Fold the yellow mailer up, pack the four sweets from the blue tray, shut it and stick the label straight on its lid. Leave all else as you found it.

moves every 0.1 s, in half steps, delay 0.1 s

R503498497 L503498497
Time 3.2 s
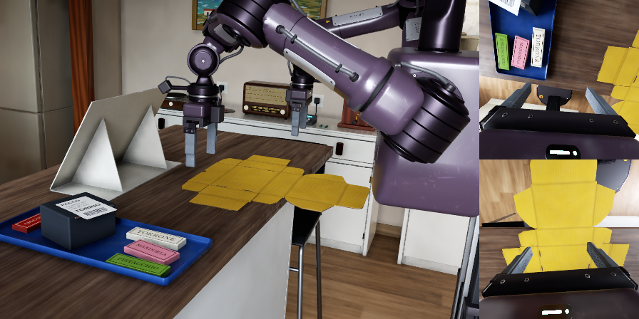C516 R545580618500600500470500405110e614489594 L479576518500600500530500595110e504496447

R503494497 L501494496
R503484497e493486501 L501486496e500488506
R503470497e493472501 L503472497e500474506
R503460497e493462501 L503460497e501464507
R501452496e494458500 L503452497e503460508
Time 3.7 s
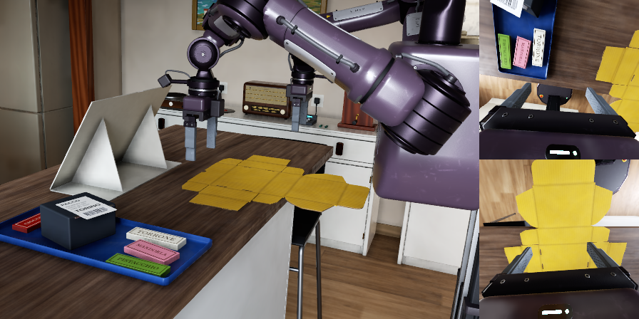C516 R545575618500600500470500405110e614486594 L479572518500600500530500595110e504493447

R501446496e493456499 L501448496e504458507
R503452497e494458500 L503454497e503460506
R503458497e493460501 L503458497e500462506
R501460499e492460503 L503460497e500462506
R500458497e492460503 L501460496e500462506
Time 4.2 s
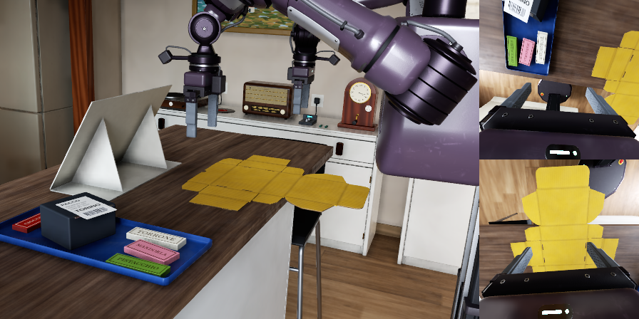C516 R545563618500600500470500405110e614474593 L479559518500600500530500595110e504481448

R501458496e493460501 L501458496e501462507
R504458496e493460501 L503458497e501464507
R503460497e493460501 L503460497e500464508
R503460497e492460503 L503462497e501464507
R503458497e493462501 L501460496e501462507
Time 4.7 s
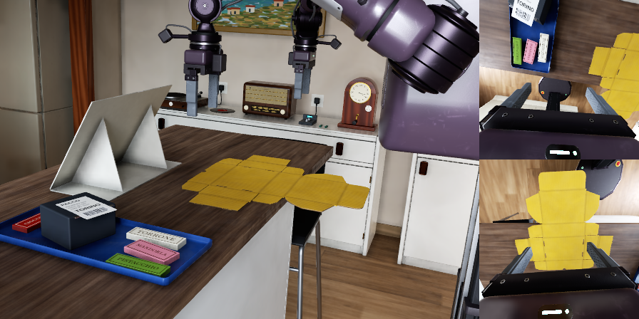C516 R545552618500600500470500405110e614463593 L479548518500600500530500595110e504470448

R501458496e493462501 L501460496e501464507
R501462496e493464504 L501464496e500466506
R501472496e492466506 L503472497e497468506
R503486497e492480506 L503486497e499482507
hold
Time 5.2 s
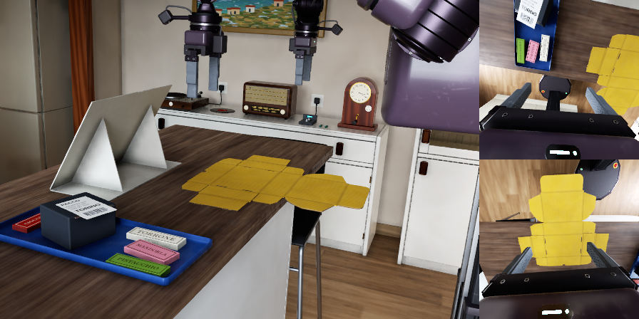C516 R545543618500600500470500405110e614453594 L479539518500600500530500595110e504460447

hold
L501496496
hold
hold
B501497499
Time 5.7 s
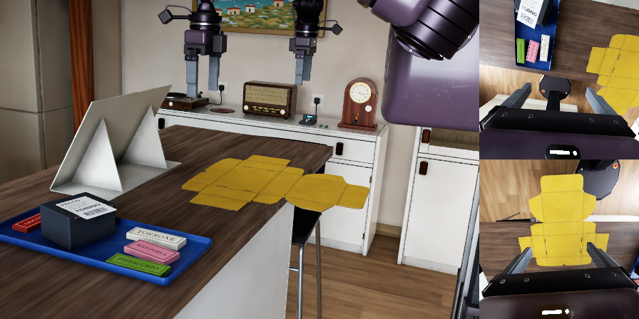C516 R545543618500600500470500405110e614452594 L479539518500600500530500595110e504459447

B504491498
B508483497
B511474495
B514466493
B517460492
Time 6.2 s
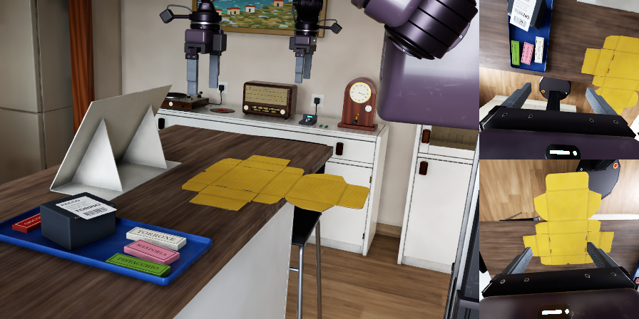C516 R546542627500600500469500405110e614452601 L479539528500600500531500595110e503459456

B520456492
B521452491
B521450490
B522449490
B522449490
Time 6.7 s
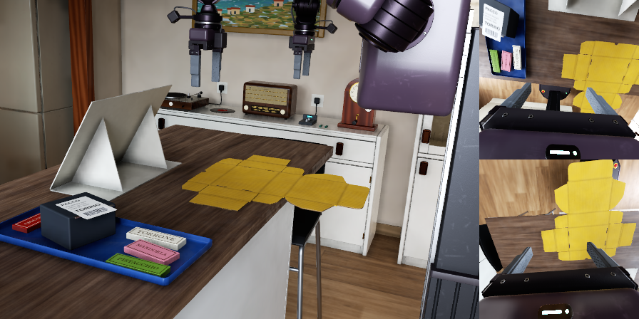C516 R548543658500600500466500406110e616452628 L478539561500600500534500594110e500459486

B521450490
B520453491
B518458492
B515464493
B513470494
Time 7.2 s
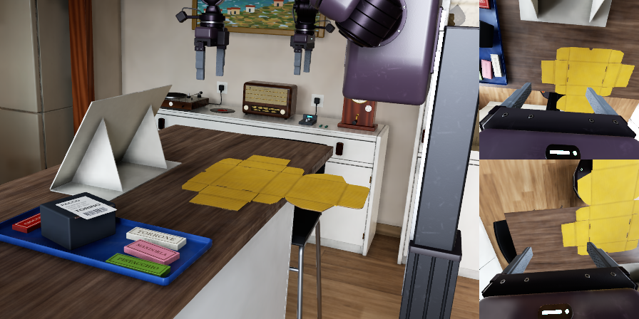C516 R553543690500600499462500407110e619452659 L479540596500600499538501593110e497459522

B510478496
B506486497
hold
hold
hold
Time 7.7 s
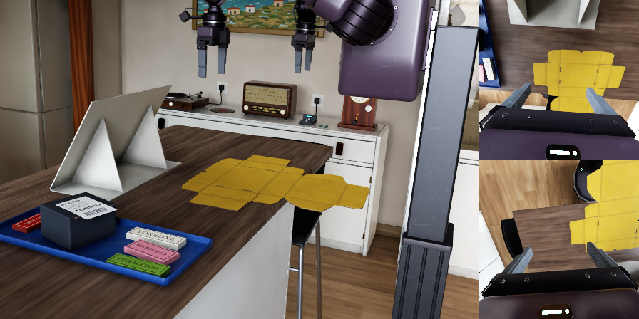C516 R554543697500600500461500408110e621452666 L479539604500600500539500592110e497459530

hold
hold
hold
hold
hold
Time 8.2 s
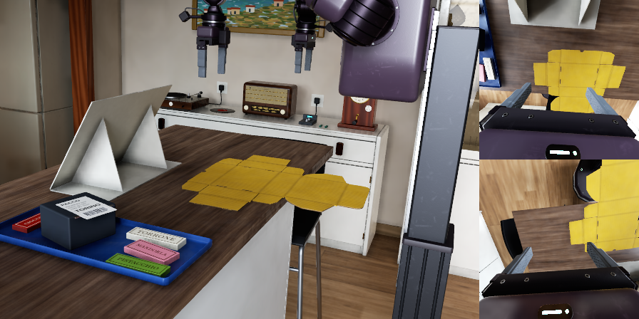C516 R554543697500600499461500408110e620452666 L479539604500600500539500592110e497459531

hold
hold
hold
R504500499
R507502501
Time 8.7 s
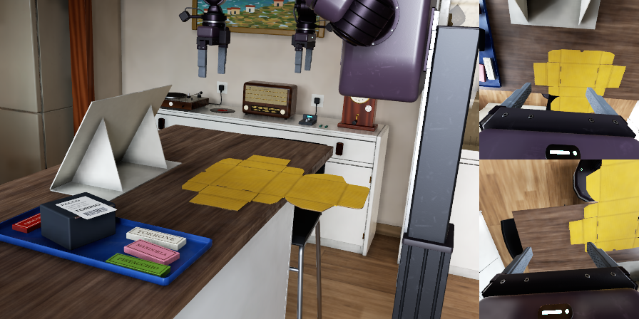C516 R554543697500600500461500408110e620452666 L479539603500600500539500592110e497459531

R513504504
R517506506500498503500
R523510506500496503500
R528514506500494503500e518518504
R531518506500494503500e524524507
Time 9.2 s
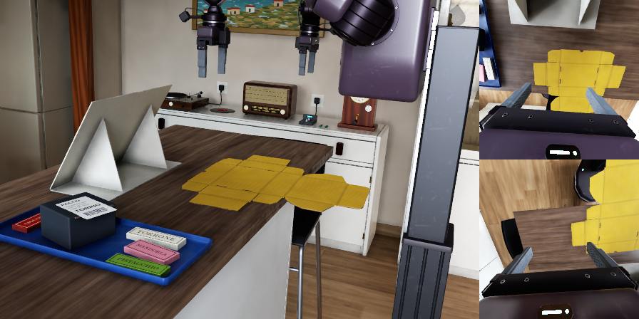C516 R558545699499600499463499407110e623454666 L479539603500600500539500592110e497459531

R533524504499494504500e524526507
R534532503499492504500e527530507
R533538498499488504500e527536507
R530542493497486503500e525540508
R527548487496482504500e523546511
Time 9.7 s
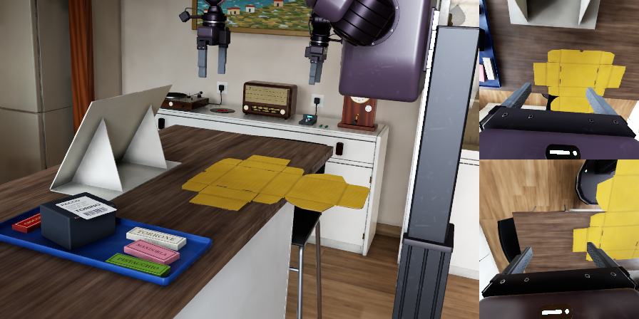C516 R567556700495600497473495404110e633463667 L479539603500600500539500592110e497459531

R521552482496480504500e523550511
R514556474496478504500e518554513
R507560467494474506500e514558514
R498560462494470506500e507558516
R490560456497466506500e501560516
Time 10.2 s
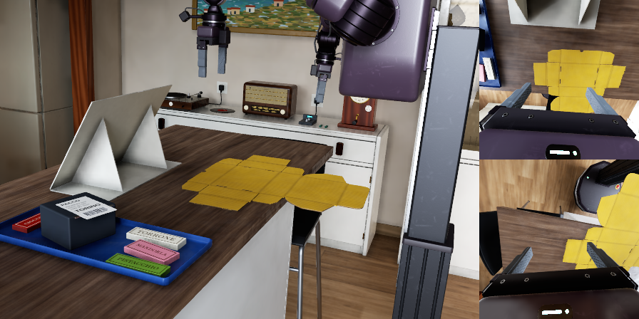C516 R570570695492599490493490401110e638474669 L479539603500600500539500592110e497459531

R483556452497464506500e492558517
R477552452497462506500e485554518
R476548451499458504500e477550520
R472544449501456504500e477544520
R472538452503456506500e473538518
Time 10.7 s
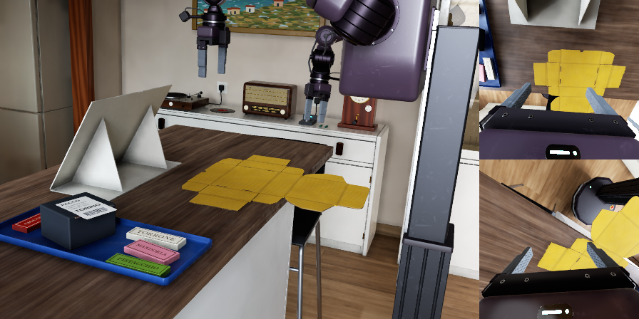C516 R564585682492598485531488406110e637488673 L479539603500600500539500592110e497459531

R473532456504456504500e468530519
R472526461506456503500e462524519
R476522465507456501500e462520519
R479516470507458501500
R480512477510462501500
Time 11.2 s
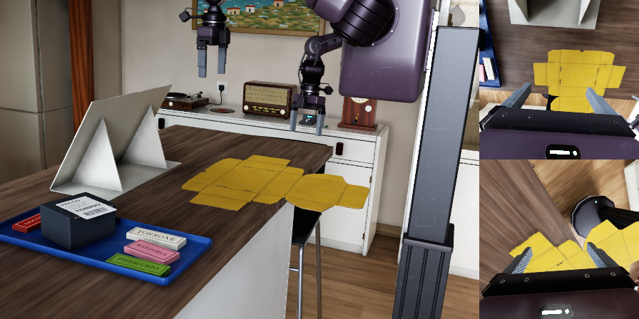C516 R557594672495599487567493426110e629495677 L479539603500600500539500592110e497459531

R486510483510464501500e469510511
R489506486508466500500e470506510
R489504492510468499500e468494510 Le501500507
R493502496510472499500e469492511
R493498501511472500500e472488509 Le503502506
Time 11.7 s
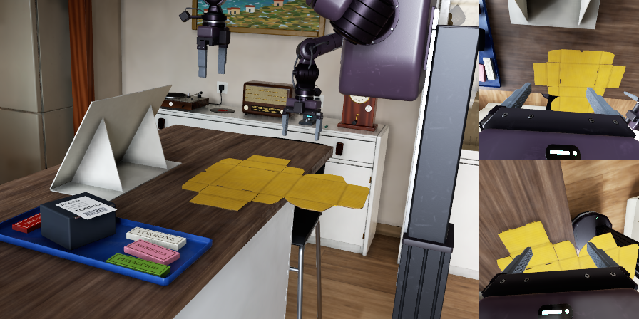C516 R553596669498600493586498450110e622497680 L479539603500600500538500592110e497458531

R496498501510478499500
R500500500506486497500
R501500499504490499500
R499498499503494500500
hold
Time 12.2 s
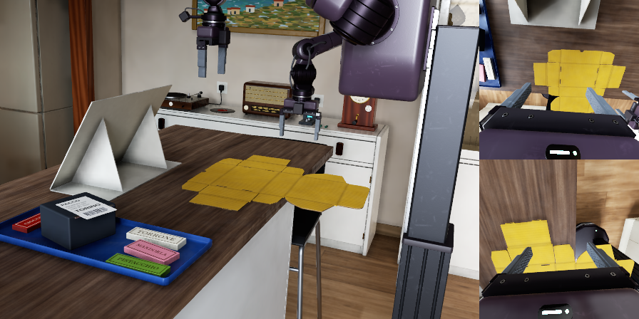C516 R551596670500600500594500466110e617495681 L479539603500600500539500592110e497458531

hold
R503498497
hold
R501500496500500500460 L506506491500506500460
R501504496500500500460 L520526477500522500460e497498486
R501512496500500500460 L531550460500538500460e490500470
R500516494 L544572445500554500500
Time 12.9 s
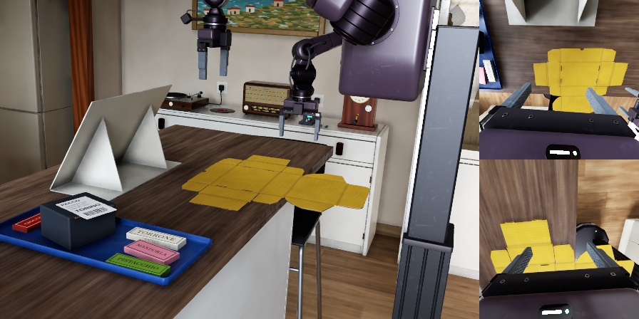C516 R551597670500600500594500466110e617496681 L481542602500600500545500589110e497458529

R500520492501500501460 L554586435500566500460
R499522493501500501460 L555590433500570500460
R501522493500500500460 L555588433501570499460
R501522496500500500460 L556588435501570499460
R501522496500500500460 L556590435500570500460
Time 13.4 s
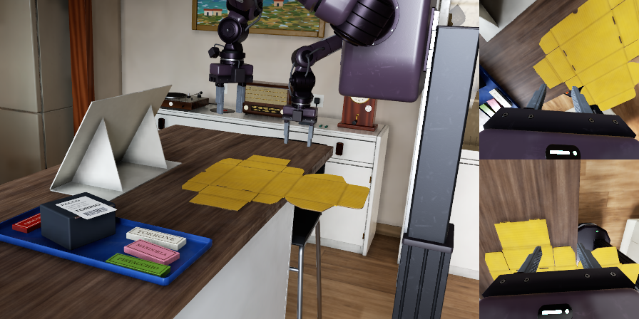C516 R551603668500600500594500466066e614497681 L494565586500600500588500548043e491463518

R501520493500498500460 L555588433500570500472e489526497
R499520493501498501463 L554588435500568500500e490528504
R500522494 L551590440500562500500e487542510
R500522494 L544596453500552500500e479580507
R500522494 L534602474500538500500e473620496
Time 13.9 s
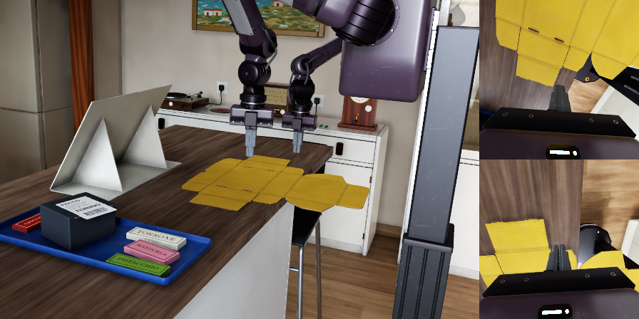C516 R551610668500600500594500466000e611498682 L509590569500600500599500485000e487472517

R500520492 L523602491500522500500e482632496
R500514494 L513584501500510500500e494594506
R501510496 L507558504e501552513
R503504497 L504528504e501522510
Le500506503
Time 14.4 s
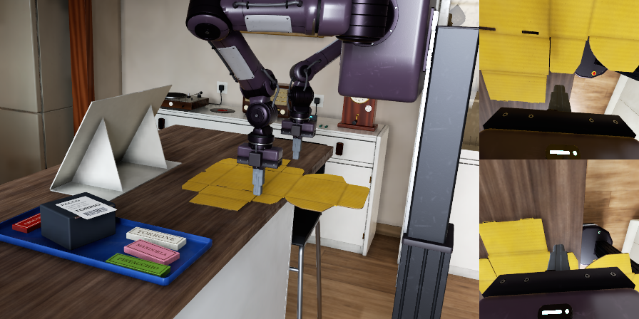C516 R551615667500600500594500466000e608499682 L514614567500600499594500465000e484498518

hold
hold
hold
hold
L501498496
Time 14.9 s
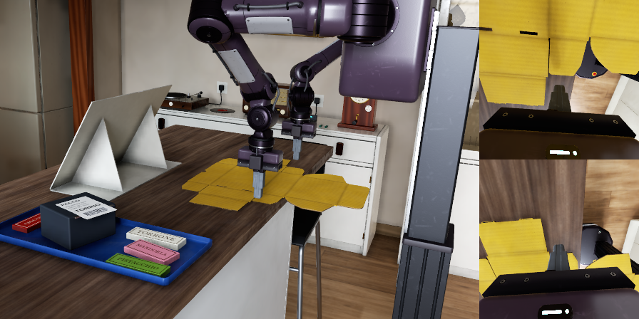C516 R551615667500600500594500466000e608499682 L515615567500600500594500466000e484499518

R501496496
hold
hold
hold
R497520489499502499500 L503518508
R493540482 L503536517
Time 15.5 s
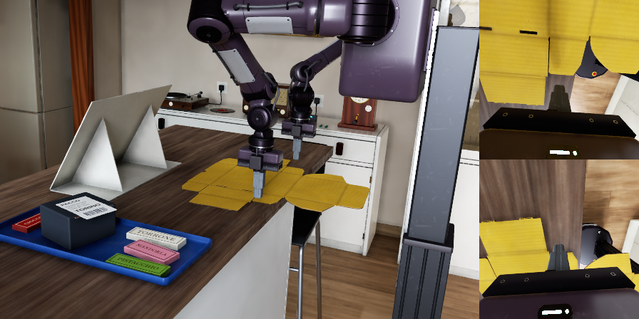C516 R551614666500600500594500466000e608499682 L515615567500600500594500466000e484499518

R494536486 L503536511
R499522493 L500522503e503524500
R503510497 L501510499e500522489
R503508497 L503508497e499518487
hold
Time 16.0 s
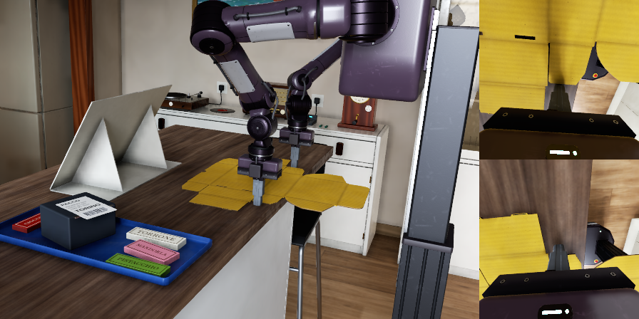C516 R549621664500600500594500466000e602502682 L515621570500600500594500466000e485506519

hold
R503506497 L503504497
R503502497 L503502497
R503502494 L503502500
R500502492 L506502503
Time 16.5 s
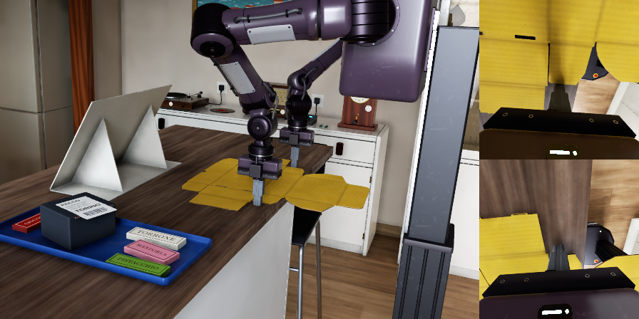C516 R549621664500600500594500466000e602502682 L515621570500600500594500466000e485506519

R499502484 L507502510
R496502476 L509502517
R497502480 L507502513
R496502479497500503500 L507502516506498500500
R494500477501498516500 L507500516510500513500
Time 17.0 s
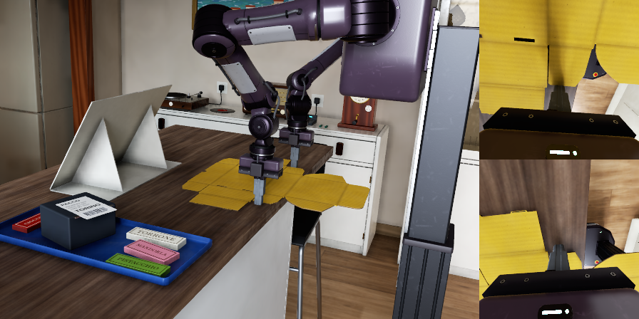C516 R549621663501600502594500465000e601502682 L515621571499600498594500466000e485507521

R496498476504498530500 L507496516516500527500
R497494477506498537500 L509494514519500532500
R497492477509498537500 L511492514519500532500
R494490477509498537500 L509488514519500532500e516512541
R496488476506496534500 L509488511520502531500e519514541
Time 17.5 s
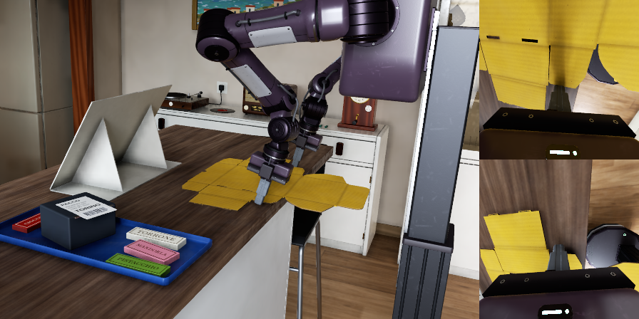C516 R549620663475596513590528466000e615501681 L515620571472596506590528467000e487509527

R496488465501498524500 L507490501516502518500
R497492449497500511500e504508499 L504494484510504504500e494506475
R497496429496500504500 L498496470507504499500e481506445
R498498419494500503500 L496498459506506497500e481506431
R496496428494500503500 L498498465e486502441
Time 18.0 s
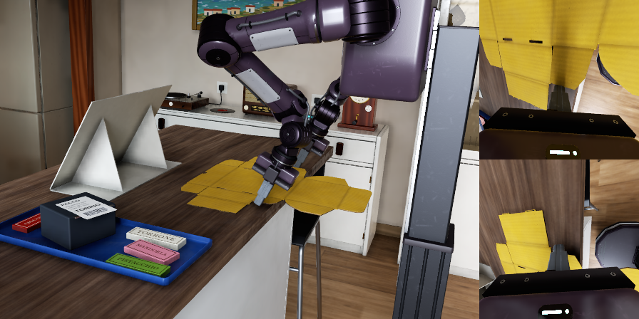C516 R550619656463591518585541466000e621502680 L514619564461591512585541467000e487512526

R496494442493500501500 L503496480507504499500e490498456
R497488460 L507488499e494500469
R496480470 L511478511e497502477
R494472472 L511472520e499506482
R491468469 L513468521e500502492
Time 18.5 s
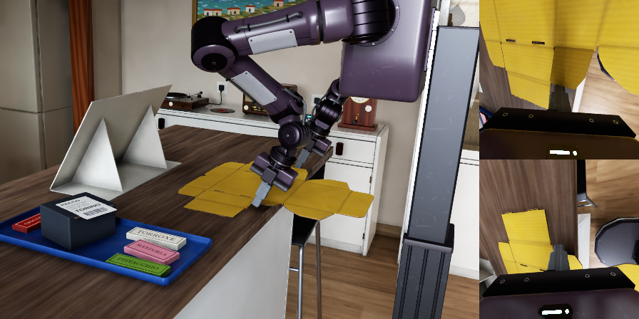C516 R550616649464591518584540465000e619503680 L513616559461591513584541465000e485513514

R489468463494496503500 L516466527
R486470460 L517468531
R483474455486494500500 L520474537510504490500
R481480459480492497500 L516480535511508483500
R481484456476492487500 L516484535507506476500
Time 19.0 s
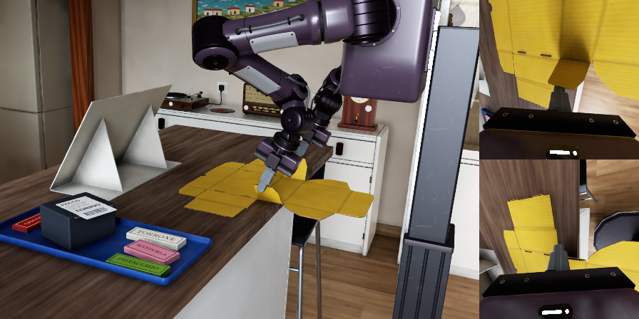C516 R547608641464593510586537464000e620502680 L516608566467593518586537465000e484511512

R484488456477496477500 L517488537500504469500
R484494459483500472500 L519494538493502467500
R484500459490500468500 L517498540486500469500
R483508458494500466500 L520508542482500470500e507502547
R481514456496502467500 L520516542480500475500
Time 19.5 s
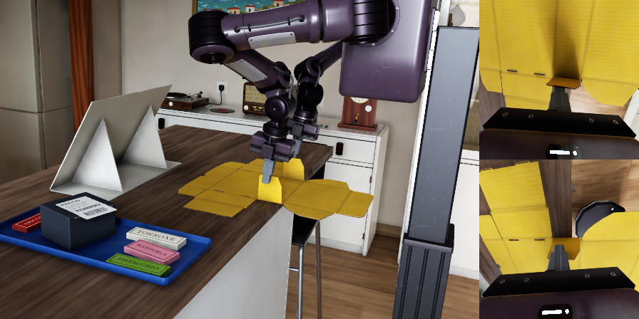C516 R542608629489599496592509462000e595506682 L521608578495599510592508462000e485509516

R484524456503502477500 L520524537484500487500
R489534460510500490500e405526471 L520532531487500499500
R493540467507500496500 L516540524
R494542477 L511544517
R497534486 L504534507
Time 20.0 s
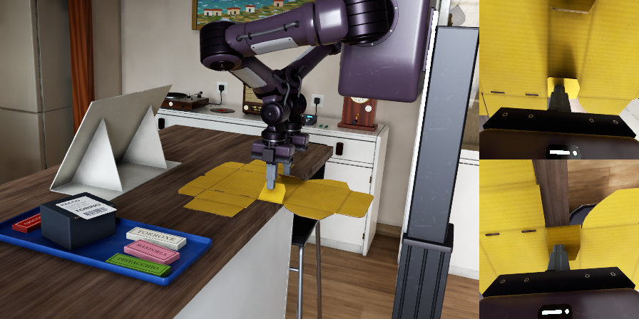C516 R539616621500600499592499461000e576512676 L524616586501600500592499462000e489514529

R499522493 L503522500
R500512497 L501510499
R501506499 L500506497
R503480506 L497478492e493478499
R507450516 L493448479e483454489
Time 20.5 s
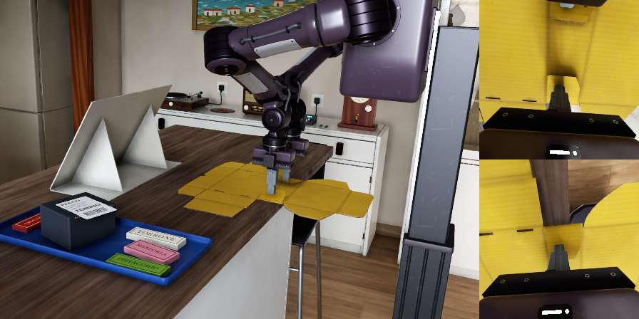C516 R539618620500600499592499461000e574514675 L525619587500600501592500462000e490517530

R516430535 L484430459e474446463
R527432549e559448525 L481432442
R524444549 L479446442
R514458548 L473460451
R497472562 L453472456
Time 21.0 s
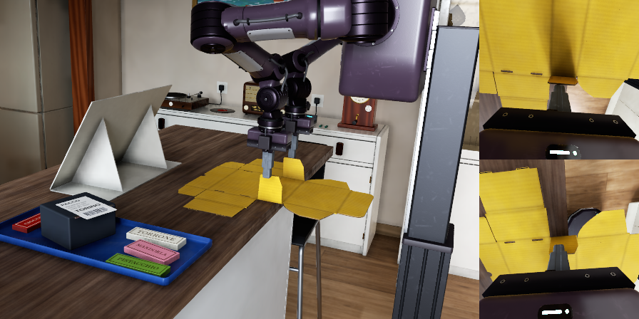C516 R543603632500600499592500461000e587504681 L520603575500600501592500462000e484505519

R479482578 L431482459
R461494582 L414496468
R447506579 L404506478
R434514572 L400514490
R427518565e445500493 L400520502
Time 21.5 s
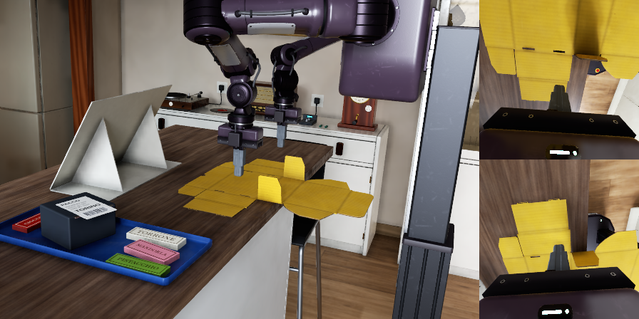C516 R533601653500600499592499461000e594500682 L498601567501600500592500462000e482499503

R422522558503500500500 L404524512
R420526553 L405526519
R422534547 L410532520
R425538544 L417538519
R441536531 L436538516
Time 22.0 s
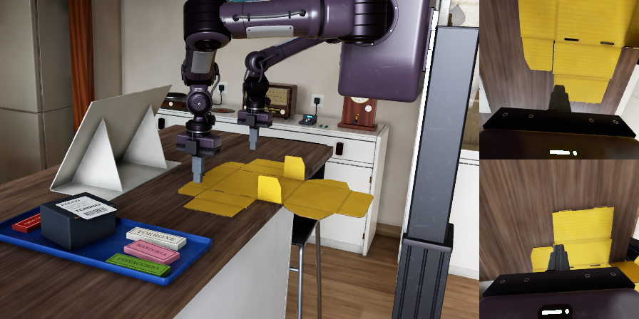C516 R511609669501600499592499461000e577503678 L471609572501600500592499462000e483502507

R460530517 L459532513
R483518506 L480518506
hold
hold
hold
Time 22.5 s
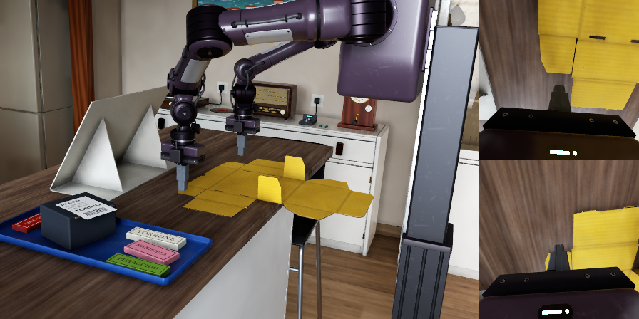C516 R504615672501600500592499461000e568507674 L463615574501600500592500462000e484506513

hold
hold
R499518493 L504520513
R499536487 L509538523499500501500
R497534489 L509534517
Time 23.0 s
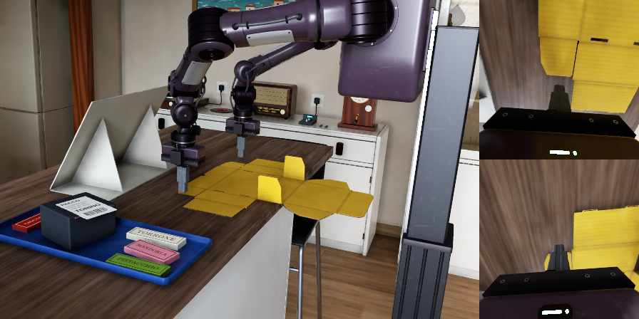C516 R503618672501600500592499461000e567508673 L464618576500600500592500462000e484508515

R500518494 L504520507
R501506493
R501502490 L506502500
R497502483e489500492 L509502508
R494502477499498501500e483500492 L510502516
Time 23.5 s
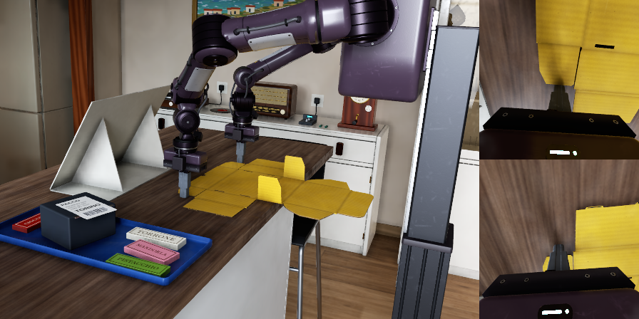C516 R503621671500600500592500461000e565511672 L464621578499600499592500462000e486511519

R494502480 L511502517
R494502480500498503500 L510502516504500501500
R494500480503498514500 L510502516510502513500
R494498480506498528500 L510498516517502525500
R494494480510498535500 L510494516520502531500e491492466
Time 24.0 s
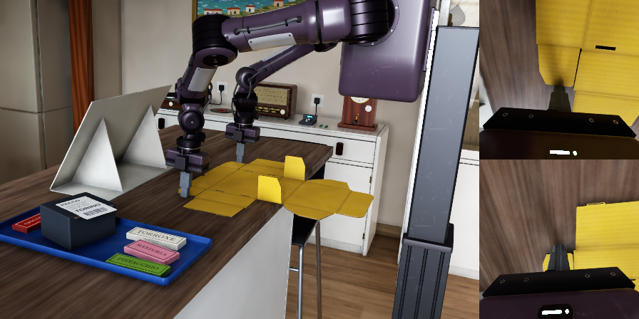C516 R503621670494600505592508461000e567510673 L464621579491600501592508462000e486511519

R494492480510498535500 L513492516519502532500
R494490480509498537500 L513490516519502532500
R494486480507498535500 L513486516520502528500
R494478477504498524500 L513480516514502517500
R493474476 L511476517
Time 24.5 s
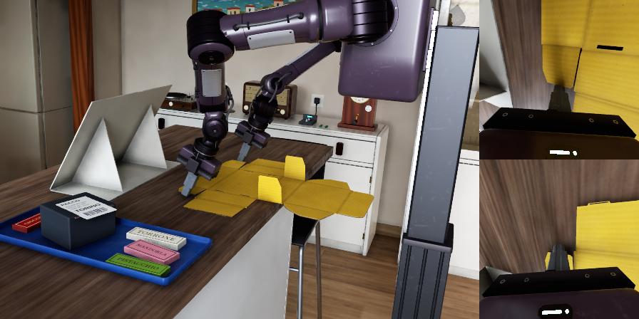C516 R503619670465592517585539464000e584509679 L465619579463592512585539465000e484509510

R489470472 L510470521507502499500
R487468470 L513466524
R484468465 L516466530
R483470460493496501500 L517470534
R484474462487494499500 L517474534508506491500e499486507
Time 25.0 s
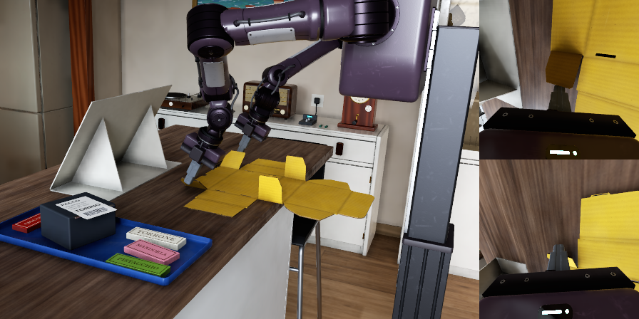C516 R501611666463591517584541465000e586507680 L466611583462591514584541465000e483506510

R487476465482492496500 L516476532510506484500
R484480462479494487500e465490493 L517482534507506476500
R484488459480496477500e439494485 L516488535500504469500
R483494458484498473500e421498475 L517494537491502469500
R483500455489500469500 L519500541486500469500
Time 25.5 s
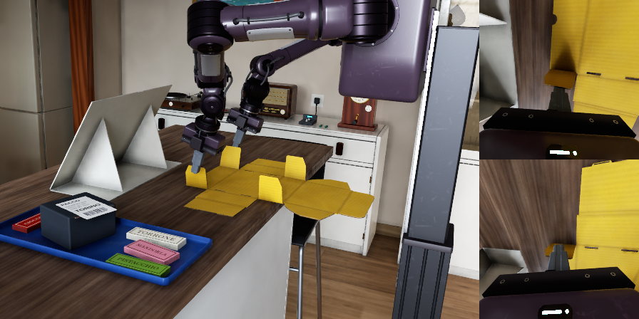C516 R497607656474597500590524463000e579505679 L470607593481597518590524463000e483504513

R483506455493502467500 L520508542482498470500
R484514453497502469500 L521516541480498475500
R487524456503500477500 L523524537483500489500
R489534460508500489500 L520532531489500500500
R493540467508500497500 L517540523493500504500
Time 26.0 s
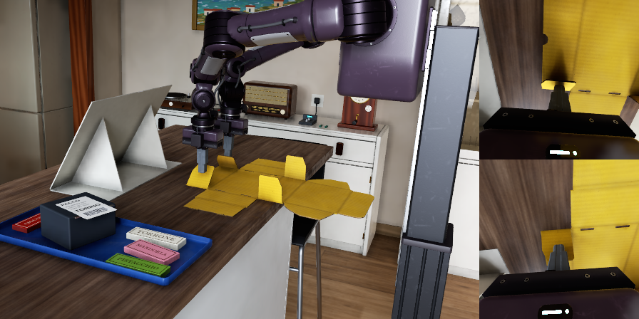C516 R492611645499600497592500462000e557507667 L475612605501600502592500461000e491508536

R496542476 L511542514
R499534487 L506534506
R500522494 L501522501
R499512496500500500500
R500508497 L500508497
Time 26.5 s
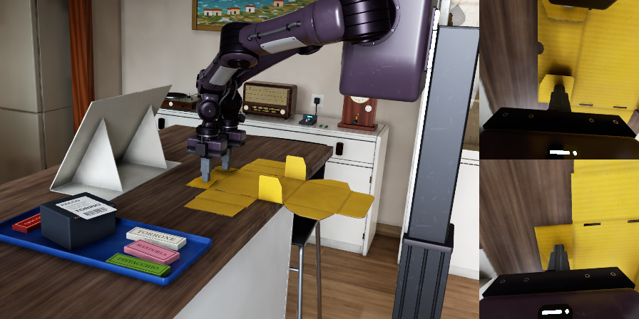C516 R491619641499600500592501462000e552512662 L477619608499600500592501462000e499514546

R503480506 L497480492
R507450516 L491450480
R516428535 L484430459
R528430548e533458532 L484430439e455450441
R531444548 L484444439
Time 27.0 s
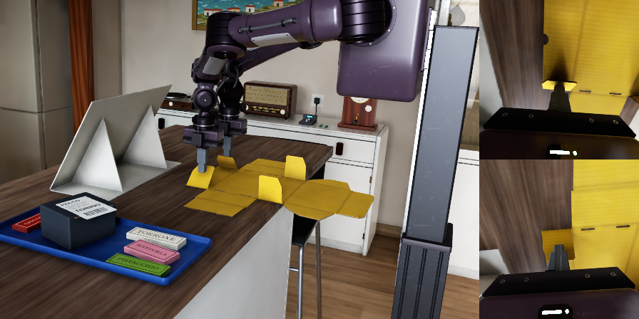C516 R492608647500600500592500462000e556507666 L473609603499600500592501462000e492509539

R527460544 L486460446
R536474549 L488474438
R548484556 L494484424
R562496556 L503494412
R571502553 L511504407
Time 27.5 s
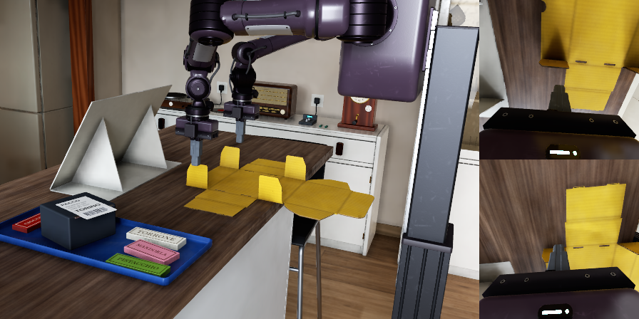C516 R503600662500600500592500462000e568501675 L471600585499600500592501462000e484500520

R577508551 L514510404
R579512551 L515512405e497496424
R577518551e559496514 L515518408
R572524546e550496510 L515524414
R567534541 L518536419
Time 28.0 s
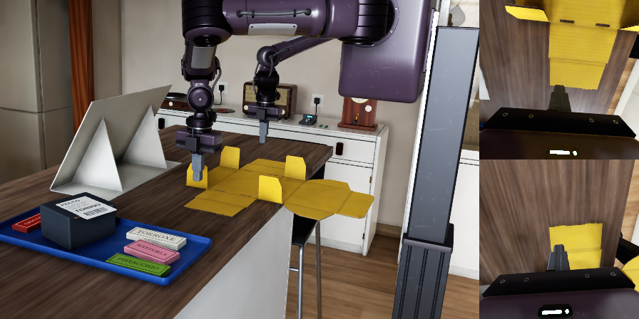C516 R525605678500600500592500462000e591500682 L475605558499600500592501462000e483500493

R562544534 L518544428
R550542524 L515542445
R534534514 L513536462
R517518506 L508520480
hold
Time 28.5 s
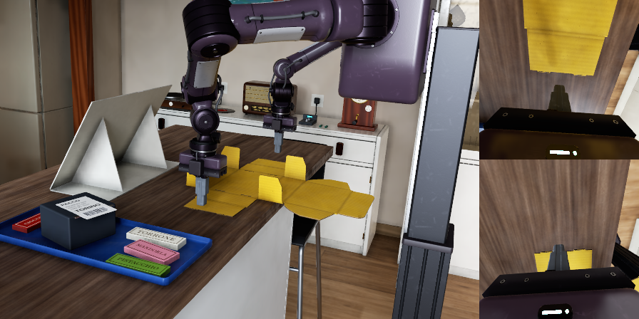C516 R537615684500600500592500462000e598502682 L479615545500600500592500462000e486504483

L500500500
hold
R503502494 L503502500
R503518486 L507518510501500499500
R503534477501502499500 L511534520
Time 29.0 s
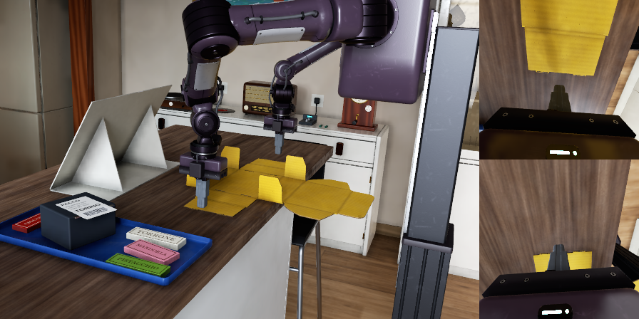C516 R537616683500600500592500462000e598502682 L479616545500600500592500462000e485504484

R501532482 L510532516
R500520492 L504520507e499510521
R500506494 L504508501e499502516
R500502492 L504502501
R497502486 L507502507
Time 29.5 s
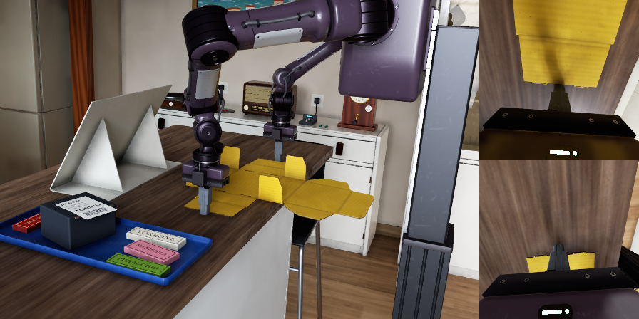C516 R537621681500600501592500461000e594504682 L480621549500600500592500462000e485508489

R494502480 L509502514
R493502482 L506502511
R493502482499500504500 L506502511504502501500
R493500482503498517500 L506500511510502513500
R493498482509498528500 L507498513514502525500
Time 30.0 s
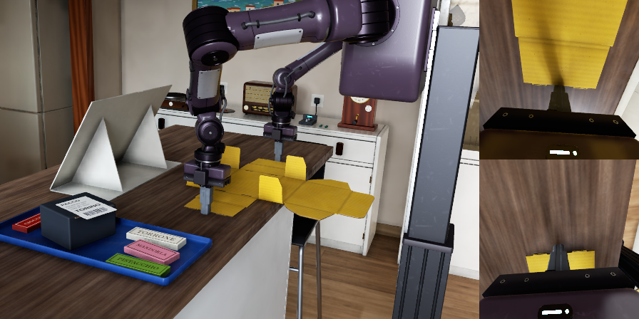C516 R536621680496600504592505460000e597504682 L481621550495600500592505461000e485508489

R493494482510498535500 L507494513519500532500
R494492480510496535500 L509492511520502531500
R494490480510496535500 L510490513520502531500e508504475
R493486482510498535500 L510486513518502530500e506500480
R494480480504498524500 L509480514514502520500
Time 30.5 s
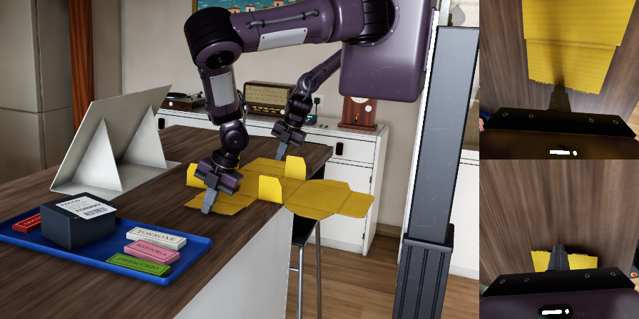C516 R536620680470594516586534463000e611503682 L481620550468594511586534463000e487509482

R493476479 L509476514
R487472476 L507470518
R487468473 L510468521
R486466466 L513466527
R484468462 L516466532506502497500
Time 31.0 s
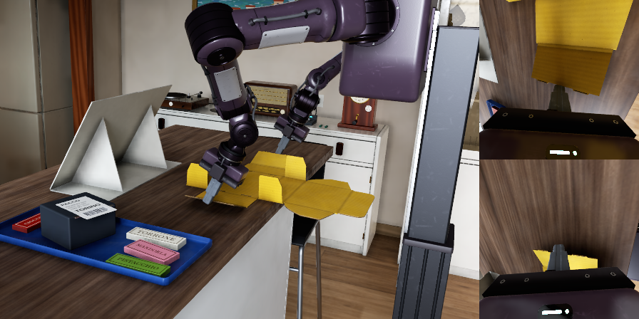C516 R536612678464591519584541464000e619500680 L482612552462591514584541464000e487507480

R481472456489494500500 L519470538508504491500
R481478456482492496500 L519476538508506483500
R480478455480494486500 L517480540503504477500
R480482455482498476500 L517484540494502472500e486488545
R480488458487500470500 L517488537487500470500e485490564
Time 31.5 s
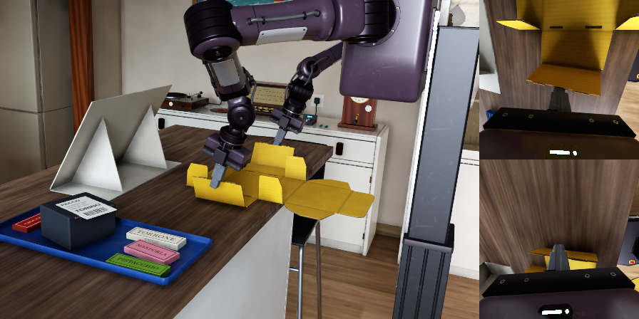C516 R531606668470595507588530463000e616500681 L486606561474595517588530463000e486505483

R484494462493500467500 L514494534482500470500e486494574
R493500473494502466500 L511500523480498472500
R499500490496502467500e411498496 L506500506480498475500
R514498523499500479500 L494500469487500484500
R528496556 L477498435
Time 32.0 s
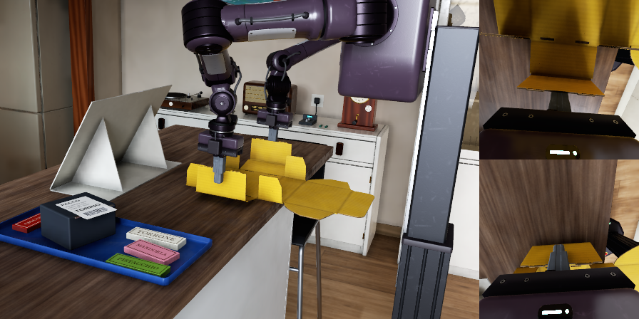C516 R529606663498600501592502461000e594501682 L487606567499600501592501461000e483504499

R540496573 L469498415
R536492575 L470496417
R523484562500500500500 L479492439
R502474547 L487486465
R470466538 L503478477
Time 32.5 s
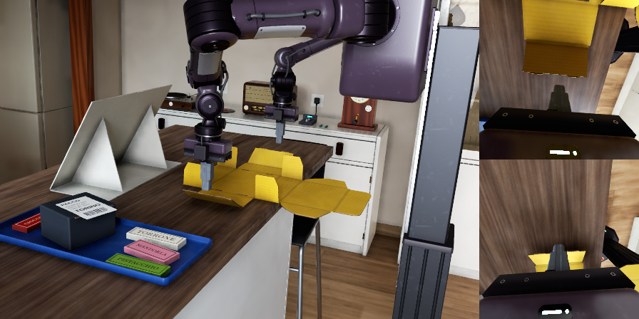C516 R536604682500600500592500461000e601500683 L481605548500600500592500461000e485501483

R445464536 L518472482e504482484
R425466519 L525472483
R414474499500500503500 L530476484500500500540
R411484476499500504500e418496486 L535480490500500500540
R414490459499500504500 L540482500500500500540
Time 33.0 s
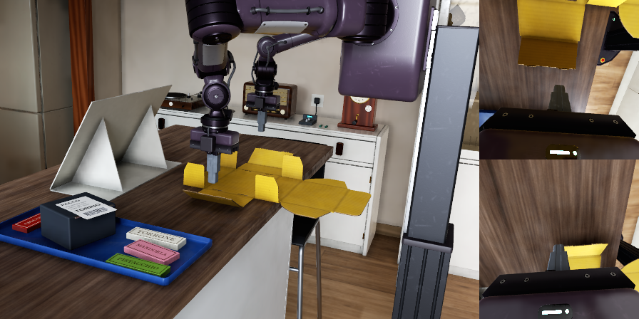C516 R518596687499600500592501461000e589498682 L486598544500600500592500461000e487498477

R412494449499500507500 L542486508500500500540
R415498444497500508500 L544490515499500499540
R418500438497500508500 L545494520499500499540
R421502435497500506500 L544494524500500500540
R430506428497500506500 L544496527501500499540
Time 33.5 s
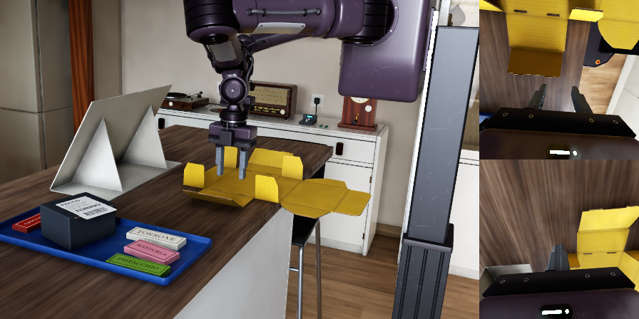C516 R492596671493600497592505461000e567500674 L498595549500600500592500461064e485498482

R437508421496500504500 L541500530501500499540e489500542
R445510414494500503500 L540500531500500500528e489502548
R449512410 L538500535e490506552
R452514410496498501500 L537502537e492498557
R452516410496498501500 L534502537e493486561
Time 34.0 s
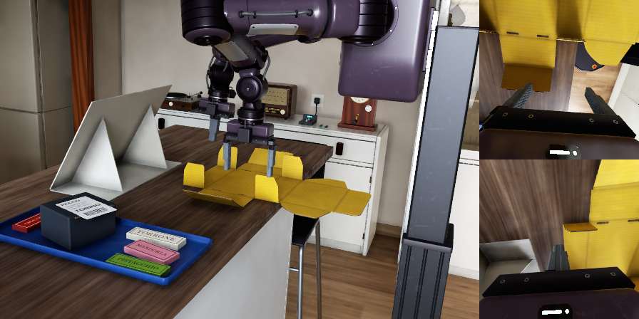C516 R476599648491599492592506461000e551504663 L509595559500600500592500461106e483499496

R454520410496500501500 L531502539e495490557
R459522411494500500500 L530504538
R461528411494500500500 L527506541
R466536410496500499500 L527508541
R467538411496500499500 L527510541
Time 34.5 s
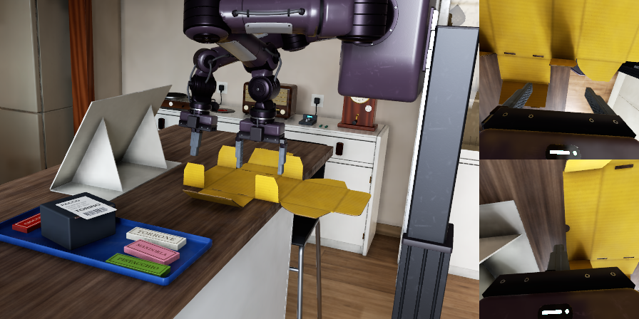C516 R464607623492599488592503461000e538511645 L516597570500600500592500461106e483500511

R470536414496500499500 L526510540
R477530429496500499500 L521510532
R486520449 L514510523
R494510475500500500500 L507506513
R501502493500500500500
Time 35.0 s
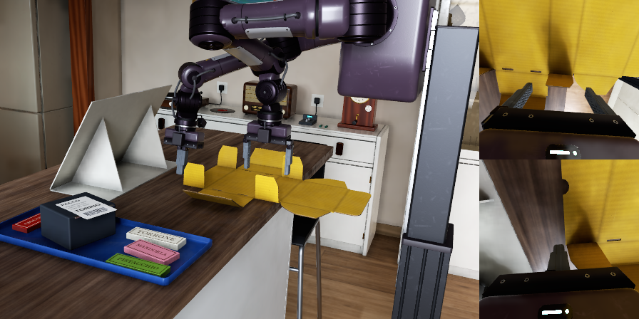C516 R458615607493599485592500461000e531516627 L520600578500600500592500461106e484503520

hold
hold
hold
R507496499
hold
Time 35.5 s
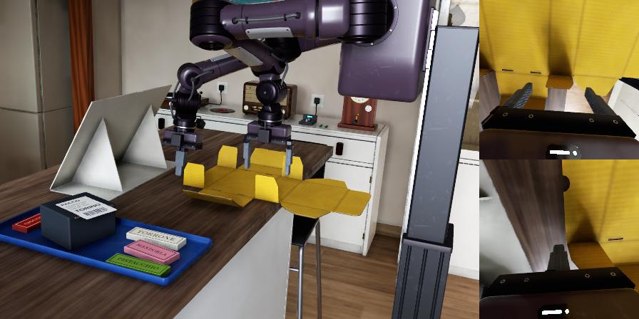C516 R457615607493599485592500461000e531517624 L520600578500600500592500461106e485503521

hold
L503498500
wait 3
R506516500e497510469 L496532501
R506534500e496522448 L489562503
R507528499499498501500e497522458 L490558501
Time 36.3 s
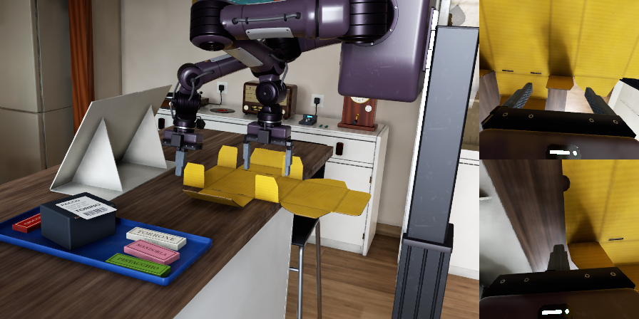C516 R457618607494599485592500461000e530519619 L519605578500600500592500461106e485506521

R507514499e501514476 L493538501501500501500
R510506499500500500500e501506487 L493518504
Re500502494 L490502507
R517502497 L482488510
R520502494 L477478509503500500500
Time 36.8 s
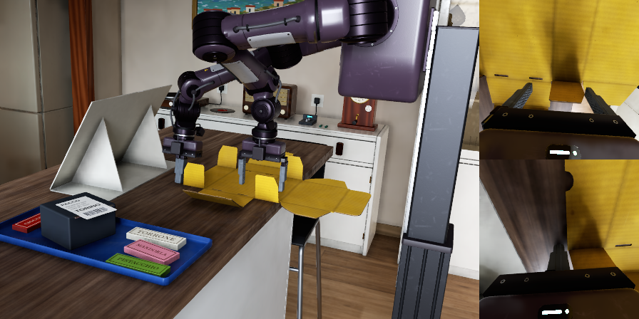C516 R457621607493598484592500461000e530520617 L517612579500600500592500461106e486509522

L476470510507500501500
R518500496 L472466511509500506500e491470483
L462466516510500513500
L455468520511500517500
L448472524514498520500
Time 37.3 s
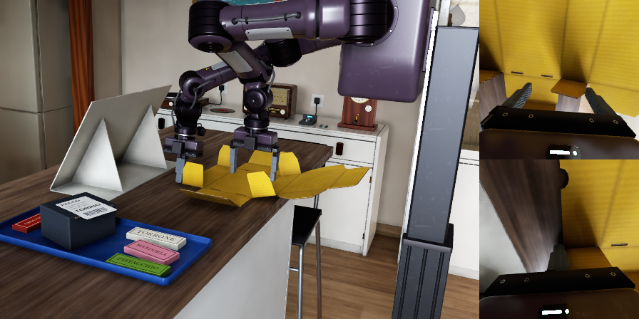C516 R458620607492598484592501461000e531519622 L510604582498600506592504461108e484503518

L442480524514498523500
L444492523514500523500
L446504523514500523500
L451518519513500518500
L460528514509500514500
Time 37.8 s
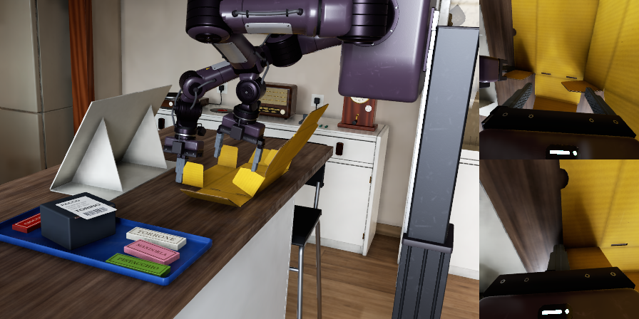C516 R458620607492598484592501461000e531519622 L497598588483597517590522462106e483499515

L476530507506500511500
R514502494 L490524501
R524504493
R532504487
R532504487
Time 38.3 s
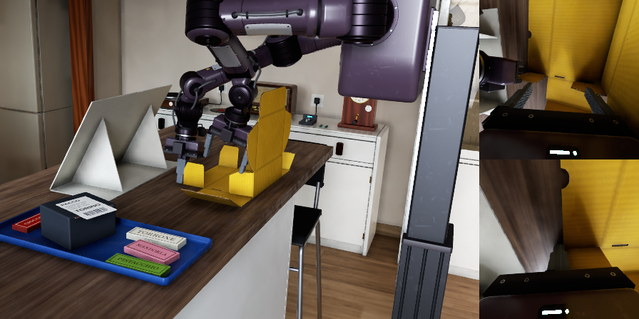C516 R459621607492598484592501461000e531519624 L490600591480596521589527463106e483500514

R527506487
R524508487
R524508487496498496500
R524508487484498501500
R525506489470496507500
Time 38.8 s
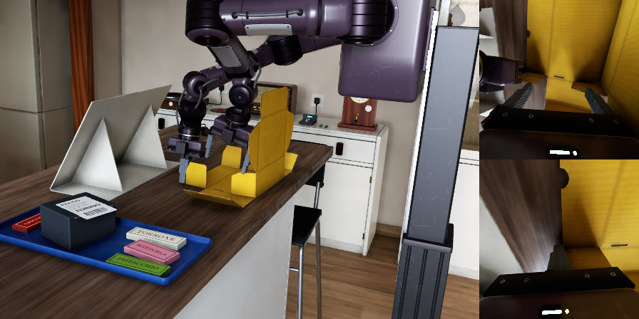C516 R460620606491598484592502460000e533518629 L491600590481596520589525462107e483500513

R524502490465496510500
R521500493465498510500 L490516501
R520498491468498510500
R520494491469496509500
R520492491479496504500
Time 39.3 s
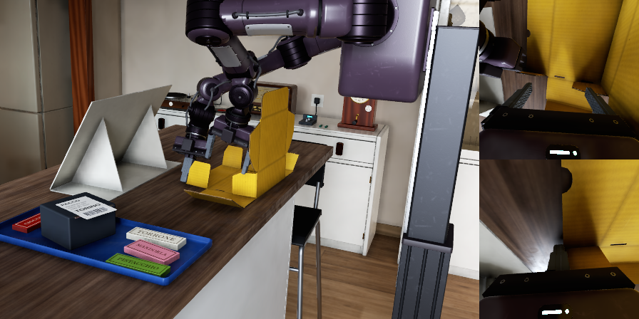C516 R461620606480588458592502460000e542523645 L492600590482596520589525462107e483500513

R518490493487498499500
R517488491491498492500
R516486490491498486500
R517482489491496480500
R518478490490496476500
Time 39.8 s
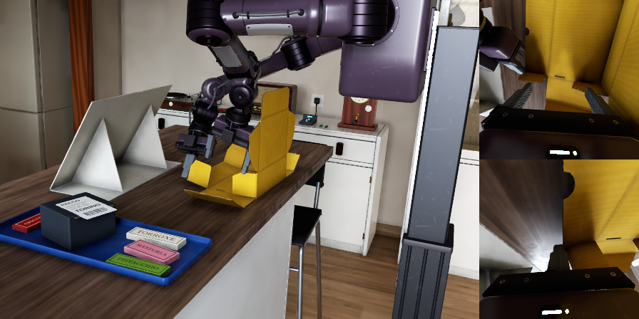C516 R462617606480583448592497460000e543523647 L492600590481596520589525462107e483500513

R520476489490498476500
R524476487491498475500
R528478486500496475500
R534480483507496476500
R541484481504496479500
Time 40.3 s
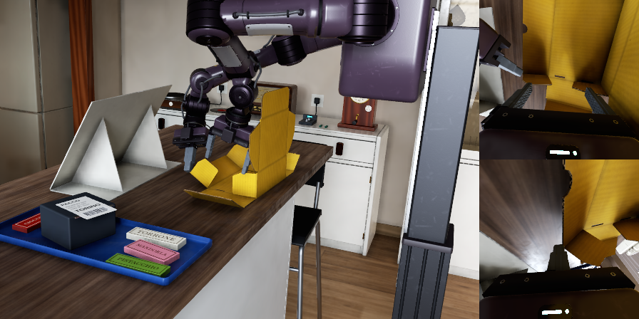C516 R464611605497582443590478462000e535519636 L492600590481596520589525462107e483500514

R548488477499496482500
R554496477496498482500
R554502477494498483500
R547502481
R538502484
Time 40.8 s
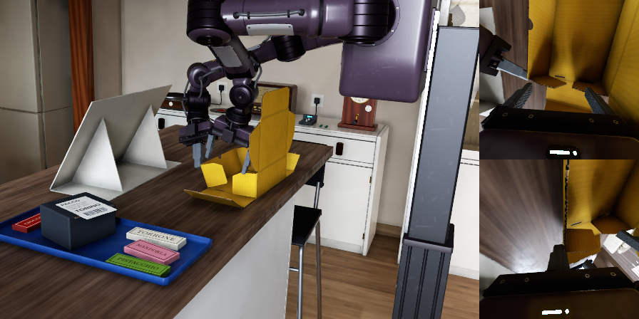C516 R474607600510582443586464464000e536517639 L492600590481596520589525462107e483500514

R527504490
hold
R508502497500500497500
R507502499
hold
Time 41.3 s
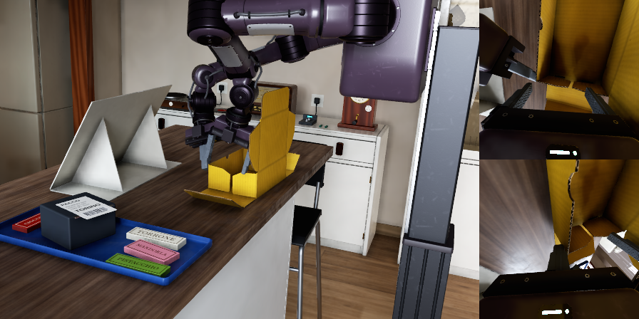C516 R477607599511581443586463464000e538518642 L492600590481596520589525462107e483500514

L490516501503500508460
R507502504499504499500 L492518503503504506460e500502503
R507502507499508499500 L496518501500508503460
R509502506501506499500 L500522497497506497500
R508502503501502499500 L506526494494502492500
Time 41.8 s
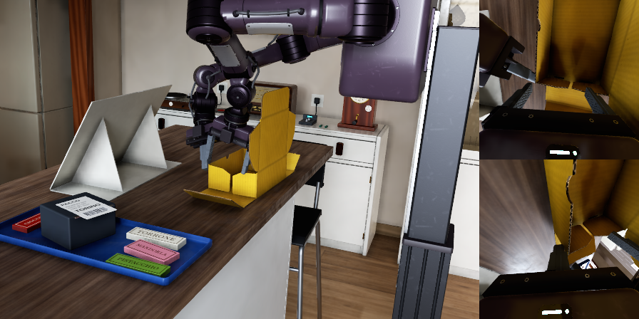C516 R477607600509581442584463461000e540518644 L492601590486597519589521459101e483499514

L508526491491500489472
R506500497 L508524491491500489500
L503522494493500487500
L503522494491500486500
L503520494496500493500
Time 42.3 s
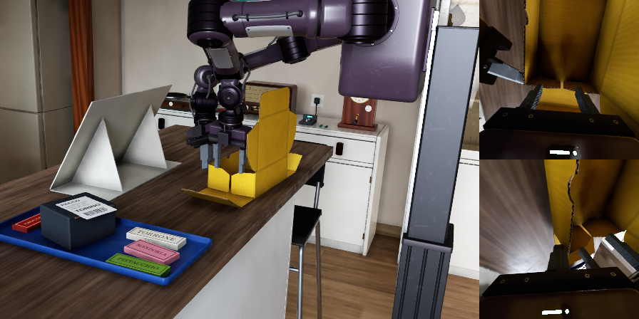C516 R478607600509581442584463460000e540519645 L494604589503599511590502457066e483502516

R506498500
R497492517507496496500
R490480541514494494500
R497464562518492496500
R517458576523492497540e496448524
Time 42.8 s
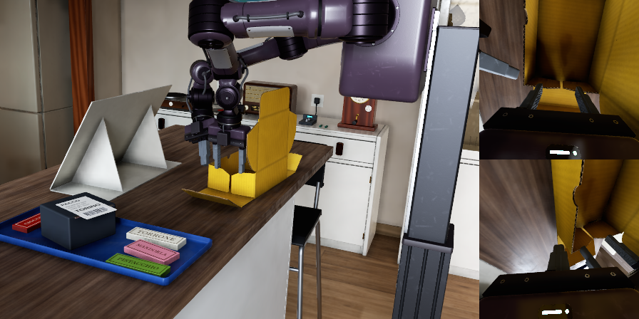C516 R476604606512585448584464460000e537516642 L494604589504599511590501457066e484502516

R534458579521488501540e516442552
R547464575516484504540e528444559
R554474565511478506540e536454552
R554482556507472507540
R553488549503466508540
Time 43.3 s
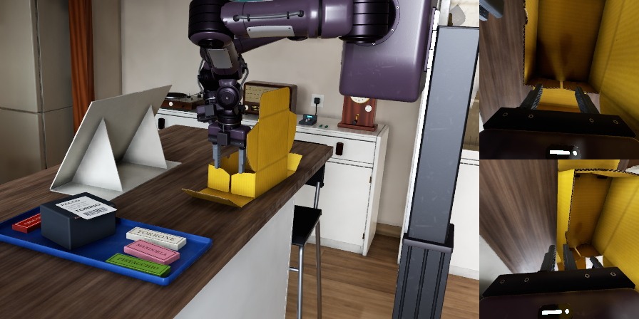C516 R487595626515592464591473469022e544501656 L494604589504599511590501457066e484502516

R554492548501464510540
R554492548500466511532
R553490549500466511500
R554492548501464510500
R552492546501464510500
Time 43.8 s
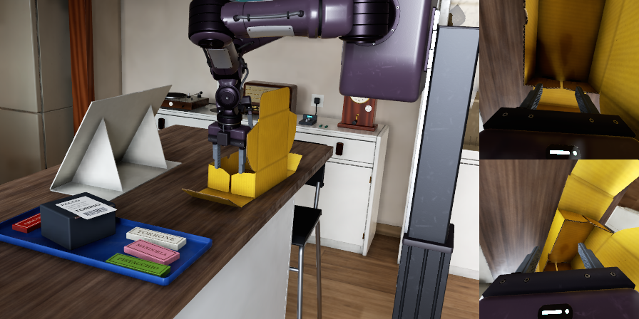C516 R501593640516594470599483500075e556495668 L494604589504599511590501457066e484502516

R552492546501466510500
R551492548501466510500
R551494548501464510500
R553498549501464507500
R550500549501464507500
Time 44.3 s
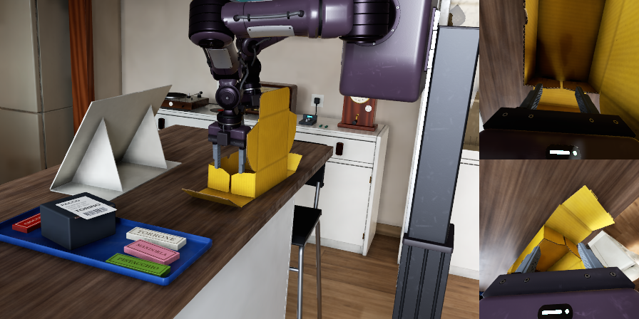C516 R516591653516596477594493533075e569490675 L494604589504599511590501457066e484502516

R548502551500464506500
R548504551501464504500
R548504551501464504500
R550504549501464504500
R550504552501464504500
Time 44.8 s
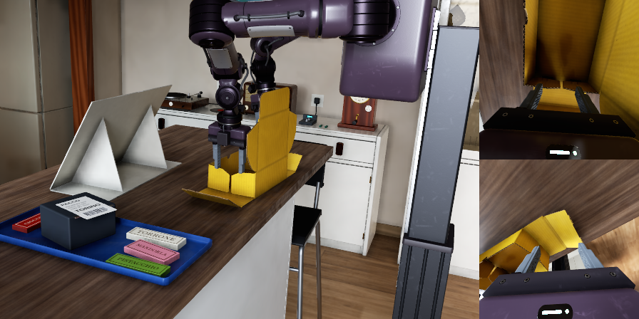C516 R531592669518597484575497566075e583488680 L494604589504599511590501457066e484502516

R548504551501464504500
R548506551501464504500
R545510548501466504500e541512507
R541518544501468504500e534516506
R533538535500476503500e518520504
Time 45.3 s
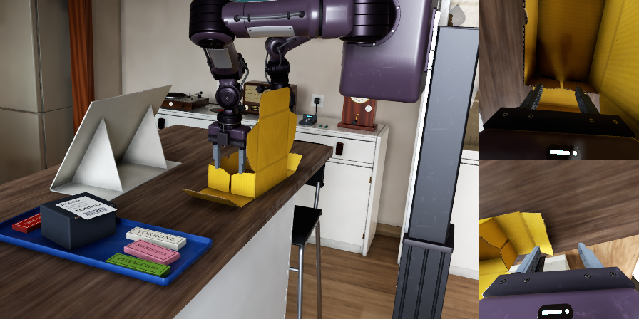C516 R543595683518598490550500587075e594489682 L494604589504599511590501457066e484502516

R521556524500484503500e503528503
R511560511500492500500e489538500
R503550503e484534499
R499528499
R499508499501500501500
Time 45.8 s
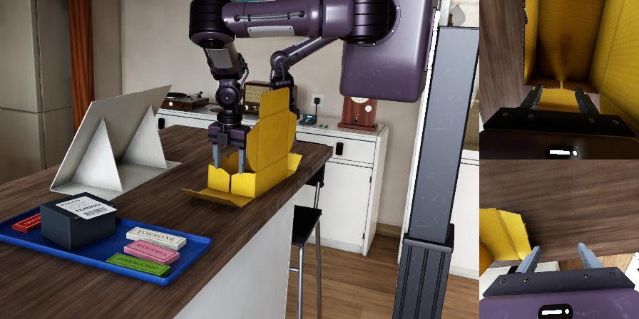C516 R546608687518598491543500590075e593497682 L494604589504599511590501457066e484502516

hold
R500498497
R501502496
R508524489500504500500
R517544480500510500500
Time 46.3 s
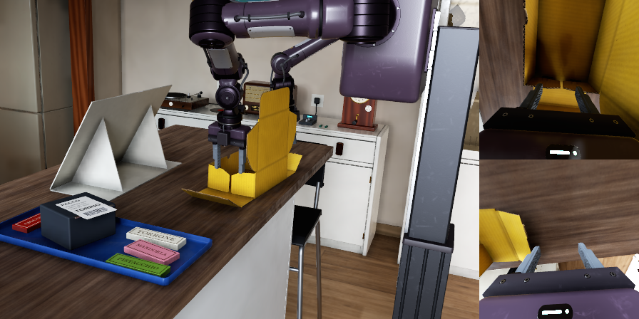C516 R547609687517598492543500590075e593497682 L494604589504599511590501457066e484502516

R510536479
R497516480
R490504482
R490496482
R487480476
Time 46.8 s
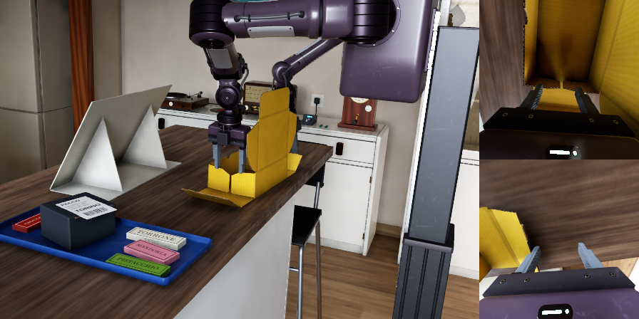C516 R548616682517598491547500588074e592500682 L494604589504599511590501457066e484502516

R481466465
R477464455
R474468452
R474472452
R474472452
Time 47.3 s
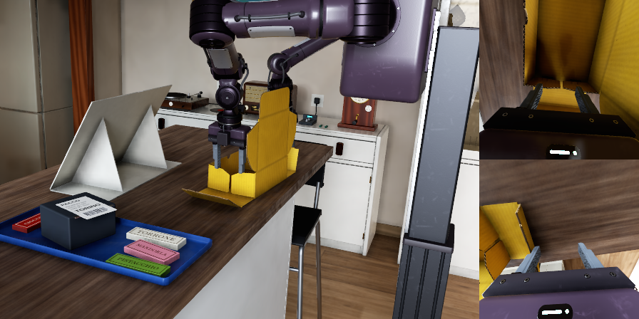C516 R542607671517598491547500588075e591497682 L494604589504599511590501457066e484502516

R474470452
R473470451
R473472451e470486496
R473476451e469490494
R474484452e469496494
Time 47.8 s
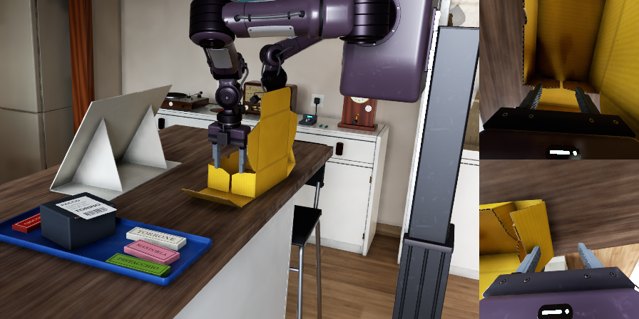C516 R536600660517598491547500588075e586495681 L494604589504599511590501457067e484502516

R476490453
R474494455 L501518493
R474500452
R473506451
R473512451
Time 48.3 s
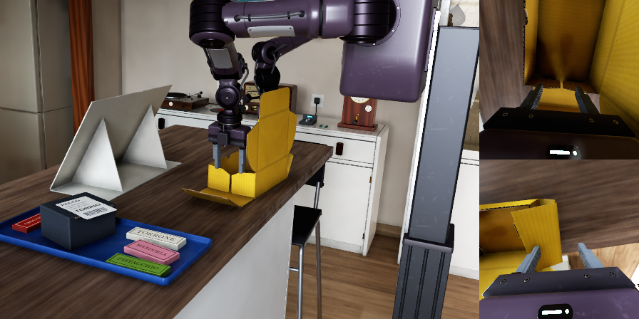C516 R529598647517598491547500588075e578495679 L494604590504599511590501457065e484502516

R474514455
R479516459500500500491
R481522462
R484526468499500499479
R490528476497500494500
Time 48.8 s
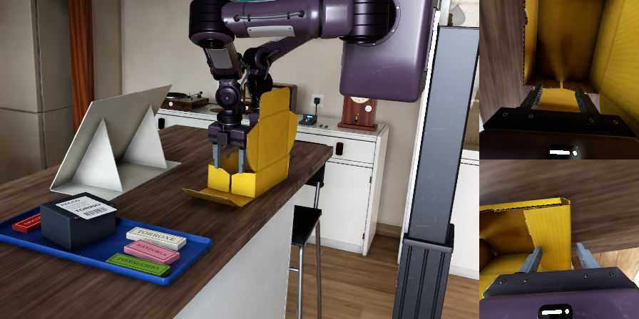C516 R523603636517598491547500588061e568499675 L494604590504599511590501457066e484502516

R496530482494500489486
R501534490491500483500
R500536489487500482482 L503516494
R504534493487500482500 L503508494
R506532494489500483490 L501502493499500499500
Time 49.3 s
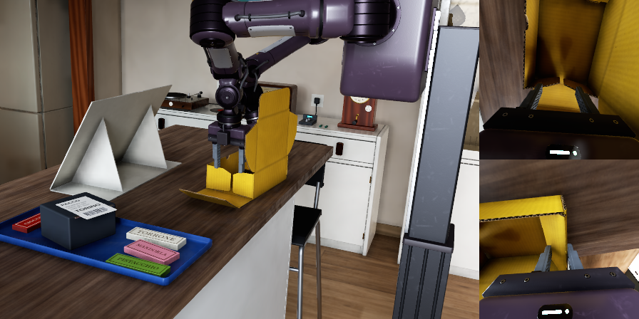C516 R523611634532593483547499588027e558505668 L494604590504599510590501457066e484502516

R513528501489500483482 L503500492
R517526506490498484500
R520520511493500487500 L504502499
R521516515497500492500
R518512515500500494500
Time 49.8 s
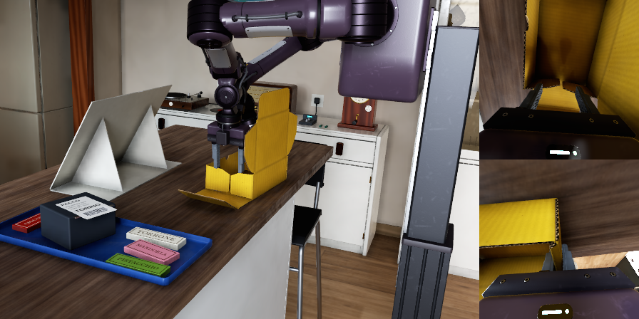C516 R525615636543587476548501588010e554509664 L494603589504599510590500457066e484502516

hold
R509508506
R507510504
R506514503
R507520501
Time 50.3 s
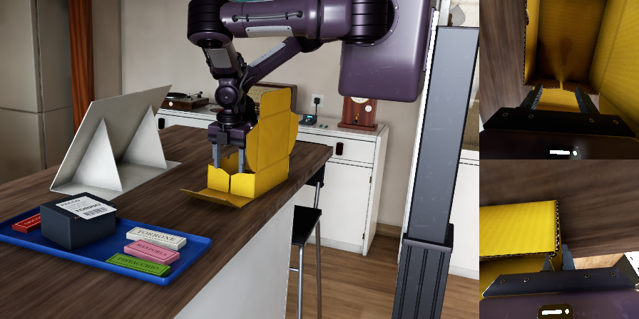C516 R526616637544587476548500588010e553510664 L494603589504599510590500457066e484502516

R507526501
R507530501
R510532501
R510534501
R511534500
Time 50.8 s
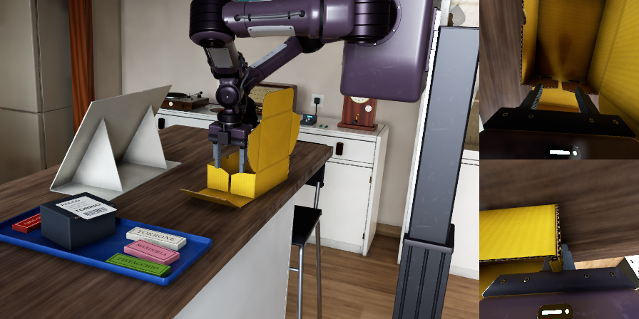C516 R525619638541589478547500588010e553511663 L495603588504599510590501457066e484502516

hold
hold
hold
R516530499
hold
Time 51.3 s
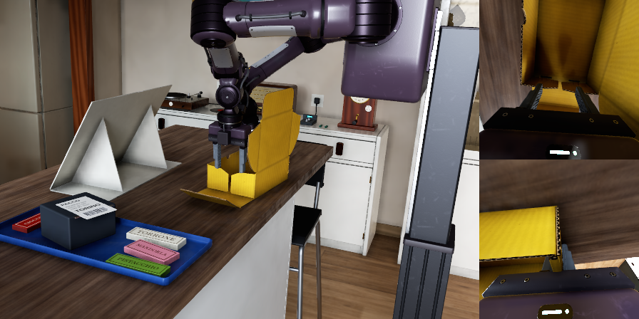C516 R525619638539590480547500588010e554511664 L495603588504599510590500457066e484502516

hold
R516516499491500486490
R516502499e484502484
R516496499
R513494499 L499500499
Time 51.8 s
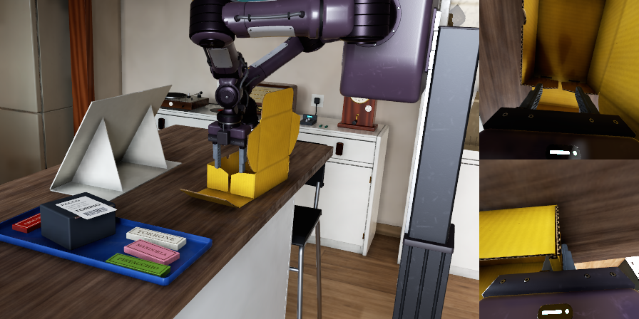C516 R525618638541589478547500588010e554510664 L494603589504599510590500457066e484502516

R510496499 L500482489500506500500
L499464479500514500510
L491458463500522500500e493462473
L483464452499530499500
L476476445499534499500
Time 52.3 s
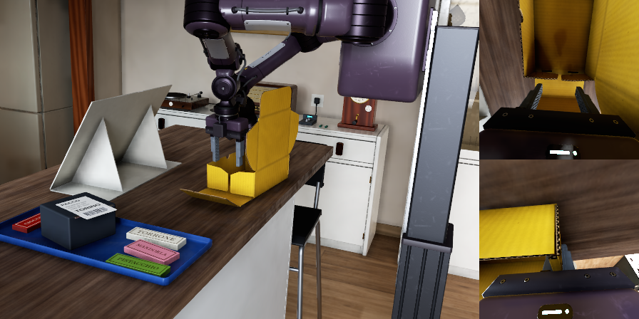C516 R526618638543587477547500588009e553510664 L492596583506599509584500446067e483497512

L469486444497536497500
L467492442497536497500
L466492444497536497500
L467492442496536499500
L469492444497536500500
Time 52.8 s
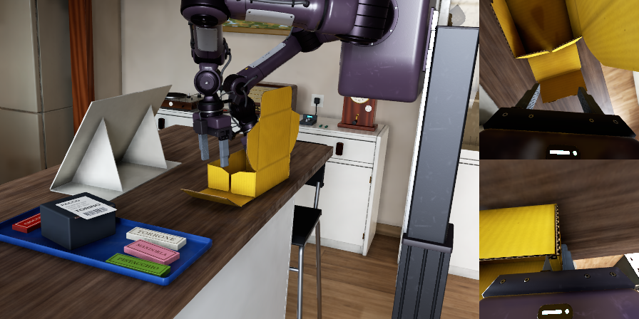C516 R526618638543587477547500588009e553510664 L483593567511599503558496419076e483489499

L474496449499536499500
L479498456500536497500e503484489
L484500465500536497500
L491502472500536497500
L494504475501536496500
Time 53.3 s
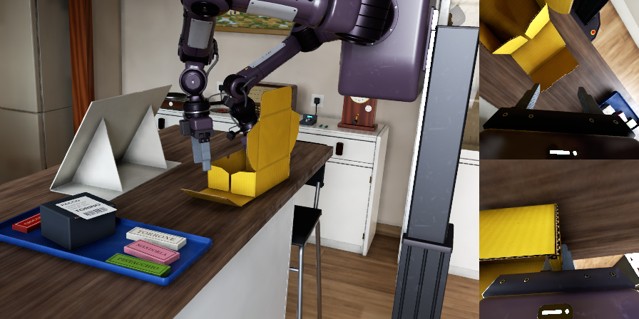C516 R526618638543587477547500588009e553509664 L477592556513599499530495405076e483485494

L494504477503536497500
L494506477503536497500
L493506476503536497500
L493504476503536497500e500510497
L496504476501536496500e499514496
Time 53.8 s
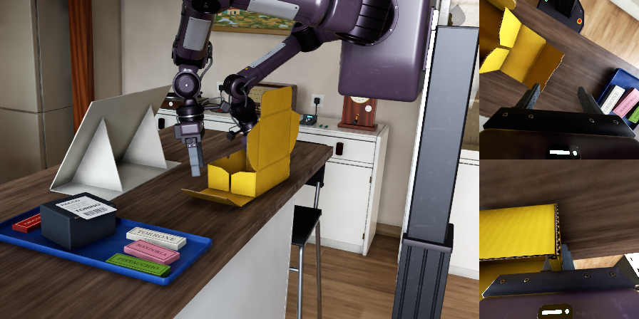C516 R526618638543587477547500588009e553509664 L475594550515599496496497400076e484484493

L496506476501536496500e499512499
L493506476501534499500e500512497
L493508476501534499500e500510497
L496512479503532497500
L496528482501526499500
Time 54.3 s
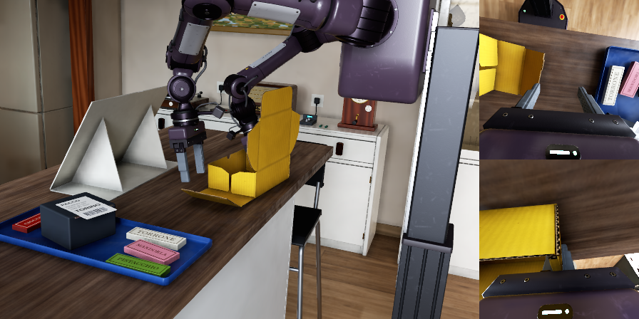C516 R526618638543587477547500588009e554510664 L473596544516598493463499407076e484487490

L497548486501520499500e496540513
L500554492e496546510
L500548494500502500500
L501528499
hold
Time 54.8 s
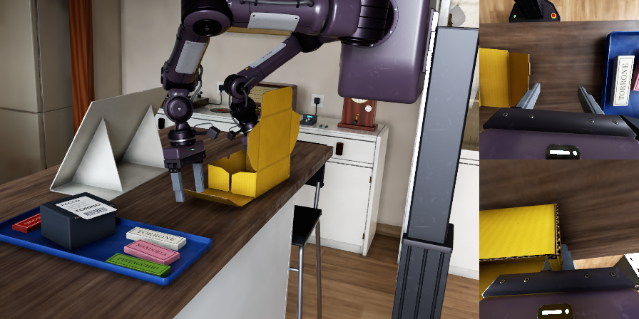C516 R526618638543587477547500588009e554510664 L472608541517598491452500412076e483494491

L503500500500500500500
hold
L503502500
L506524503
L510544507
L513538510
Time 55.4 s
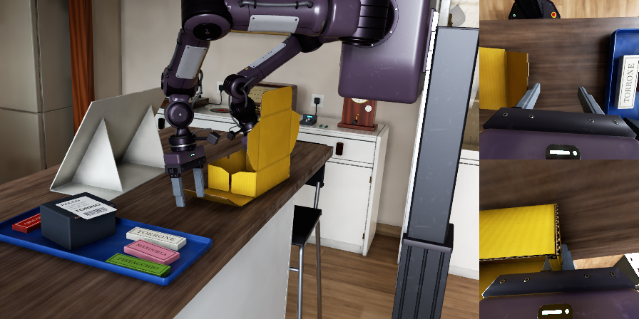C516 R526618638543587477547500588009e553510664 L473613542517598491452500412076e483498494

L511518514
L510504516
L511494514
L516478521
L521464532
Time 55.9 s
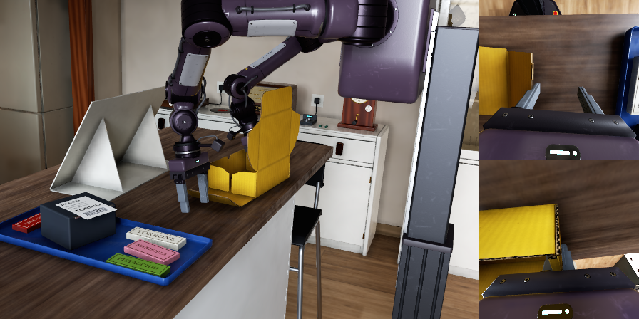C516 R526618638543587477547500588009e553510664 L475615545517598491452500412076e483500497

L526462542
L528468545
L528470545
L528470545
L528470545
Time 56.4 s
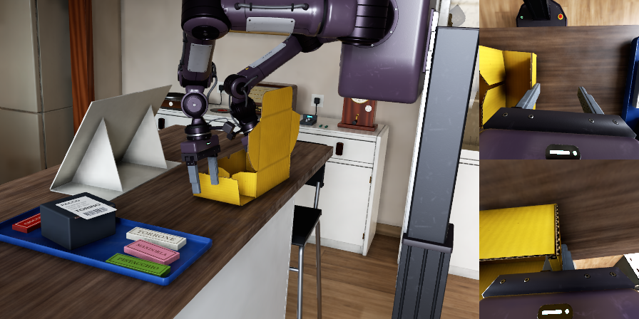C516 R526618638543587477547500588009e553510664 L481606556517598491452500412076e482497501

L528470545
L530472547
L528478545
L528484545
L527488544e506494545
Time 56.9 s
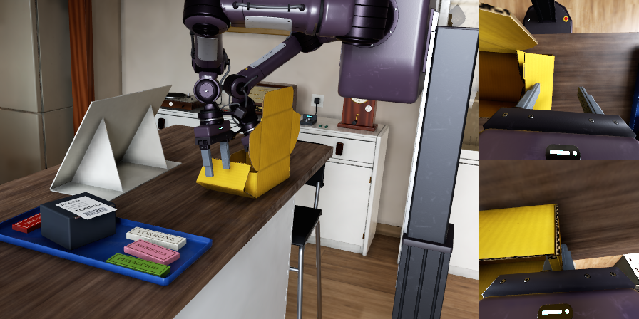C516 R526618638543587477547500588009e553510664 L488599569516598491452500412076e482495510

L526494542e506500545
L526502542e506508545
L528508542
L527510544
L526512542
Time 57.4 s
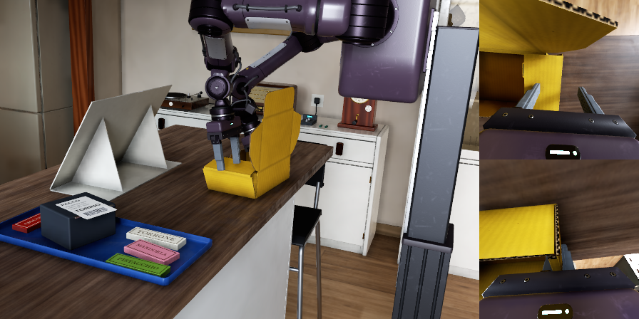C516 R526618638543587477547500588009e554510664 L495599582517598491452500412076e484495521

L524516538500500500490
L521520532
L518524527499500499478
L514528517496500493500
L511532508493500487480
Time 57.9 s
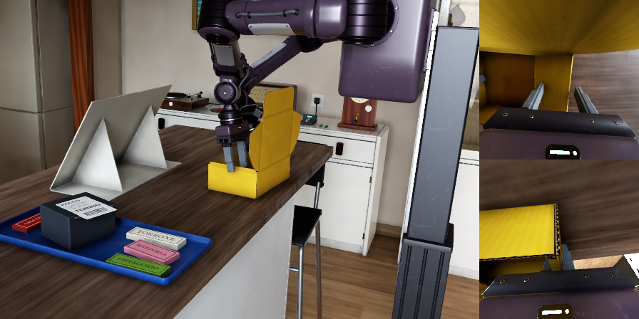C516 R526618638543587477547500588009e553510664 L501605592519598489452500412054e489501534

L507532499493500484500
R501498493 L510532499493502482482
L508534494491502480500
L511534497493500479490
L510532493493500479490
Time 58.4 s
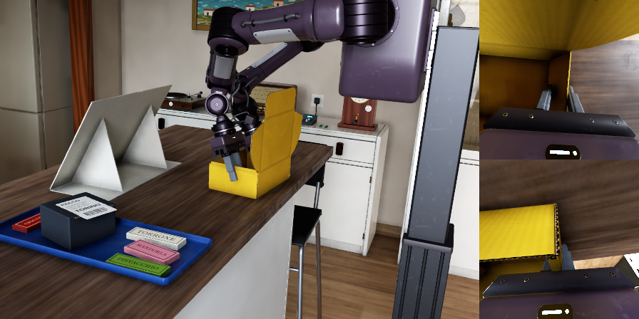C516 R527618639542588478548499588009e554509665 L501612590534592480453499412024e494508542

L508526489494502483490
L504522482496502487488
L501518479496502490500
hold
L504510487
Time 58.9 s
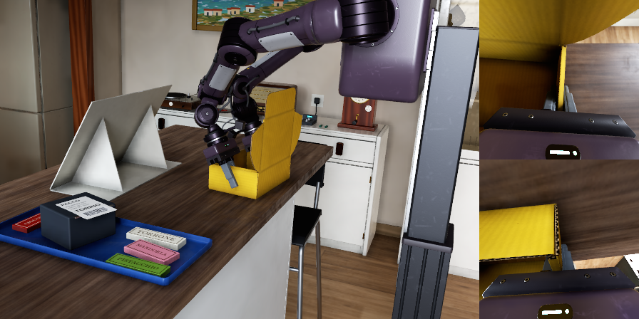C516 R527618639542588478547500588009e554509665 L500615587544587476452500412011e499513547

L504510490
L504512490
L503516492
L503520492
L503526492
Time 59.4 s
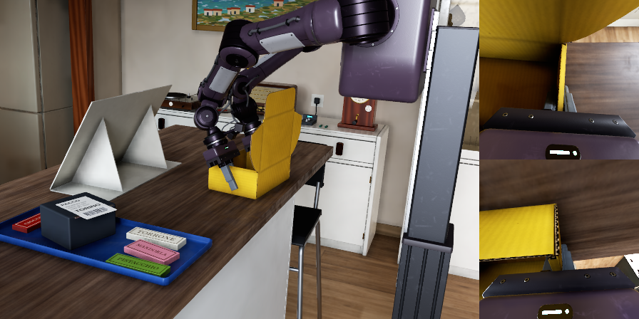C516 R527618638542588478547500588009e554510664 L500617587544587476452500412010e500514548

L504530493
L506534491
L507534490
L508534489
L510532487
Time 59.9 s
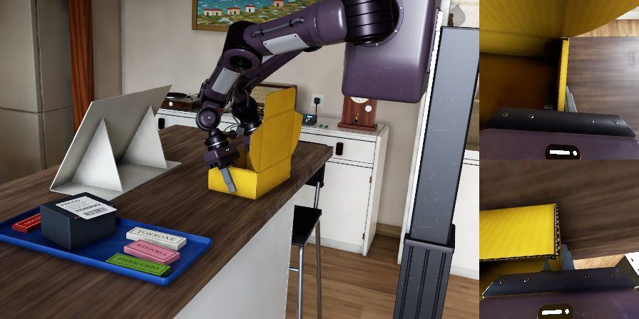C516 R527618638542588478548499588009e553510664 L499619587539590479452500412011e500515548

R496502504500500500500 L496502504500500500500
L494502503
R499500499
L513504490
hold
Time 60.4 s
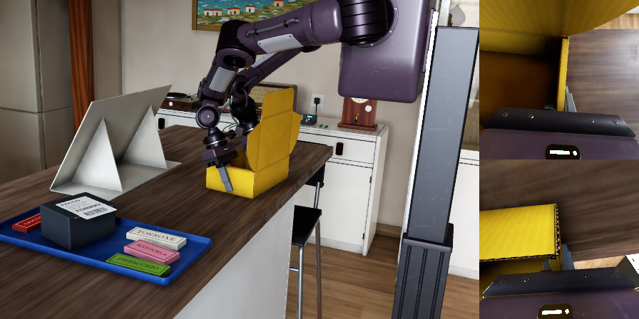C516 R526618639542588477549499587009e554510665 L497619590536591479451499413010e498514546

hold
L516500487493498487500
L518494482489498477500e547516549
L517490483490498479500
L513492487
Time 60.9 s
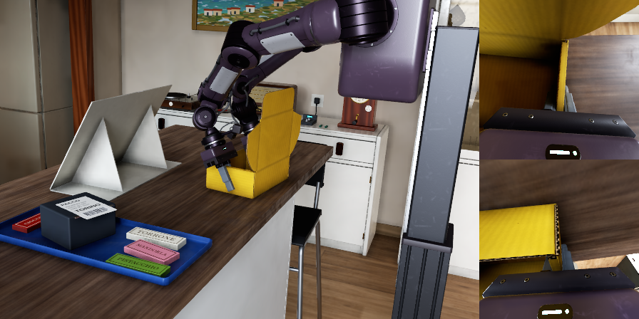C516 R526618639541588477549499587009e554510665 L498618589543587476451500413010e501514550

R503500494
L510502487e509502508
L510508487e511504508
L510514487
L510522487
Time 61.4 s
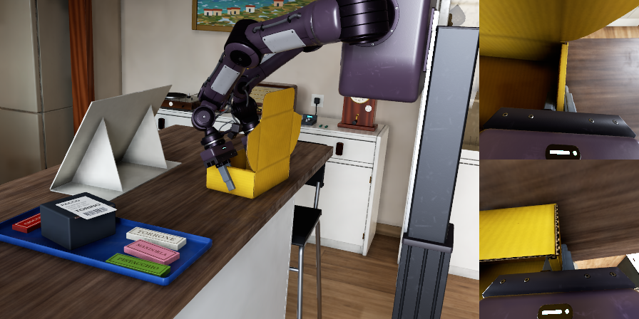C516 R526618639541588477549499587009e554509665 L498617588544586475451500413010e504514553

L510530487
L510534487
L511536486
L514536486
hold
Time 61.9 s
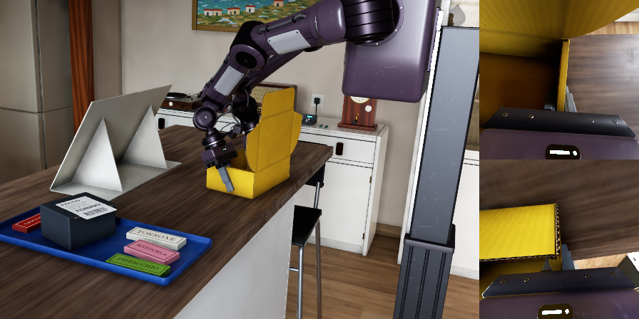C516 R527618639541588477550499587009e553510664 L498618589541588476451500413011e505515553

R494502503500500500500 L494502503500500500500
hold
hold
L516502487
hold
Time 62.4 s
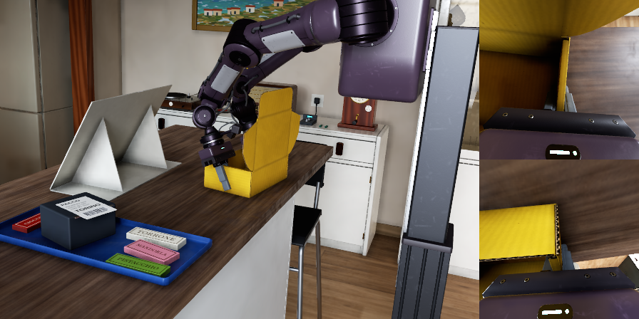C516 R525618640541588477551499586009e554510665 L495619591538590477450499413010e503513552

R506498491500498497521 L516502484496498490495
R504494496496498496500 L517502486496498487495
R503492497494498494500 L516500487496500487495
hold
R503500497500498497500
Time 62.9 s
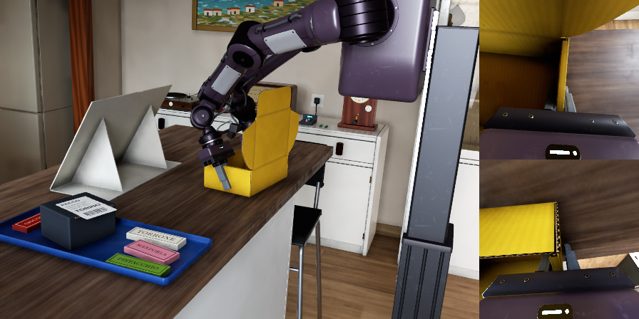C516 R526617640543587474551500586030e553510664 L495618591541588476450500414009e506515555

hold
R501486499501500501500
R500454500504500504500e506464514
R497426500506500508500e518438524
R497410500510500516500e537430534
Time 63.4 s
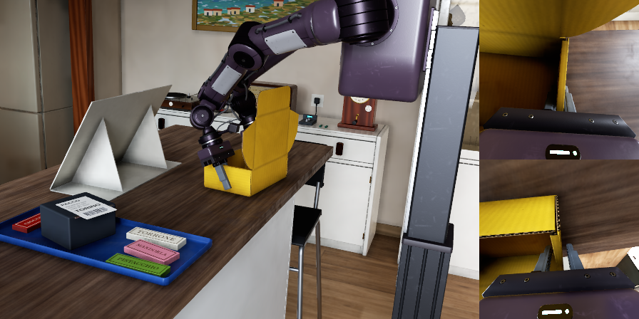C516 R525611640541588476550500586030e555506666 L495618591541588476450500413009e506515555

R506420511511500517500e548444537
R519450532e544472527
R533474555e541488524
R543476573500502500500e551482525
R547474575500510503504
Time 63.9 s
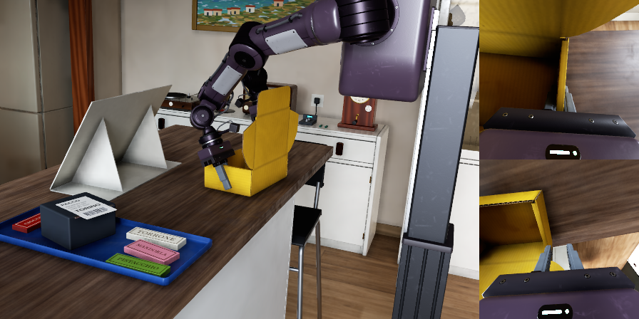C516 R531595652532593481551500586030e571492677 L496618591541588476450500413009e506515555

R541472563500524506500
R530472547500540508500 L515502479497494494500
R518472530501556513500 L521492470496486493500
R510470518501568516500 L525484457496474493500e440482432
R509468511503574517500 L530480448499456496500e416484386
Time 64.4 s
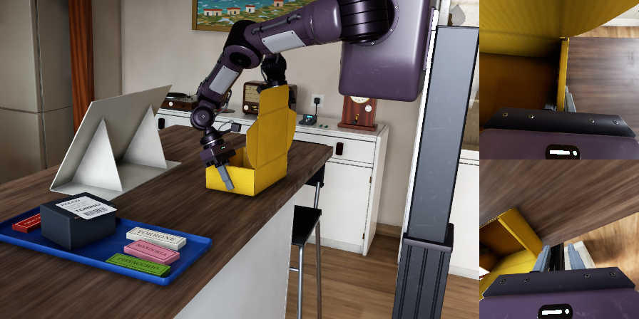C516 R538588664516595472578505562034e592491682 L498617589545586478456500410009e502514551

R507468510503576517500 L532480448500444500500
R507468513506576517500 L535486453501440501500
R509470517510576516500 L535492462503440500500
R510472521511576514500 L535494470501440499500
R510474521510568513500 L534496477501440499500
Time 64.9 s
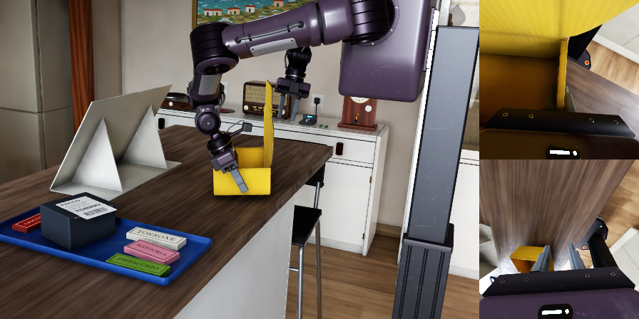C516 R540579669479596482598520490034e627496678 L508614576550586506514499401009e486516508

R507480516507554510500 L531498483501440499500
R503486508506534506500 L530498487501440501500
R501494501503514503500 L527500493501440501500
L525500500501440499500
R501500499500500500500 L521498507501440499500
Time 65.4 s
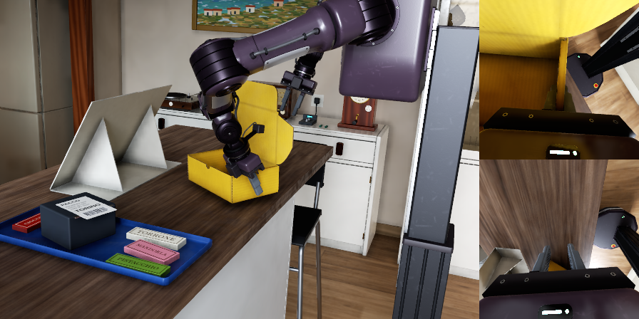C516 R541576672470595493590526464034e634497675 L515614574540587530562499421009e490522487

L516498510501440501500
L511498514501440501500
L506500517500440500500
R501498496 L497500520500442500500
L490500524501442501500
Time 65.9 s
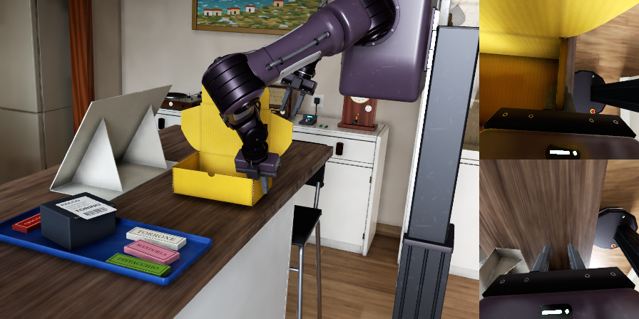C516 R541576672470595493590526464034e634497675 L518614578517587547595499469009e497528475

L485498524501440501500e510522507
L479498524501440501500
L472498526499440501500
L466500523499440501500
L458500520500442503500
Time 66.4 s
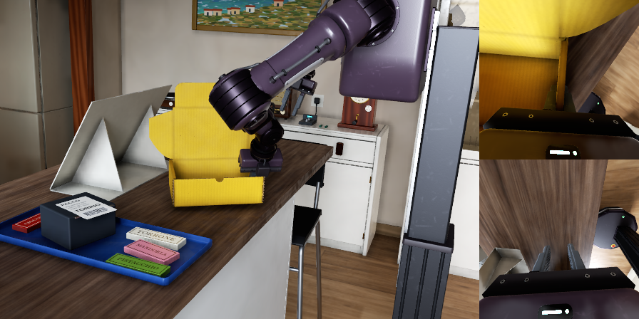C516 R541576672470595493590525464034e634497675 L512614585488587548597499526009e500535477

L452500517501442501500
L448502516500442500500
L456508513499452501500e510526538
L472516506500470503500
L484518501500484503500
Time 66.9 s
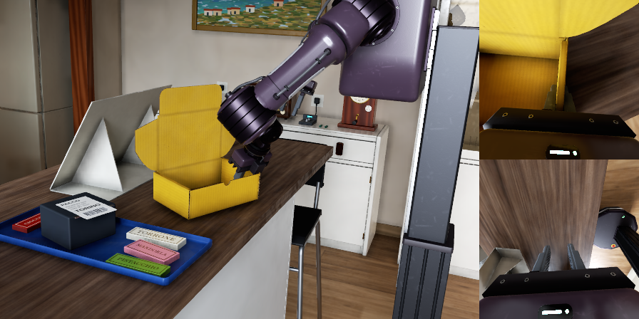C516 R541576672470595493590525464034e634497675 L499616590466587536572499569009e504544486

L496514499
L501510499500500500521
hold
L501510499504500501500
hold
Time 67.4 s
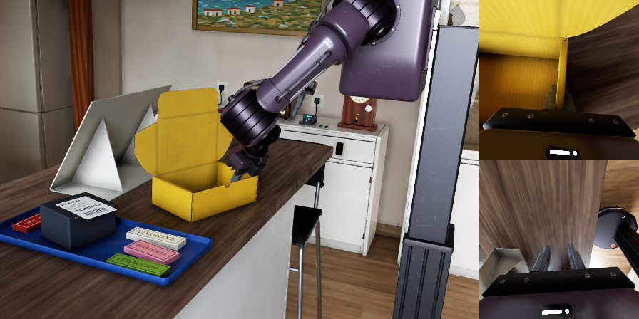C516 R541576672470595493590526464034e634497675 L498618590465588533569500573009e505546489

L503508497
hold
L504496496
L504474496
L503446497
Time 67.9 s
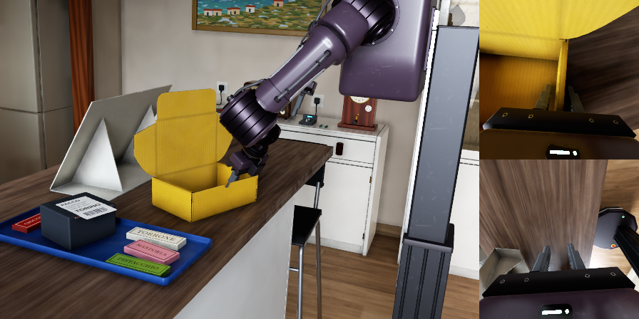C516 R541576672470595493590525464034e634497675 L498617590465588533569499573030e505546488

L501422499e508510503
L501420499e514518517
L500430497e518524524
L500452497e517520525
L500476497
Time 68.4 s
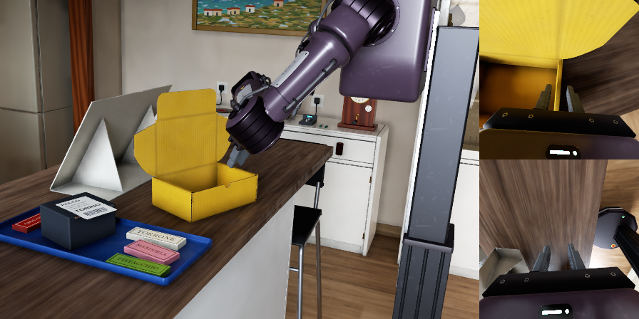C516 R541576672470595493590525464034e634498675 L498599591464587535569499573030e508549489

hold
hold
hold
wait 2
L501500496
R501498496
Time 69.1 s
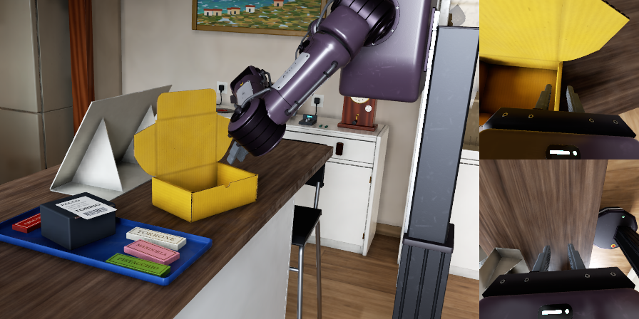C516 R541576672470595493590525464034e634497675 L498597590464587535569499573030e509551491

hold
L501498496
hold
hold
Le480482509
Le460462511
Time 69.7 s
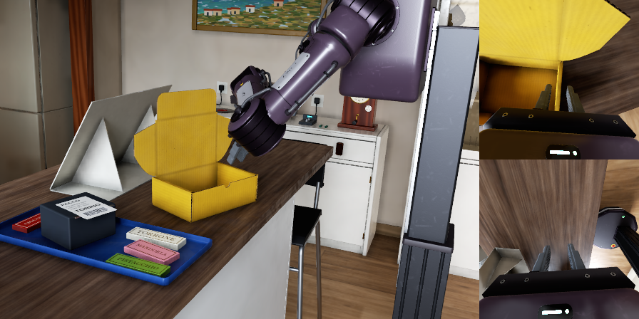C516 R541576672470595493590525464034e634497675 L498597590465587535569499573030e509551490

Le453452513
Le455450514
Le458448517
R503498497 Le459444519
Le462444521
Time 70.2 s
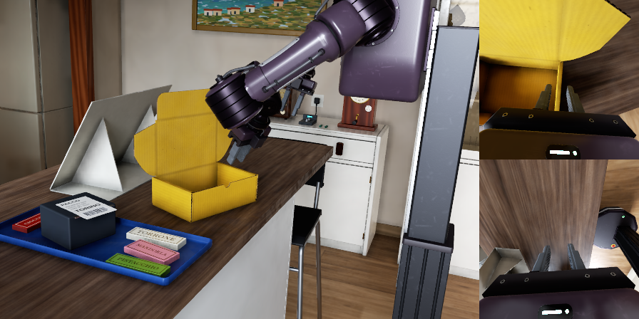C516 R541576672470595493590525464034e634497675 L498597590464587535569499573030e497539493

Le466444523
Le469442526
L501498499e472440528
Le475438531
L503498497e483454523
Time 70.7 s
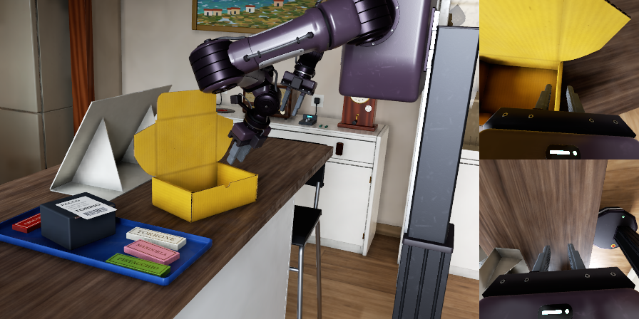C516 R541576672470595493590525464034e634497675 L498597590464587535569499573030e488523499

Le493478513
hold
hold
R501498496
hold
B499503496
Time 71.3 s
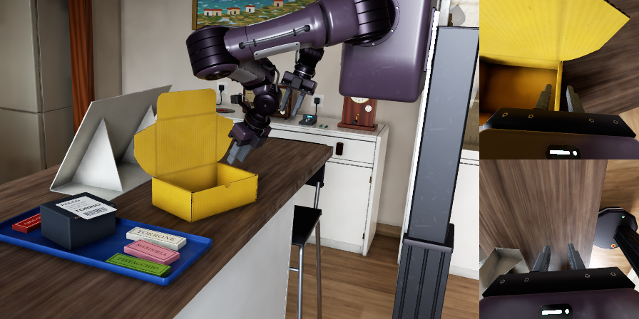C516 R541576672470595493590525464034e634498675 L498597590464587535569499573030e485517502

B498509484
B496516469
B495524455
B494530445
B493534436
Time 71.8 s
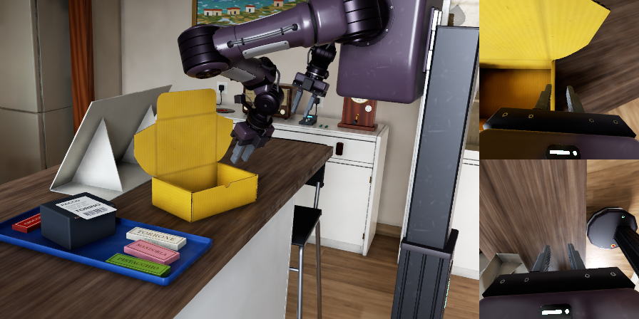C516 R553576669470595496585525455034e644498664 L501597593468587538576499565030e481517504

B492537431
B493538428
B493538429
B493535433
B494531441
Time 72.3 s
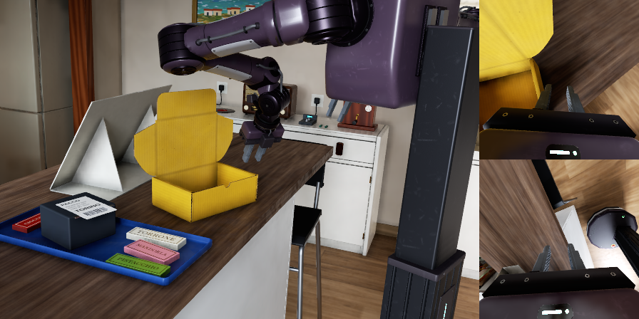C516 R580576656470595504571526434034e666498628 L510597595479587545590499543030e468517516

B495526451
B496520463
B497512477
hold
hold
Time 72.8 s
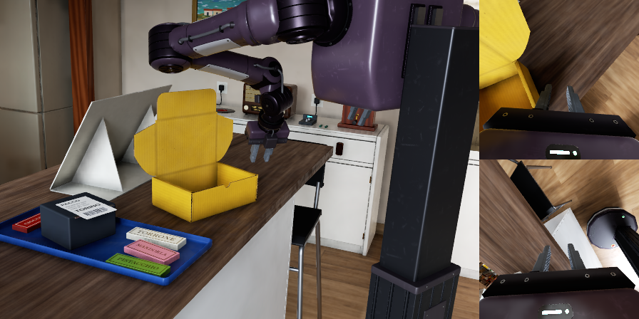C516 R593576645471595509560526424034e676498602 L515597596486587548596499529030e461517526

L501498496499502501526 B500500500
L487492473497516506500
L470488442494532511500
L449490410489550517500
L437494390485564521500e453444386
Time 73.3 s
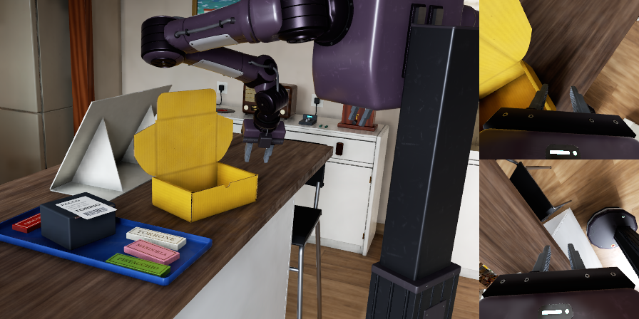C516 R593576646471595509560525424034e676498602 L510596585490588546599508506056e454511514

L435498381485570524500e464444366
L436500380485572524500e481454349
L436500380483572526500e501462346
L433500380483572526500
L432500379483572526500
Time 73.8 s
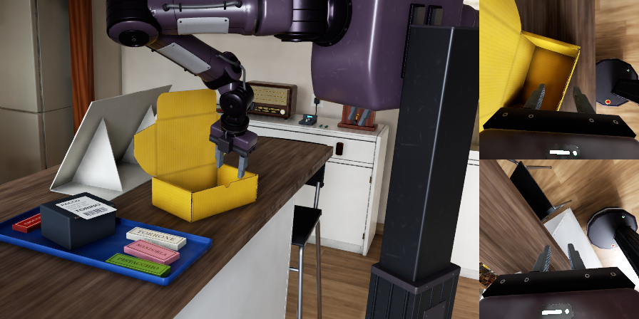C516 R593576646471595509560525424034e676498602 L492595553496593536577525442056e452499472

L433500377483574526500
L433500377483574526500
L430502377485572527500
L429500379485572527500
L429500379482572527500
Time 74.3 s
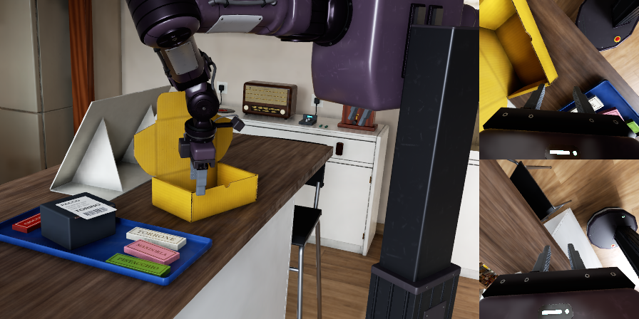C516 R593576646471595509560526424034e676497602 L473595520494597524515525404056e476497434

L429500379482572527500
L432502381482572524500
L437514393479566516500e542478477
L447528411476556504500e499490501
L466542446475536492500e444506531
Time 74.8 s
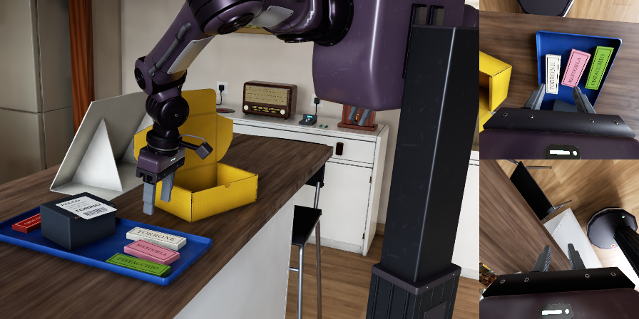C516 R593576645471595509560526424034e676498602 L456598490490599511453506412056e490491425

L483548477476516482500e421516548
L494532494484504487500e442512538
L501510499493500496500
hold
hold
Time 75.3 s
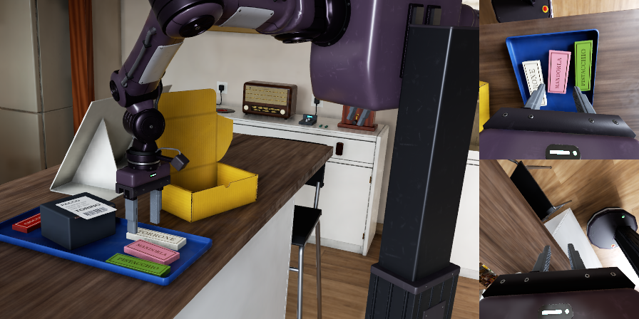C516 R592576646471595509560525424034e676497603 L453605487500600500447500415056e479493432

hold
hold
L497500503
L499502504
hold
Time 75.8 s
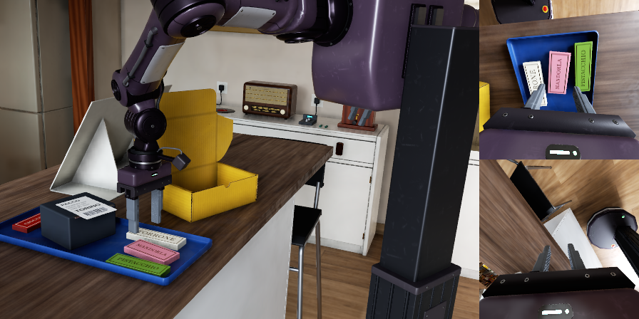C516 R593576646471595509560525424034e676498602 L453605488500600500447500415056e478493432

hold
hold
L516532490
L527564484501500499500
L520562489
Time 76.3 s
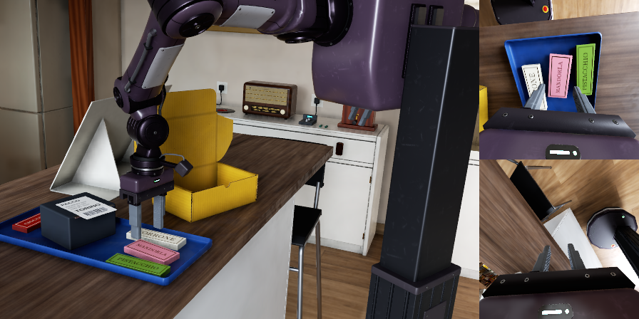C516 R593576646471595509560526424034e676498602 L457612486500600500447500415056e476493434

L507544496
L501526499
L501514499
L501504499
hold
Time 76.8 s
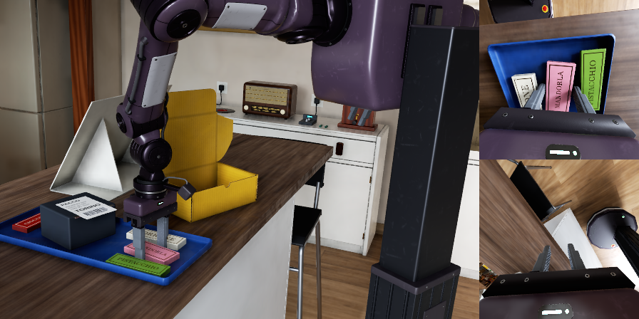C516 R593576646471595509560525424034e676498602 L457620486500600500447500415056e472494437

hold
L501500499500500500488
hold
hold
hold
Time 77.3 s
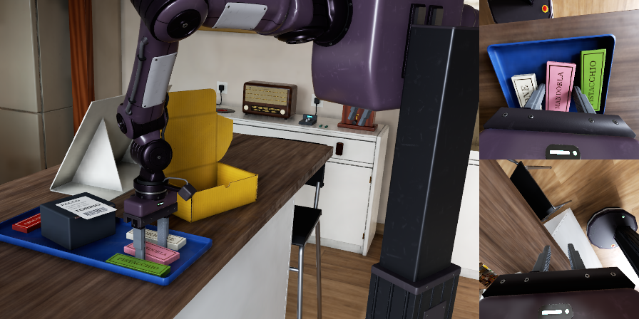C516 R593576646471595509560525424034e676498602 L457620486500600500447500415056e472494437

hold
hold
hold
L501498499500500500493
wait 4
L503498500
hold
L501498499
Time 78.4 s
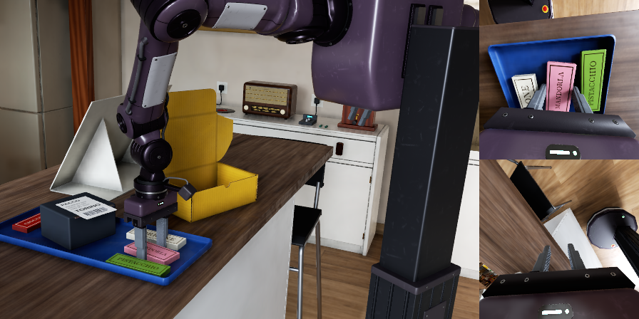C516 R593576646471595509560525424034e676498602 L457620486500600500447500415049e472494437

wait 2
L501466499503498503500
L500432500504498507500e555486453
L503408503511494514500e585480437
L506402511520486520500e603478436
L511418528520470517500
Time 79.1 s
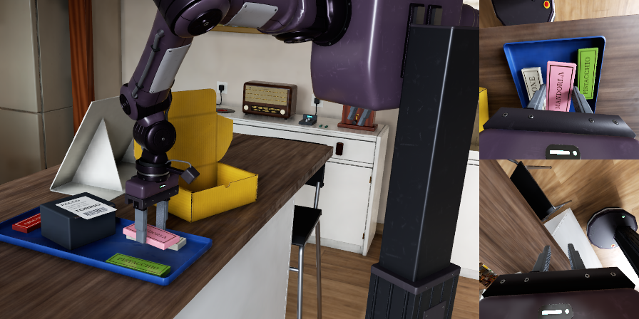C516 R593576646471595509560525424034e676497602 L457607487495600505449501414049e484491429

L516444549517454511500
L520472568514438503500
L520492579511428494500e436532533
L522500581510426490500
L524500578510426490500
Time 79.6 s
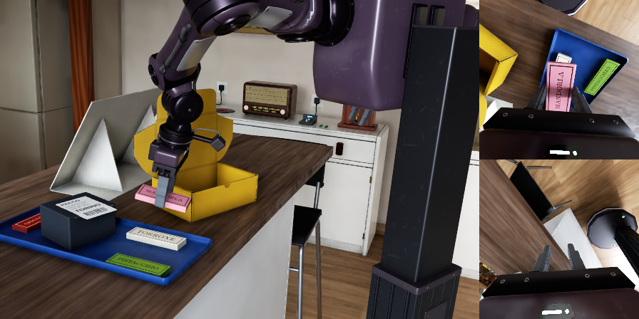C516 R593576646471595509560525424034e676497603 L462594503482598512500513401049e482495429

L529500576508426491500
L529500576508424491500
L527498578510424490500
L527498578510424490500
L527500581510422490500
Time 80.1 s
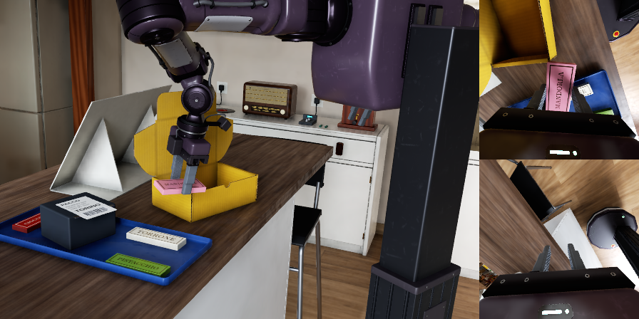C516 R593576646471595509560525424034e676497602 L469594525483598509565518426049e458498457

L529500585510418490500e451504629
L531500588510414490500e464504630
L530498589510414490500e478504622
L531500588511414489500
L531498590511414489500
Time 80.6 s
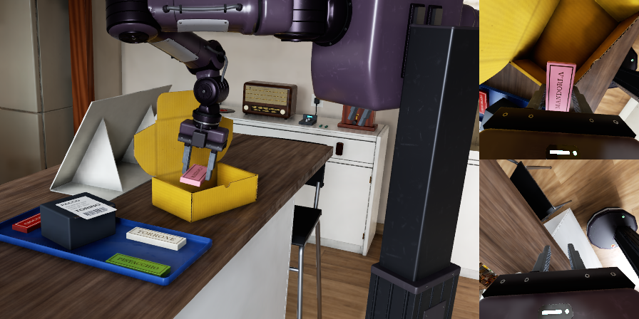C516 R593576646471595509560525424034e676498602 L476595550487599506599513496049e449500490

L531500588511414489500
L529504585508418489500
L524510578504424487500e517518579
L519520555497446486500e516514561
L510524530493470484500
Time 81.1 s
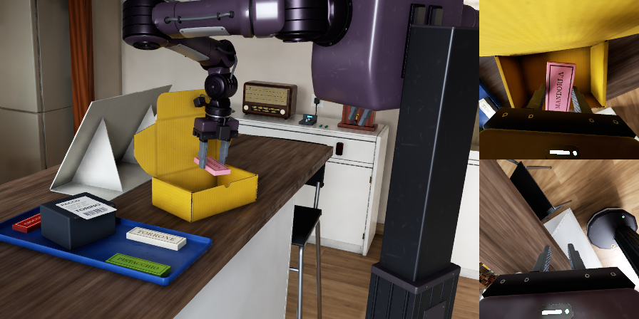C516 R593576646471595509560525424034e676498602 L483596571493600504579503562049e452504509

L503516508496488490500
L500504497
hold
L500498497500498500500
hold
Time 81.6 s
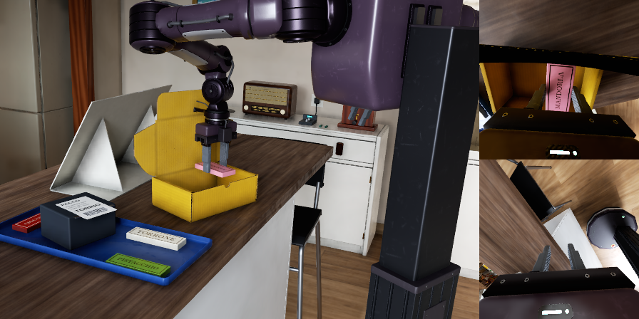C516 R593576646471595509560525424034e676498602 L485600575500600500570500572049e453506513

hold
hold
hold
L499498493
L496498493
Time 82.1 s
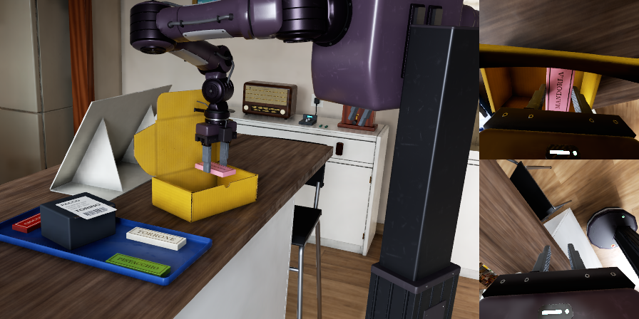C516 R593576646471595509560525424034e676498602 L485600576500600500569500572049e453506514

L497500494
hold
hold
hold
L501536499
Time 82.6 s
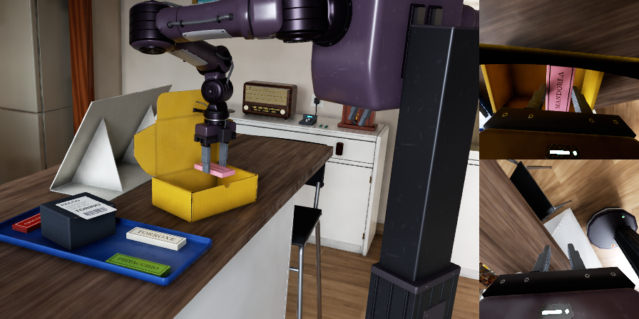C516 R593576646471595509560525424034e676498602 L484600575500600500569500572049e453506513

L504570499
L503578497
L500566497
L500546497
L501526496
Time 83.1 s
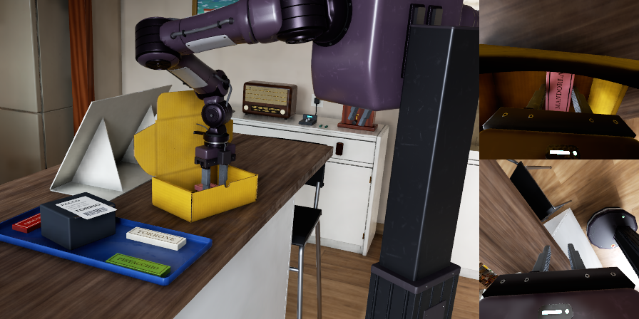C516 R593576646471595509560525424034e676498602 L485617575500600500569500572049e456514515

L500512497
L499506496500500500512
hold
hold
hold
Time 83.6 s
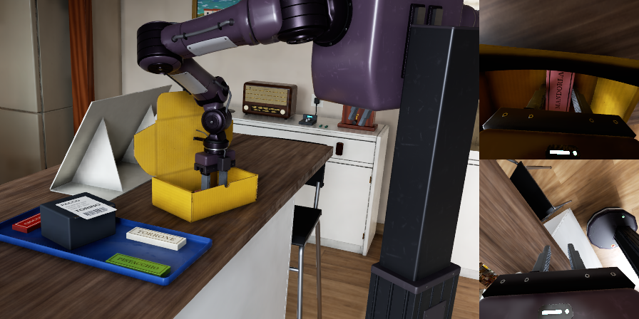C516 R593576646471595509560525424034e676498602 L485620575500600500569500572049e457516516

hold
hold
hold
hold
L500480497
L500458497e494476503
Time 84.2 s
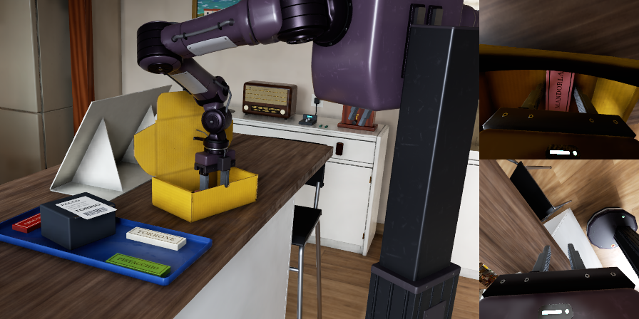C516 R593576646471595509560525424034e676498602 L485618575500600500569500572061e456515516

L500438497
L497424494500502500496
L483418480500506500500
L465422462500512503500
L442448437500522506500
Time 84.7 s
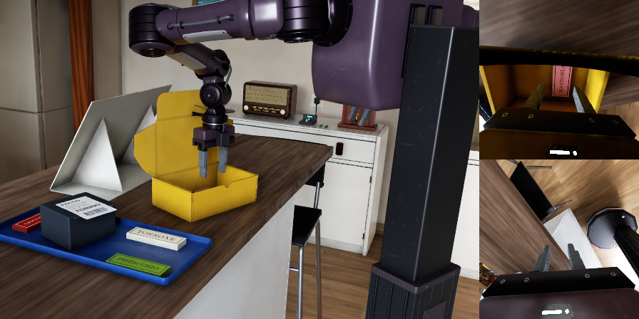C516 R593576646471595509560525424034e676498602 L482601573499600500571500570057e453508512

L422474417500528506500e481468405
L412492404500532506500e488474390
L406498401501534507500e500480384
L405500400501536507500
L405500400501536507500
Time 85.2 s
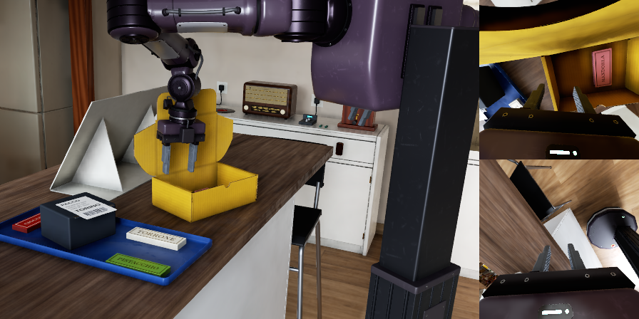C516 R593576646471595509560526424034e676498602 L460595550494600502588504547057e450500484

L405500400500536508500
L405500403500536508500
L399498417501538507500
L392498435501540507500
L382500459500542508500
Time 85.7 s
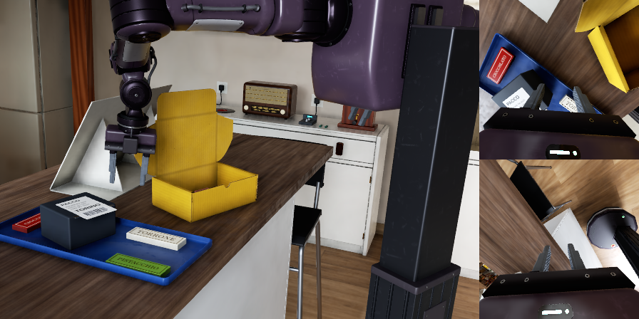C516 R593576645471595509560526424034e676498602 L433595525489599507598510514057e458497456

L373500481501542510500
L367498495501544510500
L370500498500544508500e472498554
L385510499496538501500
L404520500492532497500
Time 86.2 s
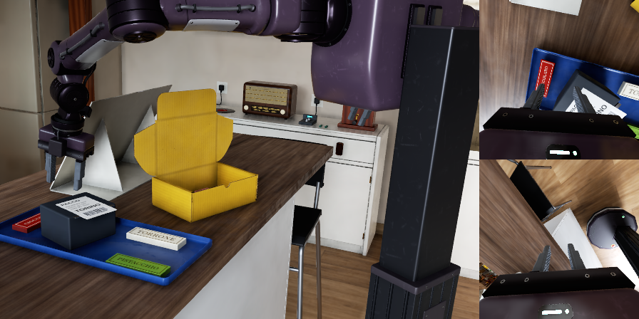C516 R593576646471595509560525424034e676498602 L398596520486598512595516475057e456498461

L441532500487522490500
L473536502484512484500
L493536501483504483500
L501522501487502490500
hold
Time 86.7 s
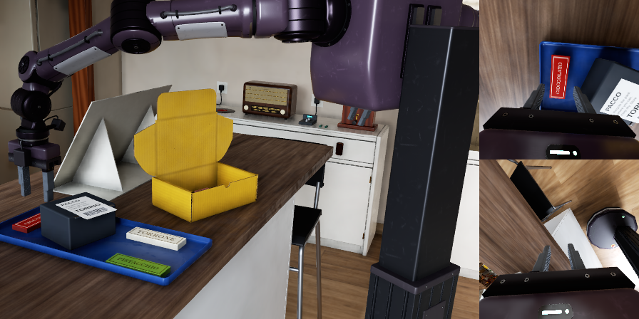C516 R593576646471595509560525424034e676498602 L385605520500600501592500460057e450504491

hold
hold
hold
hold
L503500503
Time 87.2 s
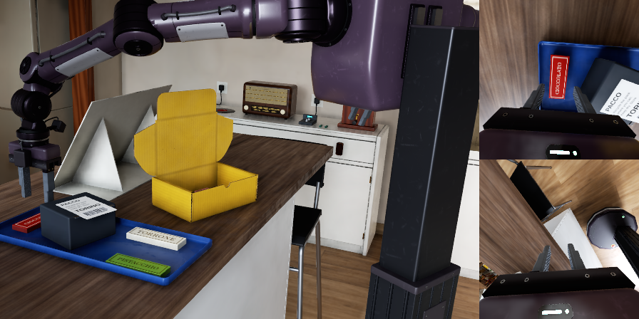C516 R593576645471595509560526424034e676498602 L386605520500600500592500460057e450505495

L506498503
L507498501
hold
hold
hold
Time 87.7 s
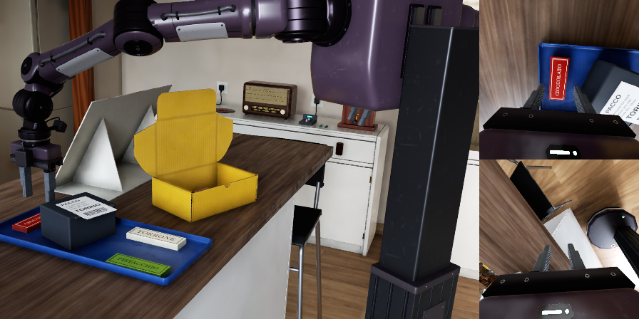C516 R593576646471595509560525424034e676498602 L386605521500600500592500460057e450505495

L500532497500498500500
L497564497500496500500
L501562499
L503542500e517540534
L503524497
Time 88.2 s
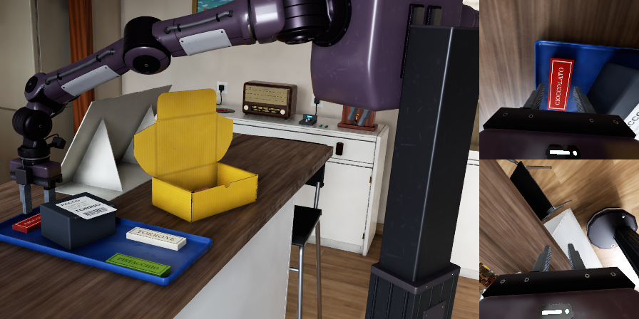C516 R593576646471595509560525424034e676498602 L385617521500600500592500461057e453514503

L504512496
hold
hold
L503498500500500500482
hold
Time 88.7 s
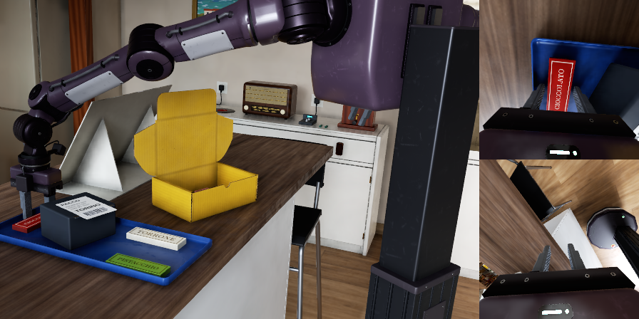C516 R593576646471595509560526424034e676498602 L385620521500600500592500461057e454518506

hold
hold
hold
hold
hold
hold
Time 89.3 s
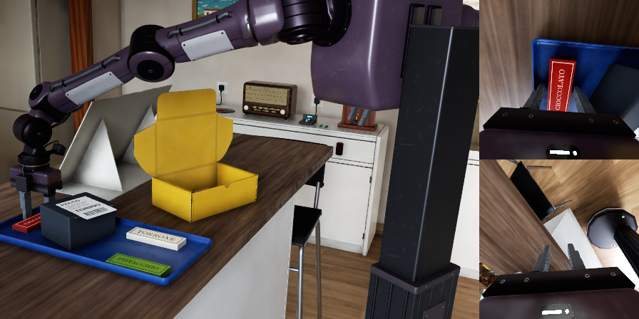C516 R593576646471595509560525424034e676498602 L385620521500600500592500461056e455519506

hold
hold
L506496497500500500493
hold
L503498497501500501504
hold
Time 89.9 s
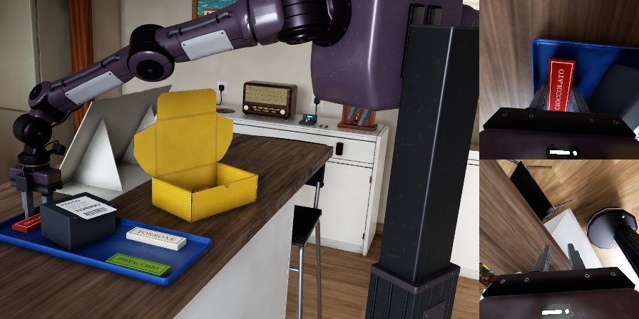C516 R593576646471595509560525424034e676498602 L385620521500600500592500461044e455518506

hold
hold
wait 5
L507496496500500500500
hold
hold
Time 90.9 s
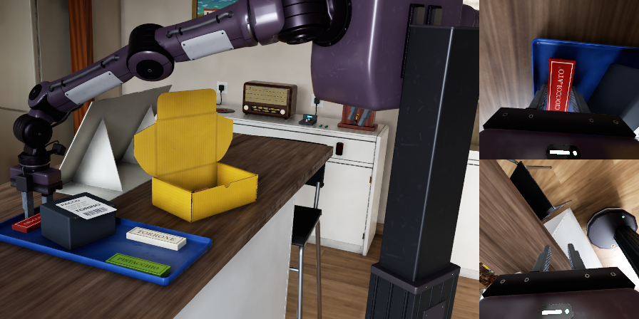C516 R593576646471595509560525424034e676498602 L385620521500600500592500461044e454518505

hold
L504464496503500503500
L506432497506500506500
L508418497510498510500
L517422497513498513500
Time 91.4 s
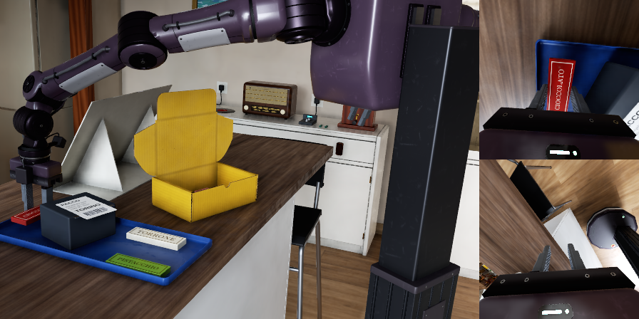C516 R593576646471595509560525424034e676498602 L386611521497600503592504462044e450506488

L520424500514496514500
L545438503514486511500
L575452504516472507500
L605470502513462501500
L626488501510454496500
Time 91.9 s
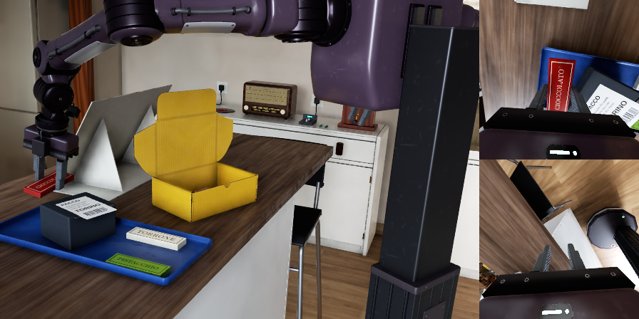C516 R593576646471595509560525424034e676498602 L398594521484598514596519479044e457498458

L634498504507452493500
L636502508506452489500
L630502525506452489500
L620502546503454489500
L609502569501458490500
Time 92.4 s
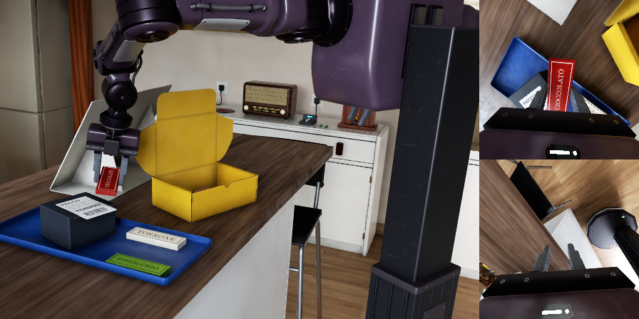C516 R593576645471595509560526424034e676498602 L433594525485598513596512525044e461497451

L601504586501460490500e455512582
L598502594501462490500
L595500594500462492500
L596506587497462489500
L592510586497462486500
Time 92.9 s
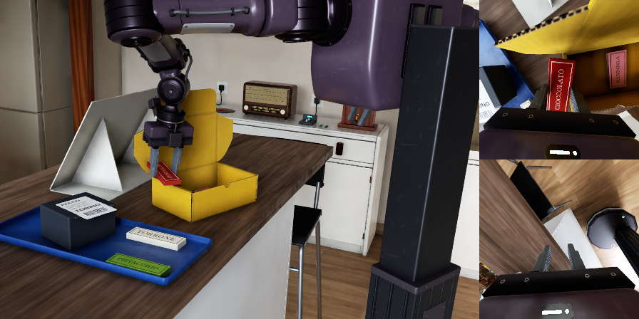C516 R593576646471595509560525424034e676498602 L460595549489599508582504558044e451502479

L571518565494472486500
L544526538489484486500
L520520517491492489500
L504508501497496494500
hold
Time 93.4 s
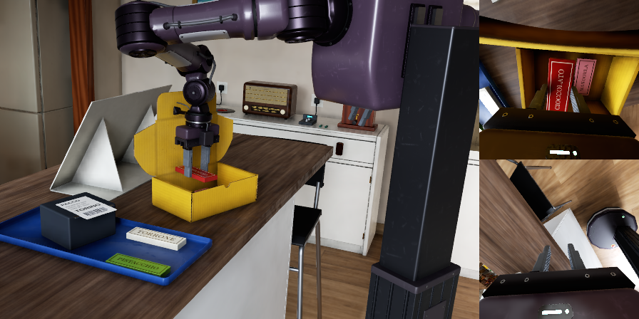C516 R593576646471595509560525424034e676498602 L473600562499600500570501572044e450507497

L499498496
L500500497e500494508
L499526499
L499560496
L499576493
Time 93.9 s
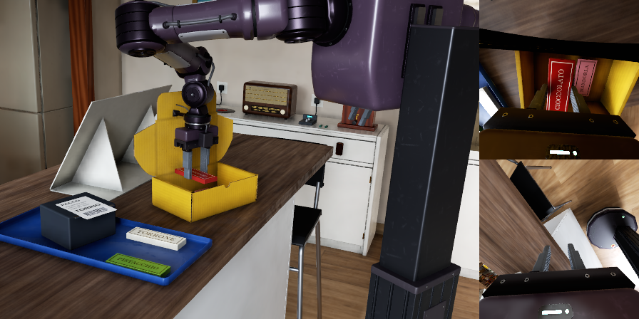C516 R593576646471595509560525424034e676498602 L473604562500600500569500572044e451509498

L499570496
L499552496
L501532496
L503516497
L501506499501498501512
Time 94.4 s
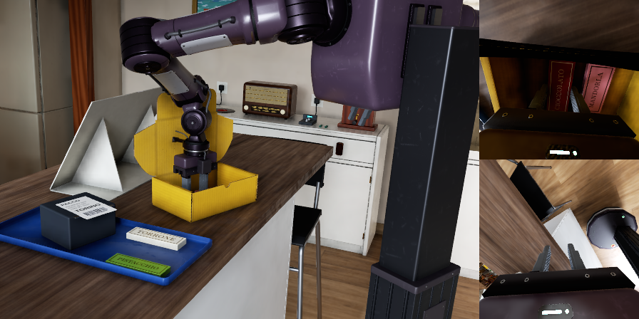C516 R593576646471595509560525424034e676498602 L473619562500600500569500572044e452515499

L499502499
hold
hold
hold
hold
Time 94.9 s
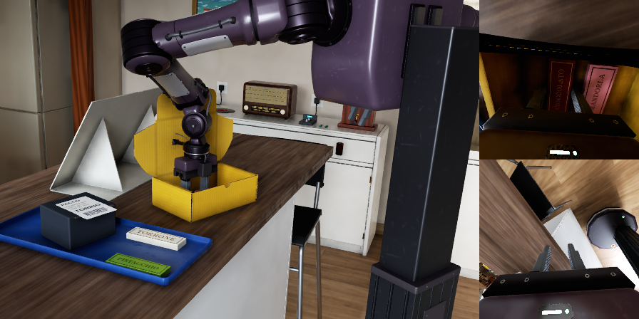C516 R593576646471595509560525424034e676498602 L473620562499600500569500573056e452515499

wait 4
L497498497
L496500496
hold
hold
L500496497
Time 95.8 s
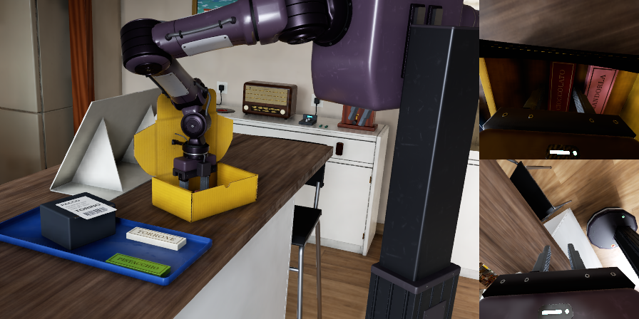C516 R593576646471595509560525424034e676498602 L472620562499600500569500573056e452515499

L500478497
L500458497e494478500
L500440500
L500428497500502500495
L497420486497514500500
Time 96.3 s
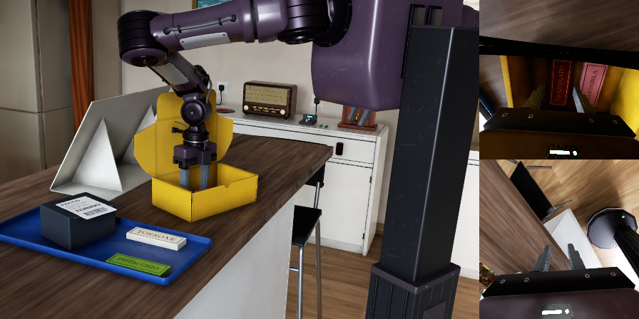C516 R593576646471595509560525424034e676498602 L472610562499600500569500573056e451511498

L493422473497530503500
L489444458497550506500e493454470
L486470443494568506500e494458463
L483488435493578507500e498474456
L481498431494584509500e503486443
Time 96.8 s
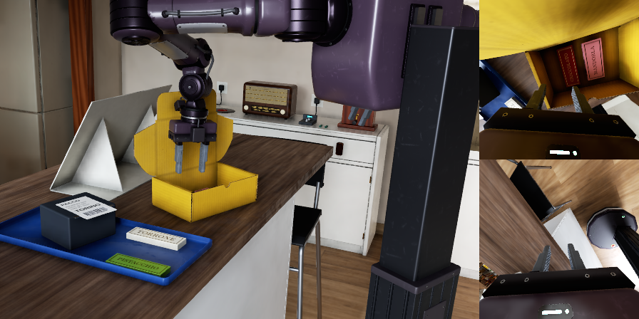C516 R593576646471595509560525424034e676498602 L469595552495600499593505536051e450501489

L481500431494588509500e507492436
L481500431494588509500e511492429
L481500431494588509500
L483500432494588509500
L484500431494588509500
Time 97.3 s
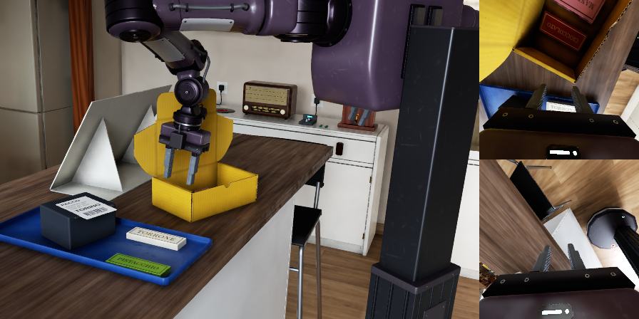C516 R593576646471595509560525424034e676498602 L464595533487599501589513456051e453498470

L483500432493588510500
L484498434494586509500
L486500435494586509500
L484500436494586509500
L486500438494584509500
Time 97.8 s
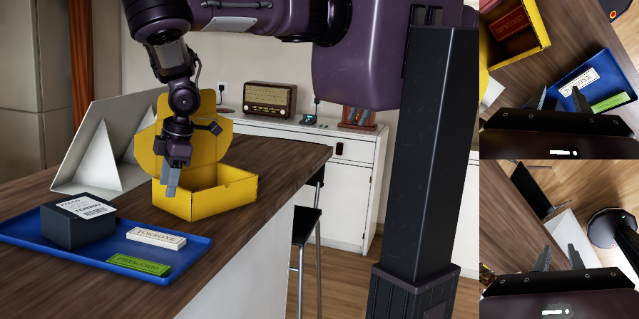C516 R593576646471595509560525424034e676498602 L460595514483598510519513403051e471496439

L487510442493578501500
L489526449487570493500
L491542466480546483500
L497550486477522477500
L499536499483508483500
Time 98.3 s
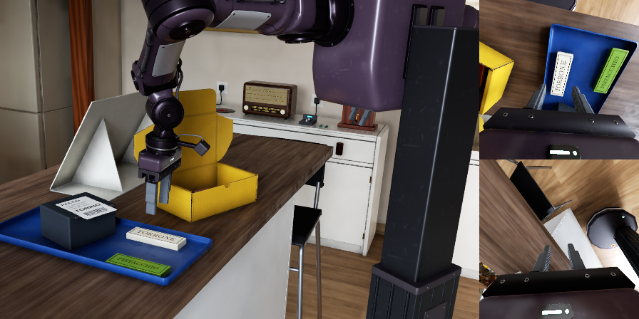C516 R593576645471595509560526424034e676498603 L457602503495600505470503405051e475494435

L500512497
hold
hold
hold
hold
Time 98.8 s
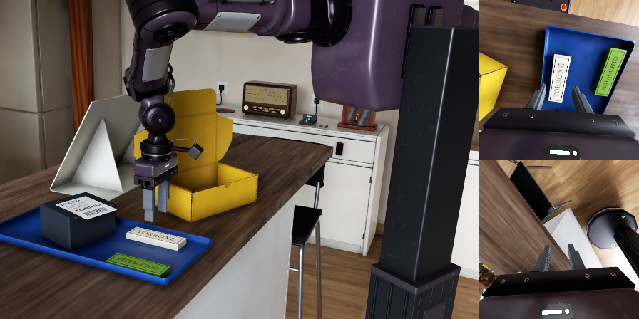C516 R593576645471595509560526424034e676498602 L457605502500600500468500405051e469496441

L500502503
L499502504
hold
L503498497
hold
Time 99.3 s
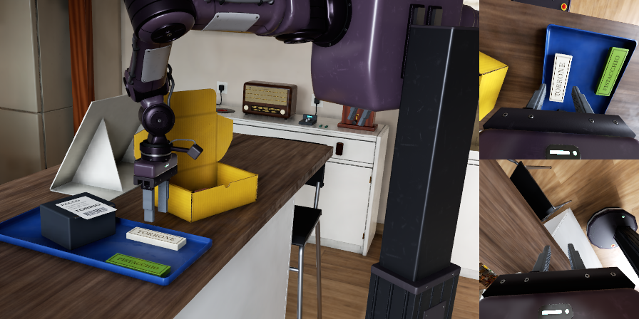C516 R593576646471595509560525424034e676498602 L457606503500600500468500405051e468496442

hold
L499534499501506499500
L497566500501512499500
L497564500
L499544499501504501500
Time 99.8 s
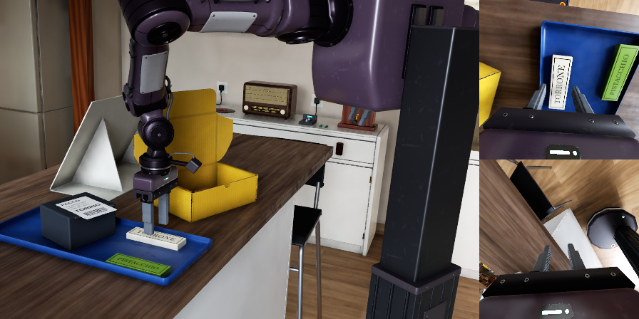C516 R593576646471595509560525424034e676498602 L457615503501600500463500407051e465497445

L501524496
L504512496
hold
hold
L499500501500500500483
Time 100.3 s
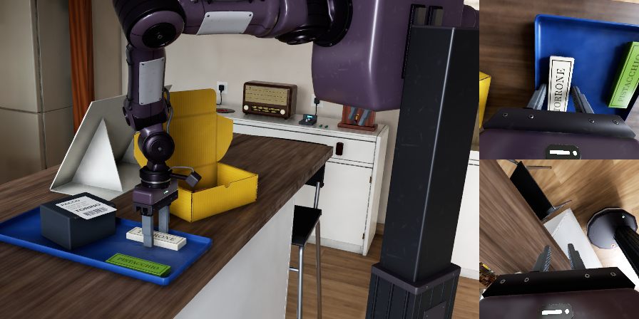C516 R593576646471595509560526424034e676498602 L457620503500600500462501407051e463499448

hold
hold
hold
L503498497
hold
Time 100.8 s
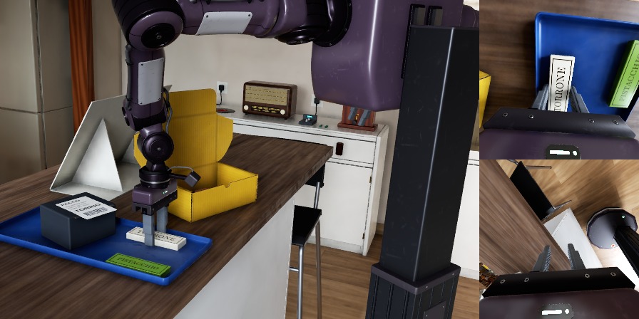C516 R593576646471595509560525424034e676498602 L457620503500600500462501407040e463499449

L501498499500500500493
hold
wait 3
L503496497
hold
hold
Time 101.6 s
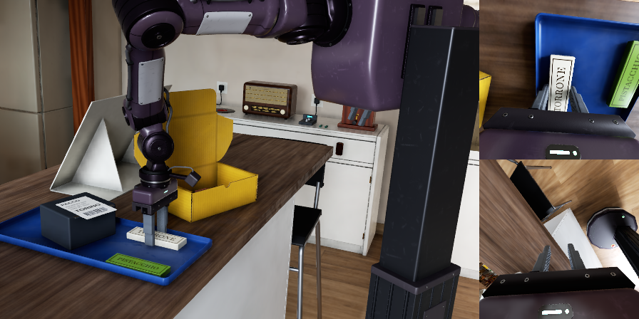C516 R593576646471595509560525424034e676498602 L457620503501600500462500407039e463499448

hold
L501466499503498503500
L501430499506498508500
L503406503513494516500e561480428
L507400510518484518500e575486425
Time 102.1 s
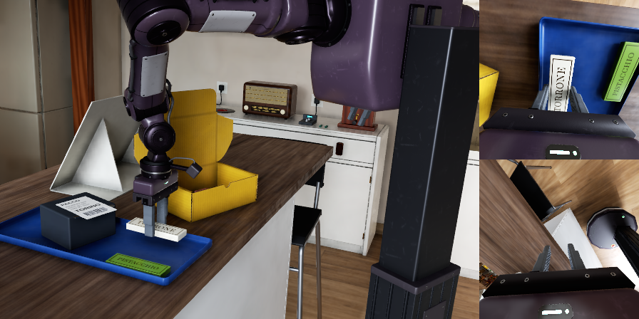C516 R593576646471595509560525424034e676498602 L456610503496600504463502407039e471495439

L514420528520466517500
L523448548518446510500
L524476564514432500500
L524492572510424493500
L527500575508420489500
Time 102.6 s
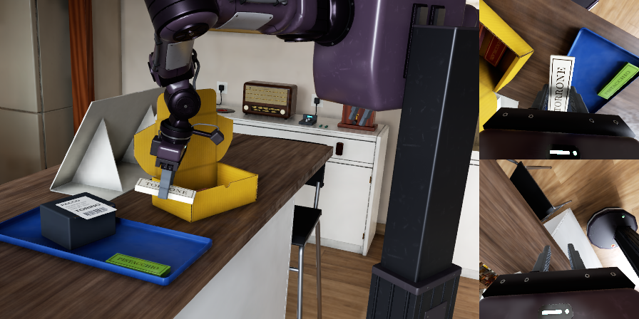C516 R593576645471595509560526424034e676497603 L461594515482598513508515401039e470496440

L530502572508418489500
L534500571510416490500
L536498572510414490500
L534498573510414490500e455506622
L534500576511412489500e468502617
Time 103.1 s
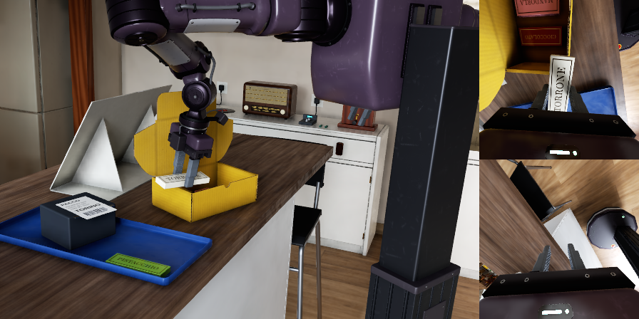C516 R593576646471595509560525424034e676498602 L470595536484598508576518438039e453499470

L534500579511410489500
L534500582511410489500
L534500579511410489500
L536500578510408487500e503502593
L534502576510410487500e510500589
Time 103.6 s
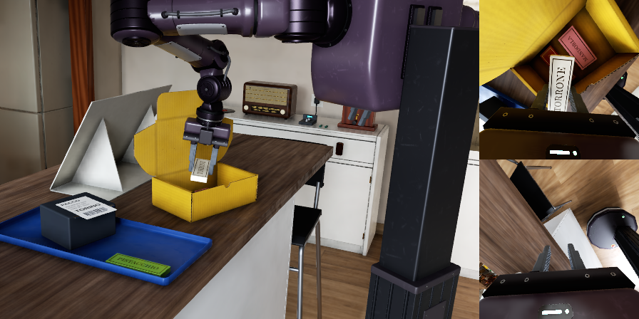C516 R593576646471595509560525424034e676498602 L478595556488599506599512509039e450502493

L531506576507416487500e513510578
L526514559501432487500e516520564
L516524535494456486500e514520545
L507522516493478487500
L501510504497492492500
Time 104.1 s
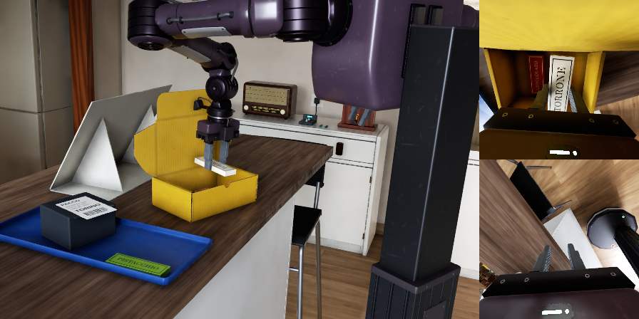C516 R593576646471595509560525424034e676498602 L485599574497600501572501570039e453505513

L500502497500498497500
L500498494
hold
hold
hold
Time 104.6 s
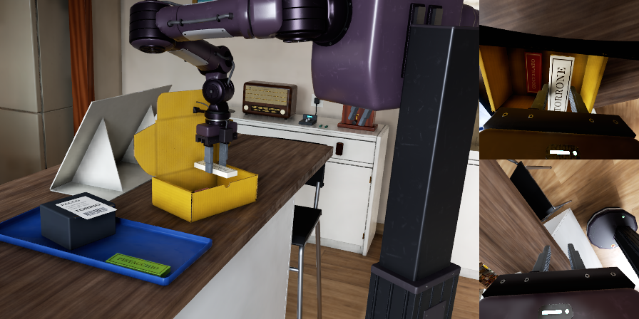C516 R593576646471595509560526424034e676498602 L485600575500600500569500573039e453506514

L497500497
hold
hold
hold
hold
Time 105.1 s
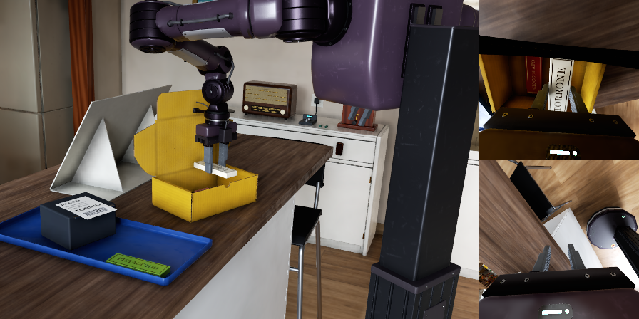C516 R593576646471595509560525424034e676498602 L485600575500600500569500572039e453506513

L501522496501498501500
L503546497
L501560496
L500560497
L500544497
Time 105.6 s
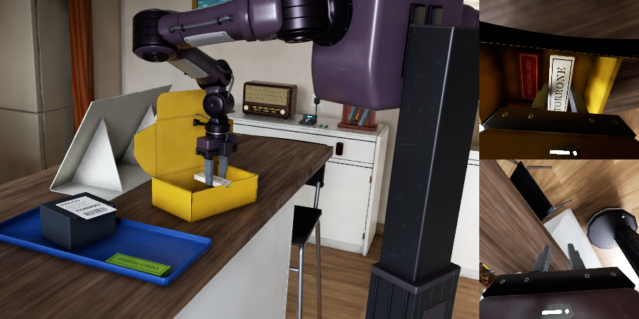C516 R593576646471595509560525424034e676498602 L485611575500600500568500573039e455510515

L500526497
L500512497
L501506496500500500512
hold
hold
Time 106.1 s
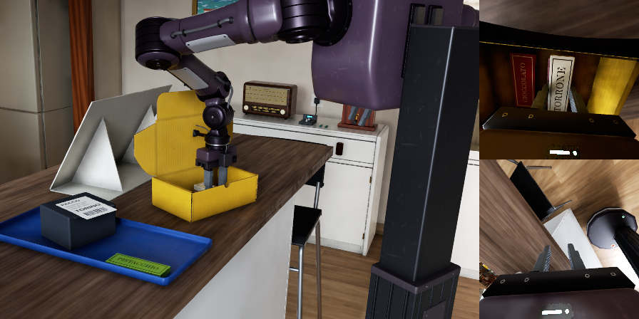C516 R593576646471595509560525424034e676498602 L485617575499600500568500573039e456514515

hold
hold
hold
hold
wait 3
L500480497e497486503
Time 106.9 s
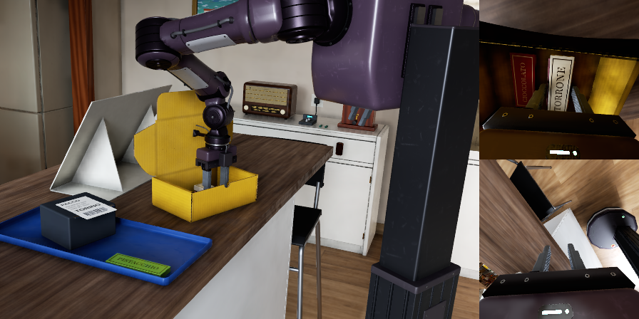C516 R593576646471595509560525424034e676498602 L485617575499600500568500573051e456514515

L500458497e494478500
L500440497e490470493
L497430492500504500460e490466490
L490428470499520501460
L483436443496540504460
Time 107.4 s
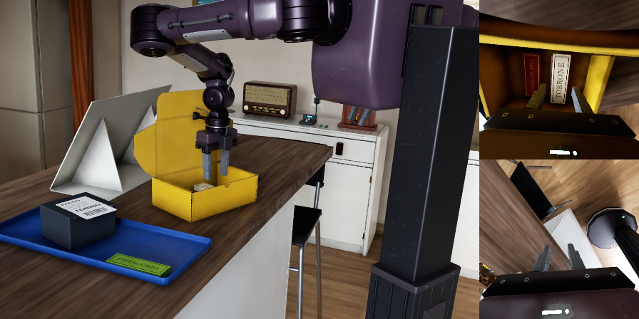C516 R593576646471595509560525424034e676498602 L485603574499600500571500571051e454508513

L473460417494560506460e480452441
L466482395494574506467e484454425
L461494386494582509500e488468407
L461498383494586509500
L463500381493588507500
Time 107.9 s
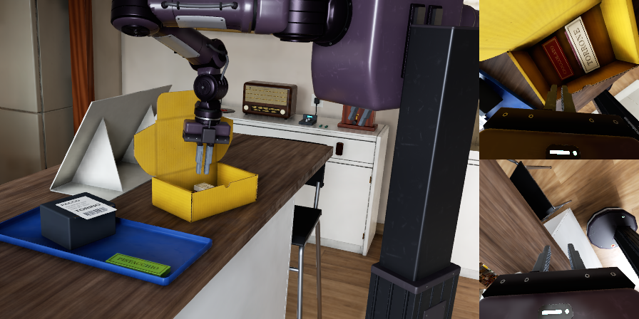C516 R593576646471595509560525424034e676498602 L476595545491600499599509506000e449496487

L464500386494588509500
L466500393494582509500
L469500398494576509500
L470500405494572509500
L471500410494570509500
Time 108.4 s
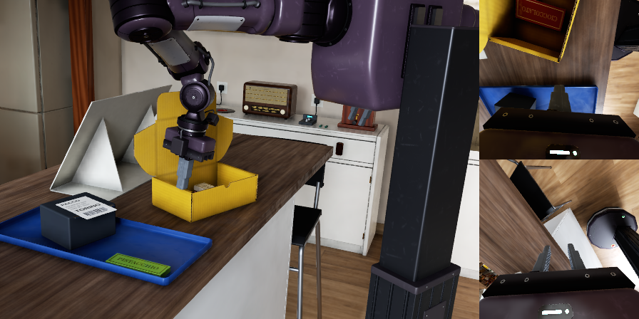C516 R593576646471595509560526424034e676498602 L467595519485599503580514441000e459497455

L473500411494570506500e600490388
L473500411494568506500e599466412
L473500411494568509500e593442435
L471498410496570510500e585424454
L470498403496576507500e568408477
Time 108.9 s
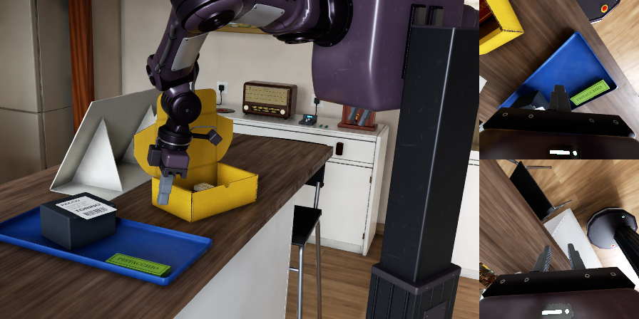C516 R593576646471595509560525424034e676498602 L459595492482598509520513403000e490486426

L469504401493578504500e541420496
L470518408490574499500
L477534424486560489500
L487548456480534480500
L496548484479514479500
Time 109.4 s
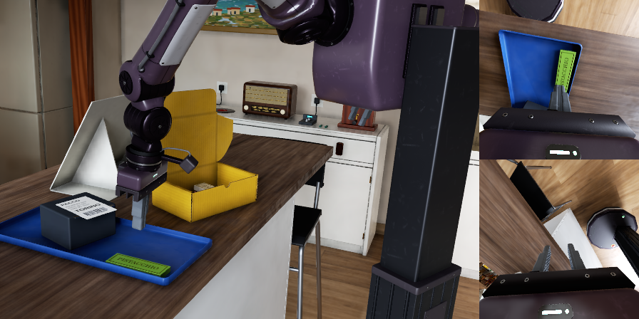C516 R593576646471595509560526424034e676497603 L453600472492599508466505406000e492475427

L500528497487504487500
L501506499494500497500
hold
hold
hold
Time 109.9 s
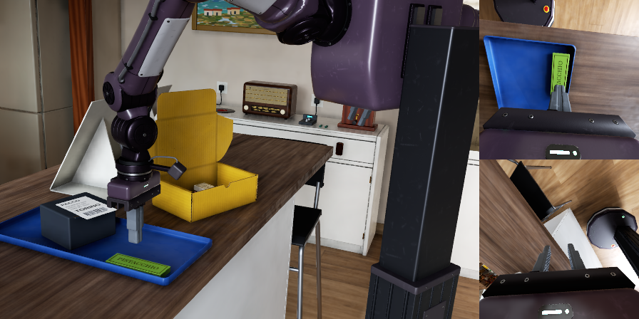C516 R593576646471595509560526424034e676498602 L452606471500600500463500407000e482480431

hold
L501502501
hold
hold
hold
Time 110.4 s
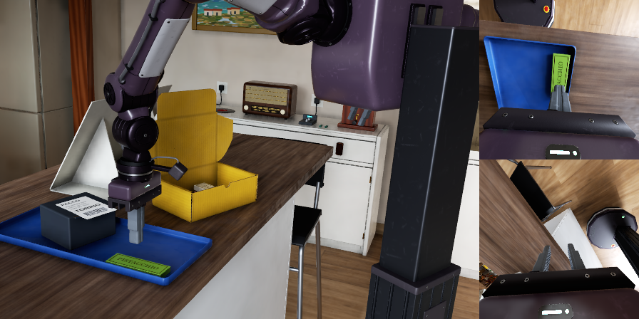C516 R593576646471595509560525424034e676497603 L452606471500600500463500407000e482480431

L506530494
L508560494
L504554496
L500532497
L501516499
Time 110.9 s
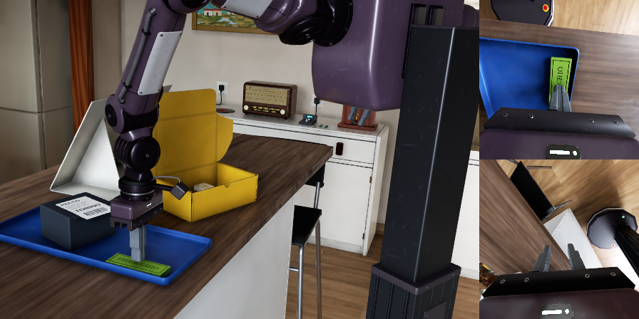C516 R593576646471595509560525424034e676498602 L453616470500600500463500407000e477484434

L504508501
L506502506
L510502513501500499500
L509502517
L506502517
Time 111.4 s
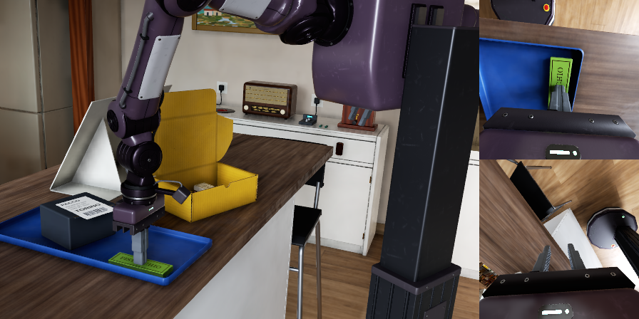C516 R593576646471595509560526424034e676497602 L455617473500600500463500407000e475486436

L503500511
L501498504
L503488500
L501476499500500500540e516494487
L501466499500500500540
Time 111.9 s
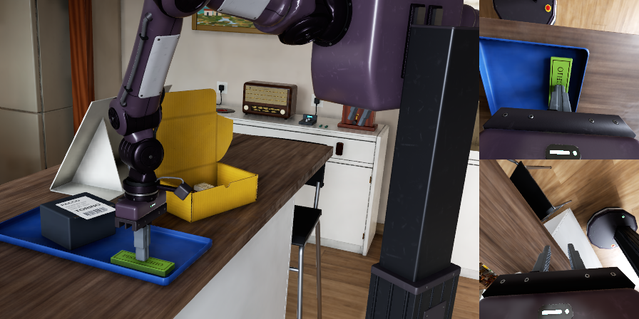C516 R593576646471595509560525424034e676498602 L455615474501600500463500407000e476485435

L503462500500500500540
L504474499500500500540
L501490499500500500540
L500498497500500500540
L500500500500500500529
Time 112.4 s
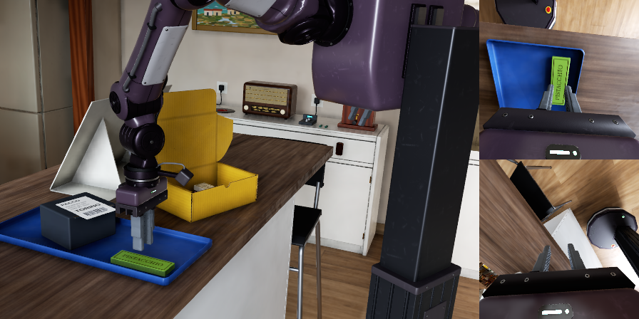C516 R593576646471595509560525424034e676498602 L455610474500600500463500407037e480483432

hold
hold
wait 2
L499518499
L497536500500500503500
L497540500
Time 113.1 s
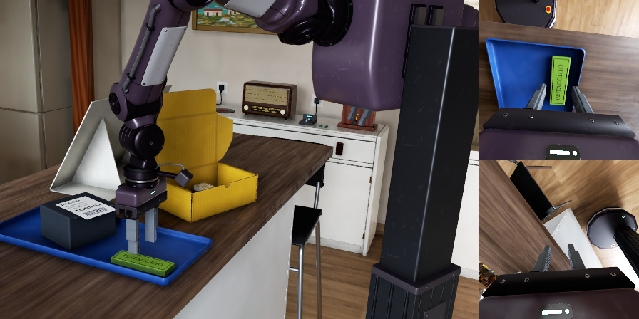C516 R593576646471595509560526424034e676498602 L455612474500600500463500407051e477485434

L500536500
L501526499
L503514497
hold
hold
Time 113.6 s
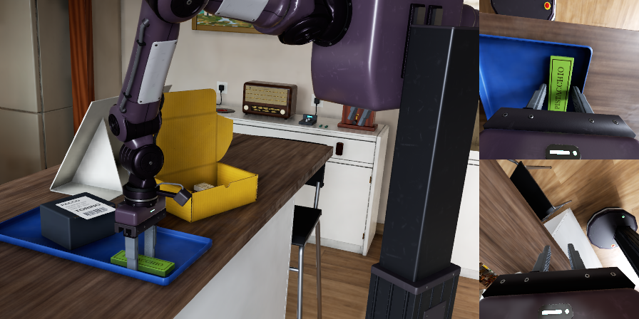C516 R593576646471595509560525424034e676498602 L454620474499600500463500407051e474488437

L501500499500500500483
L500500500
hold
hold
hold
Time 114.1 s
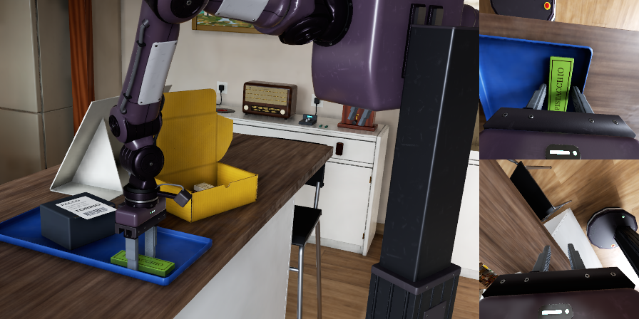C516 R593576646471595509560525424034e676498602 L454620474499600500463500407051e473488437

hold
hold
hold
L501466499504500501493
L503430500507498504500e552462462
L506404503513494513504
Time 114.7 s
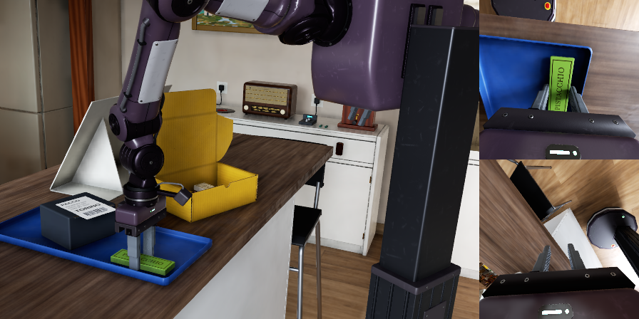C516 R593576646471595509560525424034e676497602 L454615474499600502463501407039e479483433

L509398514520486520500
L513418535520466517500
L514446559518446510500e541496481
L513474578514430500500e493528496
L516492589511420491500e451548513
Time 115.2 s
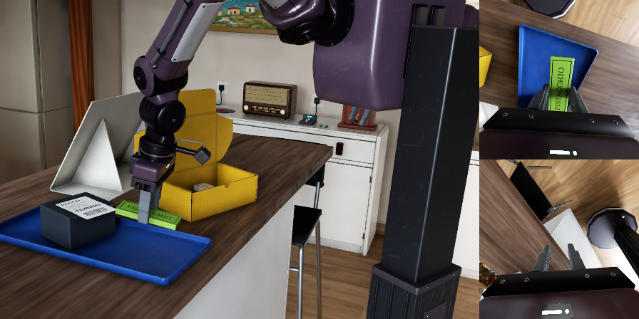C516 R594576645471595509560526424034e676498602 L457595482484598513487511402039e495475425

L516502592510418490500e428560527
L519502589510418490500e418560543
L522500586508418489500e413556560
L524498586508418489500
L522498589510418490500
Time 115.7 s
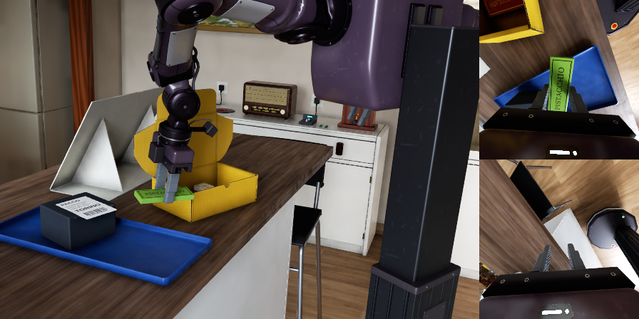C516 R593576646471595509560525424034e676497603 L461595507484598510559518421039e476490434

L522500589510418490500
L522500592508416489500
L523500593510412487500
L523498596511410489500e455524616
L524498597511410489500
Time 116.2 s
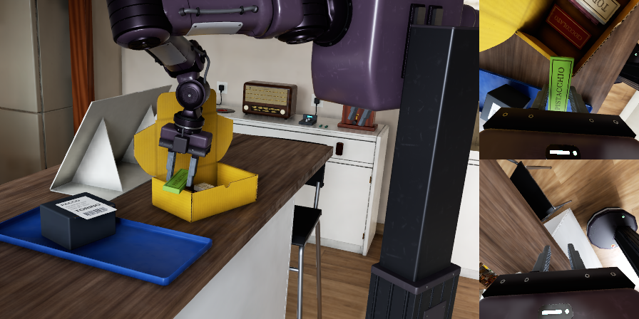C516 R593576646471595509560525424034e676498602 L467595535488599507599512497039e454502467

L523500596508412489500
L524506592506414486500
L520512579503426486500
L514522551496450484500
L507524524493474487500
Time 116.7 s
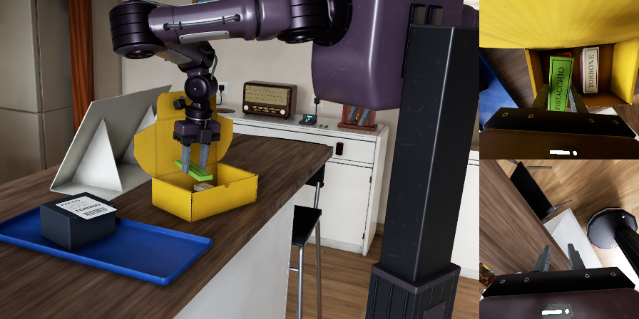C516 R593576646471595509560525424034e676498602 L473597560495600504575501566039e451509492

L501514507496490493500
hold
hold
hold
L501498499500498500500
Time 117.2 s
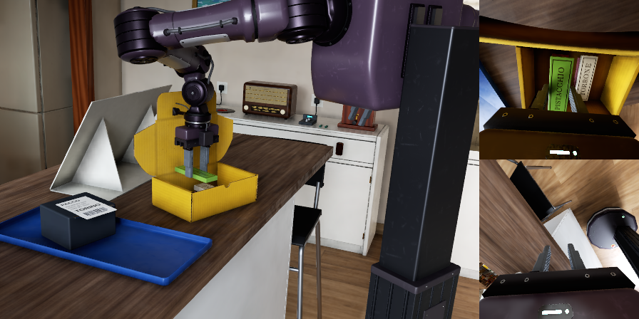C516 R593576646471595509560525424034e676498602 L473600562500600500569500572039e451510495

L500500500
L499522499e500502506
L497548497
L497562497
L499564496
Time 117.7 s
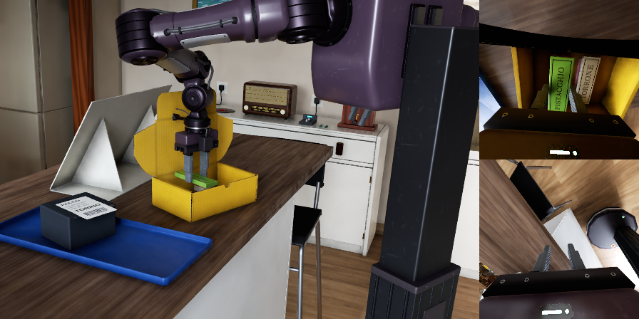C516 R593576646471595509560525424034e676498602 L473605562500600500569500573039e451511496

L500548497
L500528497501498501500
L500514497
L501508499500500500512
hold
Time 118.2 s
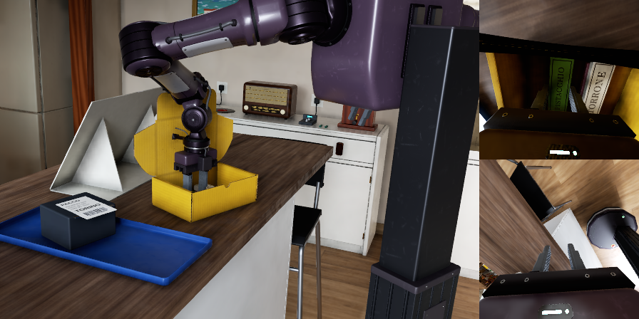C516 R593576646471595509560525424034e676498602 L473617562500600500568500573039e453516498

hold
hold
hold
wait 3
L500498494
hold
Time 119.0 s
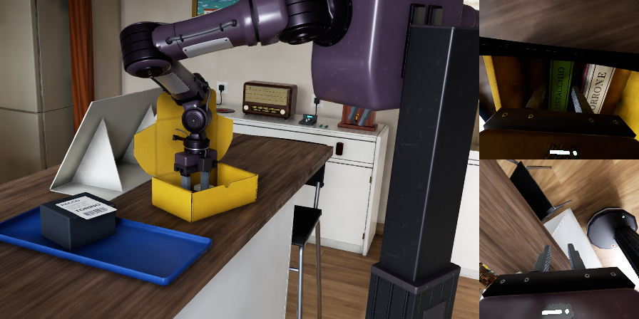C516 R593576646471595509560525424034e676498602 L473617562500600500568500573051e453516498

hold
hold
R486496489501500501500 L500468497
R472492477 L500432497
R459488468500500503500 L501408499503506500500e489456489
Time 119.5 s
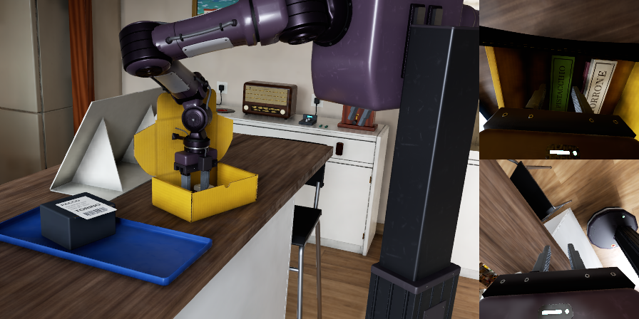C516 R591576645470595509560526424034e675497603 L473612562500600500568500573051e452514496

R449486463501500504500 L503400497503516503483e489446494
R445484462501500504500 L506406500506534508500e489432497
R445486462501500504500 L511424503509554511500e493432501
R445486462501498504500 L514440506511570514500e496450490
R446486461501498504500 L517452506513580518500e497470483
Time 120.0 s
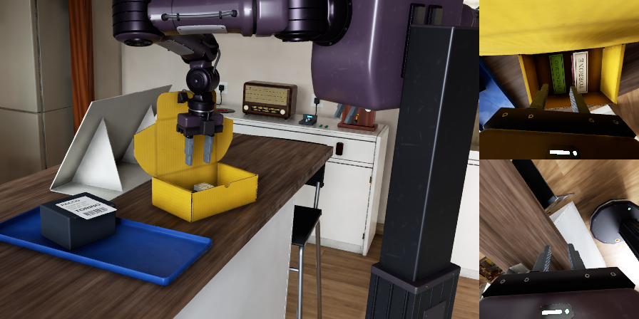C516 R579573636467594510559529425034e671496608 L474590562495600506585501553036e449500494

R446486461501500504500 L518456504514584520500
R446484461501500504500 L520454506516584518500
R445484459501500504500 L520452508516584518500
R446486461501500504500 L521454507514584520500
R445486462501500504500 L524454507514584520500
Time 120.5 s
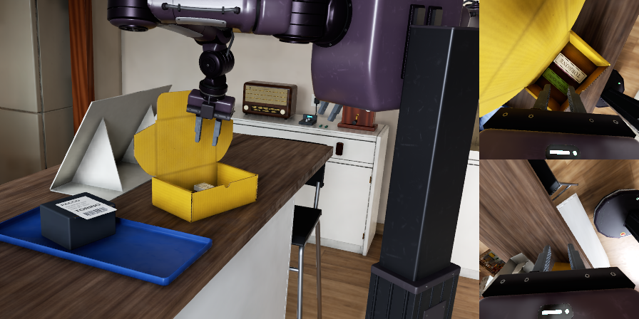C516 R564569626464593511558532425034e662494618 L479577565490596526596516479034e450494485

R448486465501498504500e448478536 L524454507514582517500
R457488469501498504500e455484528 L520464506511568514500
R472492477500500503500e463490520 L514474503509548511500
R487496487 L508486500506526506500
L506494500
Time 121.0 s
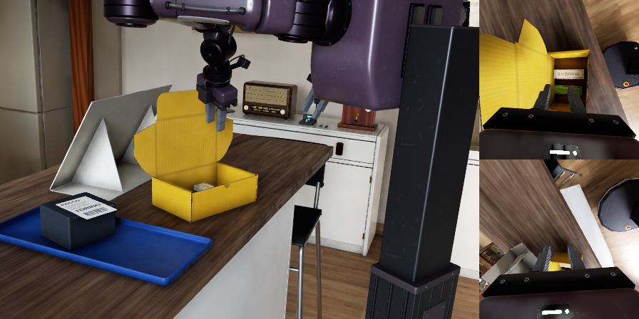C516 R551566617461591512558534426034e648490627 L485566567498591541558534426034e452493473

R501498499
hold
hold
hold
R503500497
R504500499
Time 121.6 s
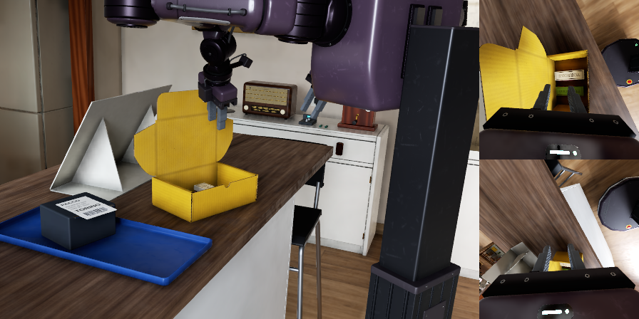C516 R550566617461591511558534426034e648489627 L485566567499591542557535426034e452493473

hold
hold
hold
R501498499 B497503502
B489510508
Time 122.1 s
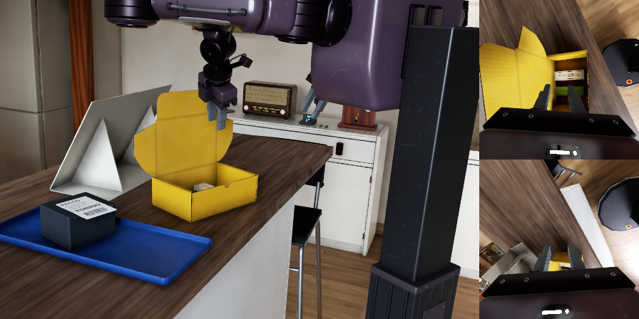C516 R551567617461591511558534426034e649490626 L485566567499591542558535426034e452493472

B478519516
B467528523
B460534528
B457537531
B459535530
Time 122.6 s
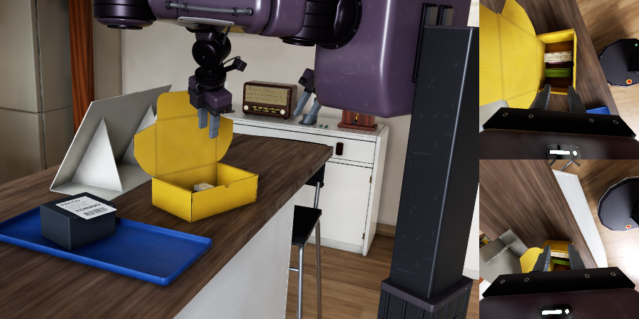C516 R542566594460591508563534431034e640489613 L480566538496591542563535431034e454493446

B465530525
B474523519
B484513512
hold
L503500506499500501500
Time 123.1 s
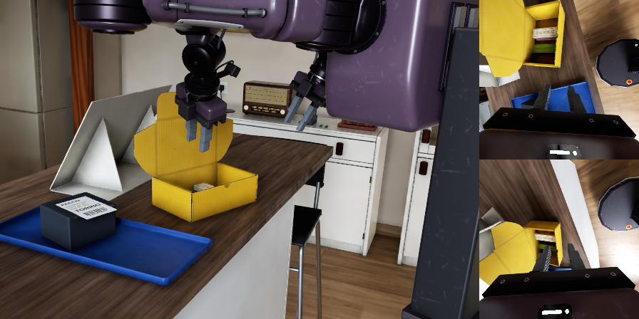C516 R535566571460591506568534435034e631490595 L478566511493591541568535436034e459493415

hold
hold
hold
L503496489
hold
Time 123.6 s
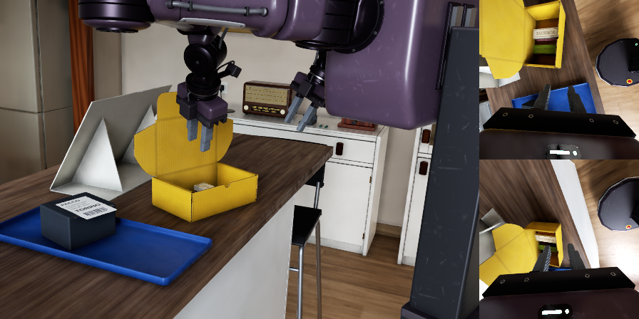C516 R535566572459591505568534435034e631490596 L478566512492591541568535435034e459493414

hold
hold
hold
R479498521497500497500 L479498521496500496500
R453498544493500493500 L453498544493500493500
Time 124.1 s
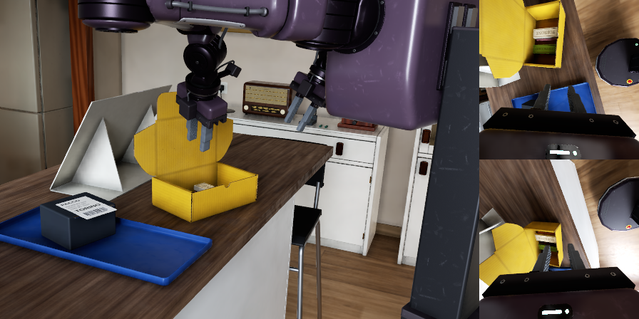C516 R534566574460592505568533435034e629489596 L476566514494591540568533435034e458493416

R428500567489500489500 L430500568489500489500
R414502581486500486500e404484517 L415502582486500486500
R408500587486500486500e391480510 L411500589484500484500
R414496584487500487500 L415498585486500486500
R435494565490502490500 L432494565490500490500e500488599
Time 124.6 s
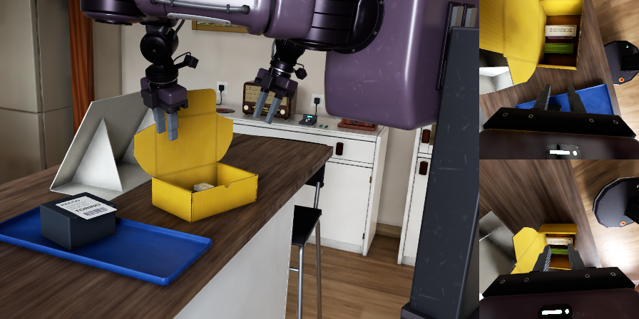C516 R510567596472596492572515432034e603485599 L454567536506596527571515431034e453490443

R456494544493502493500 L455494543493498493500e505488575
R480494520 L479494518e504492544
L496496501
hold
hold
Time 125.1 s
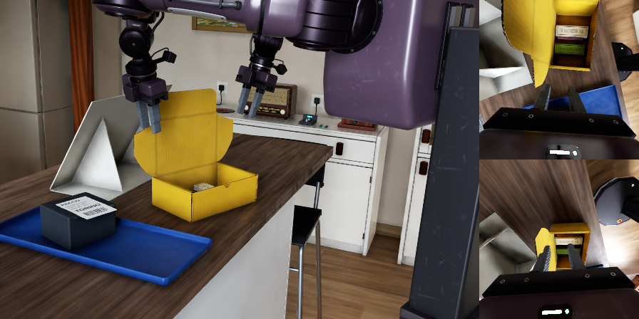C516 R504566601475596489572511431034e594485599 L447566542509597524572510431034e454488452

hold
hold
R500502500 L500502500
R500502500 L500500500
hold
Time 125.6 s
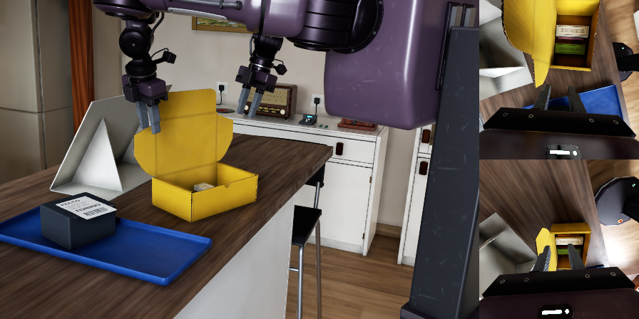C516 R504567602475596490572511431034e594485598 L447567542509597524572510431034e454489452

hold
hold
R486494511497500494500 L489496514496500496500
R466492523493500490500 L477494531493500493500
R452500528490500490500 L470502544490502490500e524484592
R455514528490500490500 L468514544490500490500e536488606
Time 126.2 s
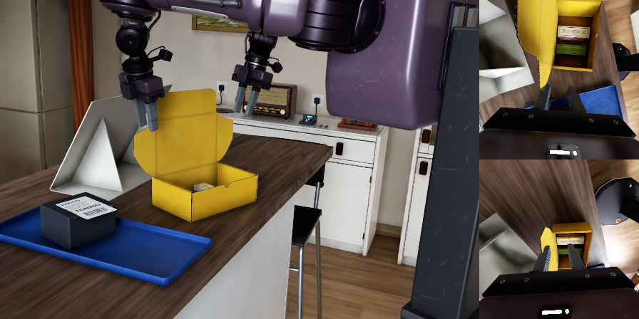C516 R500566604479597487572507431034e586484597 L444566546512597522572507431034e455488459

R468526521493498493500 L476524533494500494500
R483536511497500497500 L489536517497500497500
R496538501500500497500 L499538504499500499500
R503532497 L504532496
R504520496 L503520494
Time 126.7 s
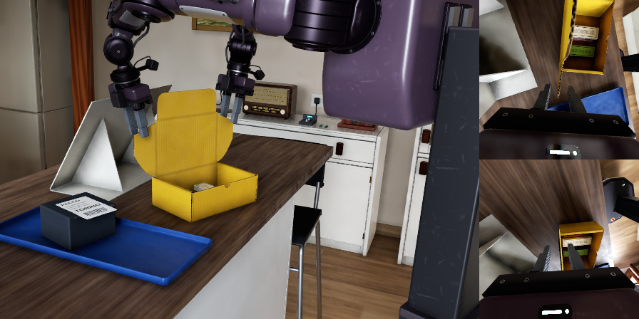C516 R492574610485597481573498431034e569488590 L438574554518597516572498431034e461489477

R504510496 L503512494
R503504497
L504500499
hold
R504498496500500500466 L504498496500500500466
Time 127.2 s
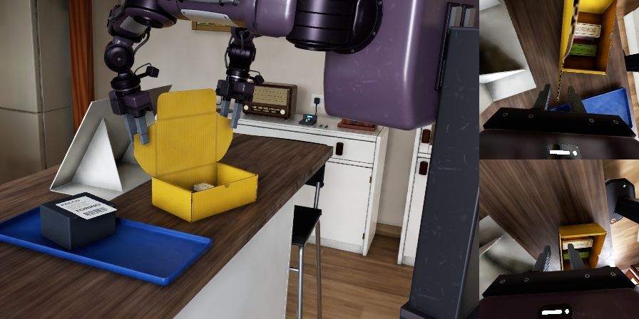C516 R492577610485597481573498431034e568490590 L438577554518597516572498431034e461491477

hold
hold
hold
hold
hold
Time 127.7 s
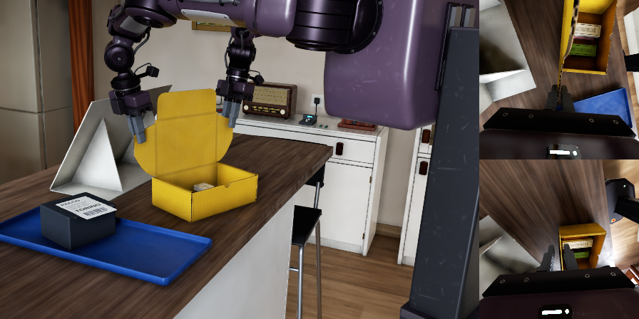C516 R492577610485597481573498431004e568490590 L438577554518597516572498431002e461491477

hold
hold
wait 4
R507498496 L507498496
R508496494 L508496494
hold
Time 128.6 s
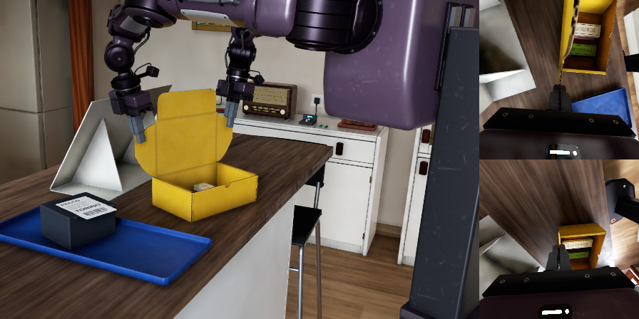C516 R492577610485597481573498431002e569490590 L438577554518597516572498431002e461491477

R506498494
hold
hold
R511498486503524500500 L513498487500476503500
R520498477507550499500 L523498480497452506500
R524498467507566496500e541510518 L532498479496434507500
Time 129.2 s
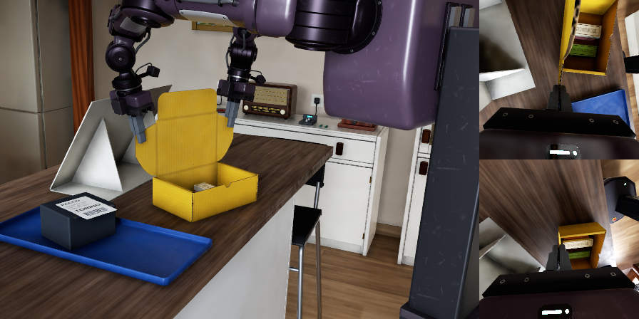C516 R493577609483597485563499423002e577491594 L440577552514597518580499440002e458492469

R522500460508576494500e525506511 L540498480494422509500
R517502458508584494500 L542502483494416509500
R511506455506586494500 L545504489494414506500
R505508455504586496500 L545508494497414503500
R501508456503586497500e469514489 L544508501499414501500e509512534
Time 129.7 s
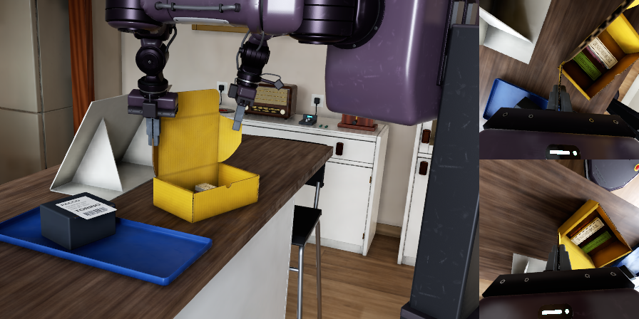C516 R498577598480598504492502400002e583495597 L450577548494598519599503512002e456496462

R500512455501582501500e465514487 L544510504503418500500e510498538
R498514456500574503500e466516489 L541514504506426500500e511502534
R501518462500560508500 L535518501511440500500e506514517
R506524466503544514500 L531522497514456503500e503524506
R513530470509526517500 L527530490518472510500e497522492
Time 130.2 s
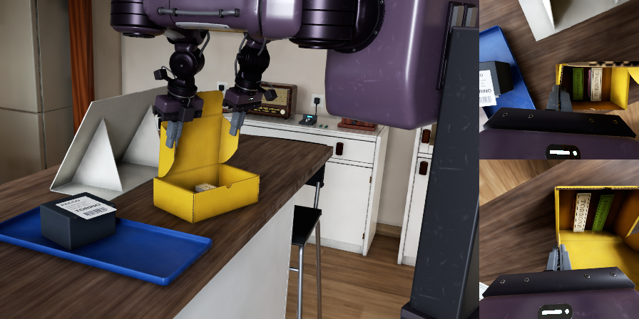C516 R497578590479596519433501425001e580497596 L459578550480596520572501569002e457497466

R518536473513512521500 L524534484523486514500e496536473
R520542477517502523500 L521540482523498520500
R520544480521496521500 L518542482523502523500
R517546483521494521500 L516544484523504523500
R514544486520494520500 L513542487520506523500
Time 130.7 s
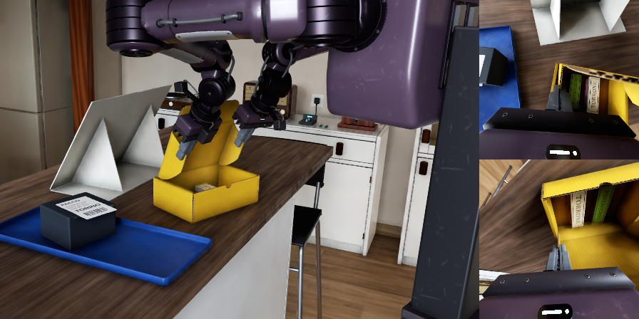C516 R501584584460582540425496434002e587504597 L465585546458582538563496578002e455505459

R510538490514496514500 L510536490514504517500
R507530493509498508500 L507526493509502508500
L503518497503502503500
R501514499 L501512499499502499516
hold
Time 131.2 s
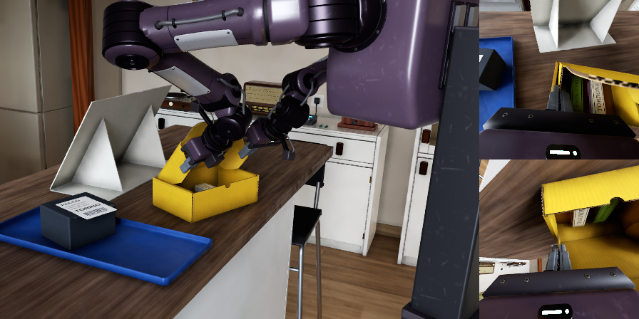C516 R503590581447567552427495432001e591507597 L467591544446568550565495576002e455508455

hold
hold
L503496497
L514478486499502499500
L525460472496508501482e497510466
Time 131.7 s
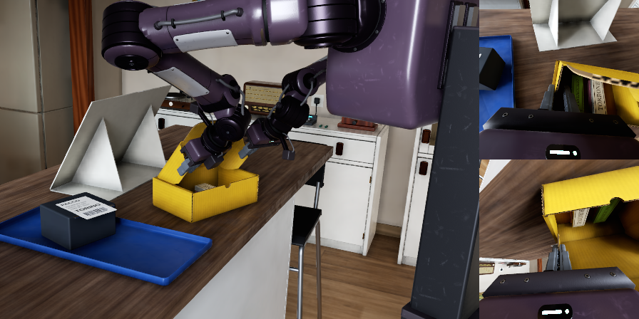C516 R503590581447568552427495432001e591507597 L467592544447569550565495576018e455508455

L521456465490524510500e493486456
Re494496500 L511462466483542517500e489448455
L496472473475560523500
L486484477469570526500
L482490479468576527500e501456431
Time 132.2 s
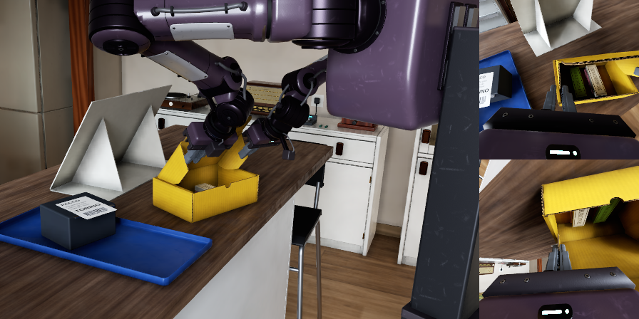C516 R503590581447568551427495432001e590507598 L470582535458571556588516545000e453496439

L479490479466578528500e505474435
L480490477466578528500e510482445
L480490477468576527500e508488458
L480486480470574524500
L480476486472568520500
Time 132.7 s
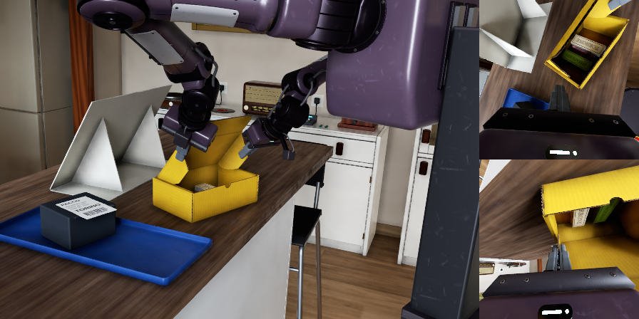C516 R503590581447568551427495432001e590507598 L465579529480581555585542469000e456490425

L487456499477552506500
L497438517482534490500
L516436541486518483500
L538444564487508482500e495460585
L561466580489502486500e498462607
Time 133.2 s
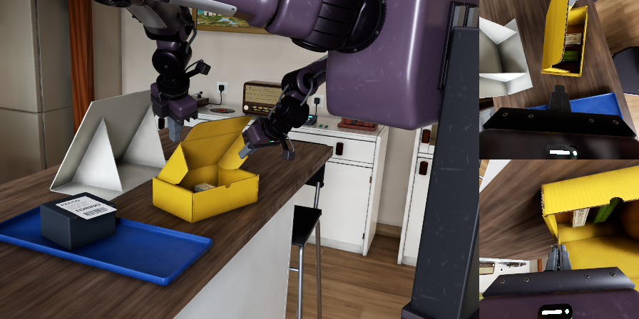C516 R503590581447568552427495432001e590507598 L465565534502589545569532434000e455481435

L575486592491500492500e505476623
L582504590491498494500
L579512582493498499500
L564518552494500500500
L544520524
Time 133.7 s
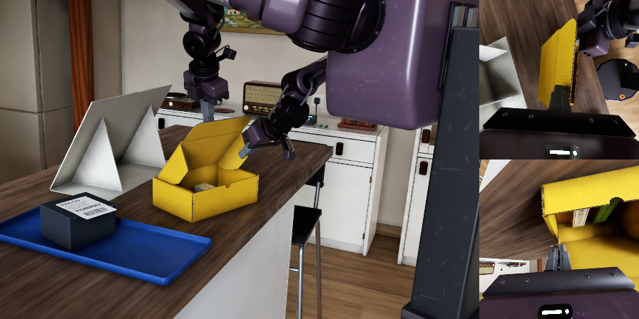C516 R503591581447568551427495432001e590507598 L485564557507593537570522432000e458478465

R501510499497498494500 L523512506
hold
R499506499 L503502497
hold
R501498499500500500500
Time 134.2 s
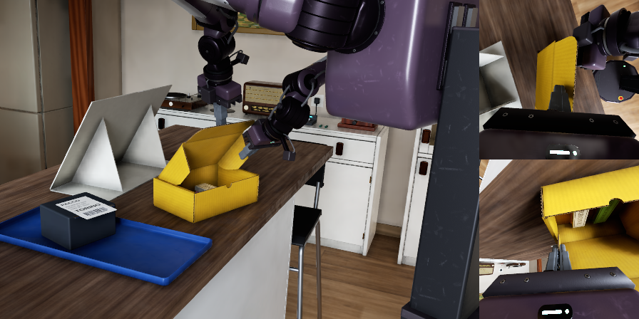C516 R503591581447568551427495432001e591507598 L488566559507593536570521432000e459479468

hold
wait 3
R501498499500500500500
hold
hold
hold
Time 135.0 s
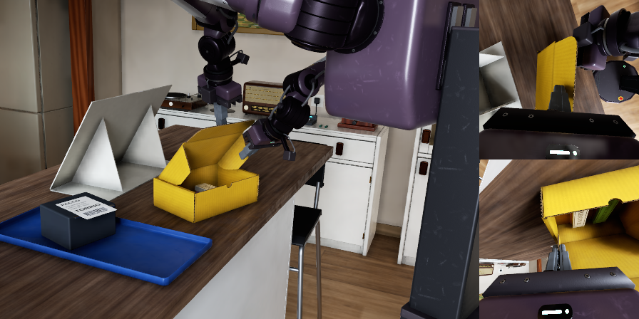C516 R503591582447568551427494432001e591506598 L489566560507593536570521432000e459479468

R501498499500500500516
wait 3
L501502496
hold
R504496493
R514484483500498494500e517524500
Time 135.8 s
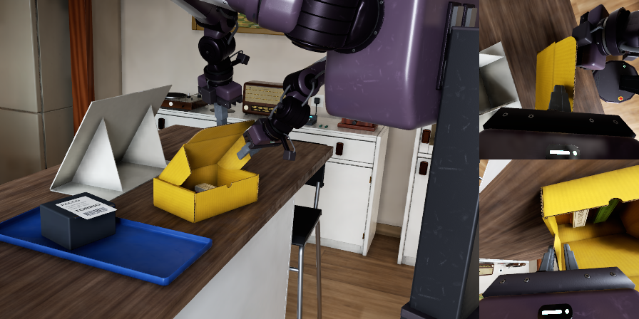C516 R503591582447568551427494432018e591507598 L489566559507593536570521432000e459479467

R525468474500492492482e533526498
R532460479506478489500e537488506
R532462487516462484500e537448511 L503500494499498499500
R527472501523448477500 L508508489493498496500
R521484510524436473500 L514520483487500493500
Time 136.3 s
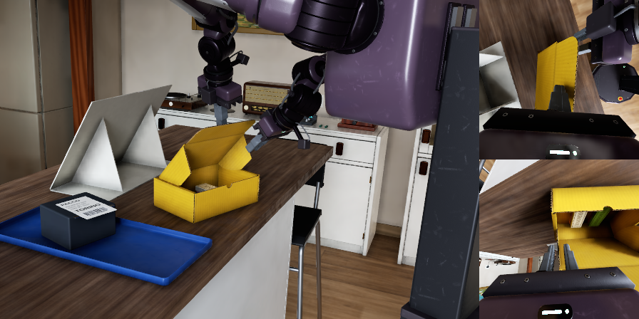C516 R510583578445570546440504420012e600504599 L489567559507593536571520432000e459479467

R518488515525430472500 L524534476489500497500
R518488518527428470500 L530548470492500503500
R520490517528426469500e552480496 L532560467494500506500
R521492518530428470500e544484493 L530566470496498504500
R520492520527430470500e531492494 L525572472494498506500
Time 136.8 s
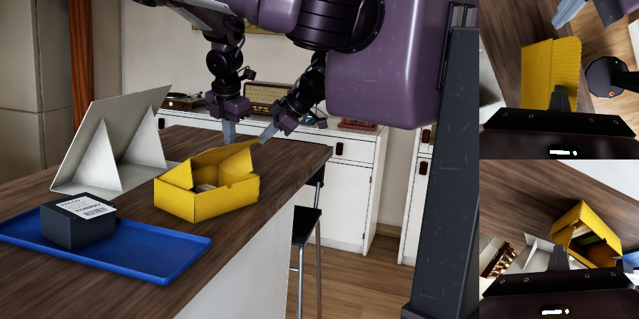C516 R515580582442577526504535406000e615492600 L495577553508596528571514431000e460483471

R517494523524432470500 L520576477494498506500
R506502534515442473500 L514578483494500506500
R489510545508456475500 L510576487493500504500e516538535
R469520562496474476500 L510562487492500497500e513528527
R452528574486488477500 L510546487490500490500
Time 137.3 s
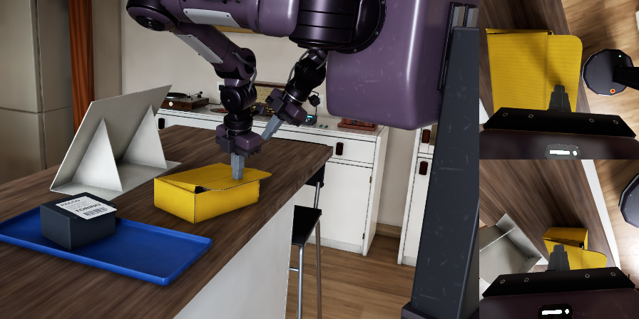C516 R517580591452588509562541433000e617488599 L500598548503598522571514431000e462494479

R437532570483496483500 L503536492
R425532558483498489500 L497536497497500497500
R415536543484498496500 L493534501
R405538524486498503500 L493526501
R402540499489500506500e397544471 L497506497
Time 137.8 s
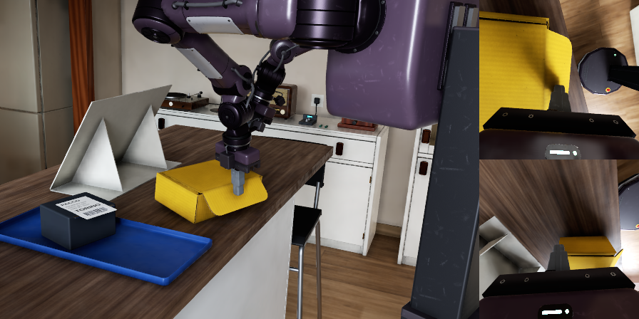C516 R499589608465593492571521433000e590492598 L501607548507598518572507430000e464498482

R404540478492500506500e404542461 L504488490
R412540452 L507470487
R422538431497500500500 L507456487
R430530414499502496500 L506448491
R439524411500502494500 L504448496
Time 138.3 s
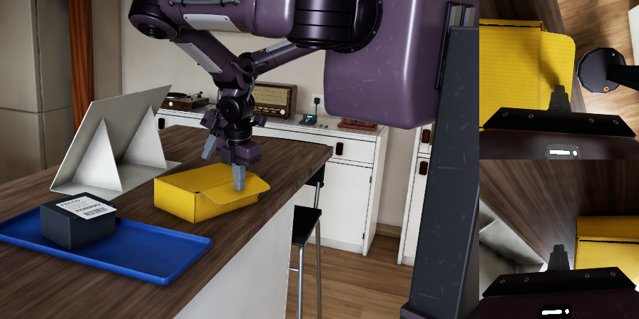C516 R472602598463592484572516432000e562504585 L502600547507598517572507431000e462494479

R454516424500502494500 L504454496
R469510444501502496500 L506456494
R486504472501500496500 L514454489e500470494
L527450479
L539464463
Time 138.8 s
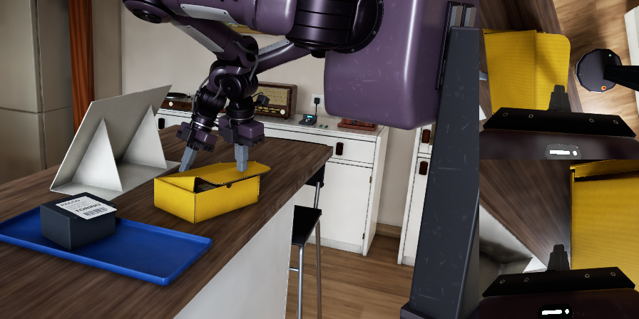C516 R462605583468593484572513432000e552508576 L503588545507598518572507431000e461488477

L547482456
L532494470
R503498497 L511498489
hold
L500500500
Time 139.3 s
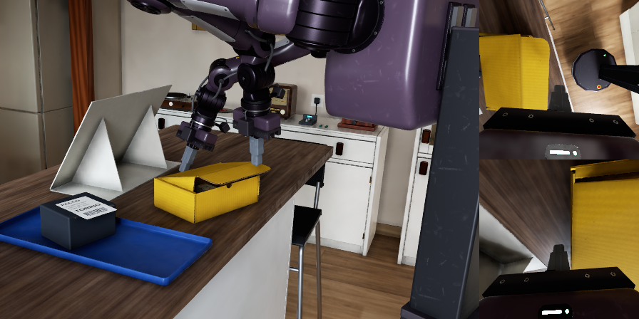C516 R462605583468593484572513432000e552508576 L511583537507598518572507431000e461486475

hold
hold
hold
R507496499 L503498500
L501500501
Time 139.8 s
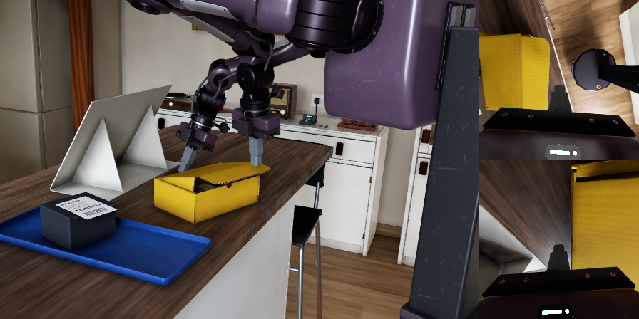C516 R462605583468593484572513432000e552508576 L511583538507598517572507431000e461486475

R504498499
hold
hold
R508500486497498497500 L503540503494496494500
R513502479494496497500 L500578508490492490500
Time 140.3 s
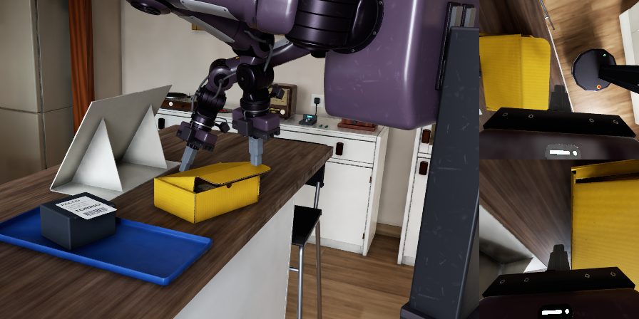C516 R462605583468593484572513432000e552508576 L511584538508598517572506431000e461486475

R513502484493496496500 L496566510493496493500e506540517
R511498491494500494500e486500486 L490532510e504514510
L490508510e503502506
R504496496500500500500 L489500509
L484500513501498501500
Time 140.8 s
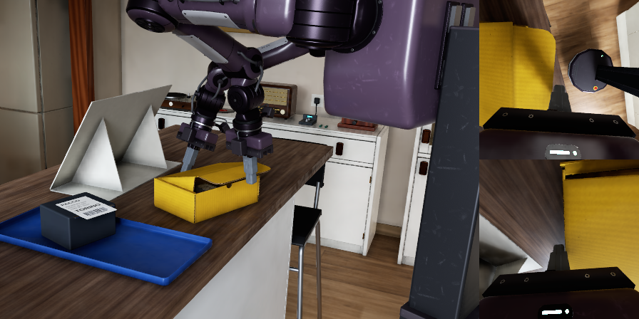C516 R464605581472594479573507433000e551507575 L509596541512599512574500433000e462493479

L479498521503498503500
L473500527504500504500
L469502528506500506500
L470502527506498506500
L470504527506498506500
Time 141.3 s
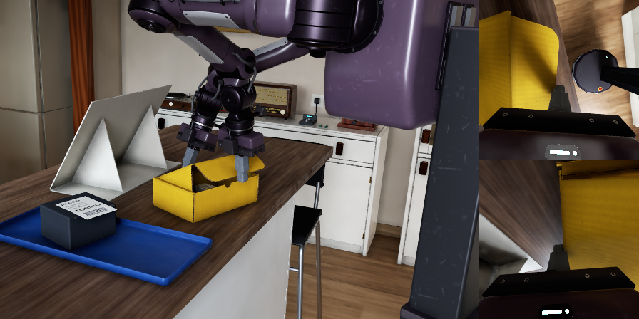C516 R464606581471594480573508432000e551507575 L503597547509598515574503433000e463493480

L470506527506500506500
L472508526506500506500
L472508526506498506500e506500511
L475508523507498504500
L483504514517500497500
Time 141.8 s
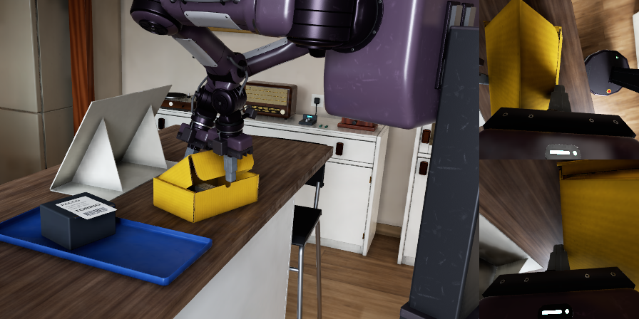C516 R464606581471594480573508432000e551507575 L495600554505598520574510433000e464494482

R507498493 L496500504527504487500
L503496500531504483500
L503498500532504479500
L504500504531504474500
L506500508530504473500
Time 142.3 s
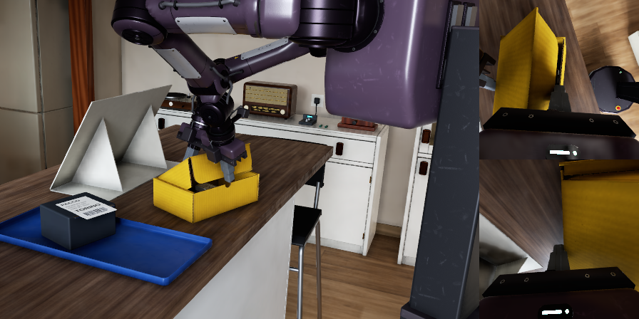C516 R464605581471594480573508432000e551507575 L496600555521588543572516433000e457500465

L506500511531504472500
L506498511530504473500e494534458
L506498506518502482500
L507498499
L514498489499500493500
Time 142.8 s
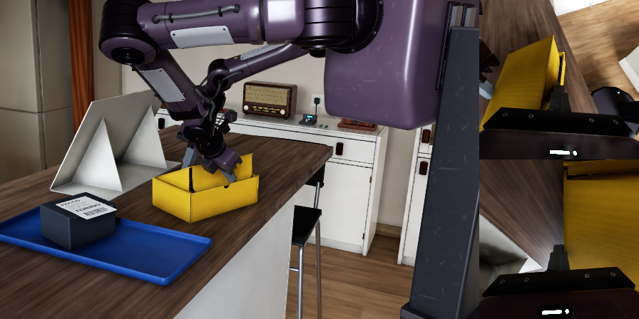C516 R464605581471594480573508432000e551507575 L497600556536574556573515433000e455506456

L525498480494500489500
L530504476493500487500
L530512476491500489500
L523530480490500490500
L517546489493500490500
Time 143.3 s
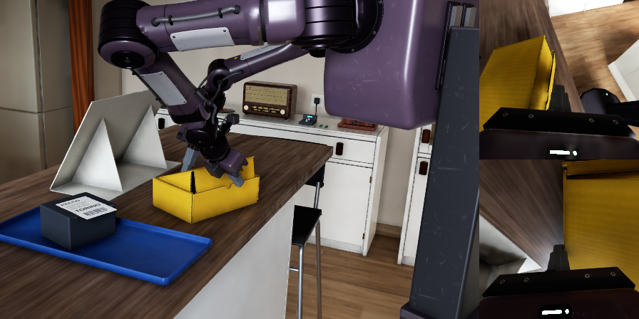C516 R464605580472594479574507433000e551507575 L503602551542574552574505433000e455507455

L508550494496500493500
L504546499e510526521
L503534500e507516518
R504498499501500501500 L501522499
R499498504506500506500 L501512499
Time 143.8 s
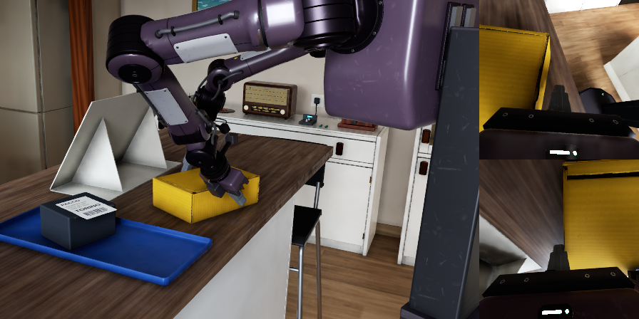C516 R464606580472594479574507433000e551507575 L504613550545574550574500433000e457513458

R494494511510500510500 L501506499
R507480518507500510500 L501506499
R521464524501500504500
R528458528
R531458525 L503502500
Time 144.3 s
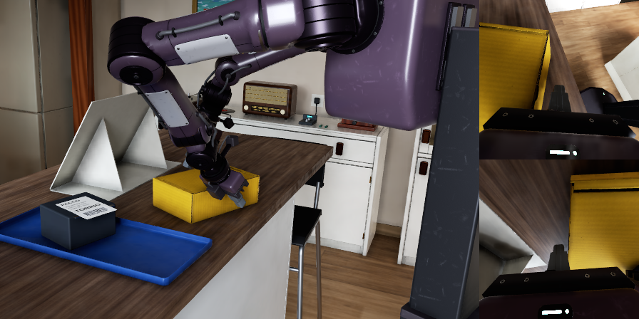C516 R466600585466593484573515433000e557504581 L504614550544575550574501433000e457514459

R537466522501500499500 L503492500
R545474520504500499500 L503478500
R548478517506500500500 L503468500
R551478517507500501500e541474524 L504466496500500500500
R550482515506502500500 L500462489497500506500
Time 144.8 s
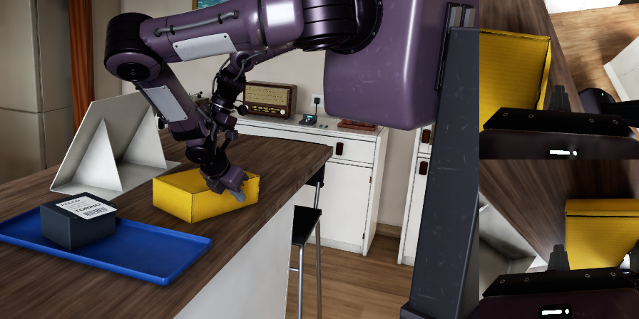C516 R476593591466593487573517434000e567497590 L504610551545574549574500433000e457513458

R548486514503502497500 L493454482494500511500
R548488514503500494500 L491452477493500513500
R544488515504500496500 L490456479493500510500e493458490
R528494508 L496472487496500507500
L500490494
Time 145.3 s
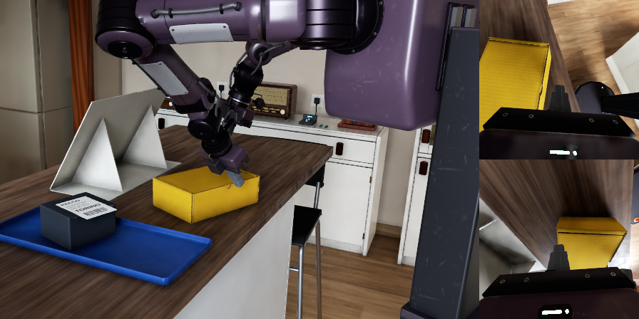C516 R488589596469595491573518434000e578492595 L502598546538580546574503433000e454503453

R503498497
hold
hold
hold
R500498497
hold
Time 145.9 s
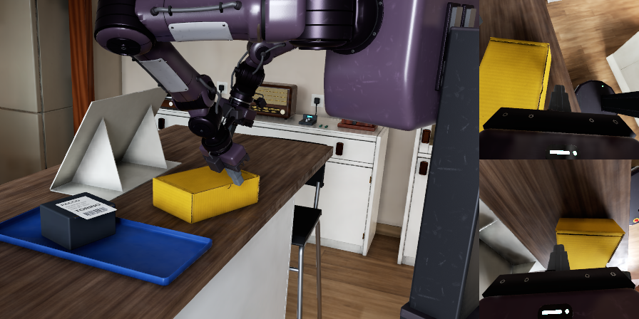C516 R489589596469595491573518434000e579491595 L502598546537581545574504433000e454502453

hold
R501500499
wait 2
R534494503 L493478493499500501540
R569490510503502500500 L482458485497498506500
R600484518506502500500 L457456469494496511500
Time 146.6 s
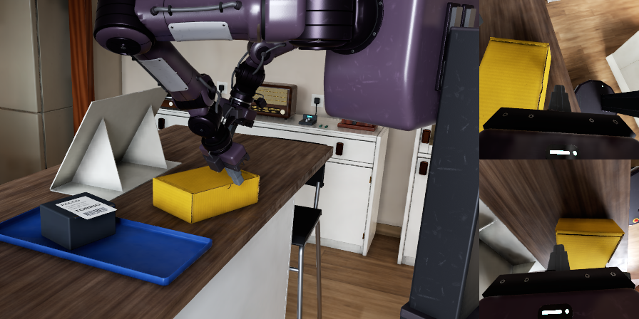C516 R491589596469595491573517434000e581491596 L501597545537581545574503433000e454501453

R620482521508502500500e606480518 L433466451492496517500
R629482521508502500500e615480509 L415476438490494521500
R627484519507502499500e613490500 L406484432490494524500
R625484519506502497500e615496490 L401490432489494525500
R623484521504502499500e623512478 L399494431487494524500
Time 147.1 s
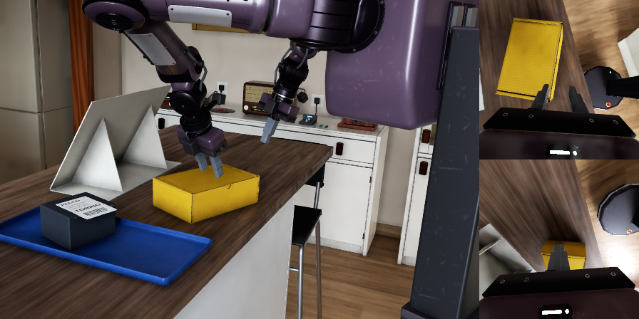C516 R522585602469595498571522434000e612487600 L482588532521589541576511436040e453491439

R625484522506504500500e624526466 L399496431487492524500e507496453
R623484521507504499500 L401498430489492525500
R600486515506502497500 L402500431489494525500
R569490510504500499500 L401502430489494525500
R534494506 L398502432490492527500e511510460
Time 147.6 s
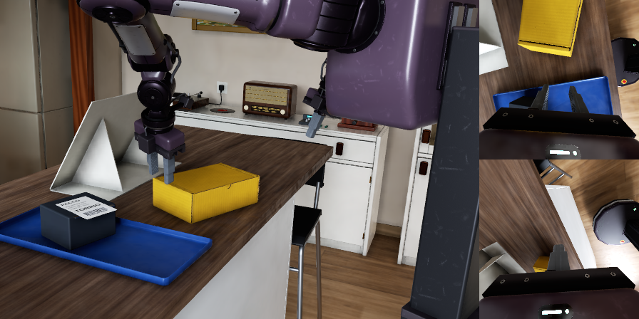C516 R556580608469595504570526433000e648493588 L452587512495595530576523439040e457489422

R510498501 L402504434492492528500
L418510438499494530500
L438516446507494535500
L470520462516496535500
L499520479520498531500
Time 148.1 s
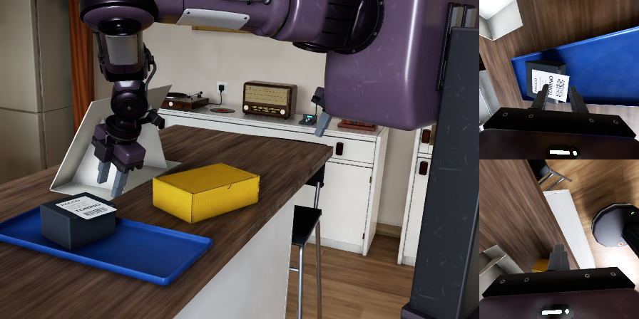C516 R558580609469595505570526433000e649494587 L431590497469591527571541443040e461493410

L507512490513498518500
hold
hold
hold
hold
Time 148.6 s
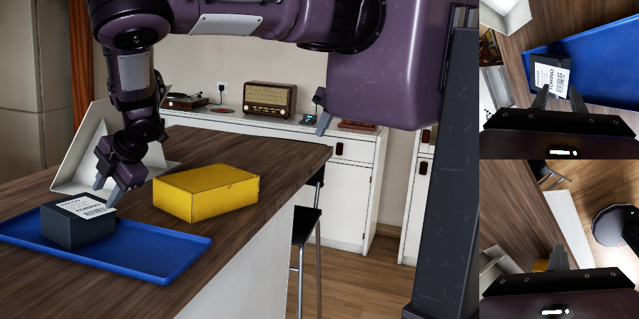C516 R558580609469595505570526433000e649494587 L431593494456583534565555448040e465496403

hold
hold
L501498496
L500498497
hold
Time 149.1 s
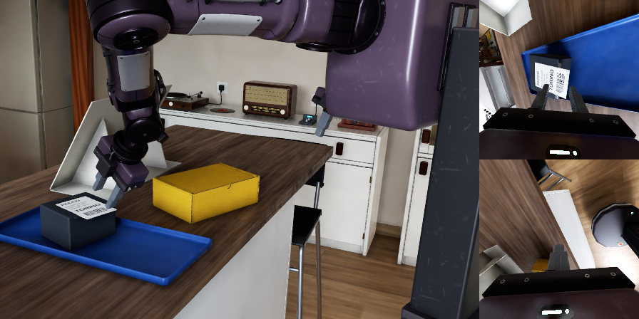C516 R558580609469595505570526433000e649494587 L431593494456583534565555448040e465496403

hold
hold
L493522501510500510500e503516497
L486544503516498518500e500526503
L483542500510498513500
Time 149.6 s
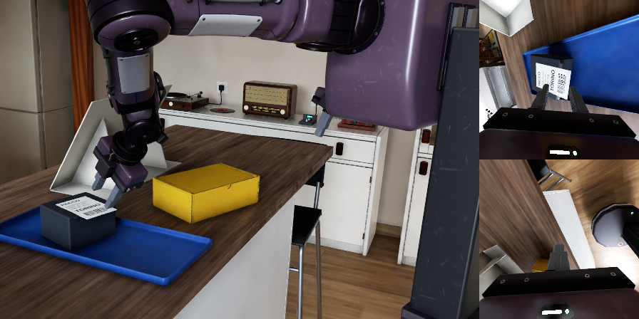C516 R558580609469595505570526433000e649494587 L429596495453580538563560451040e465499403

L483528509
L489516509
L496506504501500501500
L497496503
L497488503
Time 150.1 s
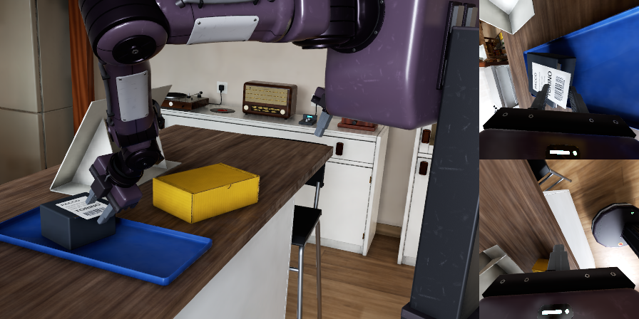C516 R558580609469595505570526433000e649494587 L426602496449576540560565453040e463501406

L496480501
L496480501
L497486500
hold
hold
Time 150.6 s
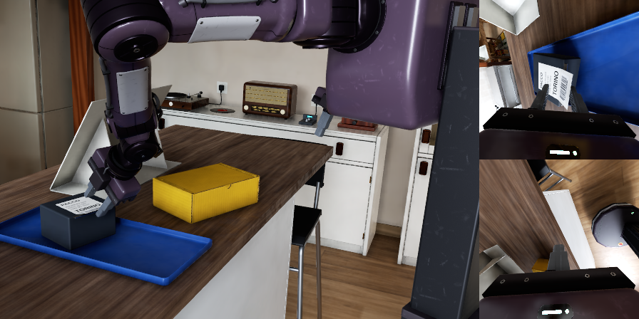C516 R558580609469595505570526433000e649494587 L425598497449576540560565453040e464500405

L501498499500500500460
L503498497
hold
hold
hold
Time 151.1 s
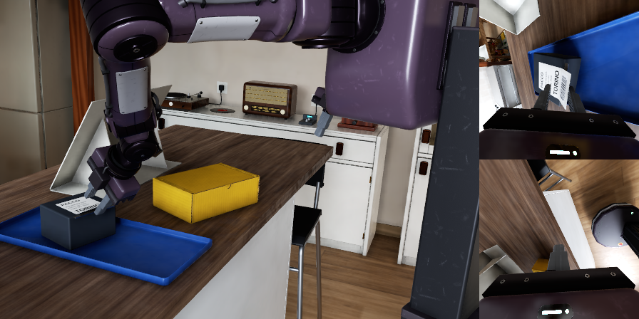C516 R558580609469595505570526433000e649494587 L425598497449576540560565453026e464500405

hold
L499494501500500500500
L496482504497500494500
L493466507491500489500
L486458511487500484500
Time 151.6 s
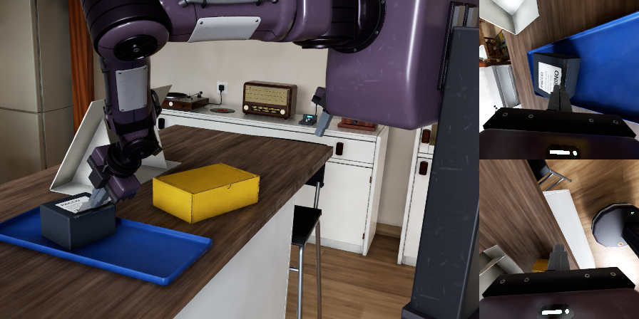C516 R558580609469595505570526433000e649494587 L425597497451578539562563452000e464499405

L484462513484500479500
L482460513482500476500
L480456514480500477500
L480456514482498479500
L482458513484498479500e479472564
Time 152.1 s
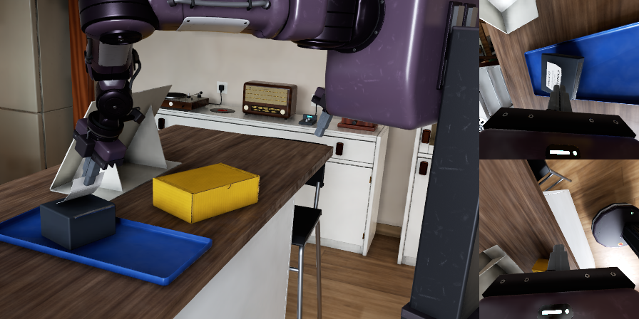C516 R558580609469595505570526433000e649494587 L420586501467591526571542444000e459495414

L487456510487500484500
L492458506491500489500
L499474501496500493500
hold
L500498497
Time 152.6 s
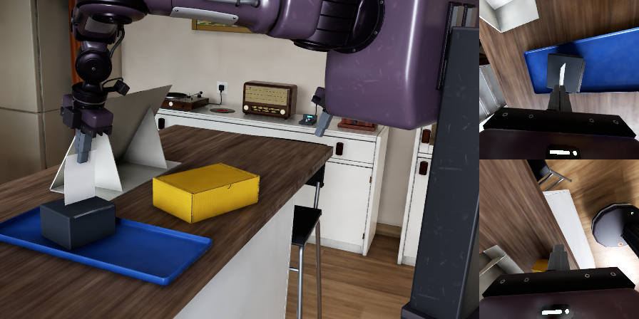C516 R558580609469595505570526433000e649494587 L417576504480596517576526441000e456490425

hold
hold
hold
L500500500
L500500500
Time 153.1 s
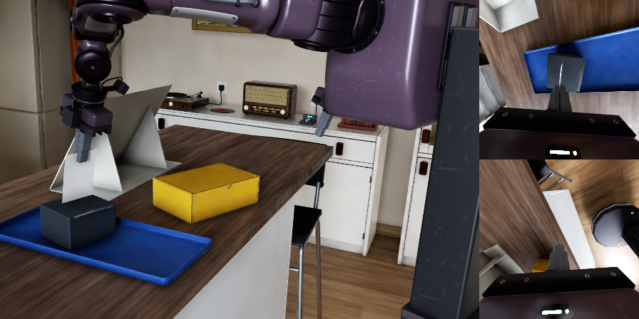C516 R558580609469595505570526433000e649494587 L416576504480596517576526441000e456490425

hold
hold
L523500520501500504500
L547500544504502507500
L568500565509504508500
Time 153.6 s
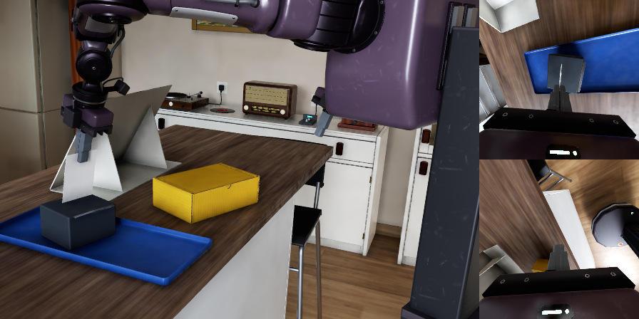C516 R558580608469595505570526433000e649494587 L419576507478596518576528441000e455490427

L581502575510504510500
L587500580511504511500e492498554
L588500582511504511500
L587500580510504513500
L585502579510504513500
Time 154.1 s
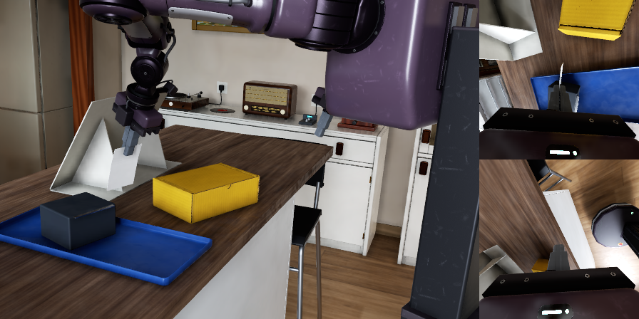C516 R558580609469595505570526433000e649494587 L439577527470592526570540441000e454490437

L585500579513504513500e503504590
L587500580511504511500
L587500580510504513500
L587502580510504513500
L585502579511504511500e539510606
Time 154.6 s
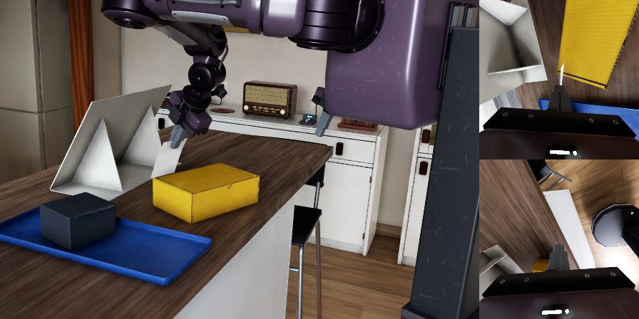C516 R558580609469595505570526433000e649494587 L462577550460584536563554444000e456492463

L582500576511504511500
L567500561509504511500
L547500541506502508500
L524498518
L507500501
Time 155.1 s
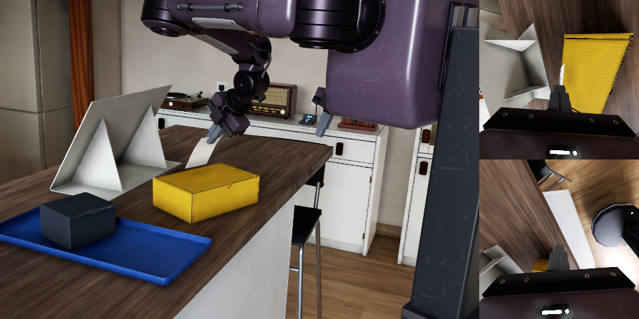C516 R558580609469595505570526433000e649494587 L481578569453577544555564446000e467496486

hold
L499498496
hold
hold
hold
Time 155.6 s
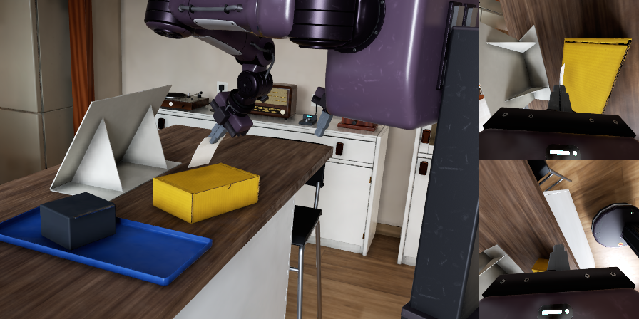C516 R558580609469595505570526433000e649494587 L482578569453577544555564447000e467496487

L500496494
hold
L499498496
hold
hold
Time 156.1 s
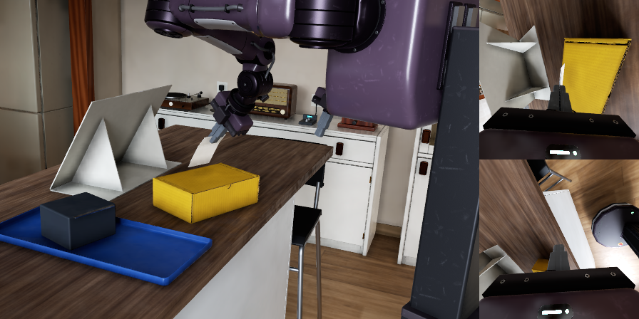C516 R558580609469595505570526433000e649494587 L482578569453577544555564447000e467496487

L500510500501502499500
L497520503
L496520499
L501518496
L511524486
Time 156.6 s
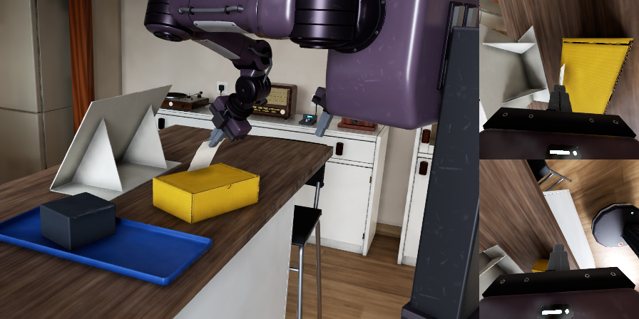C516 R558580609469595505570526433000e649494587 L481582570454577545555564446000e467499487

L518532479500502500500
L521536476
L521540476e507518507
L517540480
L514534486
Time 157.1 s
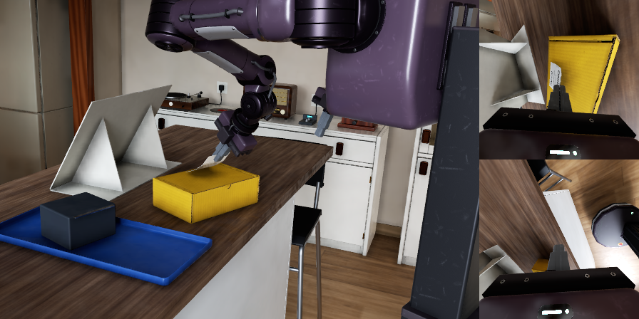C516 R558580609469595505570526433000e649494587 L486590566454577545554564446000e468503487

L511528489
L506520491
L503510494
L503502494500500500514
hold
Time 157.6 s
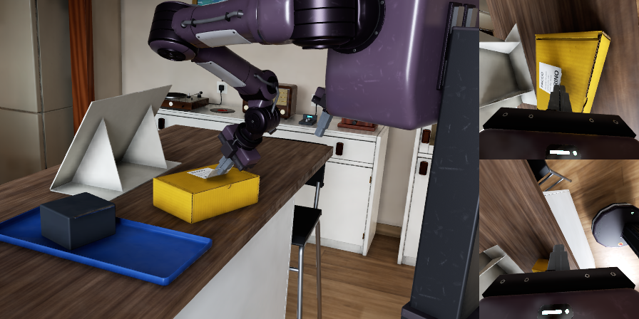C516 R558580609469595505570526433000e649494587 L488598564454577545554564446000e469507488

hold
hold
hold
hold
hold
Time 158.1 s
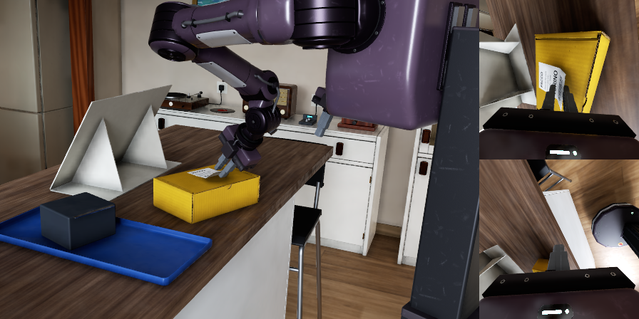C516 R558580609469595505570526433000e649494587 L488598563454577545554564446014e469507488

L506490491
L511480486
L515474482
L520472477
L520470477
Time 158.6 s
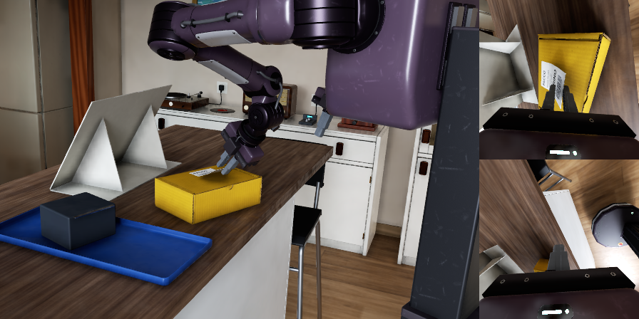C516 R558580609469595505570526433000e649494587 L490594562454577545554564446014e468506488

L517472480e503490506
L510482487
hold
hold
hold
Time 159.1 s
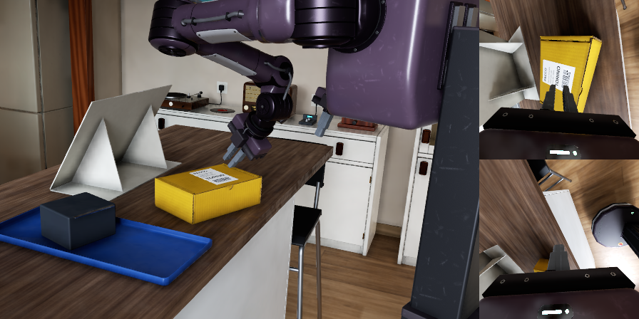C516 R558580609469595505570526433000e649494587 L494589558454577545554564446014e469505488

hold
hold
L500498494
L500500494
hold
hold
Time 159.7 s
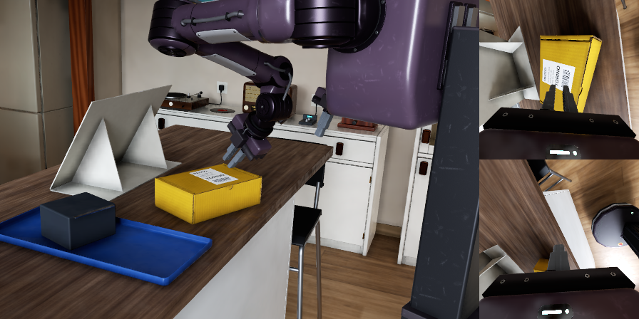C516 R558580609469595505570526433000e649494587 L494589558454577545554564446014e469505488

hold
L483502514486500486486
L465506533470500470500
L453510547466500463500
L449518551465500462500e520490528
L452526551470500468500e537496548
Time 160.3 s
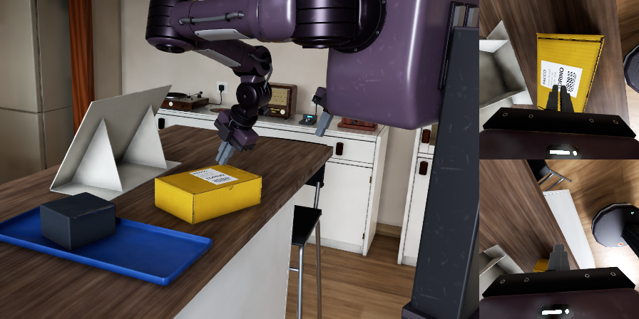C516 R558580609469595505570526433000e649494587 L487591564469590530564543437000e467503487

L456534550480500477500
L470540530489500489500
L487538510496500496500
L497526497
L499512493
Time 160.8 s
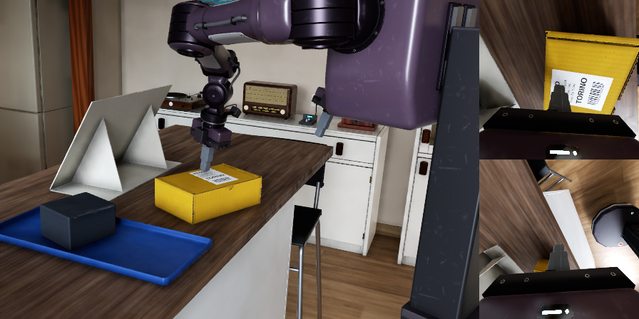C516 R558580609469595505570526433000e649494587 L477601575486598513570519431000e476506497

L499498493
L499486493
L501480493
L506480491
L520490477
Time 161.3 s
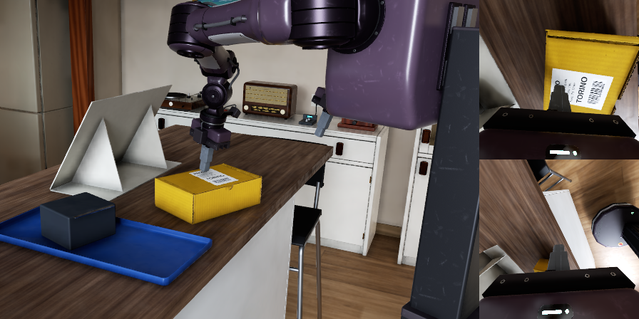C516 R558580609469595505570526433000e649494587 L477600575486598514570519431000e476505496

L535498459
L534510460
L515522479
L504522493
hold
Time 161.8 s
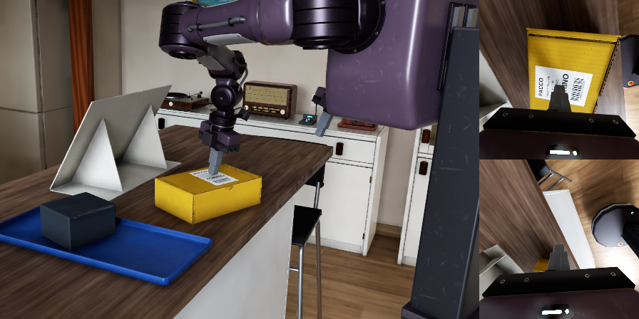C516 R558580609469595505570526433000e649494587 L484601568486598514570519431000e472507493

L501496499
L500482497
L501476496e499482501
L504482493e500482503
L517492477e494488494
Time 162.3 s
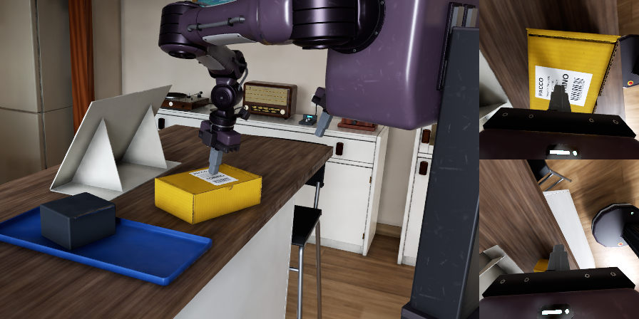C516 R558580609469595505570526433000e649494587 L484599568486598514570519431000e472505492

L537498457e487496484
L534508460
L518522479
L504522493
L500512497
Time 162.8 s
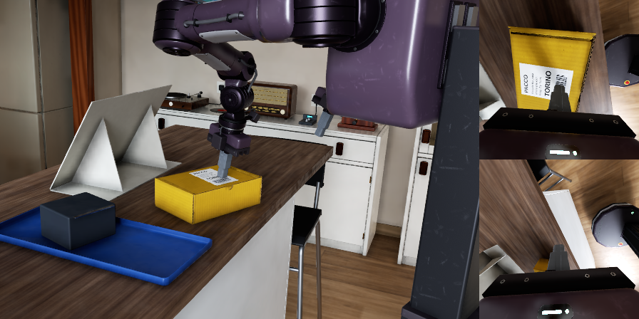C516 R558580609469595505570526433000e649493587 L490601562486598514570520431000e470505490

L500490497
R500498497500500500540 L500472497
R501498496500500500540 L500456494
R501496496500500500540 L499446487500500500540
R501496496500500500540 L497438472500500500540e482460482
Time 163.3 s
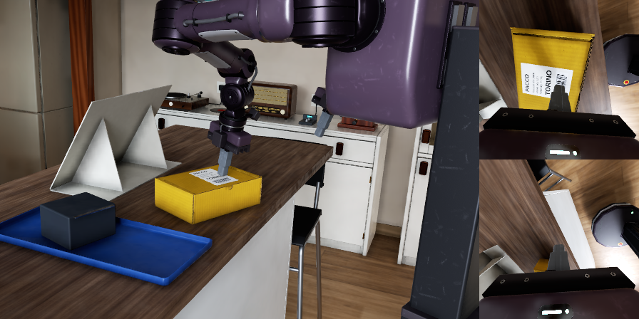C516 R558580609469595505570526433000e649493587 L490597562486598514570519431000e469503489

R500498497500500500540e494502503 L493434451500500500540e473442468
R499498496500500500540 L490432434500500500540e469440452
R499496496500500500540 L487436422500500500540e472434446
R500498497503500500540 L490448428500500500540e477438446
R500500497503500500536 L493460442500500500540e490448462
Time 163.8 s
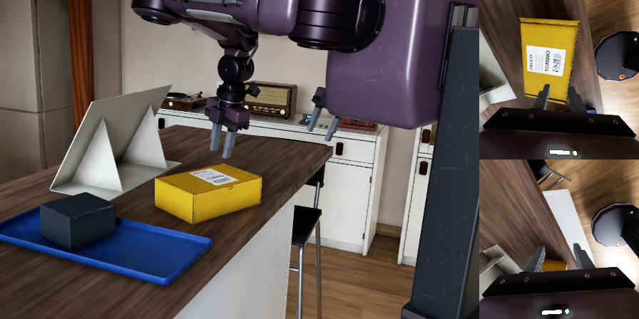C516 R558580609469595504570526433071e649494587 L488578546486598514570520431051e461485475

R503500497500500500500 L496476465499500499540e496466476
R501498499 L499490487499500499528
R500498500 L501498496
L500500497
hold
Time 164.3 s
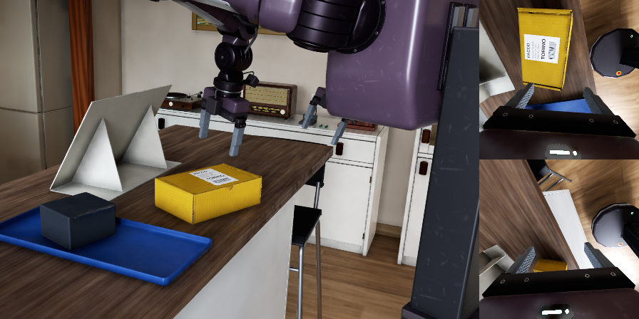C516 R558580609469595505570526433099e649494587 L487574541487598514570519431101e460481472

hold
R500496494 L500498494
R500496494
L499498496
hold
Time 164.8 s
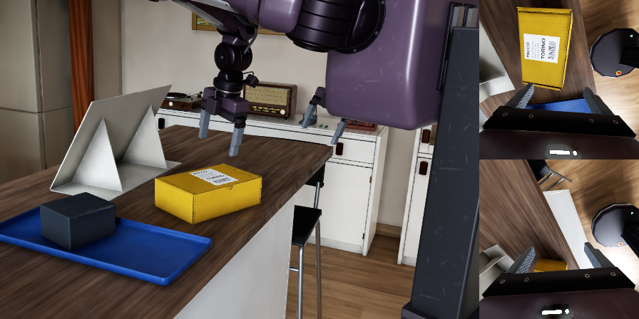C516 R558580609469595505570526433099e649494587 L487574540487598514570519431101e460481472

hold
R499498496
hold
hold
hold
hold
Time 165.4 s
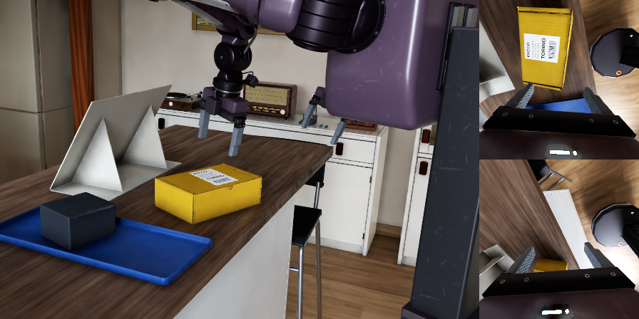C516 R558580609469595505570526433099e649494587 L487574540487598514570519431101e460481471

hold
hold
hold
hold
hold
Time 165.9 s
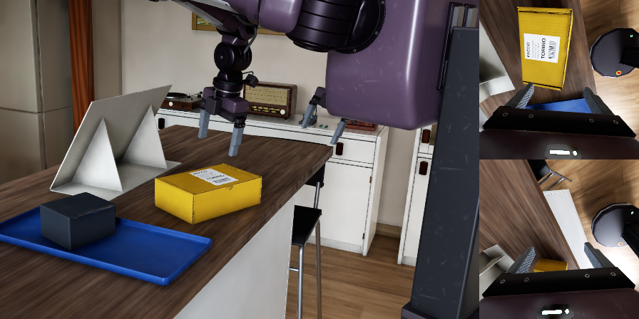C516 R558580609469595505570526433099e649494587 L487574540487598514570519431101e460481471

done
